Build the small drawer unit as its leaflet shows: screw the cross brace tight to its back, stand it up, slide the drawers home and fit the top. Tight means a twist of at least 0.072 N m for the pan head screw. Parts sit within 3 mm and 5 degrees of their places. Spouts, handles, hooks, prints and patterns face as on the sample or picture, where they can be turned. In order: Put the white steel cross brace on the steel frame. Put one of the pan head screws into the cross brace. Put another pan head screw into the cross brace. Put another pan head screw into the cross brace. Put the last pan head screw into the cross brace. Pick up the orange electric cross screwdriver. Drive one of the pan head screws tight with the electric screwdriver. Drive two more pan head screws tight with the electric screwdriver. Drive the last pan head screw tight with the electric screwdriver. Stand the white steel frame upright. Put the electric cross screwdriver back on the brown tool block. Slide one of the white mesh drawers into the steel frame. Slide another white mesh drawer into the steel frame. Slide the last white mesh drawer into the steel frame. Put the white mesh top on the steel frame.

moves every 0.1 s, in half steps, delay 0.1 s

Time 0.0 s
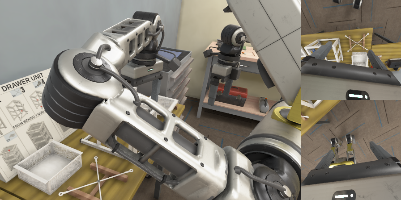C527 R572581421499600500566501575110e642517439 L505574383500600500434500425110e486531314

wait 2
R503500503500502500500
R505498509500506503500
R507496515500508503500
R509494521501512504500e523504494
R513494525501514504500e531504490
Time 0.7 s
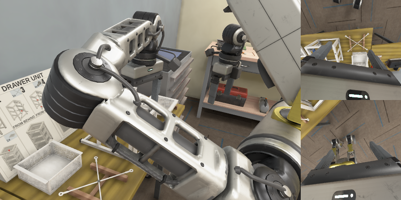C527 R573580424497600500571502571110e645518439 L505574383500600500434500425110e486531314

R516494528501516507500e536512493
R518492532499520508500e540518495
R521494535498522510500e545522494
R525496536495524509500e547526494
R527498535495524509500e550532495
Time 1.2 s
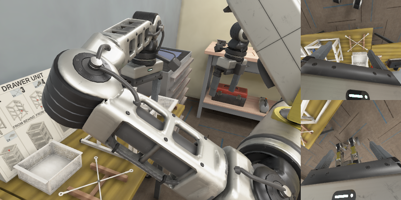C527 R579578432489599499582510556110e657523437 L505574383500600500434500425110e485531314

R528500534493524511500e549540496
R527504532492524512500e550546497
R524508529490524513500e547552500
R520514525487522513500e542558504
R517520520485520513500e535564507
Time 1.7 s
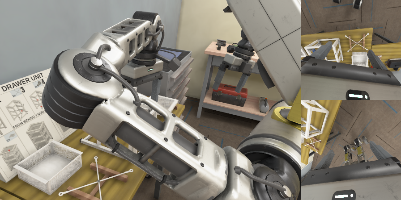C527 R585580440476597494590524536110e669537437 L505574383500600500434500425110e486531314

R512522514485518513500e529568510
R504526507483514511500e519566513
R496528501482508510500e508568519
R487530497484504508500e499570524
R480530491484502508500e486566527
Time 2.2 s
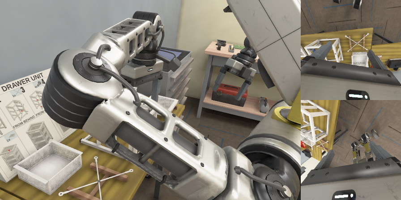C527 R586586442466592483590537522110e674552440 L505574383500600500434500425110e485531314

R473530483484498506500e479560531
R468528477487494503500e468554534
R463524474490492501500e458550537
R462522470492488499500e450540537 Le502496499
R460520468495486497500e445526538
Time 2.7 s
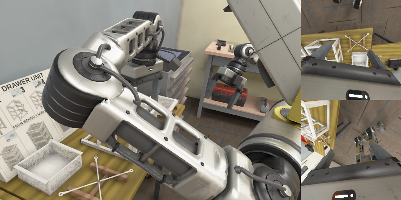C527 R577594436464588469588543521110e665569450 L505574383500600500434500425110e486531314

R459518466501484494500e438514538
R461516465504484492500e436504535
R467514467505484491500e439496530
R473514471508484491500e440486524
R475514476512484490500e441480520 Le501498502
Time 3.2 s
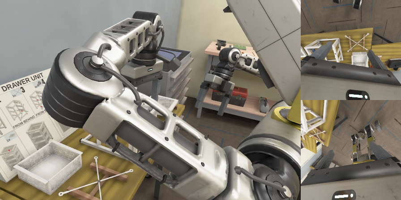C527 R568598428475591467587536534110e651571457 L505574383500600500434500425110e486531314

R479512478514486488500e443474516 Le501500502
R483510483517488489500e448466512
R488508489518490487500e454466510
R491508495519492489500e454462504
R493508498518494490500e462462501
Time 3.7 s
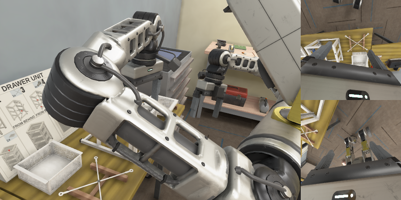C527 R563601423490598481585519549110e634561462 L505574383500600500434500425110e486531314

R494506499518494490500e467466501
R497506503516496492500e469468497
R497504505515496493500
R499502506513498494500e483472496
R499502506511498494500
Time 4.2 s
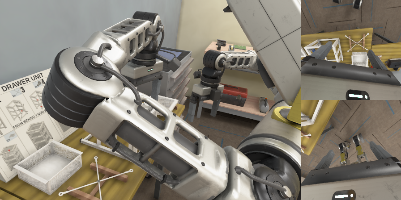C527 R562602424497600494584505554110e627555462 L505574383500600500434500425110e486531314

R501500504509500495500
R501500504506500498500e495486497
hold
hold
hold
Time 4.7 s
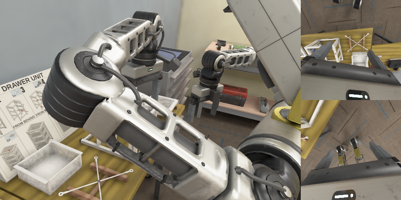C527 R562603425500600500584500555110e625550461 L505574383500600500434500425110e486531314

hold
B500500496
B500500487
B500500475
L501500502 B500500464
B500500455
R501500501 L501500501 B500500446
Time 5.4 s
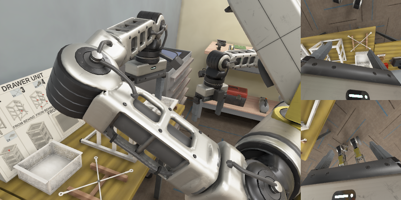C527 R569602427500600500588500547110e637550457 L509574390500600500428500430110e484531326

B500500438
B500500431
B500500426
R501500498 B500500422
L502500501 B500500420
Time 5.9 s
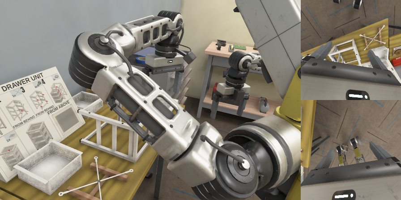C527 R592603431500600500597500524110e667550442 L524574410500600500413500450110e484531355

B500500420
B500500422
R500500500 B500500424
B500500428
B500500434
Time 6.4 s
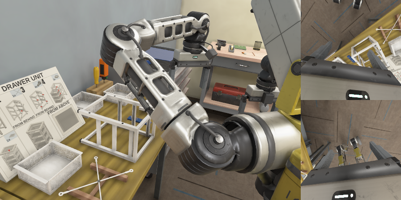C527 R620603428500600500600500495110e694550417 L549574428500600500403500478110e494531386

L498500500 B500500442
B500500450
B500500459
B500500470
R498500502 L498500500 B500500481
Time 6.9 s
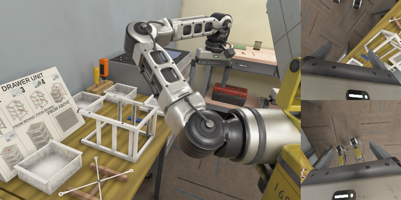C527 R636603421500600500597500476110e706550399 L566574435500600500400500497110e504531403

B500500492
B505500498
B514500500
B524500500
L500502504 B535500499
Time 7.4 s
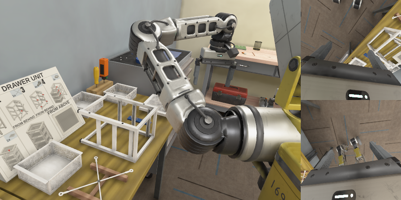C527 R638602424500600500596500474110e707550403 L568574439500600500400500499110e504531409

B544500499
B552500498
B558500498
B563500498
B567500499
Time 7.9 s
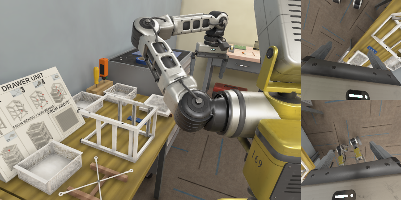C527 R638602450500600500596500473110e707550430 L569574466500600500400500500110e505531438

B568500498
B568500498
B566500498
B563500499
B557500499
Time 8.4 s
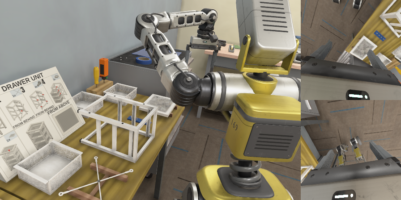C527 R639603487500600500596500473110e707550466 L569574502500600500400500500110e505531475

B550500499
B542499498
B534499499
B524500499
B513501500
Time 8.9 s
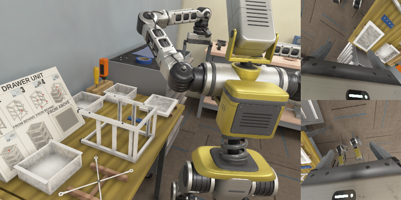C527 R639603510500600500596500472110e707550487 L570574526500600500400500501110e505531497

B504500501
B500500506
B499500513
B500500521
R498500500 B502500528
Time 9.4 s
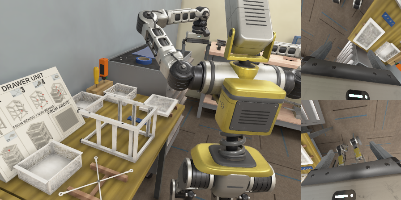C527 R637603513500600500597500475110e705550491 L567574527500600500400500498110e503531494

R498500500 L498500500 B502500535
B502500542
B502500548
B502500554
L500500500 B502500560
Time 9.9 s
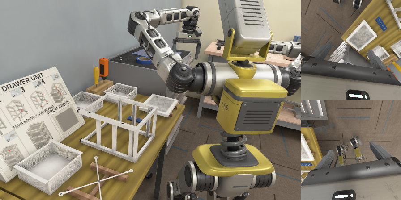C527 R624603519500600500599500490110e693550510 L553574523500600500401500483110e494531479

B503500565
B503500569
B503500573
B503500577
R498500499 B503500580
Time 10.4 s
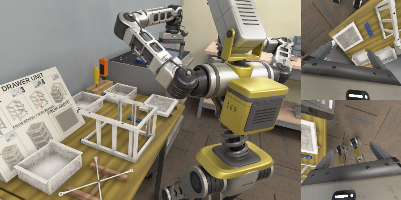C527 R600603525500600500599500515110e669550534 L530574510500600500409500459110e484531453

L498500499 B503501583
B503501584
B503500585
B503500585
B503500585
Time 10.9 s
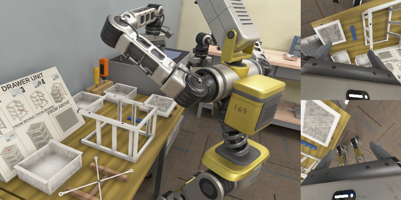C527 R570603523500600500589500545110e633550554 L508574488500600500426500433110e482531418

B503500584
B503500582
B503500579
B503501577
B503501573
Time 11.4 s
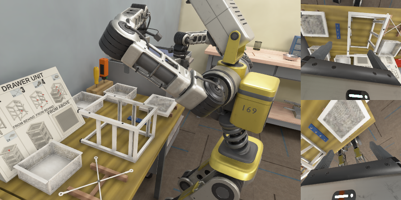C527 R543603513500600500572500570110e594550561 L495574461500600500450500413110e491531387

B503500569
B502500564
R501500502 B502500560
B502500554
L501500502 B502500548
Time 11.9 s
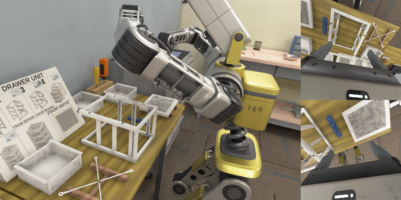C527 R524603499500600500552500585110e563550558 L490574436500600500473500404110e504531365

R500500502 B501500541
B501500534
B501500527
B501500520
B501500513
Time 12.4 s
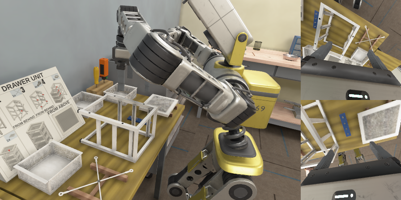C527 R516603490500600500541500591110e548550554 L491574423500600500486500401110e512531355

R502500502 L500500502
hold
hold
hold
hold
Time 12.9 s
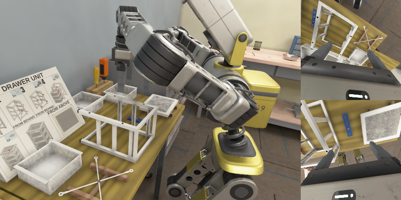C527 R515603489500600500539500592110e547550554 L491574422500600500487500401110e513531355

R500520500500500500460 L495518486500502500460
R500544498500500500460 L489540471500506500460
R498568496500498500460 L481564456500508500460
R496582496500498500460 L476576446500510500474
R498592496500500500461 L476582442500510500500
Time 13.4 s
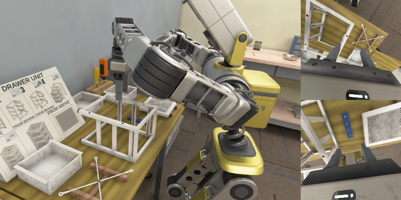C527 R514616488500600500538500592032e545556554 L487586414500600500482500402045e513539347

R498594496e483534494 L476584440500512500500e511544453
R498590498500498500500 L476586440500512500500e513542456
R498582498 L476586440500510500500e514546458
R500564498 L476584440500510500500e514542464
R500544500500500502500 L476584440500512500500
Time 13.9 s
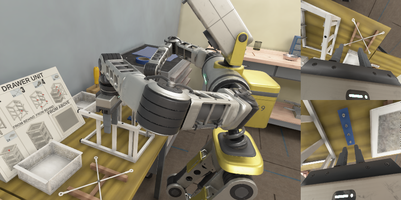C527 R514637488501600500538500593022e542564553 L481607399500600500473500404045e515549337

R500522500 L476584440500512500500
L476586442500510500500
L479586450498508502500
L484584461498506502500
L492570479500504500500
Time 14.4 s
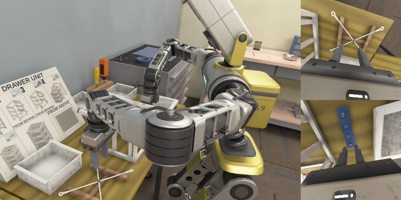C527 R514641488500600500538500593022e541567552 L475632384500600500463500407045e519561329

L495550492
L498524498
L500506500
hold
hold
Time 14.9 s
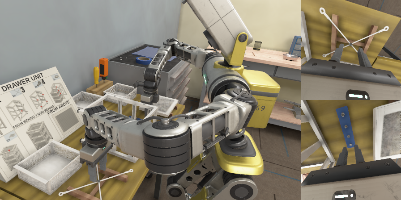C527 R514641488500600500538500593022e541567552 L474639383500600500463500407045e519564329

R500514500 L500516500
R502528500 L500532500
R502532498 L502538500e493508507
R500528498 L500532502
R500524500 L500528500
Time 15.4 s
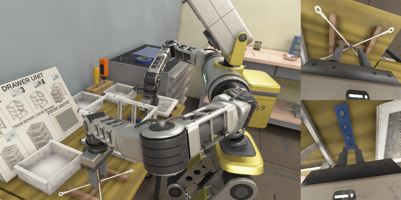C527 R514647488500600500538500593022e540569551 L474646383500600500463500407045e517566330

R500518500 L500524500
R500510500 L500512500
L500504500
L500500500
R500498500500500500497 L500500500500500500497
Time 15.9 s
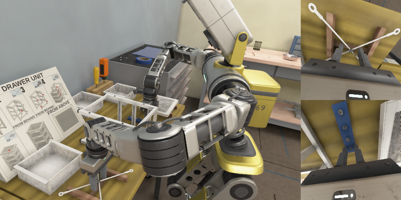C527 R514650488500600500538500593022e539571551 L474649383500600500463500407045e517567331

hold
R500500500500500500497 L500500500500500500497
R500500500
R500500500500500500497 L500500500500500500497
hold
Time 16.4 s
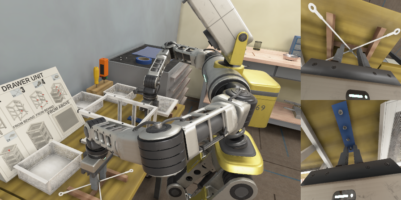C527 R514649488500600500538500593013e539571551 L474649383500600500463500407035e517567331

R500500500500500500497 L500500500500500500497
hold
R500500500500500500497 L500500500500500500497
hold
L500500500500500500497
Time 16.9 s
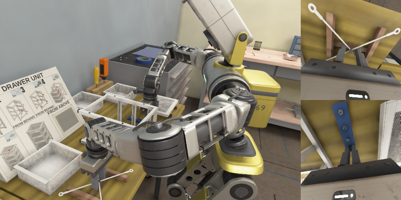C527 R514649488500600500538500593008e539571551 L474649383500600500463500407030e517567331

hold
L500496500
L500476502500502500497
L498452504
L499430512
L498414522
L497406530
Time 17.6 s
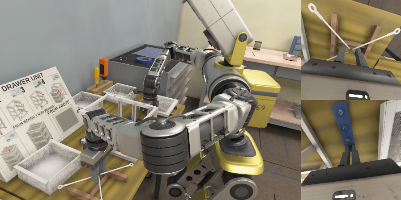C527 R514649488500600500538500593008e539571551 L474640384500600500462500408029e518564330

L496402537e490456519
L494404539e488452523
L492408537500502500500
L491424533
L493444529
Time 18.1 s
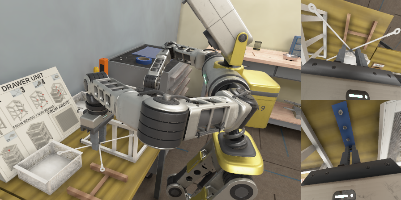C527 R514649488500600500538500593008e540571551 L473612394500600500461500408029e515552336

L495464531
L498478542
L505488566500502500500
L513492587
L517494601e467480572
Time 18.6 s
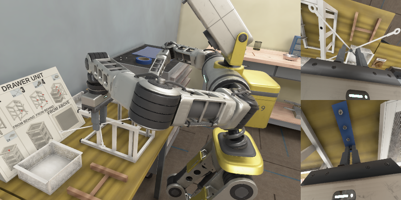C527 R514649488500600500538500593008e539571551 L473605407500600500460500408029e508548347

L519496603
L521500604
L521502604
L521502600
L520504594500502500500
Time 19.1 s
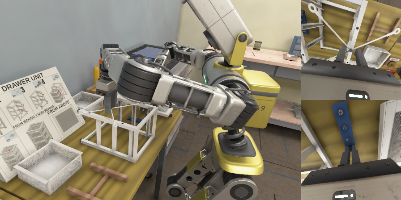C527 R514649488500600500538500593008e539571551 L478604435500600500460500408029e501546369

L516512577
L512520555
L505528530e497506526
L501530514
L500520504
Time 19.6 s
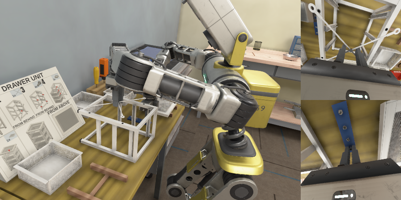C527 R514649488500600500538500593008e539571551 L481609450500600499460500409029e499547381

hold
hold
hold
L500508500
L500518500502500502500
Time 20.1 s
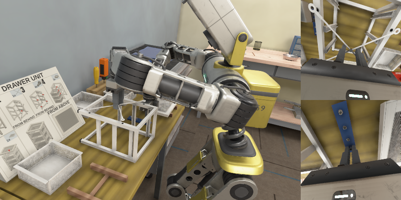C527 R514649488500600500538500593008e540571551 L481611451500600500460500409029e499548381

L500520500
L500514500
hold
L500502500
hold
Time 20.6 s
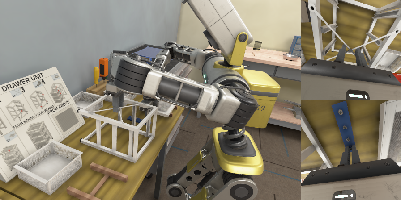C527 R514649488500600500538500593008e540571551 L481615451499600501460500409029e499550381

hold
R500482500 L498500500500500500514
R500462500 L498498500
R500440496 L500484500
R497422494 L502468500
R497406488 L502456498502498498500
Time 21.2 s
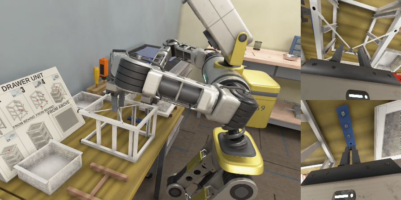C527 R514637487500600500538500593008e541566552 L481611451499600501460500409043e499548381

R494400481e493446487 L501456494503494494519
R489400469 L503462488504490485500
R486406461 L504472481506486479500
R481428456 L506484477510482477500
R479448450 L505492473511480473500
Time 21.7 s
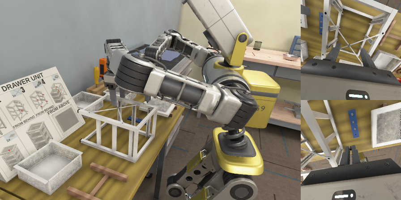C527 R511613479500600500538500593008e536553546 L482602447513599506470510405062e500548375

R478456442 L505496473511480471500
R482458440 L505500473511478471500
R491466451 L505500473511478473500
R501480468 L505498473511478473500
R502502484 L505498473511480471500
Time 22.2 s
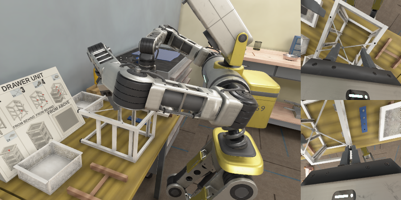C527 R508603466500600500538500593008e528548536 L483602440533592520492524403062e500553367

R501520492 L503500474511480471500e506518465
R500518498 L503500472511480471500e508518463
L503500472511478473500
L503502470509478473500
L501502468509480473500
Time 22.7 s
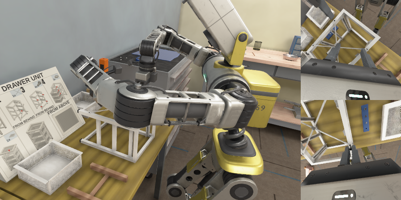C527 R508606464500600500538500593008e527548534 L485602432552576539521533408062e502561355

R500500500 L498502466511480471500
L500502466511478471500
L500506462511478471500
L498508458511480473500
L495514454509482475500
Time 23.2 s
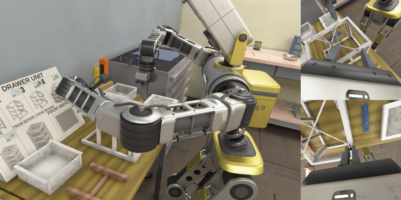C527 R508606464500600500538500593008e527548534 L484603422560556557547533418062e507568344

L497520454510482477500
L504526457509482475500
L508532465511480473500
L513538474511478471500
L518540482511478471500
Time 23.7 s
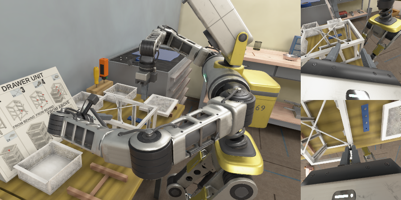C527 R508606464500600500538500593008e527548534 L485610412559535572568526432062e514577335

L523538488511480473500
L523538493511480473500e526524477
L526540497509480473500
L526540499509480473500
L526538501511480473500
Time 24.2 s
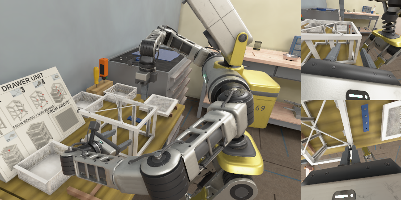C527 R508606464500600500538500593008e527548534 L492621410550513585585512448062e521585329

L524536501511480475500
L518530502508484479500
L512520501504490485500
L506510501
hold
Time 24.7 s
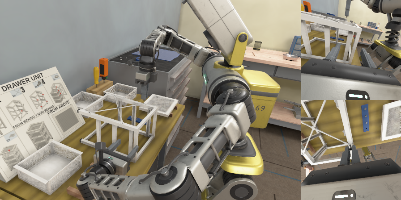C527 R508606464500600500538500593008e527548534 L496628410540500591591500460062e526590327

L500500500500500500500
hold
R500502500
R500508498
R500516496
R500516498
R500514500
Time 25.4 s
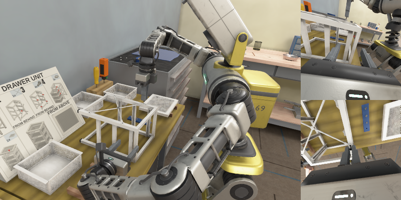C527 R508608464500600500538500593008e526550534 L496628410540500591591500460062e526590327

R500512500
R500510500
R500506500
hold
hold
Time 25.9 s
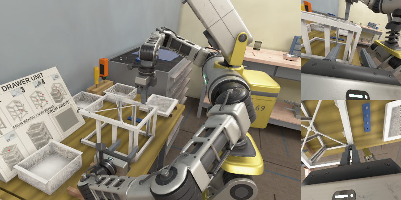C527 R508610464500600500538500593008e526551534 L496628410540500591591500460062e526590327

R500504500e500496496
R500506500500500500514e500496498
R500504500
hold
hold
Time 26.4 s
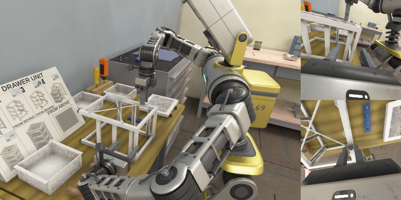C527 R508611464500600500538500593022e526550534 L496628410540500591591500460062e526590327

R500498500
R500484500
R500468500
R500464504
R501474512
R505494524
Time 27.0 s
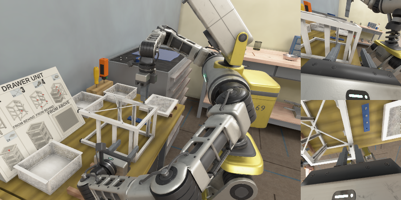C527 R508605465500600500538500593022e527548535 L496628410540500591591500460062e526590327

R506512536
R509524549
R514526557
R514522553
R509520543
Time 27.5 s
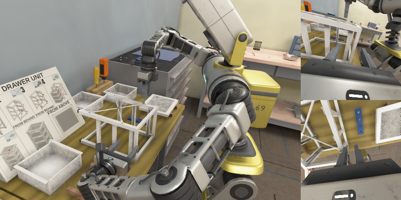C527 R510609476500600500538500593022e535552546 L496628410540500591591500460062e526590327

R502536538e525516526
R496558539e520524520
R488578537
R485586534
R485586528 L500500500
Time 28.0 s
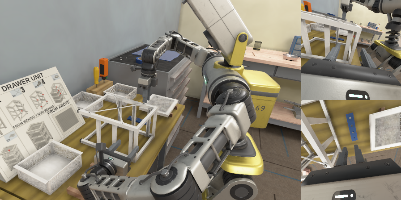C527 R509624487500600500538500593022e541560552 L496628410541500591591500459062e526590327

R488582521
R493564513
R496544504
R498522500
hold
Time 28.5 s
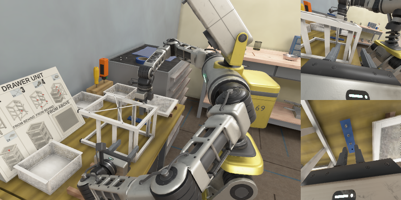C527 R507641490500600500538500593022e540568552 L496628410540500591591500460062e526590327

hold
hold
R500514500
R500528500
R502532500e493508495
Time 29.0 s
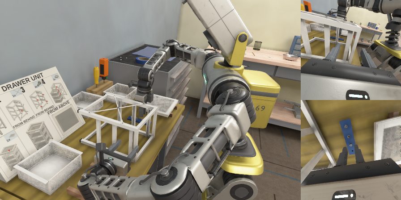C527 R507644490500600500538500593022e540569552 L496628410540500591591500460062e526590327

R502528500
R500522500
R500518500
hold
R500502500
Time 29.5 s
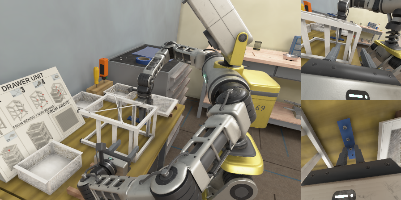C527 R507649490500600500538500593022e539571551 L496628410540500591591500460062e526590327

hold
R500500500500500500478
hold
R500500500
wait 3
R500482500
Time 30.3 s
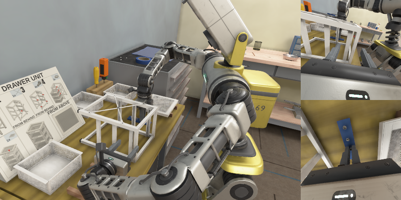C527 R507649490500600500538500593008e539571551 L496628410540500591591500460062e526590327

R498460500
R494436499
R490420497
R481408496
R471400493
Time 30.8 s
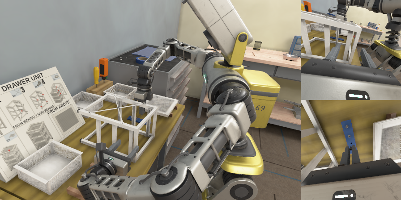C527 R506637490500600500538500593008e540565552 L496628410540500591591500460062e526590327

R465398488e486450481
R462400482e479448472
R459408474
R456422464
R455448456
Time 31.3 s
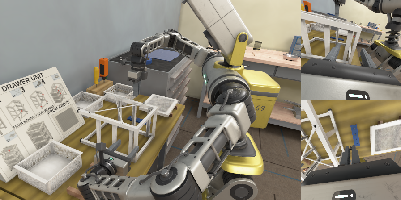C527 R496608485500600500538500593008e535552544 L496628410541500591591500459062e526590327

R456470448
R451486437
R440494424
R433496417500500500500
R431496415
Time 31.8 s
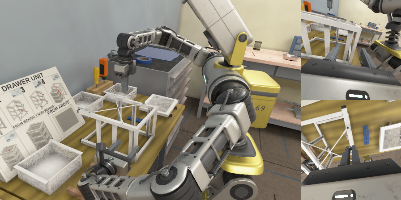C527 R482602469500600500538500593008e521549525 L496628410540500591591500460062e526590327

R429498417
R429498417
R429498419
R432500423
R443504436
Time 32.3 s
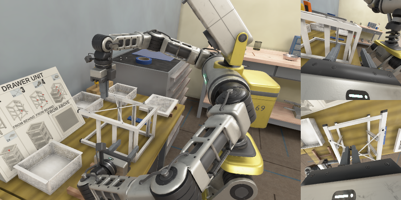C527 R463601446501600500538499593008e512552494 L496628410541500591591500459062e526590327

R457510450
R471520471
R484528486
R494522497
hold
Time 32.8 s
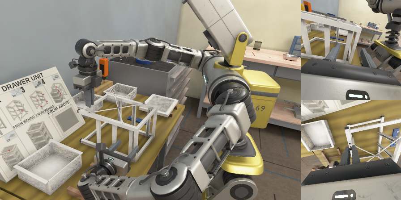C527 R455605437500600500538499593008e513556479 L496628410541500591591500459062e526590327

hold
hold
R498508500
R498516500
R498518500
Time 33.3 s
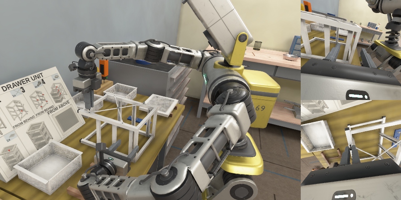C527 R455607437500600500538500593008e513557479 L496628410540500591591500460062e526590327

R500514502
R500512502
R500512500
hold
hold
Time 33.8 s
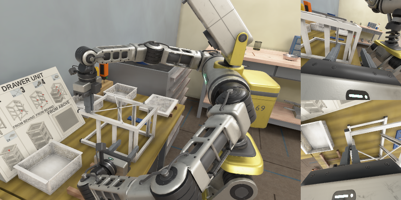C527 R454611437500600500538500593008e512559480 L496628410540500591591500460062e526590327

hold
R500504500
R500506500500500500514
hold
R500502500
hold
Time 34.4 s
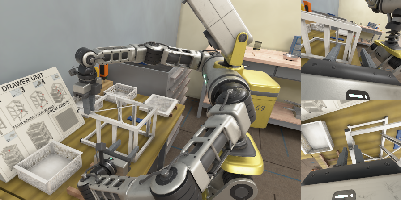C527 R455611437500600500538500593022e512559480 L496628410540500591591500460062e526590327

R500498500
R500480500
R500462502
R507460509
R514470521
R528484541
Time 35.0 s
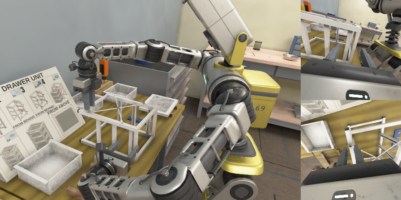C527 R455605437500600500538500593022e512556481 L496628410540500591591500460062e526590327

R543496560e501476606
R556502577
R563504584
R566506588
R566506590
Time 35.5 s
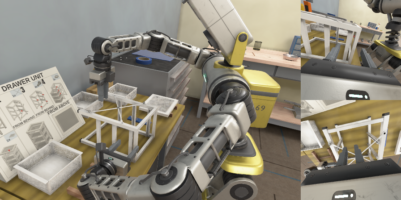C527 R469604456500600500538500593022e516551515 L496628410540500591591500460062e526590327

R568506589
R566506588
R561506584
R556504576e556500575
R547506559
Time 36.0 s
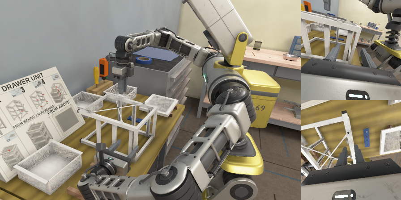C527 R486606479500600500538500593022e530551540 L496628410540500591591500460062e526590327

R535512545
R528536535
R529562531
R531584525
R528596521
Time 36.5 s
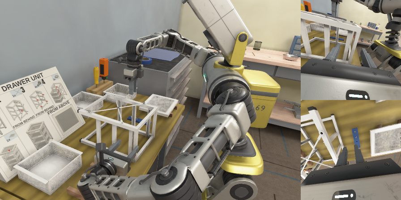C527 R494613489500600500538500593022e537555548 L496628410540500591591500460062e526590327

R524600516e512536515
R517596512
R511576507
R504552504
R502526500
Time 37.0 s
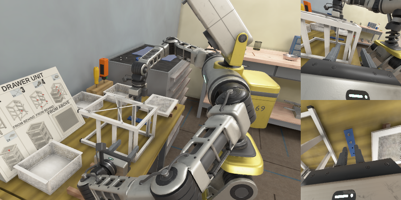C527 R500638493500600500538500593022e539565551 L496628410541500591591500459062e526590327

hold
hold
hold
R498514500
R500528500
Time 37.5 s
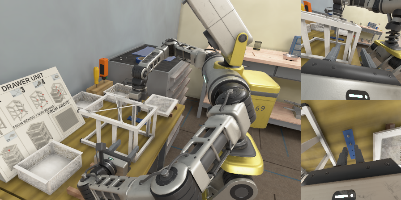C527 R500642493500600500538500593022e539567551 L496628410540500591591500460062e526590327

R500532500
R500526500
R500522500
R500518500
R500510500
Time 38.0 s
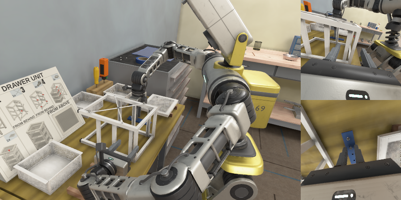C527 R500648493500600500538500593022e538570550 L496628410540500591591500460062e526590327

hold
R500500500
R500500500500500500478
hold
hold
hold
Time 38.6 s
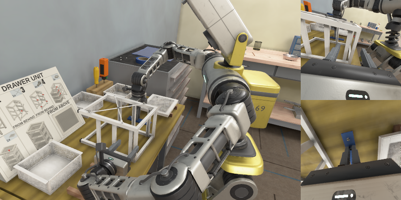C527 R500649493500600500538500593008e538571550 L496628410540500591591500460062e526590327

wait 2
R500482500
R500462500
R502438498
R501422494
R503406488e506454503
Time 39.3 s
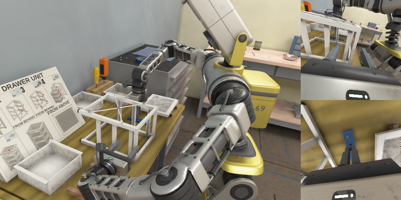C527 R500642493500600500538500593008e539568551 L496628410540500591591500460062e526590327

R504398483500500500500e502450496
R505396475e497452490
R505400467e488454481
R501410456
R498424446
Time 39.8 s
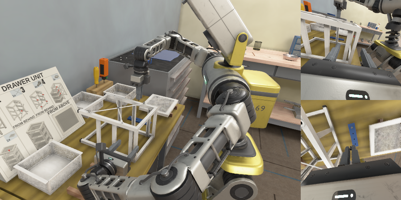C527 R501613486500600500538500593008e538553548 L496628410540500591591500460062e526590327

R495446438
R493466430
R487484417
R482490403e447480419
R477494396e448484409
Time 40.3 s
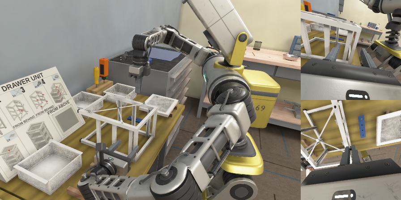C527 R500602467500600500538500593008e526546531 L496628410541500591591500459062e526590327

R475494394e454488404
R475498394e459494402
R475498394e467496399
R475498396
R473500400
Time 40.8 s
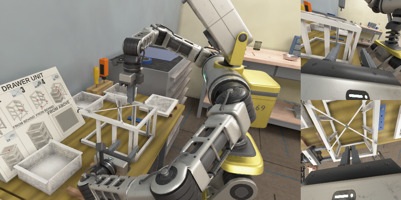C527 R494601442501600500538499593008e517545510 L496628410540500591591500460062e526590327

R477506418
R484512439
R488522467
R494528485
R497518494
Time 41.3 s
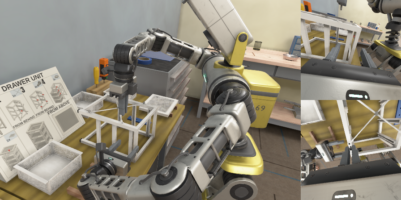C527 R489603422500600500538500593008e514547490 L496628410541500591591500459062e526590327

R500506498
hold
hold
R500510502
R502518502
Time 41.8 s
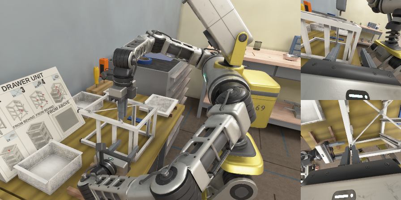C527 R489606422500600500538500593008e513549490 L496628410540500591591500460062e526590327

R502518500
R500514500
R500512500
R500510500
R500506500
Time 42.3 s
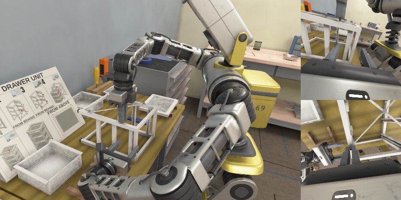C527 R489610422500600500538500593008e513551490 L496628410540500591591500460062e526590327

hold
hold
R500504500
R500506500500500500514
R500506500
hold
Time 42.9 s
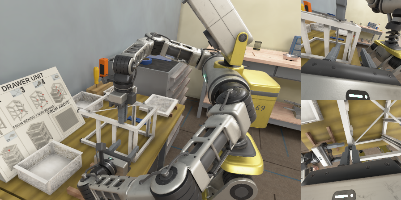C527 R489611422500600500538500593022e513551490 L496628410540500591591500460062e526590327

hold
R500496500
R500480500
R500464502
R501460510
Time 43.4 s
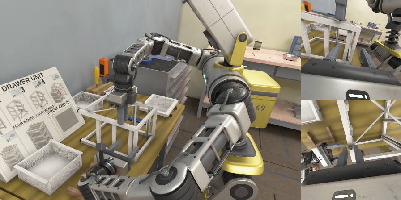C527 R489609422500600500538500593022e513550490 L496628410540500591591500460062e526590327

R505468524
R509480549
R512490573
R516496593e516488591
R517500603
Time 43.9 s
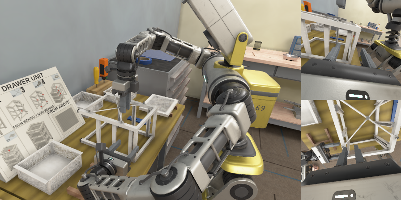C527 R490603431500600500538500593022e514547500 L496628410540500591591500460062e526590327

R519500605
R519500607
R521500606
R523500604
R522500596e550504577
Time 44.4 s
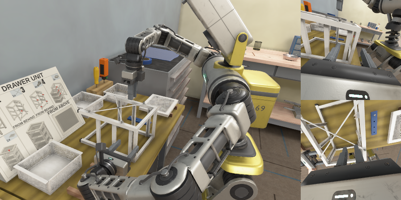C527 R496603462500600500538501593022e525547532 L496628410540500591591500460062e526590327

R519504584e552504569
R514516573
R505532564
R496556559
R488576558
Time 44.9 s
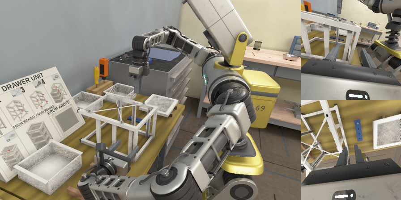C527 R499607483500600500538500593022e537552547 L496628410540500591591500460062e526590327

R481590552
R478594543
R477596533e501534506
R481590526e496532500
R488572515
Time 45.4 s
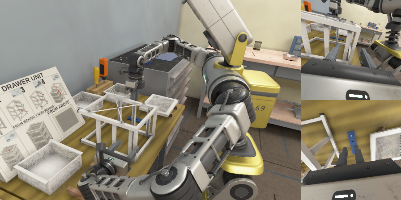C527 R494632495500600500538500593022e538563550 L496628410540500591591500460062e526590327

R495550507
R498526500
hold
hold
hold
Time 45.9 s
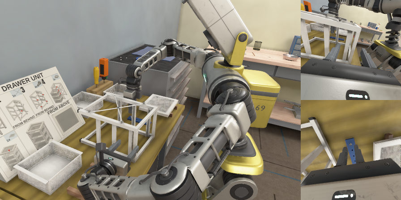C527 R493641496500600500538500593022e538567550 L496628410540500591591500460062e526590327

hold
R500514500
R500528500
R500532500
R500528500
R500522500
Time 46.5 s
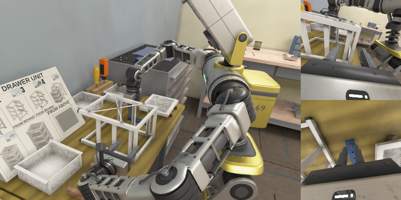C527 R493646496500600500538500593022e537569549 L496628410540500591591500460062e526590327

R500518500
hold
hold
hold
R500500500500500500478
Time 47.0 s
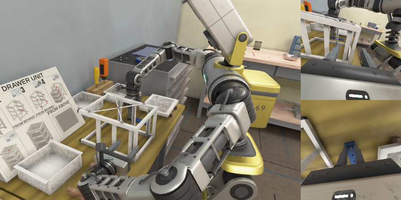C527 R493649496500600500538500593022e537571549 L496628410540500591591500460062e526590327

hold
hold
hold
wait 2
R500482500
R498462500
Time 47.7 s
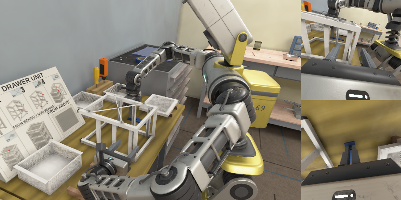C527 R493649496500600500538500593008e537570549 L496628410540500591591500460062e526590327

R494440501
R490424503
R482408502
R472402501e495452490
R465406492
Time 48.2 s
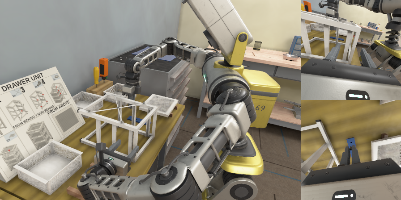C527 R490630497500600500538500593008e538561549 L496628410541500591591500459062e526590327

R459414478
R458430462
R457444450
R458450444
R460452446
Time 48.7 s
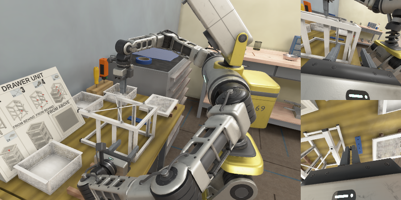C527 R479610488500600500538500593008e528553538 L496628410541500591591500459062e526590327

R472462459
R483478474
R493500487
R497518494
R500518498
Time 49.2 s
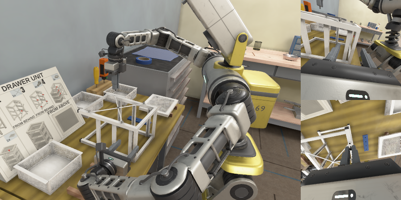C527 R474604480500600500538500593008e524551531 L496628410540500591591500460062e526590327

hold
hold
R498510500
R498518500
R500518500
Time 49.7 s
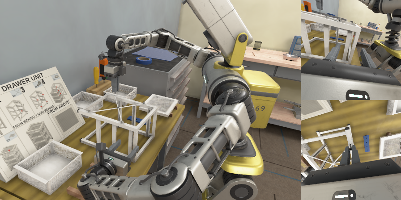C527 R474607479500600500538500593008e524553531 L496628410540500591591500460062e526590327

R500510500
R500506500
R500502500
R500500500
R498498502
hold
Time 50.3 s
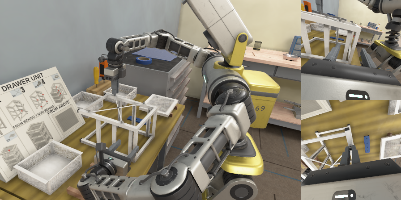C527 R474609479500600500538500593008e524553532 L496628410540500591591500460062e526590327

R498500502
R500506500
R500510500
hold
hold
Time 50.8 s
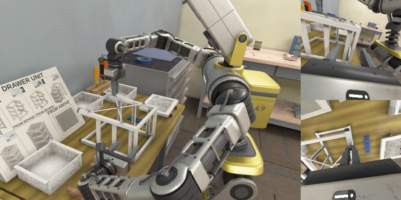C527 R473610480500600500538500593008e524554532 L496628410540500591591500460062e526590327

hold
R500504500
R500508500500500500514
hold
hold
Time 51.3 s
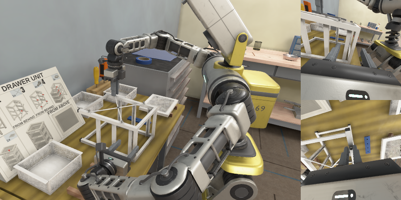C527 R473611480500600500538500593022e523554532 L496628410540500591591500460062e526590327

hold
R500498500
R500482500
R500464502500500500540
R499460508500500502500
R496464521
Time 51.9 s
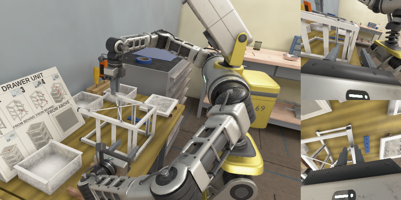C527 R473606480500600500538500593040e524552532 L496628410540500591591500460062e526590327

R490474543503500506500e518482520
R487482568505500510500
R483486588505500514500
R480488599505500514500
R481486603506502515500
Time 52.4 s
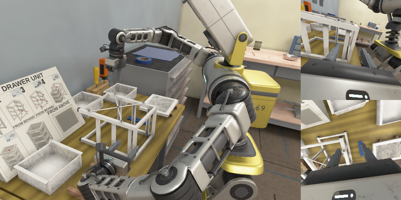C527 R470600496492600503538500593062e532550541 L496628410540500591591500460062e526590327

R481486603508502515500
R481486603508500515500
R481486603508500515500
R481484603508500517500
R479482603508500519500e539502528
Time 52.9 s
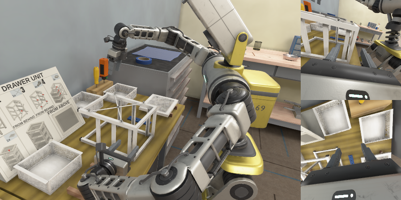C527 R465597524478597510538500592062e543552551 L496628410540500591591500460062e526590327

R477482603508500521500e539502526
R476484601508500519500
R475488601508502517500
R470494600508502515500
R468498596505500514500
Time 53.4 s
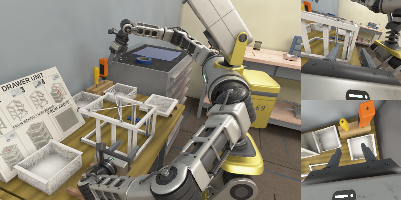C527 R459593549463591516539500592062e549553556 L496628410540500591591500460062e526590327

R469500588505500512500
R477500567503500510500
R485500544503500506500
R490500523502500504500
hold
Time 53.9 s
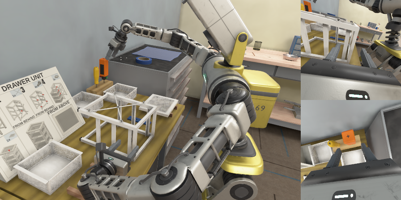C527 R452592569455587519539500592062e549556556 L496628410540500591591500460062e526590327

R500500500
hold
R498502500 L500500502
R486516499 L502500516
R472532501 L503500530500502500500
R464548506 L506500536
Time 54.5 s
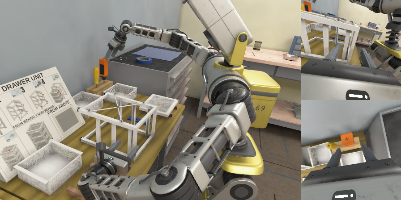C527 R451593570454587520539500592062e548556556 L497628412540500591591500460062e525590327

R465554510 L508498533
R469556511 L511498529
R471552511 L511500529
R477544508 L513500527
R483532506 L510500523
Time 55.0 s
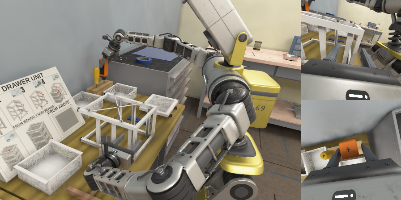C527 R441609573454587519539500592062e537563549 L499627421541500591591500459062e523592330

R490516503 L507500513
hold
R500500500
R500500502500500500460 L500500498500500500460
R500500502500500500460 L500500500500500500460
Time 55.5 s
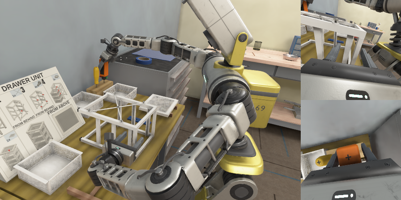C527 R440612574454587519539500592062e536564548 L500627423541500591591500459057e523592330

R500500500500500500460 L500500500500500500460
Le494494503
hold
hold
R500500500500500500460
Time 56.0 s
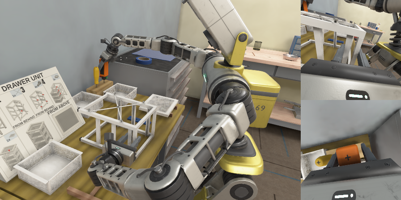C527 R439612574454586519539500592042e536564548 L500627423541500591591500459038e523591330

R502500500500500500490
R500496500500500500490
R500478500500500500490
R500454500
R500434500
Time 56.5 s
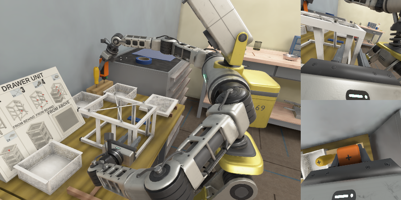C527 R440609574454587519539500592042e536562548 L500627423541500591591500459038e523591330

R500428498
R500426498
R502428498
R505438487
R508448477
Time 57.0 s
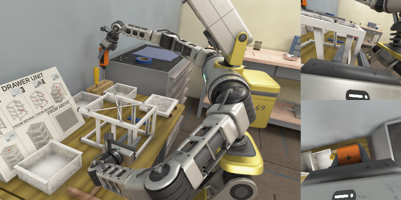C527 R440593574454587519539500592042e535556546 L500627423541500591591500459038e523591330

R516460458
R522468439e530476519
R528470423
R533468410500498498500
R534468406
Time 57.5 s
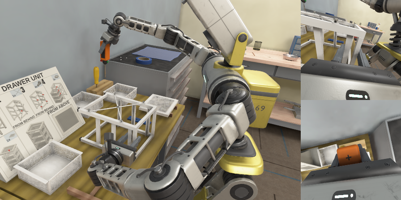C527 R444582561453586520539500592042e541550549 L500627423541500591591500459038e523592330

R534468406
R534468404
R532468402
R530470402500500500500
R530472402
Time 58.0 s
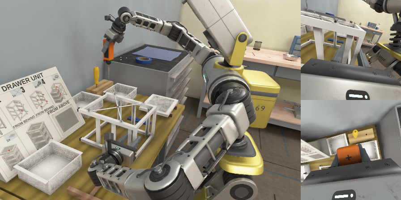C527 R454573533454587520538500592042e544544549 L500627423541500591591500459038e523592330

R530476402e490470479
R530478400
R530480400
R530484402
R530486402
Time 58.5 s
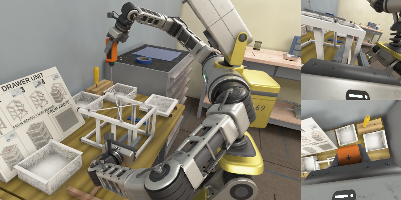C527 R461568509454586520538500592042e540538544 L500627423541500591591500459038e523591330

R530488404
R527492417
R521498433
R514506458
R508510477e497494490
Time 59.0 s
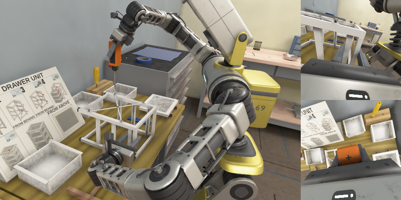C527 R469567485454587520538499592042e534533533 L500627423541500591591500459038e523591330

R503508492
hold
hold
hold
R498506502
R496514502500502498500
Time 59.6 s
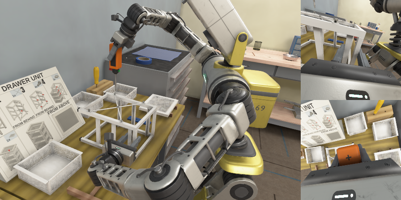C527 R470569483454587519538500592042e534532533 L500627423541500591591500459038e523591330

R498516500
R500510500
R500508500
R500508500
R500512500
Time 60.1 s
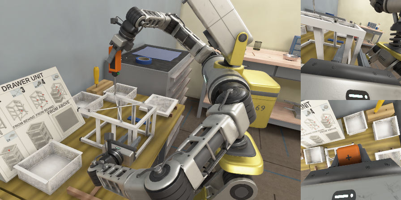C527 R469572483454587519539500592042e533534533 L500627423542500591591500458038e523591330

R502516500
R500520500
R500524502
R498526502
hold
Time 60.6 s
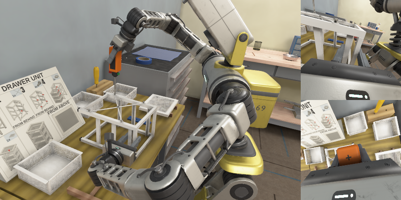C527 R469572483453586519539500592042e533534533 L501627423541500591591500459038e523591330

hold
hold
hold
hold
hold
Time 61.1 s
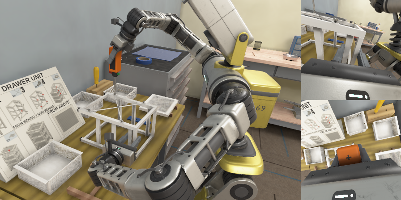C527 R469572483454586519539500592042e533534533 L501627423541500591591500459038e523591330

hold
hold
hold
hold
hold
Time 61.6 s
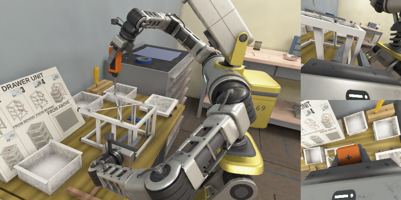C527 R469572483454586519539500592042e533534533 L501627423541500591591500459038e523591330

hold
hold
hold
hold
hold
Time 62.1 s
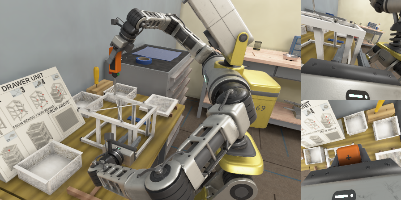C527 R469572483454586519539500592042e533534533 L501627423541500591591500459038e523591330

hold
hold
hold
hold
hold
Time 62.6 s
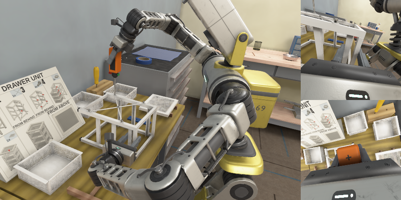C527 R469573483454587519539500592042e533534533 L501627423541500591591500459038e523591330

hold
hold
hold
hold
hold
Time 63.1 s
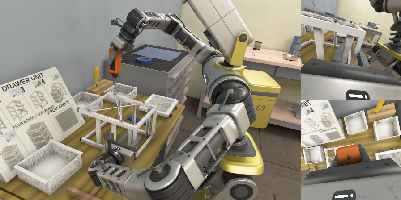C527 R469573483454587519538500593042e533534533 L501627423542500591591500458038e523591330

hold
hold
hold
R500508502502502498500
R500502502502500498500
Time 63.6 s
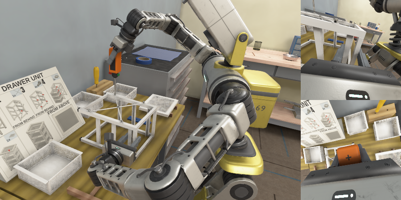C527 R469573483454587519537500593042e533534533 L501627423542500591591500458038e523591330

R498500500502494498500
R498494500502490498500
R500478500500492498500
R500462498
R497466486
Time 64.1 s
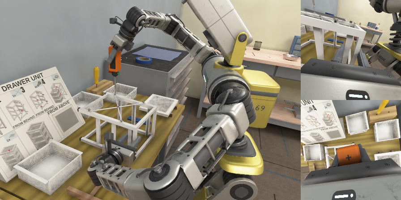C527 R469570483454587516532499595042e533534534 L500627423542500591591500458038e523591330

R489480473
R477490450500502502500
R466496429500504502500
R461498412500504500500
R458498404500506500500
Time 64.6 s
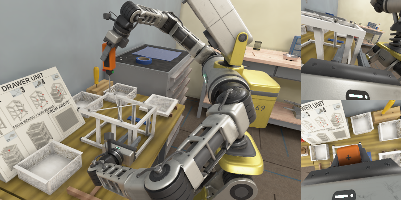C527 R462566468454587517534499594042e526531518 L500627423541500591591500459038e523591330

R455498400
R455500402500504502500
R461500414500504502500
R468500429500504500500
R479506454
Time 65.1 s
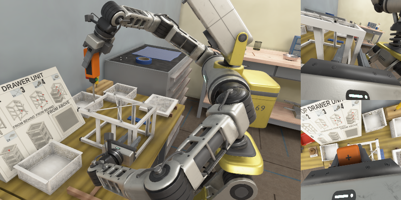C527 R451567444455587520539499592042e519533489 L500627423541500591591500459038e523591330

R490512477
R495508492500500502500
hold
hold
hold
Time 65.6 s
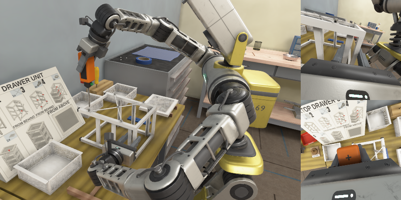C527 R450569441455587520539499592042e519535485 L500627423541500591591500459038e523591330

hold
hold
R502508500
R502516500
R500518500
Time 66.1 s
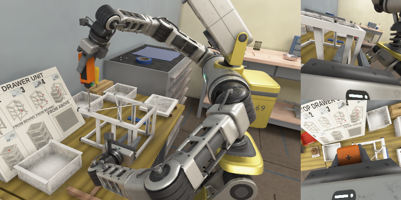C527 R450570441455587520539499592042e519535486 L500627423541500591591500459038e523591330

R500514500
R500514500
R500520500
R500526500
R498530500
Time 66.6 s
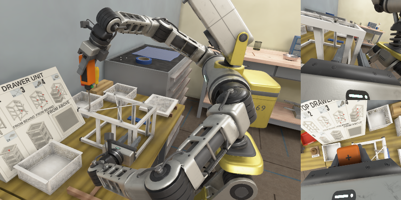C527 R450571441454587519539500592042e518536487 L501627423541500591591500459038e523591330

hold
hold
R500530502503500494500
hold
hold
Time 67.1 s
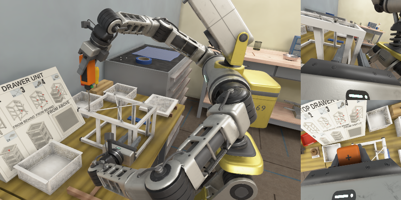C527 R450571441453586520539500592042e518535487 L501627423541500591591500459038e523591330

hold
hold
hold
hold
hold
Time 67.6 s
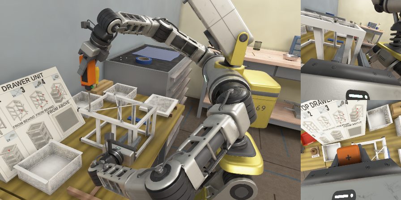C527 R450571440453586519539501592042e518536487 L501627423541500591591500459038e523591330

hold
hold
hold
hold
hold
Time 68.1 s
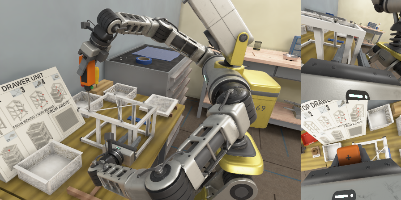C527 R450572441452586519539502592042e518536488 L501627423541500591591500459038e523591330

hold
hold
R496524500
hold
hold
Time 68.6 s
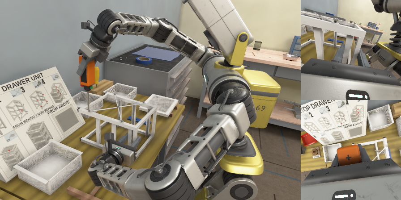C527 R450572441453586520539500592042e518536488 L501627423541500591591500459038e523591330

hold
hold
hold
hold
hold
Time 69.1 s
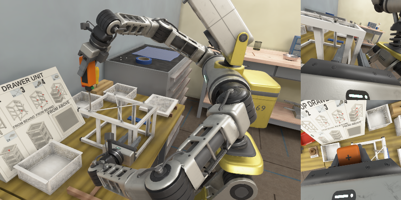C527 R450573441454587520539499592042e518536487 L501627423541500591591500459038e523591330

R498500500
hold
R498500502500502500500
hold
R500500500
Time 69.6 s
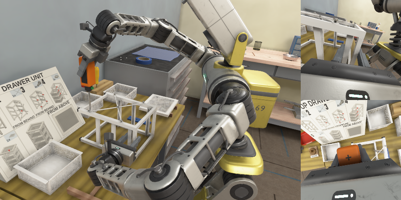C527 R450573441455587520539499592042e518536487 L500627423541500591591500459038e523591330

hold
hold
R500504500
R500508500
R500512498
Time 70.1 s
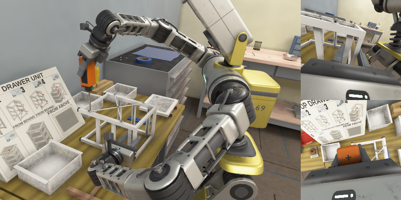C527 R450573441455587520539499592042e518536487 L500627423541500591591500459038e523591330

R498514498
R498516498
hold
hold
hold
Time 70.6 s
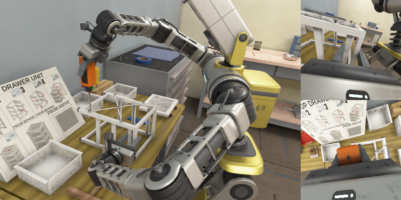C527 R450573441455587520539499592042e518536487 L500627423541500591591500459038e523591330

hold
hold
hold
hold
hold
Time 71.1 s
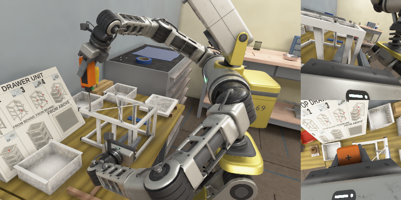C527 R450573440455587518538501593042e518536488 L501627423543500591591500457038e522591330

hold
R496508502504502500500
R496502502502498500500
R496498502502492500500
R498494502502490502500
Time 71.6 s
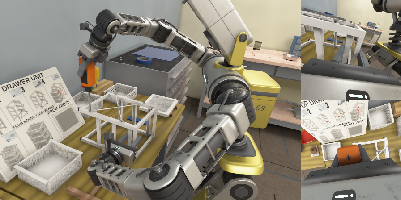C527 R450573440455587517536500593042e518536488 L501627423542500591591500458038e522591330

R498478502502492502500
R500464500
R510464495
R519478490
R537488484500504500500
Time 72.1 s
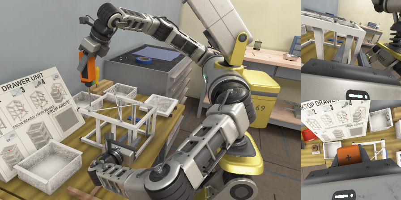C527 R451567440453587517532499595042e519533487 L500627423541500591591500459038e523591330

R554494476
R573498466500504500500
R583498463500506500500
R588500461500506500500
R586500461500506498500
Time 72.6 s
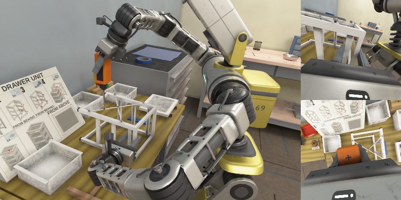C527 R470566431454587519537500593042e522529488 L500627423541500591591500459038e523591330

R573500466
R558500474500504500500
R537508484
R519512490
R506510497
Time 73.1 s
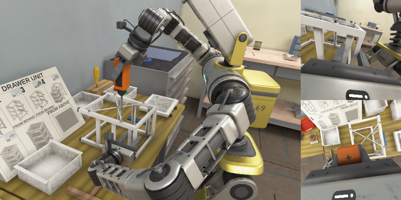C527 R484568425454587520539500592042e524527485 L500627423541500591591500459038e523591330

hold
R500498500
hold
R500500500
R500508500
R500516502
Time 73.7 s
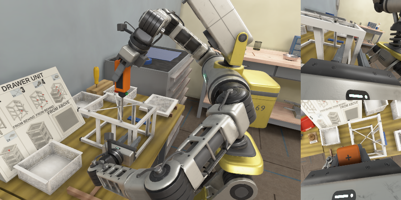C527 R484569425455587520539500592042e524527485 L500627423541500591591500459038e523591330

R500516502
R500512500
R500514500
R500518498
R500524500
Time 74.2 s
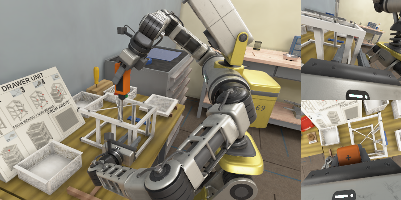C527 R484571425454587519540500592042e523528485 L500627423541500591591500459038e523591330

R498526500
R498528500
hold
hold
hold
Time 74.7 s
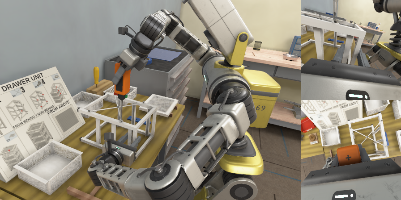C527 R484571425453586520540501592042e523528486 L500627423541500591591500459038e523591330

hold
hold
hold
hold
hold
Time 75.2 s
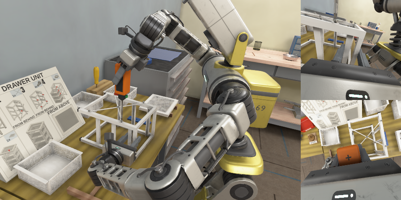C527 R484572425454587520540500592042e523528485 L501627423541500591591500459038e523591330

hold
hold
R500520500
hold
hold
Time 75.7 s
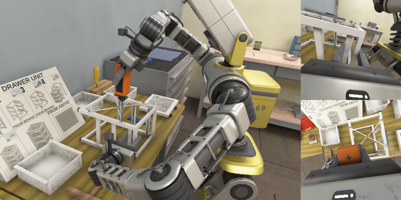C527 R484572425453586519540501592042e523528486 L501627423541500591591500459038e523591330

hold
hold
hold
hold
hold
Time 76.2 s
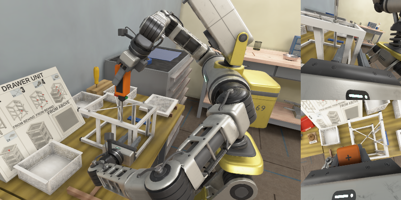C527 R484573425454586519540501592042e523528486 L501627423541500591591500459038e523591330

R500518500502500496500
hold
R500516500
hold
hold
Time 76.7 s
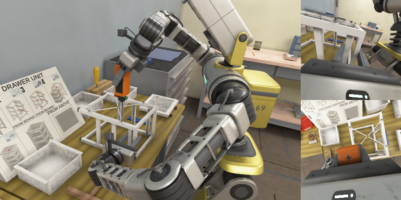C527 R484573425454587519540500592042e523528485 L501627423541500591591500459038e523591330

hold
hold
hold
hold
hold
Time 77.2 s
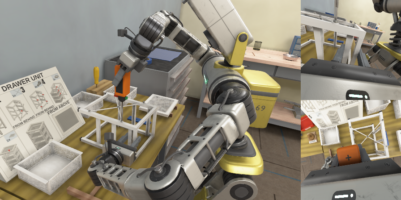C527 R484573425454587519539501592042e523528486 L501627423542500591591500458038e523591330

hold
R500506500502500496500
R500500500502500496500
R500498500502494498500
R500492500500488498500
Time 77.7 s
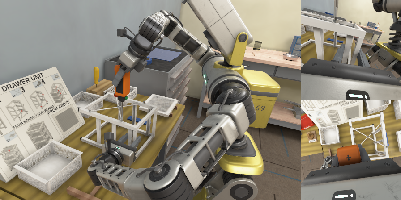C527 R484573425454587518536500593042e523528486 L501627423542500591591500458038e523591330

R502476500
R502462502
R507466509500496500500
R513480525500490500500
R523492548500482500500
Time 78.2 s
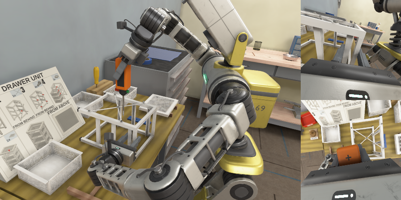C527 R485567427453587515529500596042e524526490 L500627423541500591591500459038e523591330

R531496569500474500500
R539498584500468500500
R546500592500466500500
R548500593500464500500
R546500594502464500500
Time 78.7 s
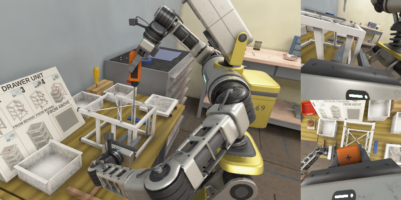C527 R494566447451587502504500600042e526528514 L500627423541500591591500459038e523591330

R541500582502468498500e547528604
R533500567500474498500
R523506542500484500500
R512512523502492500500
R505510508
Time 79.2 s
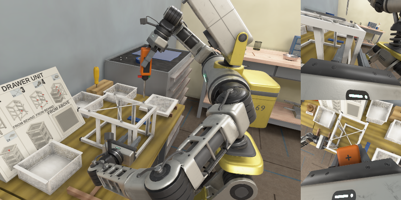C527 R503568464451587491481500598042e537535539 L500627423541500591591500459038e523591330

R500502502500498500500
R500498500
hold
R500500500
R500508500
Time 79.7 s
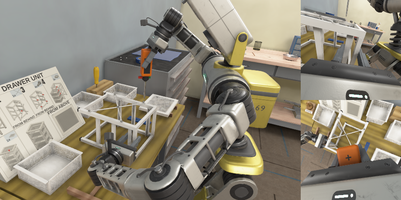C527 R503568465452587490479499598042e538537540 L500627423541500591591500459038e523591330

R500516500
R500518500
R500516500500500498500
R500512500
R500518500
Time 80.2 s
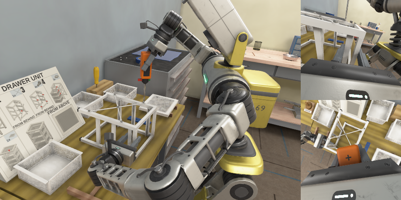C527 R503571465452587490480500598042e537538541 L500627423541500591591500459038e523591330

R500522500
R500526502500500500500
R498528504
R498528504
hold
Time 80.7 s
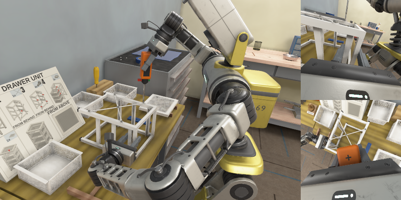C527 R503571465449585489480500598042e538539542 L501627423541500591591500459038e523591330

hold
hold
hold
hold
hold
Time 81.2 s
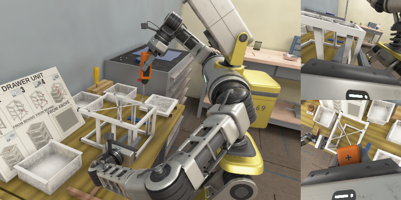C527 R503572465449586490480500598042e538539542 L501627423541500591591500459038e523591330

hold
hold
hold
hold
hold
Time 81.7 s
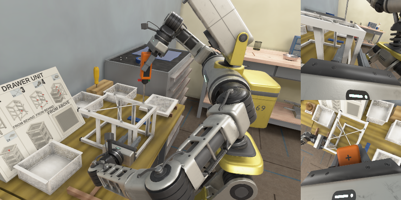C527 R503572465451587490479500598042e537539541 L501627423541500591591500459038e523591330

hold
hold
hold
hold
hold
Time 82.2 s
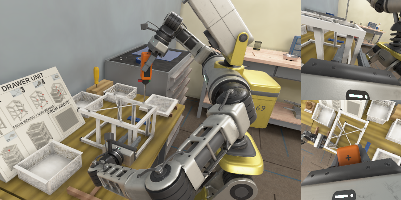C527 R503572464451587489479501598042e537539541 L501627423541500591591500459038e523591330

hold
hold
hold
hold
hold
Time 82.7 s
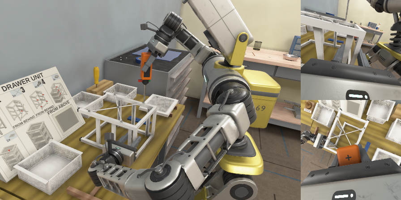C527 R503572465452587490480500598042e537539541 L501627423541500591591500459038e523591330

hold
hold
hold
hold
hold
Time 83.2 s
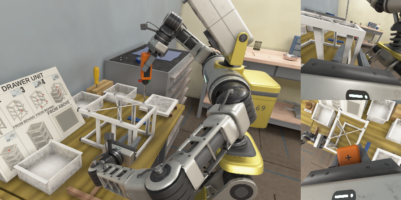C527 R503572465451587490480500598042e537539541 L501627423541500591591500459038e523591330

hold
hold
hold
hold
hold
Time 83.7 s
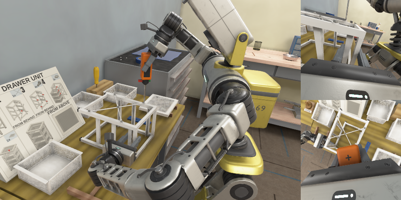C527 R503572465452587490480500598042e537539541 L501627423541500591591500459038e523591330

hold
hold
hold
hold
hold
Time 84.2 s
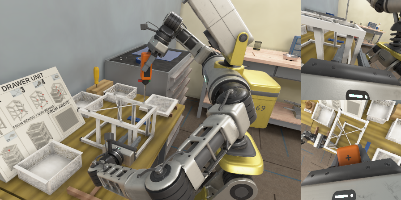C527 R503572465452587490480500598042e537539541 L501627423541500591591500459038e523591330

hold
hold
hold
hold
hold
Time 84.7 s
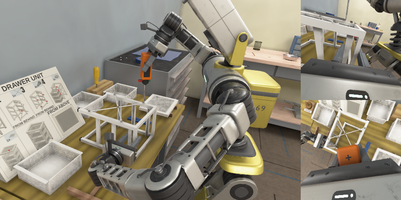C527 R503572465451587490480500598042e537539541 L501627423541500591591500459038e523591330

hold
hold
hold
hold
hold
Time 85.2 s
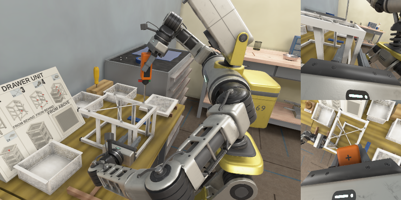C527 R503572465452587490480500598042e537539541 L501627423541500591591500459038e523591330

hold
hold
hold
hold
hold
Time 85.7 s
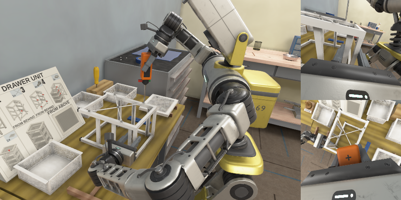C527 R503572465452587490480500598042e537539541 L501627423541500591591500459038e523591330

hold
hold
hold
R498512500500498498500
R498506500500494498500
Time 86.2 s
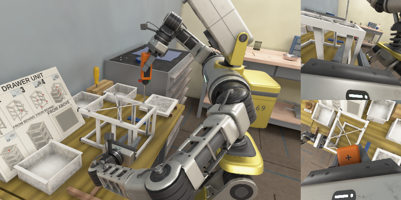C527 R503572465452587490479500598042e537539541 L501627423541500591591500459038e523591330

R498504500500490500500
R498500500500488500500
R500492498
R500484498
R502478500
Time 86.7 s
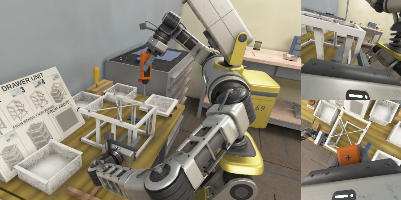C527 R503571465453587486473500596042e538540542 L500627423541500591591500459038e523591330

R502480500
R500488500
hold
hold
hold
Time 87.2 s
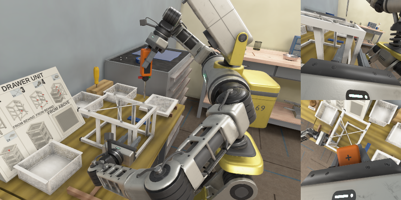C527 R503568465453587486473500596042e538539542 L500627423541500591591500459038e523591330

R498508500
R498518498
R498520498
R500516500
R500514502
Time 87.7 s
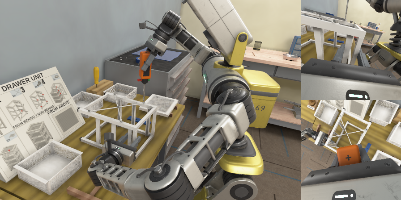C527 R502572464453587486473500596042e537540542 L500627423541500591591500459038e523591330

R500512500
R500514500502500500500
R500518500
hold
hold
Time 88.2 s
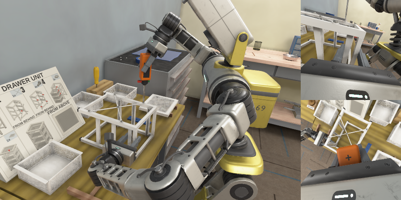C527 R503573464452587486472500596042e537541542 L501627423541500591591500459038e523591330

hold
hold
hold
hold
hold
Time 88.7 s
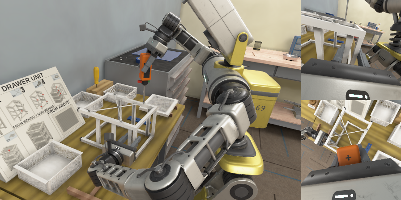C527 R503573464453587485470501596042e537541543 L500627423542500591591500458038e523591330

hold
hold
hold
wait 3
R498510502502500500500
R498502502502498500500e504496502
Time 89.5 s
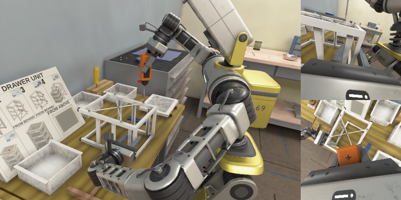C527 R503573464453587485471501596042e537541542 L500627423542500591591500458038e523591330

R498500500502492500500e504498504
R500494500502488500500e504500504
R500478500
R500464502 L500498498
R495468511 L496478498497500492500
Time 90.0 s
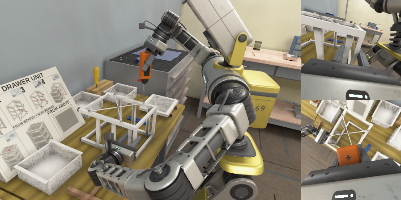C527 R502569464454587483466500594042e538540543 L500627423541500591591500459038e523591330

R486484524500504500500 L492454501492498485500
R473500547500510500500 L486432501490498477500
R463510568500514500500 L482420500489498471500
R453514583500518500500 L476418503491498469500
R447516592500520500500 L476424505491498469500e492466499
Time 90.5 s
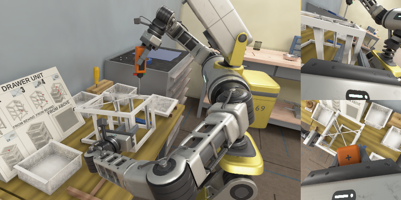C527 R494569478453587488475500597042e543545549 L496611424540503592589475462038e523583327

R446518596500520500500 L474430503493498469500e488468503
R448516596500520502500 L472434503493498469500
R448516596500520502500 L470440505495498470500
R446516594500520502500e524520520 L470442505497498472500
R446516594500520500500e520512514 L466446506499498470500
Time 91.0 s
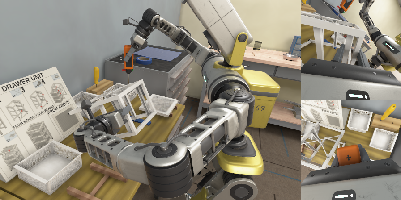C527 R479574504451587496493500600042e551553557 L489595425539502592577444469038e520575328

R448516596500520500500 L465450508497498470500
R448516594500518500500 L465458508495498470500
R448514594500518502500 L463460508495496470500
R448514594500520502500 L460466506497496470500
R448514594500520502500 L461472508497498470500
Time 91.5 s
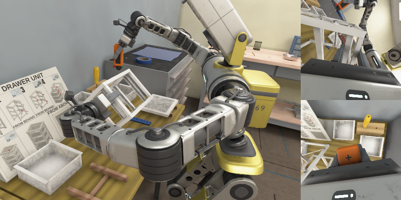C527 R466579527451587504509500600042e553555558 L479586426537502593559422478038e516571332

R446516594500520500500 L459478508495498468500
R446514594500520500500 L459482508495498468500
R447514592500520502500 L457488509495498468500
R447514590500520502500 L457496509495498468500e476492535
R445514590502518502500 L457500509495496468500e476494537
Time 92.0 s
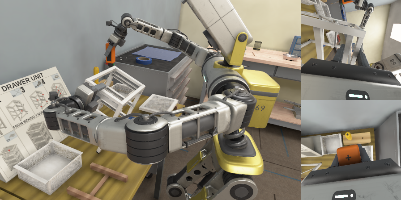C527 R450584556453587514529501596042e545557554 L467583429537502593530405490038e508568342

R447514586502518502500 L459506508495496468500
R457516571500516502500 L460518506495498468500
R467520552500512502500 L462524506497498470500
R479524530 L472520505500498478500
R489526511500502502500 L482514504500498484500
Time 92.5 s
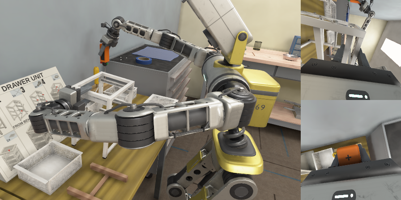C527 R440591574455587520540500591042e534558545 L456589430535501594505400499038e502570353

R496516500 L492506503
hold
hold
hold
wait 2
R502494496
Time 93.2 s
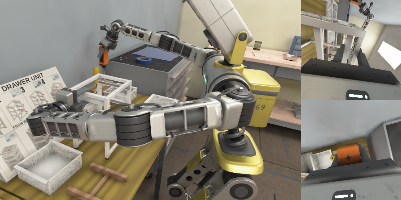C527 R439593574454586520541500591042e533559545 L455590431535501594501400501038e502571355

hold
hold
hold
R500506502 L502500500500500500524
R500514502
R500522500500502498500
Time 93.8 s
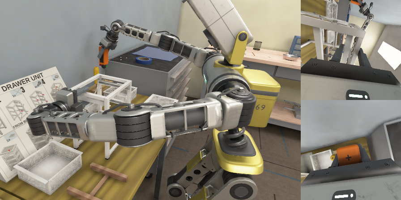C527 R439594574454586520541500591042e534560546 L455590431534501594500400501062e502571354

R500526500 L500502498
R500536500500500500500
R500546500 L500500496
R502554500 L492500479
R500552500 L483500458
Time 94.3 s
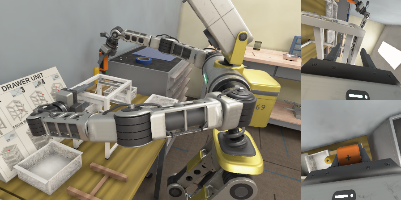C527 R439606574454587520541501591042e534565547 L455590429535501594501400501062e502571355

R500540500 L482500448
R500524500 L487500451500502504468
R500510500 L494504462499506510500
R500504500500500500520 L501508474498510516500
L510512481497514524500
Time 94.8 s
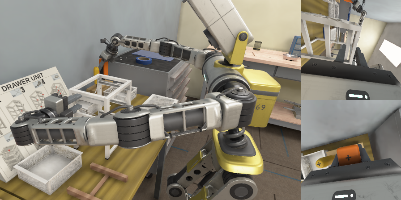C527 R439612574455587520541501591051e534567547 L452591417538504592507400501030e501573357

R500502500 L514514484497516528500
L516514484495518533500
L516516484495518533500
L517518486495518533500
R502498500 L517518486495518533500
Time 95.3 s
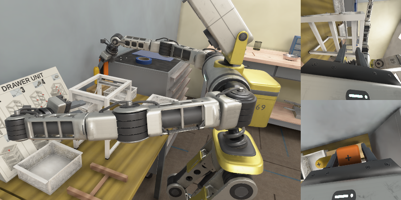C527 R439612574455587520541501591062e534568547 L456595413549520585536407501030e500571360

R512478495 L514518484495518533500
R523456492 L512522483495518533500
R533436486 L510524481495518533500
R539430484500500500468 L508524481495518533500
R536440482500506500500 L506528479495518533500
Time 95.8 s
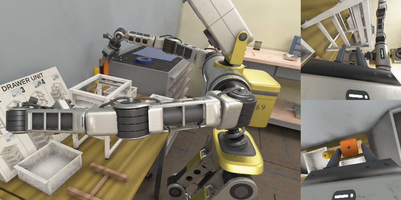C527 R446600571454587520541501591053e542563553 L459601409553539575562422496030e500568358

R533458484500512498500 L501532476495518533500
R534474482498520498500 L495538474495516531500
R536484480496528498500 L491542471497516528500
R538496478496534498500 L485546469497516528500
R540502478496536496500 L481546472495516531500
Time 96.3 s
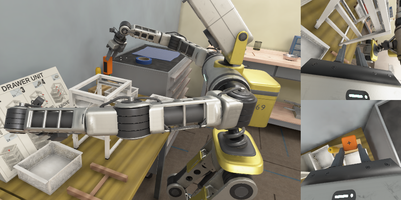C527 R454594567459587527556501583042e547561556 L458610402551555566579440488030e501568357

R544510477494536497500 L481540474495516533500
R546516477491538495500 L484534478495518533500
R546522475491538495500e498502500 L484528482495518533500e501486494
R548534475491538493500e508500503 L482526484495518533500
R550548479489538493500 L482522484495516533500
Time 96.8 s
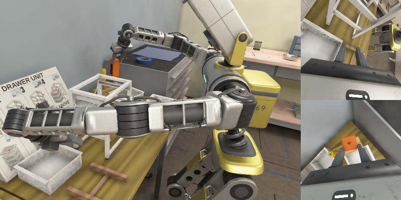C527 R466598561470588538583504556042e551561558 L453621396541573555591468475030e501567358

R554554480489538493500 L484518486495516533500
R556574478487538493500 L485518488495518533500
R558596482485540488500 L481520492495518533500
R559620488482542480500 L481526496495514529500
R493510509498500498500 L497500508499496494500
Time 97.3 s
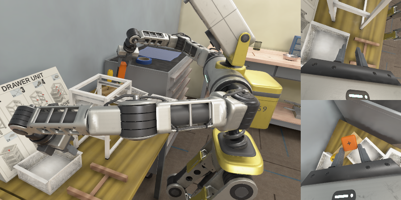C527 R476599553474586544595515527042e554562560 L449626391525584548592495461030e503564351

hold
hold
R476508525504484496500 L497502506
hold
R482508520
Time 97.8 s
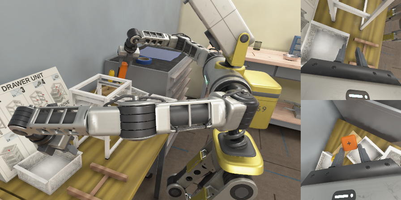C527 R474599555475587542594511533042e554562560 L449625393530582549593487465030e503565353

hold
hold
hold
hold
hold
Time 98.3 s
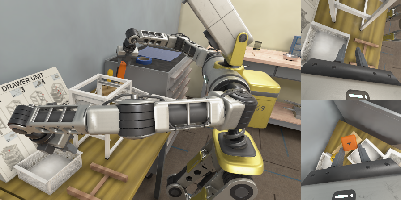C527 R474599555475586543594511533042e554562560 L450624393530582549593488465030e503564353

hold
hold
hold
hold
hold
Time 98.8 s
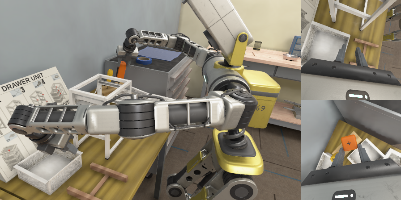C527 R474599555474586543594511533042e554562560 L450624393529582549593488465030e503564353

hold
hold
hold
hold
hold
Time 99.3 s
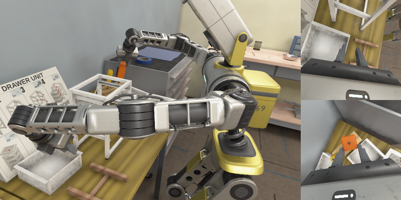C527 R474599555474586543594511533042e554562560 L450624393530582549593488465030e503564353

hold
hold
hold
hold
hold
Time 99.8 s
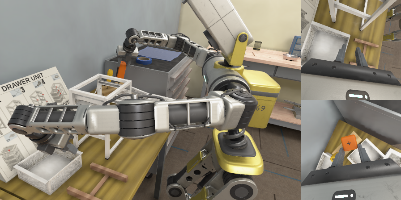C527 R474599555475586544594511533042e554562560 L450624393530582549593488465030e503564353

hold
hold
hold
hold
hold
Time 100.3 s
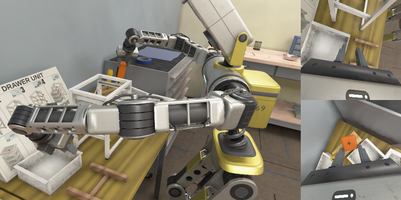C527 R474599555474586543594511533042e554562560 L450624393530582549593488465030e503564353

hold
hold
hold
hold
hold
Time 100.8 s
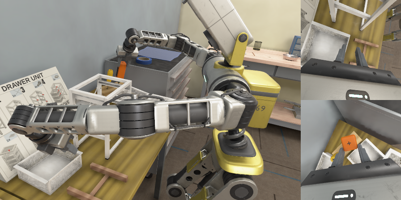C527 R474599555475586544594511533042e554562560 L450624393530582549593488465030e503564353

hold
hold
hold
hold
hold
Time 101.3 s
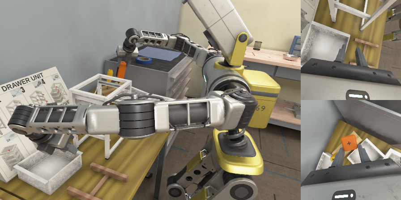C527 R474599555474586543594511533042e554562560 L450624393530582549593488465030e503564353

hold
hold
hold
hold
hold
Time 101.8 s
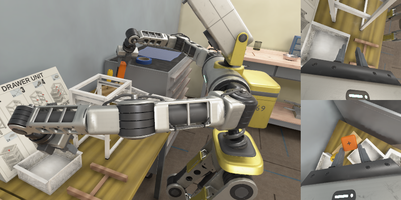C527 R474599555474586543594511533042e554562560 L450624393530582549593488465030e503564353

hold
hold
hold
hold
hold
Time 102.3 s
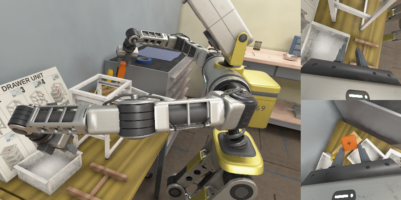C527 R474599555475586544594511533042e554562560 L450624393530582549593488465030e503564353

hold
hold
hold
hold
hold
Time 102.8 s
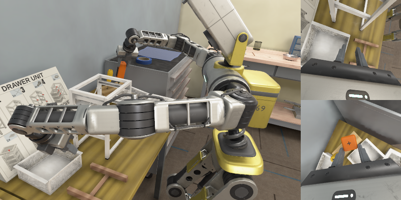C527 R474599555474586543594511533042e554562560 L450624393530582549593488465030e503564353

hold
hold
hold
hold
hold
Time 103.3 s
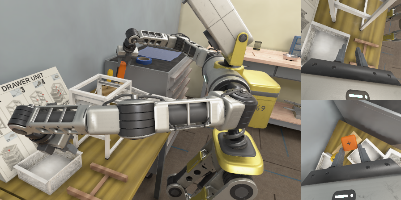C527 R474599555474586543594511533042e554562560 L450624393530582549593488465030e503564353

hold
hold
hold
hold
hold
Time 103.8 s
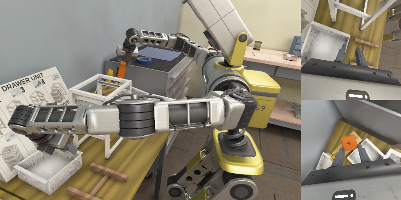C527 R474599555474586543594511533042e554562560 L450624393530582549593488465030e503564353

hold
hold
hold
hold
R496508504498496500500
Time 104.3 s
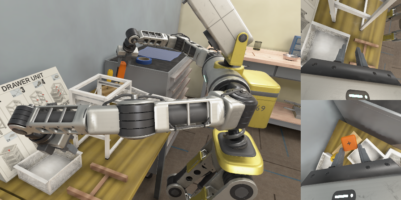C527 R474599555474586543594511533042e554562560 L450624393530582549593488465030e503564353

R493508507498490498500
R491508509498484496500
R489506509497480494500
R489506509497478492500
R489506511497478492500
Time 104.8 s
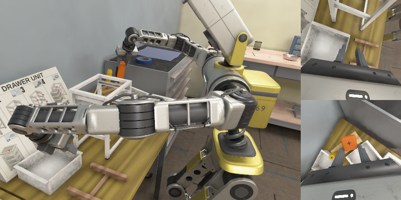C527 R472599557474588540590507544042e554561560 L450624393530582549593488465030e503564353

R489506509497476492500
R489506509497476492500
R491504507499476492500
R491504507499478492500
R491504509499478492500
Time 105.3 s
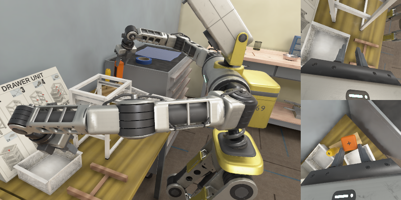C527 R470599559472590533578501563042e554561560 L450624393530582549593488465030e503564353

R491504507499480492500
R492502505499484494500
R496502502499490494500
R498502502500494496500
R500502502502498498534
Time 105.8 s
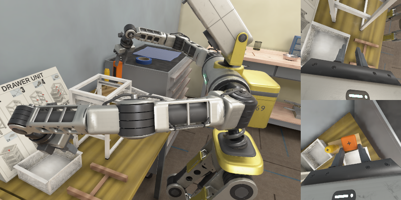C527 R468599561473592529570498572042e553561559 L450624393530582549593488465030e503564353

hold
hold
R498500498500500500500
hold
R500500500
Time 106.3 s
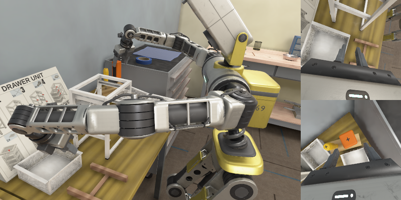C527 R468599561473592529570497572076e553561559 L450624393530582549593488465030e503564353

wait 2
R500498500
R504482496
R509466491
R512452485
R514448484
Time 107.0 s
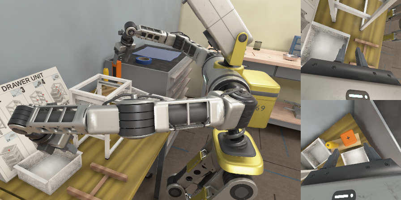C527 R470593559473592529570497572076e553559559 L450624393530582549593488465030e503564353

R513454487
R509466491
R504482496
hold
hold
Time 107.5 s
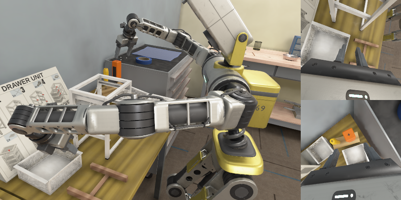C527 R472586557473592529570497572076e553557559 L450624393530582549593488465030e503564353

hold
hold
R500502500
R500504500
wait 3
R504508496500508500460 L498502498494504505500
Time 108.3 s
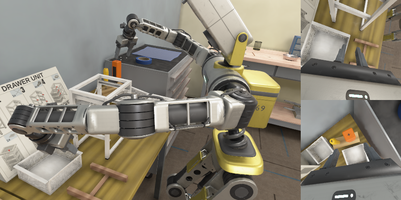C527 R472586557473592529570497572076e553557559 L450624393530582549593488465030e503564353

R509518489498518500460 L494504497489506511500
R516528482498528500469 L489508495486508518500
R520534480500534502500e498504500 L487512493482510522500
R520536478500536502500e496502498 L489518493482510520500
R522536476498538500500 L491522495486508518500
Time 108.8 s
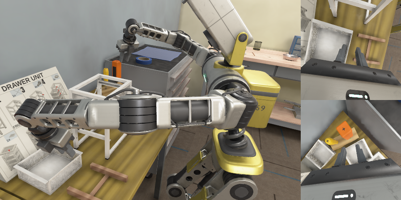C527 R476592553479592534584499555030e553558559 L447626392521591537591496459030e503561352

R522538476498538500500 L495528494491504511500
R522538476498538500500 L498526496494502505500
R522538476498538500500 L498518500498500502500
R521538474498538500500
R521538474498538500500
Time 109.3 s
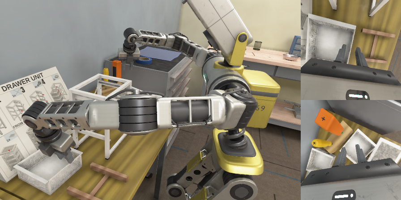C527 R482604546493592537598500519030e550561558 L446632391515594531590500457030e504561351

R521536474498538500500
R522538476498538500500
R522538476498538502500
R521538474498538502500
R521536474498538500500
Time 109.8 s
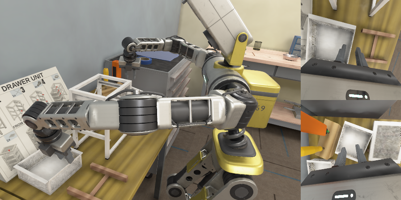C527 R487613540504593536599501487030e548564557 L446632391515594531590500457030e504561351

R521536474498538500500
R521538474498538500500
R521538472498538500500
R519538472498538500500
R518540476498532502500
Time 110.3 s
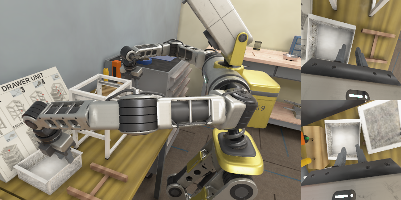C527 R493624532517594530587501450030e544570555 L446632391515594531590500457030e504561351

R514542482498526502500
R511542489500518500500
R503540494
R502524498500502500500
R500508500
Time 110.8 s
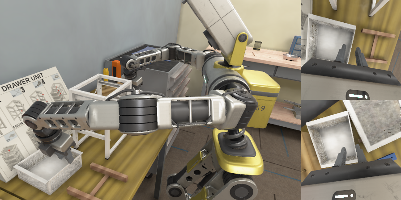C527 R496634529520594528579501439030e544574554 L446632391515594531590500457030e504561351

R500500500e502492502
hold
hold
R500516500
R498532498500502500500
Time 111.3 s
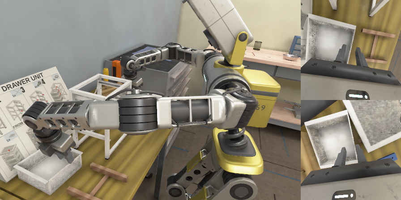C527 R496634529520594527579501439030e544573554 L446632391515594531590500457030e503561351

R498540498
R498538498
R500534500
R500528500
R500516500
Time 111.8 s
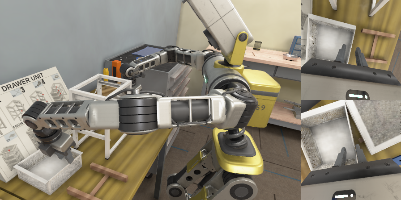C527 R495644528520594527579501438030e543577553 L446632391515594531590500457030e503561351

hold
R500500500
R500500500500500500470
hold
hold
hold
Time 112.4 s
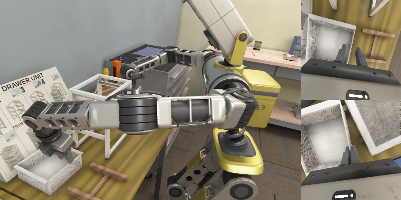C527 R495645528520594527579501438003e543577553 L446632391515594531590500457030e504561351

hold
hold
R500478500
R500454500500498500500
R496444496
R497448490502496500500
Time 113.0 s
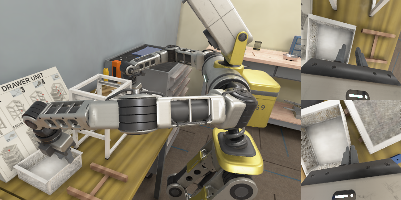C527 R495639528520594526579500439003e543576553 L446632391515594531590500457030e503561351

R506462479502494500500
R519476466502494502500
R541484447502492502500
R557486434502490500500
R567488427502490500500e489486493
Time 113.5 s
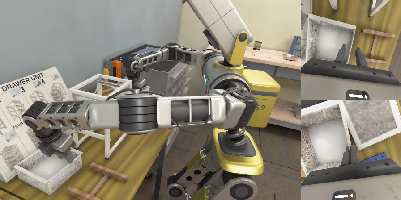C527 R503632517518594528583501444003e543573553 L446632391515594531590500457030e503561351

R570490422500492500500e483476490
R574490420500492500500e474478481
R574490420502490500500e465478474 Le500498500
R572492420502490500500e456486466
R572494420502492500500e449484451 Le500500500
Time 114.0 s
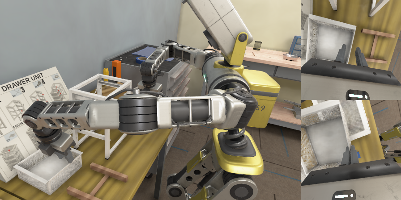C527 R522629496516594530587501452003e535568548 L446632391515594531590500457030e504561351

R567496414500492500500e439478436
R559496409500490500500e431486415
R548502404502492500500e429502399
R534510400502492500500
R513518398500494500500
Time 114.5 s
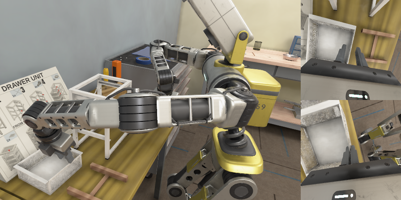C527 R537630472514594532591500458003e518567525 L446632391515594531590499457030e504561351

R493520398500494502500
R479522398500496502500
R469520397500496500500
R461516398500496500500
R457516400500496502500
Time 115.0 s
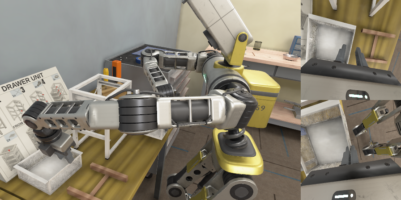C527 R531636445514594532593499463003e511573497 L446632391515594531590500457030e504561351

R453514402500496502500
R452512407500496502500
R458510422
R463508440500498502500
R466504465
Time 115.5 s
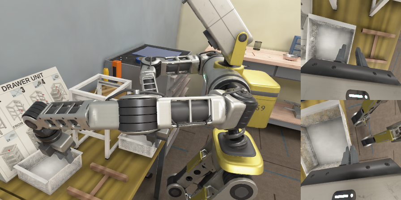C527 R521639422512594532594500465003e513575476 L446632391515594531590500457030e504561351

R468500487
R478500500
hold
hold
hold
R492498505502500504500
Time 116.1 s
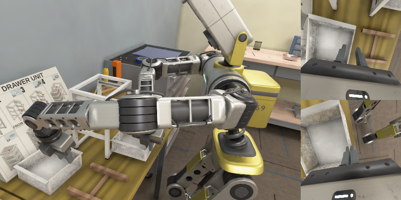C527 R516639421512594532594500465003e513575474 L446632391515594531590500457030e504561351

R483498508
R473498511
R467498512
R459498514
R450498519
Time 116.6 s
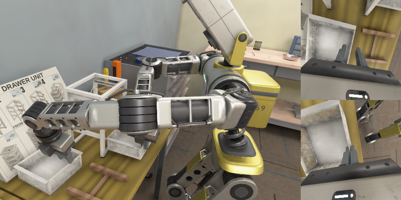C527 R509639423511594532594501466003e513574476 L446632391515594531590500457030e504561351

R446498522
R446498520
R454498517
R465498514
R481498506
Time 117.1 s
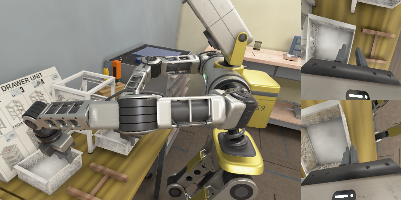C527 R497639428511594533594501466003e512574478 L446632391515594531590500457030e504561351

hold
hold
hold
hold
R508496497
R514494495
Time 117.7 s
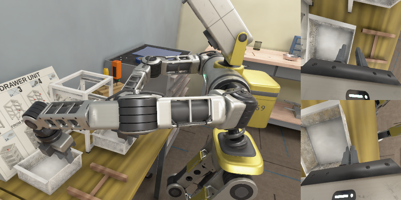C527 R496639428511594533594501466003e512574478 L446632391515594531590500457030e504561351

R511488493
R507484493
R504488496
hold
R500498500
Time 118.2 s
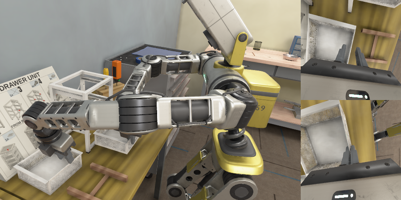C527 R498637427511594533594501466003e512573477 L446632391515594531590500457030e504561351

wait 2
R490500503502498500500
R483500506
R479500506
R479498506
R475498509
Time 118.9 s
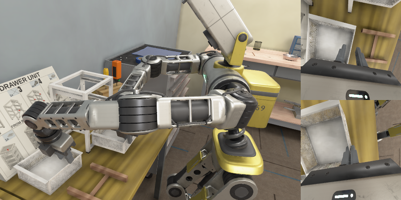C527 R494638428511594533594500466003e512573477 L446632391515594531590500457030e504561351

R469498511
R465498514
R463498514
R457498515
R455498515
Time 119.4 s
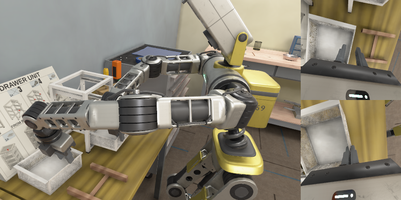C527 R486638431511594533594500466003e512573476 L446632391515594531590500457030e504561351

R457498515
R463498514
R479498508
R492500503
hold
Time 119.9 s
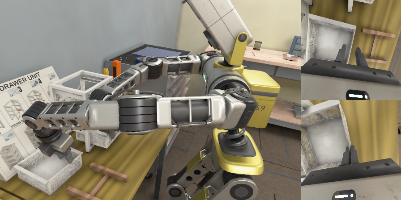C527 R477638434511594533594500467003e513573473 L446632391515594531590500457030e504561351

R500498500
hold
hold
R500496500
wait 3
R500500500500502500537
hold
hold
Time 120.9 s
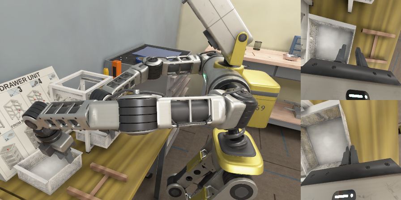C527 R477637434512594533594500466027e513573473 L446632391515594531590500457030e504561351

hold
R502488500
R502468502500498502500
R504454502500500504500
R508452501501500506500
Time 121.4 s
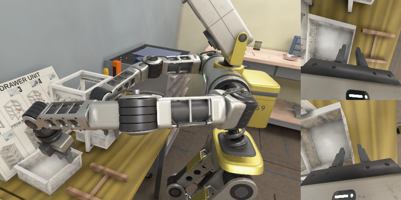C527 R477633434510594533594502466040e513570475 L446632391515594531590500457030e504561351

R516464500503500506500
R528480501503500506500
R542492500503500506500
R552500499503500508500
R546508501503500508500
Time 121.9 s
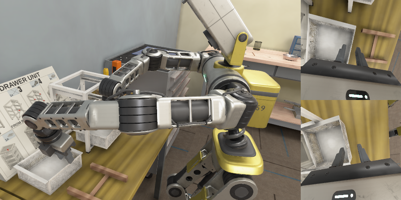C527 R483627434505594534594507466040e512566480 L446632391515594531590500457030e504561351

R531520505503500508500
R515530508503500506500
R505538512503500506500
R494536515503500510500
R480524516505500514500
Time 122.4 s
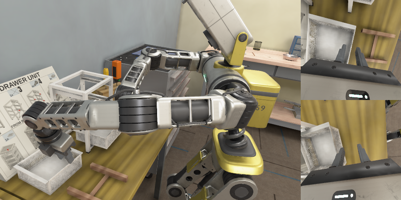C527 R491633436499593537593514467040e511567484 L446632391515594531590500457030e504561351

R466512518508500517500
R454506521508500521500
R448504524507500523500
R448506526508500523500
R452504521508500521500
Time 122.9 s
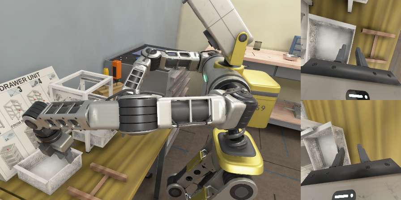C527 R481636441483589542589532468040e511567484 L446632391515594531590500457030e504561351

R459504516506500517500
R467502514503500514500
R475502511503500510500
R483502508503500506500
R492502503
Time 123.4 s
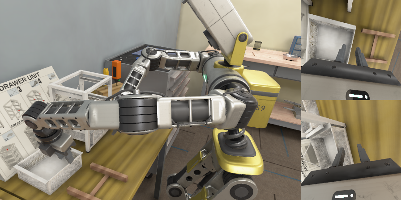C527 R471637446471583547583546470040e511567483 L446632391515594531590500457030e504561351

hold
hold
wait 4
R500502498
hold
R500500500
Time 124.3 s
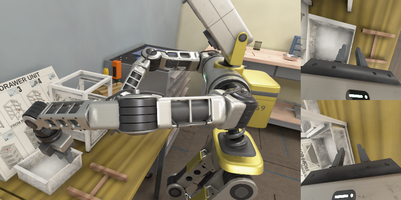C527 R470638446470583547583547470040e511567483 L446632391515594531590500457030e504561351

hold
R500500504
R499500508500498500500
R497500510
R499500506500498500500
hold
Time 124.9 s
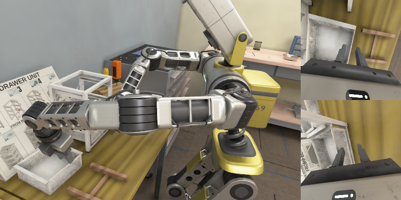C527 R470638447469583547583547471040e511567484 L446632391515594531590500457030e504561351

hold
R518496498 L500494498494500503500
R536492496502498500540 L500488496488500505500
R543492510504492498540 L499486494485500508500
R541496528504486496539 L499488494483500508500
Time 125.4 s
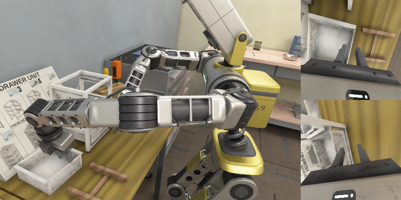C527 R475637447469583547584547473067e511565487 L446630391513596526590500457030e504558351

R542500554507480491500 L500496496485500506500
R544500572509474489500 L500504498488500505500e500498500
R545498584511470489500 L498514498
R544496590513470487500 L500520498498500502500
R538494593513470487500 L500514500
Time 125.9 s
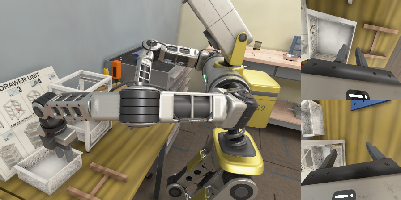C527 R485636462465582546590542493091e512560501 L446631390508598516590500457030e504556351

R528490594513468487500
R516484595511468487500
R504480598511470487500 L500500500
R490482600513470489500
R480488601513470489500
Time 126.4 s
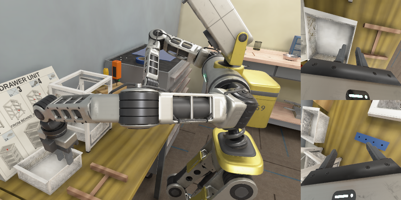C527 R491632490461581544592529527091e523550530 L446633390508598516590500457030e504557351

R475494601511468487500e568504593
R471498602511468487500e575534597
R469504604513470487500e576546587
R469506602513470489500e571542567
R468508600513468489500e568532553
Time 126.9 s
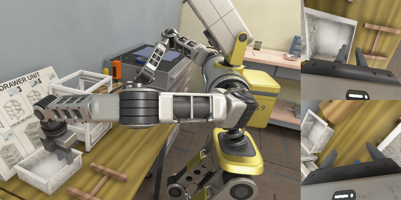C527 R484632517458581541582515555091e542557552 L446633390508598516590500457030e504557351

R466510598511468489500e558518538
R469512588511472489500e547520529
R472516573509478491500e530522519
R474530555505484493500
R476542539504488498500
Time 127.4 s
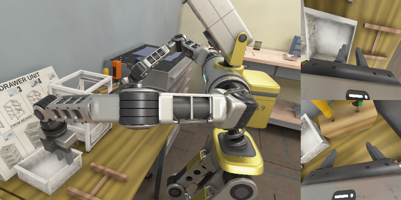C527 R476635540456582538567502574091e553562559 L446632390508598516590500457030e504557351

R480544520
R485538510
R492522503500500500500
R498508500
hold
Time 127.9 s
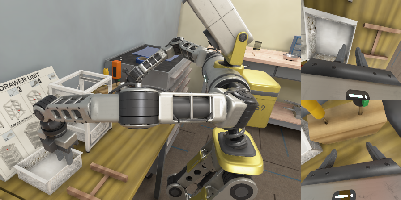C527 R472644545456582537564500577091e550565558 L446633390508598516590500457030e504557351

hold
R500500500
hold
hold
R498500502
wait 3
R491508507
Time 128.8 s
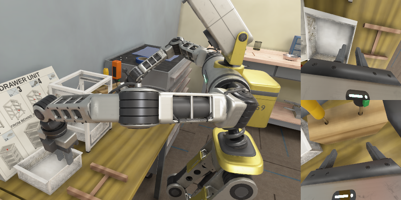C527 R471644545456582537564500577091e550565558 L446633390508598516590500457030e504557351

R481516514
R478518518
R478514518500498500500
R482508516500496500500
R483502514500494500500
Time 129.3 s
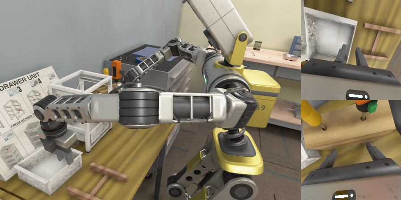C527 R466648549455582536563500578091e547567556 L446633390508598516590500457030e504557351

R483498514500492500500
R480498516500490500500
R478500516500488500500
R476500519500486500500
R476500519500486500500e500510502
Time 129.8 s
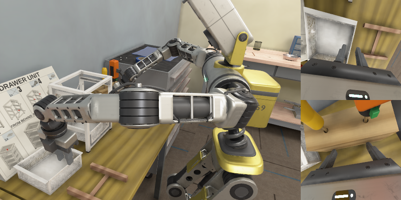C527 R462648552453582532557500582091e547567556 L446633390508598516590500457030e504557351

R476500517500486500500e500510500
R475502515500486500500e500506498
R475500513500486502500
R475500513500486502500
R477500512500486500500
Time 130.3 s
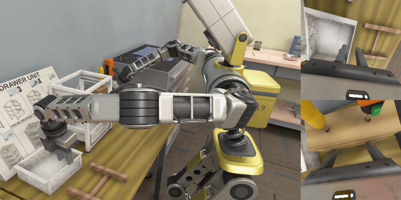C527 R455648557449582526545500589091e546569556 L446632390508598516590500457030e504557351

R477500512500486500500
R483498508500488500500
R504492498
R527484489
R542472483
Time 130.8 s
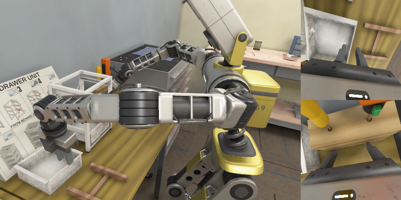C527 R453647558447582522538500593091e545569555 L446633390508598516590500457030e504557351

R542460483
R537460484
R527468489
R514482495
hold
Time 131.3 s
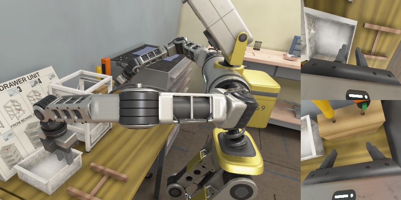C527 R463637554447582522538500592091e556565561 L446633390508598516590500457030e504557351

hold
hold
hold
L500518500
L502534500
R500500500 L502540500
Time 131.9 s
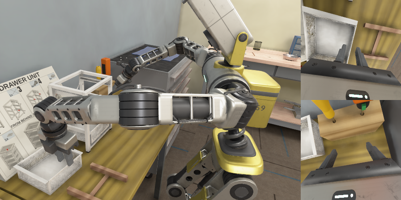C527 R463637554447582522538500593091e556565561 L446635390508598516590500457030e504558351

L500536500
L500534500
L500530498
L500518498
L500506500
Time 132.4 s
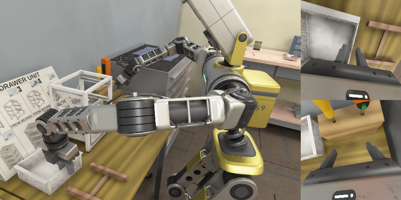C527 R463637554447582522538500593091e556565561 L446644390508598516590500457030e503563352

hold
L500500500500500500470
hold
hold
hold
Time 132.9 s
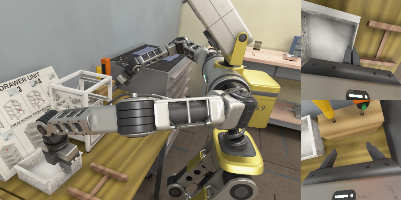C527 R463637554447582522538500593091e556565561 L446644390508598516590500457003e503563352

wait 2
R495494488496508498460 L500478500
R487488475492516497460 L504454502
R480480462487522495461 L511436505500498502500
R477478454485528494500 L526430503500496502500
R474478446483532492500 L547430503
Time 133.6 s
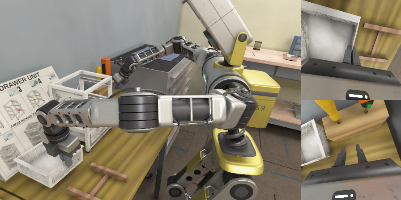C527 R459634547453586522552506585031e549563557 L449633390508599515591499458003e505557349

R474478442483534492500 L564438501502496500500
R474478440483534492500e445484460 L576454492502494500500e546478437
R471482439483532492500e447488457 L583472485
R472488441483526494500e449494457 L586492475500498500500
R474494446485524496500 L587508471500498500500
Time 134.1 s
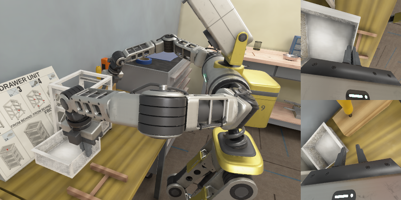C527 R452629532466592520574513566031e537561549 L467623388507598516592499461003e515551336

R479496454487524495500 L578516478e550528444
R484498459487526493500 L565518489
R486500467485528494500 L557512508
R491500473483530494500 L554504531
R494498477481532492500 L552496557500498500500
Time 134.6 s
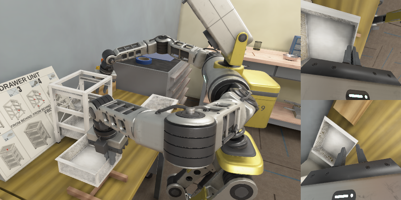C527 R447629521476596514590516541031e527561538 L487627387508599515593499462003e527555324

R494498479481532492500 L548490577
R496500482483532492500 L542484590502498500500e460474542
R496498484483532492500 L534480597502496502500e454468555
R497496486481534494500 L528478598e451468566
R499498486481534494500 L524478598502498502500e451470574
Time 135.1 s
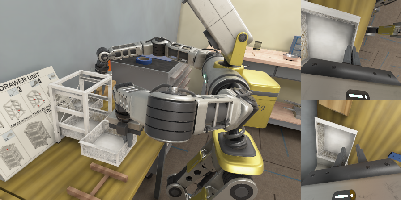C527 R446628516486599503599513510031e523563533 L498623410507599515594499465003e516548336

R499498488483532492500 L520476598502498500500
R499498488483532492500 L518476595
R497500488483532492500 L512480579502498502500
R499504488483532492500 L507484562
R497510486485528494500 L494488541
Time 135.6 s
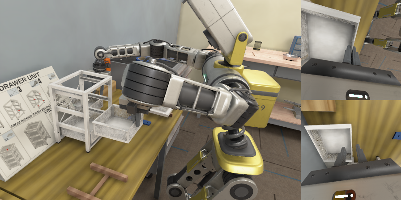C527 R446628513493599491598506481031e521565530 L502618432508598516594498467003e507543353

R497514490487522495500 L485494526
R500520496492514497500 L487496511
R500522498496508498500
R500514498
R500506498
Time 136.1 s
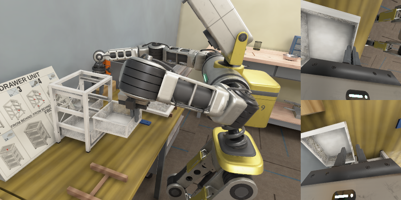C527 R445633511494599484594500466031e520569528 L500617436508598516594498467003e505543358

hold
hold
L490498503500498504500
L483498506
L475498509
L469498511
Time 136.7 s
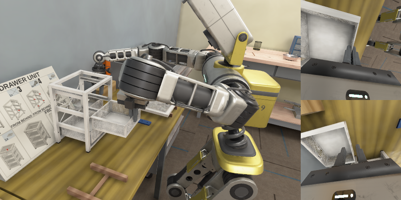C527 R445633511494599484594500466031e520569528 L498617437506598516595499468003e505543359

L459498514e494502521
L450500517e491506527
L446500518e489510527
L446498518e489512527
L453498515e492510521
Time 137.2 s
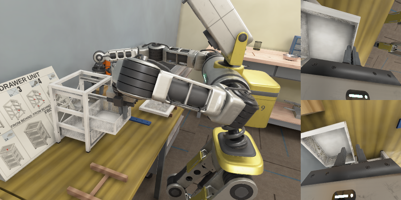C527 R445633511494599484594500466031e520569528 L486618441507598516595499467003e502546366

L465498512e494508519
L481498508e497502510
Le499498506
hold
hold
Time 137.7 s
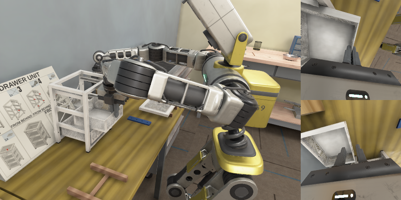C527 R445633511494599484594500466031e520569528 L479618444506598516595499467003e501547369

L500500498500500500537
hold
L500500500
hold
L500496500
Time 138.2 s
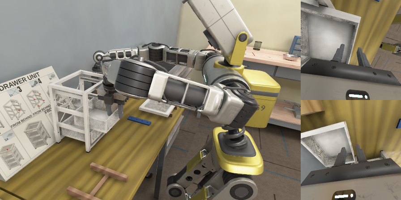C527 R445633511494599484594500466031e520569528 L479618443507598516595499467040e501547369

L502478502500500504500
L506460503503500506500
L510456501503500506500
L518466496501500506500
L533480490501500508500
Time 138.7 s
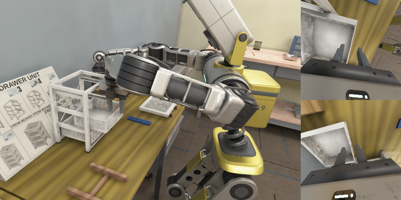C527 R445633511494599484594500466031e520569528 L481611444503598518595503468040e502544367

L547494487503500508500
L547506485503500508500
L535514486503500508500
L519528492503500508500e505496489
L506538497503500508500
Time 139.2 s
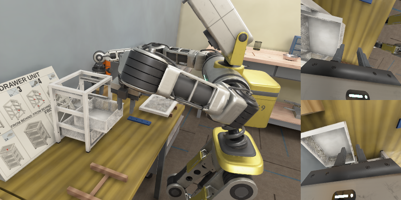C527 R445633511494599484594500466031e520569528 L491611440495598520594511468040e506539360

L490534505503500510500
L477524508505500514500
L461516514506500519500
L450508517508500523500
L444504520508500523500
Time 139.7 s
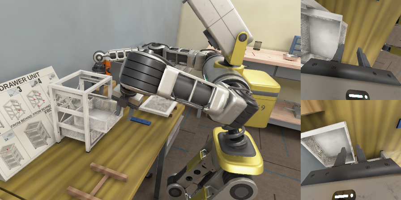C527 R445633511494599484594500466031e520569528 L486618443482595524591525468040e504541362

L444504518508500523500
L450504517508500521500
L457504515506500517500e497500510
L467504512503500514500
L475500509503500510500
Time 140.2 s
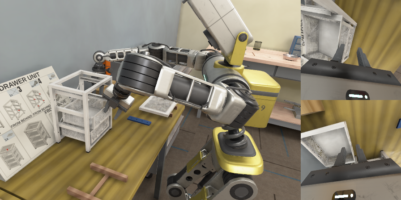C527 R445633511494599484594500466031e520569528 L472619447465589530585544471040e503542365

L486500503
L496500500
L498500500500500502500
hold
hold
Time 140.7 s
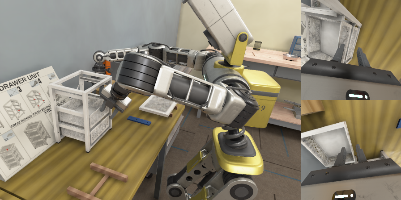C527 R445633511494599484594500466031e520569528 L470619448462587531583547471039e503543365

R498516500
R496532500
R498540500
R498538500
R498534500
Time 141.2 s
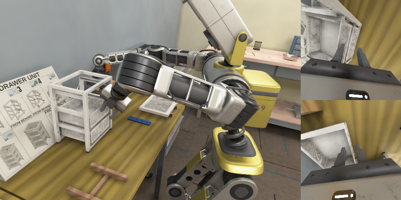C527 R445639511494599484594500466031e519573526 L470619448462587531583547471039e503543365

R500530498
R500518500
hold
hold
R500500500500500500470
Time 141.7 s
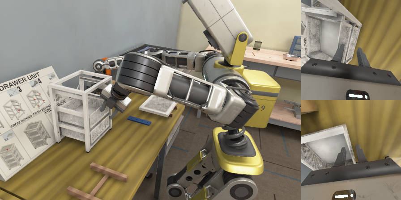C527 R445644511494599484594500466031e518576525 L470619448462587531583547471039e503543365

hold
hold
hold
hold
hold
R502480500 L513498493500502500500
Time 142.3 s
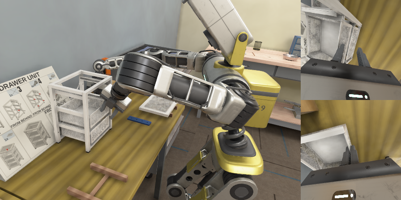C527 R445644511494599484594500466003e519576525 L470619448462587531583547471039e503543365

R504460502 L528494483498506500461
R508450501 L530494475494512501500
R516452502 L521498470490518503500
R524464503 L510502465488524503500
R528472501498498502500 L504504461486530503500
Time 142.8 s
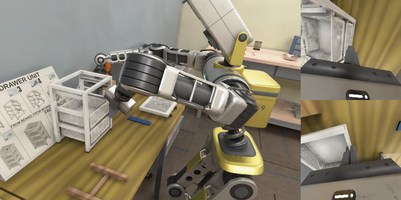C527 R448634512495599484594500466003e522569532 L475618441464588531578546458000e506541359

R523476493 L502506460486532503500
R517476488500498500500 L500506458484532504500e515492470
R518480482 L500506458485532506500
R522486482 L500506458485532506500
R517494490 L500506458484532504500
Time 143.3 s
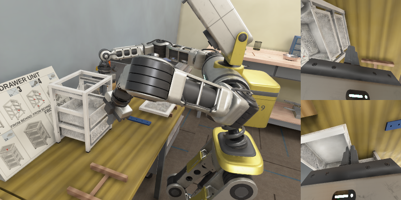C527 R455629508496599484594499467003e526566538 L475620430469591529559542431000e509541351

R506496497 L498504458484532504500
L498506458485532506500
L500506458485532506500
L500506458484532504500e513522466
Re500492500 L500506458484534504500
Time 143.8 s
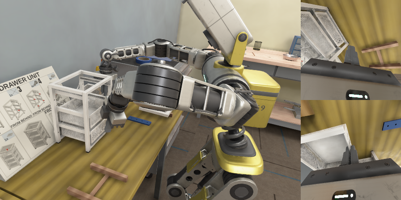C527 R455629508496599484594499467003e526566538 L475621420473593524536533413000e512542345

L498506458484534504500
L498504458485532506500
L498504458485532506500
L500506458486532503500e515516474
L498506458486532503500e515524470
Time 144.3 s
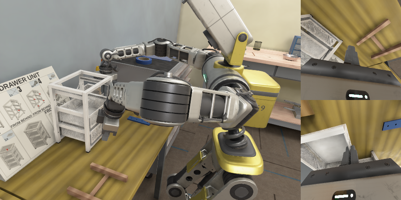C527 R455629508496599484594499467003e526565538 L474623407476595519504520402000e517546336

L497506456485532506500e515520474
L497504456485532506500
L500504458484532504500
L498504460484532504500
L498504462486528503500e516520478
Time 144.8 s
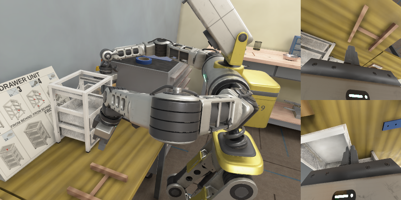C527 R455629508496599484594499467003e526565538 L474624396477597512474506404000e521550330

R500498500500500504500 L499504470490522503500
L500504478492516503500
R500496500500500502500
L500500498
hold
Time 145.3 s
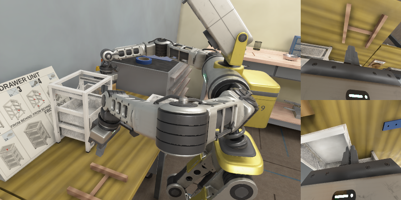C527 R455629508495599484594499467003e527565538 L473625391476597510462500407000e523552327

hold
R498498498
R496498496500498502500 L500500502 B500500497
R495498492 L499500506500502500500 B500500493
R495498492 L497500510 B500500490
R495498489500498502500 L495498513500504500500 B500500487
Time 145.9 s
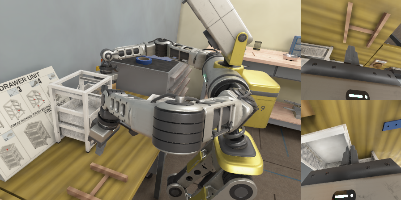C527 R456629509495599484594499466003e527565538 L472625395477597510460500408000e521552329

R490498483500496502500 L495498511 B500500484
R487498478500494502500 L495500511500502500500 B500500481
R486498474500494502500 L497500510500502500500 B500500480
R483498470500494502500 L499500508 B500500479
R480496465500494502500 L499500506500502500500 B500500478
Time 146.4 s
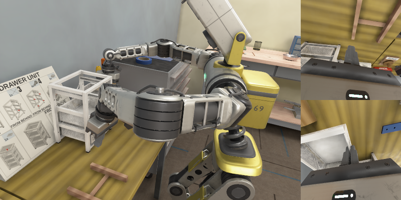C527 R458629512494599484593500465003e531566537 L469625406478597512452500412000e511552336

R479496463500492502500 B500500477
R478498464500492502500 L498500502 B500500478
R479498462500492502500 L500500500 B500500479
R478498460500492502500 L501500498 B500500481
R478498462501492502500 L501500496 B500500483
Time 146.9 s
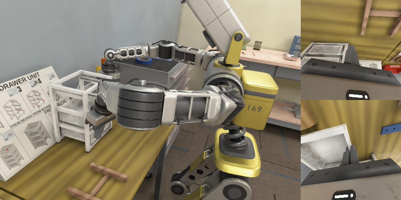C527 R458629513494599484593500464003e532567534 L467625415479597514445500417000e505552342

R480498466501492502500 L500498494501498502500 B500500485
R483498470501494502500 L502498491 B500500488
R486496475501494502500 L503500489500498500500 B500500491
R487496479 L502500487 B500500494
R488498483501496502500 L502500487500496500500
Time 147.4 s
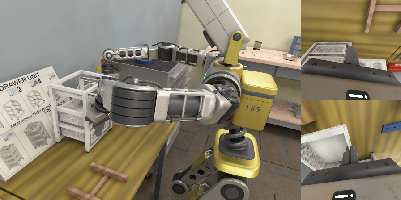C527 R457629511495599484594500465003e532568528 L466625419479597515442500418000e501552345

R491498486 L502500487
R492496488499498503500 L503500489500498500500
R496496493499498503500 L502500493500498500500
hold
hold
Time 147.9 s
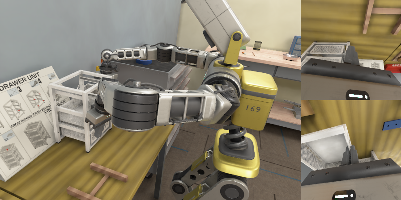C527 R456629508495598484595500468003e530568525 L467625417478597514444500417000e502553343

R504496499
R523492494
R548488493
R576482488
R595478482
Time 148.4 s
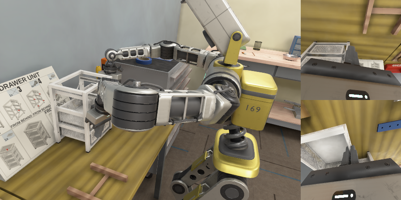C527 R465627506494599484594500467003e537565536 L467625417479597514444500417000e502553343

R606476478
R608476475
R607474474
R605474472
R604472470e553476533
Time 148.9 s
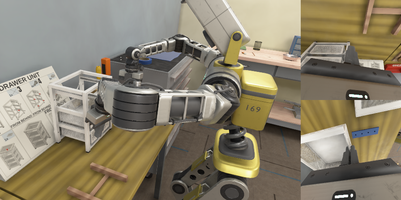C527 R491622500494598484594500467003e551560550 L467625417479597514444500417000e502553343

R603472467e549474526
R598470460
R593470455
R574470451
R552470445
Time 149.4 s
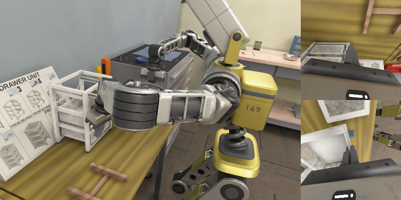C527 R517615490494598483594500467003e563554557 L467625417479597514444500417000e502553343

R525470435
R504468423e445464453
R485468408501500502500
R470468400501500502500
R461470399
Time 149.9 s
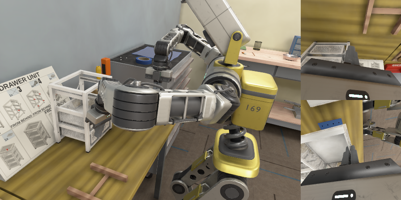C527 R520607470495599484594500467003e552547548 L467625417478597514444500417000e502552343

R456472403
R454474404
R451474407e453484408
R453478421e465486419
R459482440e475494437
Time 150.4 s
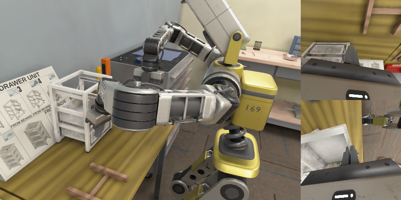C527 R507600442496599484595499467003e533542519 L467625417478597514444500417000e502553343

R464488467e485500461
R463492483e491504478
R470494491e494504489
Re496502493
R485496492
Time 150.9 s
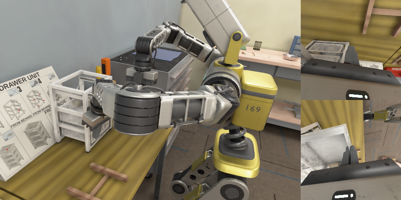C527 R503599439496599485594498465003e531542514 L465625415483597518447506416000e503554342

hold
L510500505
L503500489
L494498468
L486498452490500509500
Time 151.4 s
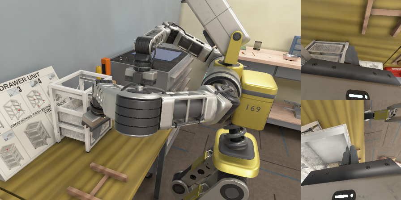C527 R501599438495599484594499467003e531542514 L465625413482597517445504417000e505554339

L478500440492490509500
L478500438496482506500
L481500443499476503500
L486500456498478501500
L489500468500484500500
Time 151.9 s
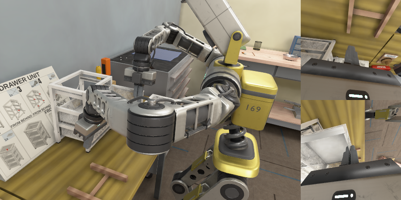C527 R501599438495599484595499467003e531542514 L461625399477597512457500410000e510557333

L494500483500492500500
hold
hold
hold
hold
R491498505
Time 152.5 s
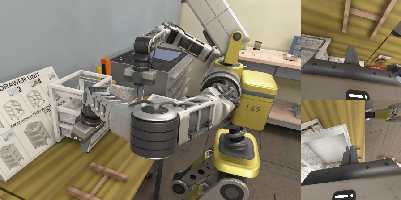C527 R501599438495599484595499467003e531542514 L459625396476597510462500408000e512558331

R482498508501500504500
R476498510
R472498511
R457498516
R444500522 L498500501
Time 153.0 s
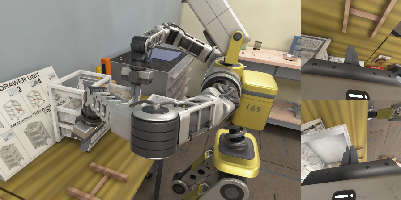C527 R496598439493599484594501467003e530543513 L460625396476597510462500408000e512558331

R438506524
R440512524
R452516522
R464516518
R481516513
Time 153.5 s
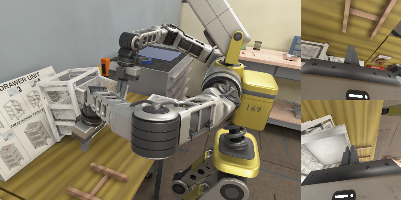C527 R482597444487598486594507467005e529544511 L460625396476597510462500408000e512558331

hold
hold
hold
R490516508
R478516509
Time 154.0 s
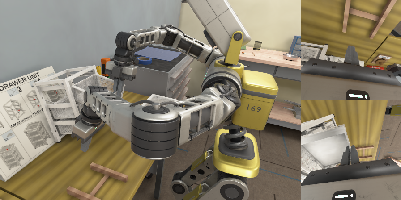C527 R479597445487598486594508467005e529545511 L460625396476597510462500408000e512558331

R472518511
R474518511
R476518510
R476518510494500483500
R478520509
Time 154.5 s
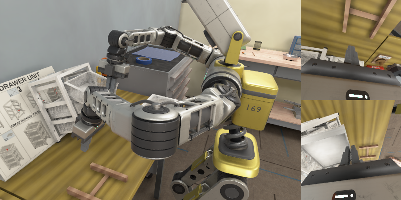C527 R471596448486598486594509467006e527546508 L460624396476597510462500408000e512558331

R480520509
hold
R494524506
hold
hold
R509524501
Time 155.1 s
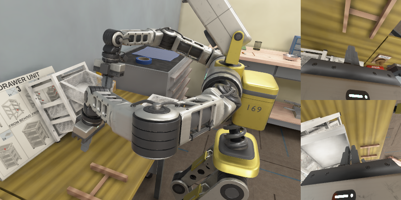C527 R469596448488598486594507467007e527547506 L460624396476596510462500408000e512558331

R520524498
R530522495
R535518493
R535514491
R533512491
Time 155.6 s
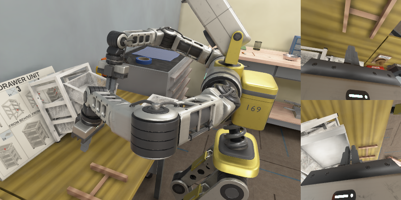C527 R474597447489598485594506467006e528547509 L460625396476597510462500408000e512558331

R533512491
R529514493
R528512495
R530492490500498500500
R532484489e508480504
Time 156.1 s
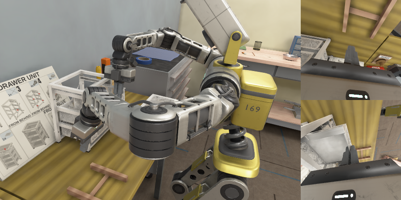C527 R482600445495598483594499466003e528548512 L459625396476597510462500408000e512558331

R530490490e508480506
R529492491e508482506
R530488490e508482506
R530488490e506486504
R527488491e505486503
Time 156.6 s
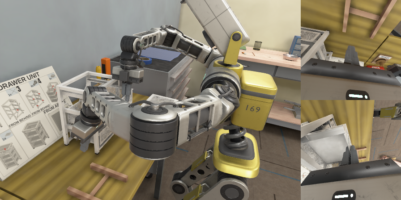C527 R491599441496598483594498467003e530545513 L459625396476597510462500408000e512558331

R525492492e507484502
R521490493e506484500
R519490494e507484502
R517490494e504488501
R517492494503498510500e504488499
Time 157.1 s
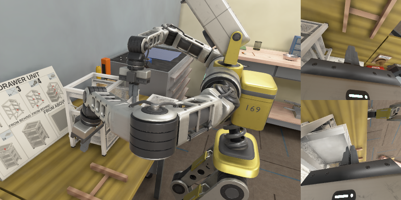C527 R497599439497598483594497467003e530544514 L459625396476597510462500408000e512558331

R515492495e506484498
R515490495e506484498
R513490496e506484498
R508490499e506484498
R503492501e504488499
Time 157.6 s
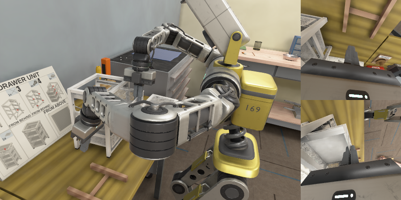C527 R502599437497598483595498468003e531543514 L459625396476597510462500408000e512558331

Re504490499
R498492501504500511500
hold
R498490501504500511500
hold
R499496503
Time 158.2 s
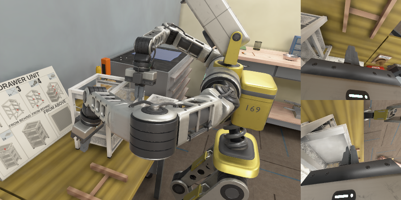C527 R502599437496598483595498468003e531543514 L459625396476597510462500408000e512558331

R501500502
R503504501504500511500
R504504499
R511502496
R523500493e501494497
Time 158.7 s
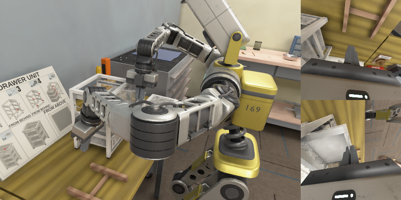C527 R503601437493598484595501468003e531543514 L459625396476597510462500408000e512558331

R533498491e501494497
R536498488e503488497
R538498488e504484494
R538498488e504486492
R538496488e504486492
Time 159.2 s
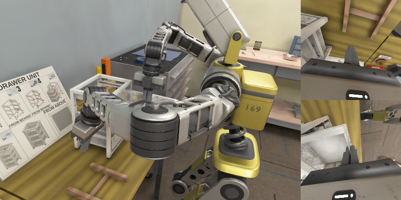C527 R512602434492598484595502468003e531541513 L459625396476597510462500408000e512558331

R536502488e505482490
R538502488e503484491
R538498488501498502500e503488491
R532494488499498498500e503488491
R526490489499500498500e504488492
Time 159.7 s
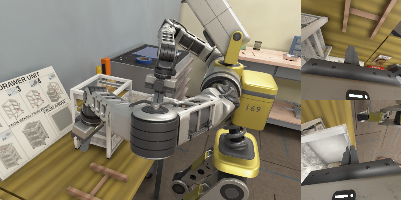C527 R522602431492598484595503468003e532538511 L459625396476597510462500408000e512558331

R519484494e505488496
R512480498e506488498
R506484500500500500500e504490501
Re502496499
hold
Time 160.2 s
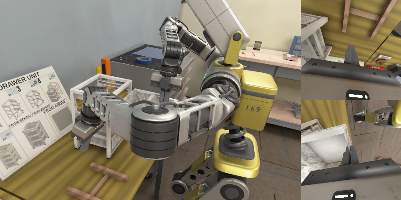C527 R526599430494599484595501468003e533536510 L459625396476597510462500408000e512558331

hold
hold
R490500501
R482502502499502504500
R480502504
R483500506
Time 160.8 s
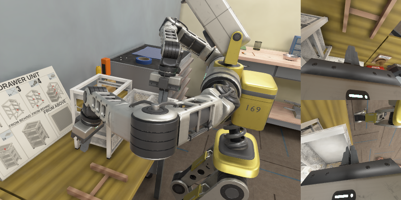C527 R523599430493598484595502468003e532536511 L459625396476597510462500408000e512558331

R485498505
R485498505
R487498504
R487498504
hold
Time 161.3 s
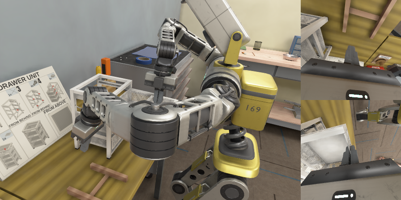C527 R519599431493598484595502467003e532538512 L459625396476597510462500408000e512558331

hold
hold
hold
hold
R487498506
R474498511
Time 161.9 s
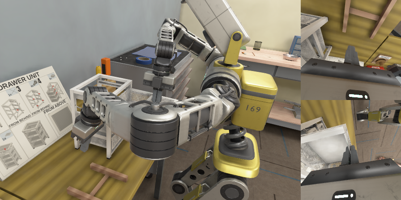C527 R518599432492598484595502467003e532538512 L459625396476597510462500408000e512558331

R464498514
R462498512
R458498514
R455498517e499504504
R457498516e499504504
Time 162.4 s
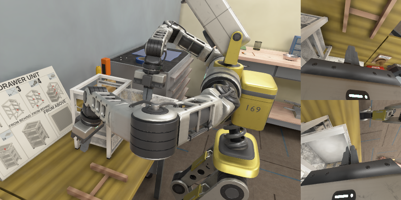C527 R507600436493598484595502468003e531541514 L459625396476597510462500408000e512558331

R464500514e499504503
R479500507e500502500
hold
hold
hold
hold
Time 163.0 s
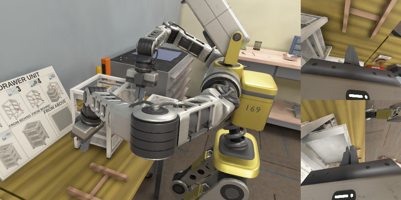C527 R502600437492598484594502467003e531541514 L459625396476597510462500408000e512558331

hold
R500498500500500500537
hold
hold
hold
R501490497
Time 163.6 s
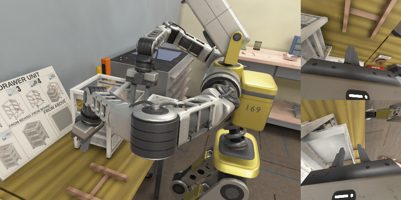C527 R502600437492598484595502467040e531541514 L459625396476597510462500408000e512558331

R501466496501500502500
R504454492
R507456489501500504500
R520470485503500503500
R537486479504500505500
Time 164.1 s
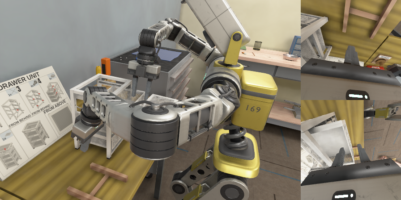C527 R504590435490598485594504467040e533536512 L459625396476597510462500408000e512558331

R545500477502500508500
R541508478503500510500
R528520482503500510500
R513534487502500508500
R496538495503500510500
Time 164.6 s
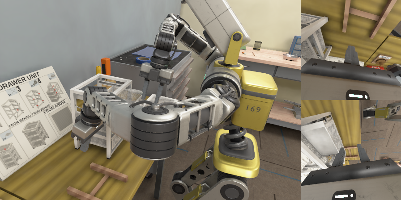C527 R513594430482598488594513467040e533533508 L460625396476597510462500408000e512558331

R482530502504500511500
R469520508505500515500
R454512513507500521500
R445506518508500525500
R441504519508500525500
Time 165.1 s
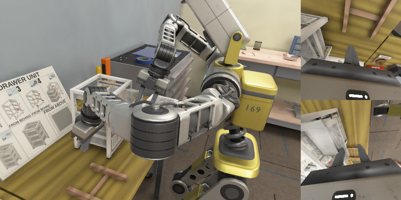C527 R505599432469595492591527468040e533533506 L460625396476597510462500408000e512558331

R445504518507500523500e506488492
R452504515507500521500
R462504512505500515500
R470502510504500511500
R479502507
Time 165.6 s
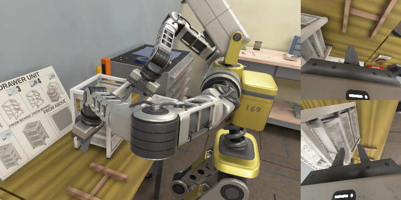C527 R492600436452588498584545471040e534531504 L460625396476597510462500408000e512558331

hold
hold
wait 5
R518498498503498501500 L523500507
R535494497503498501460 L549500514
R540494508504494499500 L573498516
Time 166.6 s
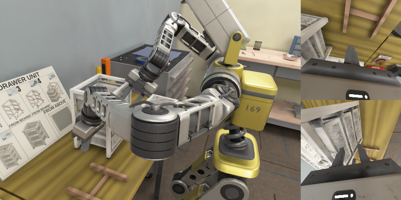C527 R493600436451587499584547472040e535529504 L463625397476597510462500408000e513559330

R535498529505488496500 L583498517500498500500
R531502555509480495500 L574498514
R531504576511474494500 L557498513
R533506590513470494500 L546500525
R535510596515470493500e544502591 L542502545e468476531
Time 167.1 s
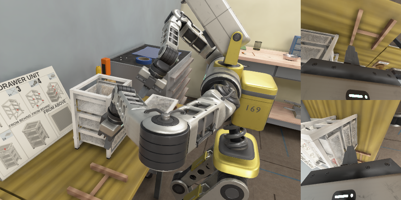C527 R502600446453588497588546487000e539528516 L480624400476596510463500407000e516560328

R536512598516470493500e552506588 L542502571
R534512598516470493500e559514590 L544502589
R535514600515470493500e567522590 L543502600
R535516600515470493500e574526585 L540502603500500500500
R532518599515470493500e580532579 L537502601
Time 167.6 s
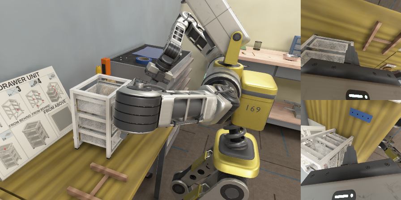C527 R512603475460592497589540521000e558533545 L492625422476597510462500407000e497550352

R532520599515470493500e586538571 L535502602
R530522600515472493500 L534502605
R530524600515472493500 L534502605
R530526598513472494500 L533502603
R532528597513472494500 L533502603
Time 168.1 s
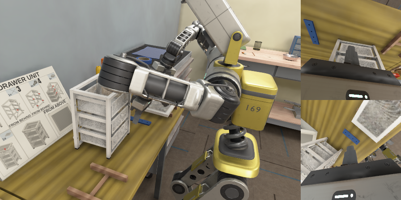C527 R519608499465594499583531546000e577543559 L501625447476597509463500407000e489548379

R532528599515472493500 L533502603
R534528598515472493500 L531502603e516504608
R535530596515470493500 L530502604
R535530596515468493500 L530502606
R535530596515468493500 L531502603
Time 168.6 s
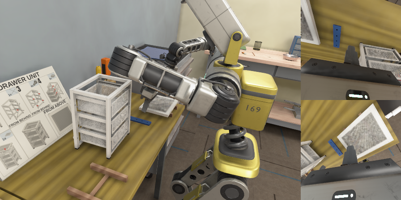C527 R528616526471596502569520569000e604560566 L509626475476597509463500407000e492549409

R537530595516468493500 L528504598
R539530593516468493500 L525508582
R535528589515470495500 L518514561
R531530576513474496500 L510522537
R523530558511480496500 L502526518
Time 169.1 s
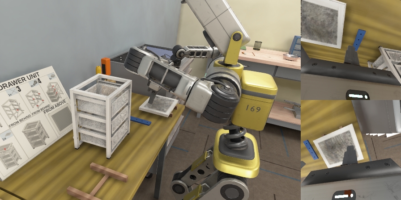C527 R539625553475597507545505589000e625573561 L517628500476597509463500407000e502556432

R513532534507488496500 L499518504
R506532517504494499500 L500508500
R502520506
hold
hold
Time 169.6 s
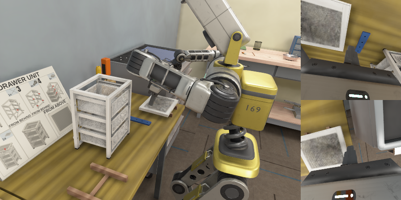C527 R542632560476597510538500593000e627574560 L517632501476597510463500407000e502557433

hold
hold
hold
R498498501
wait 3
R499520498 L501518502
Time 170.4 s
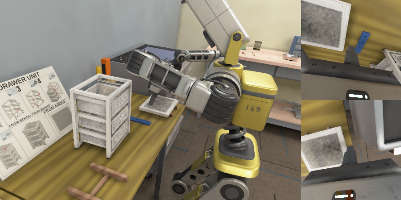C527 R541631560476597510538500593000e627574560 L517632501476597510463500407000e502557433

R499538498 L501538502
R499548498499500498500 L503550501
R499550498 L503548503
R499544496 L503542503
R499536496 L503536503
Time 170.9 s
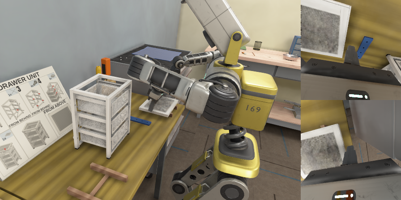C527 R541643559477597510538500593000e624572562 L517643502476597510463500407000e503564435

R498524492 L502524508
R494512489 L504512511
R496504487 L506506513
R496502487 L506502511
L502500508
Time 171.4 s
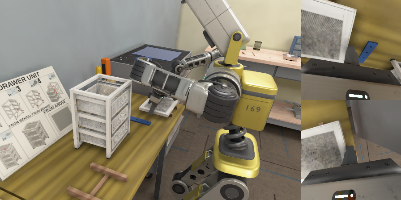C527 R540647556477597509538500593000e621571563 L519647504476597510463500407000e505566438

R497496499 L501496504
R499480496 L503480501
R496460495 L500458500
R490440489 L494440494
R483430480 L489428485
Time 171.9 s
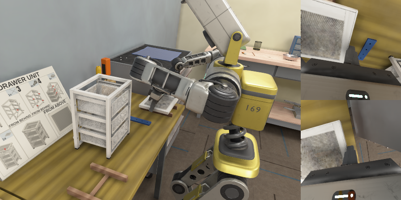C527 R539639556477597510538500593000e622571562 L518639504475597509463499407000e504562436

R474420471500498500500 L479420475
R467412462500496500500 L475412468501498497500
R464408459 L471408463
R462408455 L469406462500498500500
R462406455498498501500 L468406460
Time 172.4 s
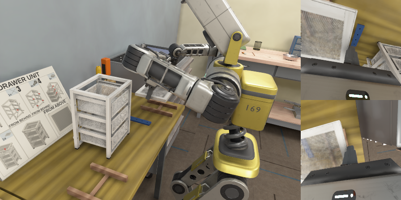C527 R531617547477597510537499593000e612566565 L511617495476597509464499407000e498549424

R460406456 L468406460
R459408457499496503500 L466406461
R459410457 L464408461502498499500
R459414457 L465414463
R459418457498498501500 L467420462
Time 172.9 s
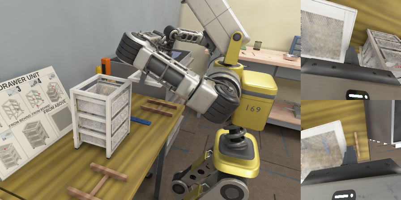C527 R521593536476597510535499594000e596554565 L501593484475596509466499406000e496538409

R460430456 L464430461e501470451
R459442452 L463442457
R452452442e434448473 L457452447499498498500
R441458429e426446465 L449458433
R437468417498498501500e419452457 L442468424502500499500
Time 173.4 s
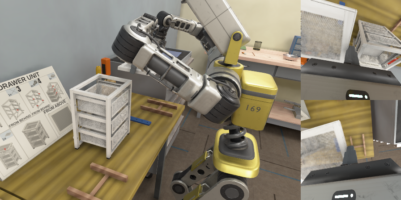C527 R509579523477597509535499594000e579541559 L490579470476597508467499406000e495533394

R436478414 L440478419
R436484412 L439484417
R435490410501498502500 L439490415
R437496409 L441496414500498500500
R437498409499498503500e429480431 L441500414
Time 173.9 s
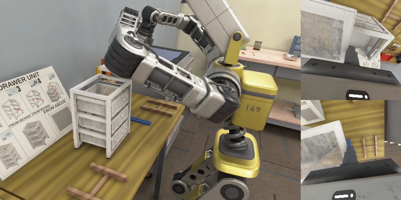C527 R492575500477597510534499594000e557534544 L474575447476597508467500406000e494538373

R437500409e434484425 L441502414
R439504410e435492422 L443504415
R444506417498498501500e442500426 L447506422
R452506429e453502433 L456506435
R464510447 L467510452
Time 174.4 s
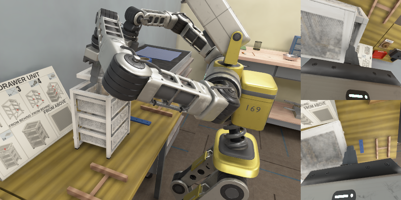C527 R478576481477597509533499594000e543532529 L460576428476597508468500405000e496543359

R474516460 L477514468
R486520475 L486520482
R493522485 L496524493
R498516492 L500516500
R499506496
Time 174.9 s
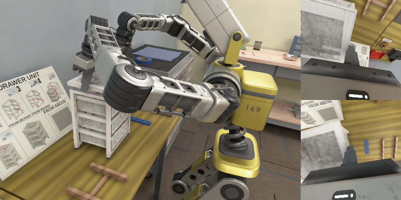C527 R474581474476597509533499594000e537534520 L456581421476597508468499405000e498547353

hold
hold
R503504495500500500500 L503510503501502497500
R504512494499502498500 L501520504503504497500
R503516495499502498500 L501522504
R501516496 L501518502
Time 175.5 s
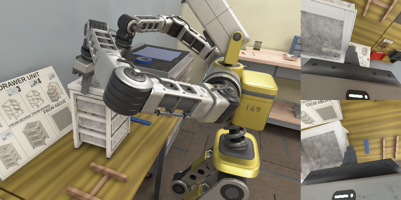C527 R474584474477597510534499594000e537535521 L455585421477597509467501406000e497549352

R501518496 L503516503
R501516497 L503516503
R499510498
hold
hold
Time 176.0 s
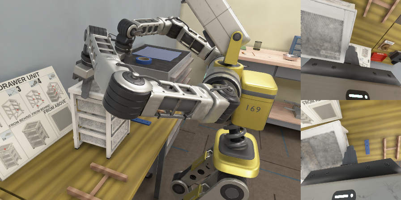C527 R474587474477597510534499594000e536536521 L455588421477597509467501406000e497550352

hold
R504498507 L498500492
R510494518 L496498480e508498487
R518486524 L501488470e514496479
R527476525500500500540 L507476464500500500540e517494475
R538466527 L513466456
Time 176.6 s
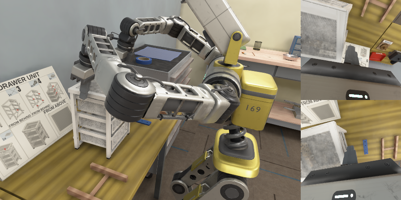C527 R478585478477597509534499594010e540535526 L456585415477597509466501406003e500549348

R547460529 L519460450
R557462526 L528462445
R559466521 L535468445
R549476516 L530476457
R535484512 L522484470
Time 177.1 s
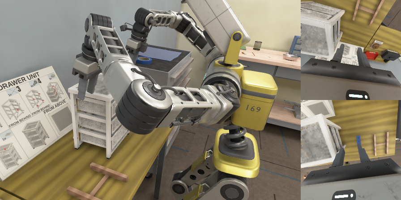C527 R492576484477597509534499594040e549530535 L463576402477597509466501406040e508550338

R519492506 L510492484
hold
hold
hold
hold
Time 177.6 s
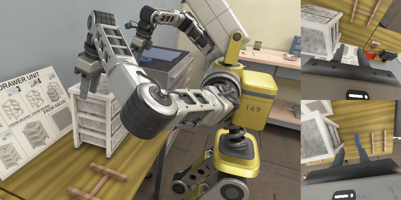C527 R494575485477597509534499594040e551530537 L464575400477597509466501406040e509550337

hold
hold
hold
hold
hold
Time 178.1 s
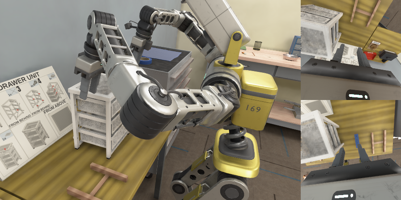C527 R494575485477597509534499594040e551530536 L464575400477597509466501406040e509550337

done
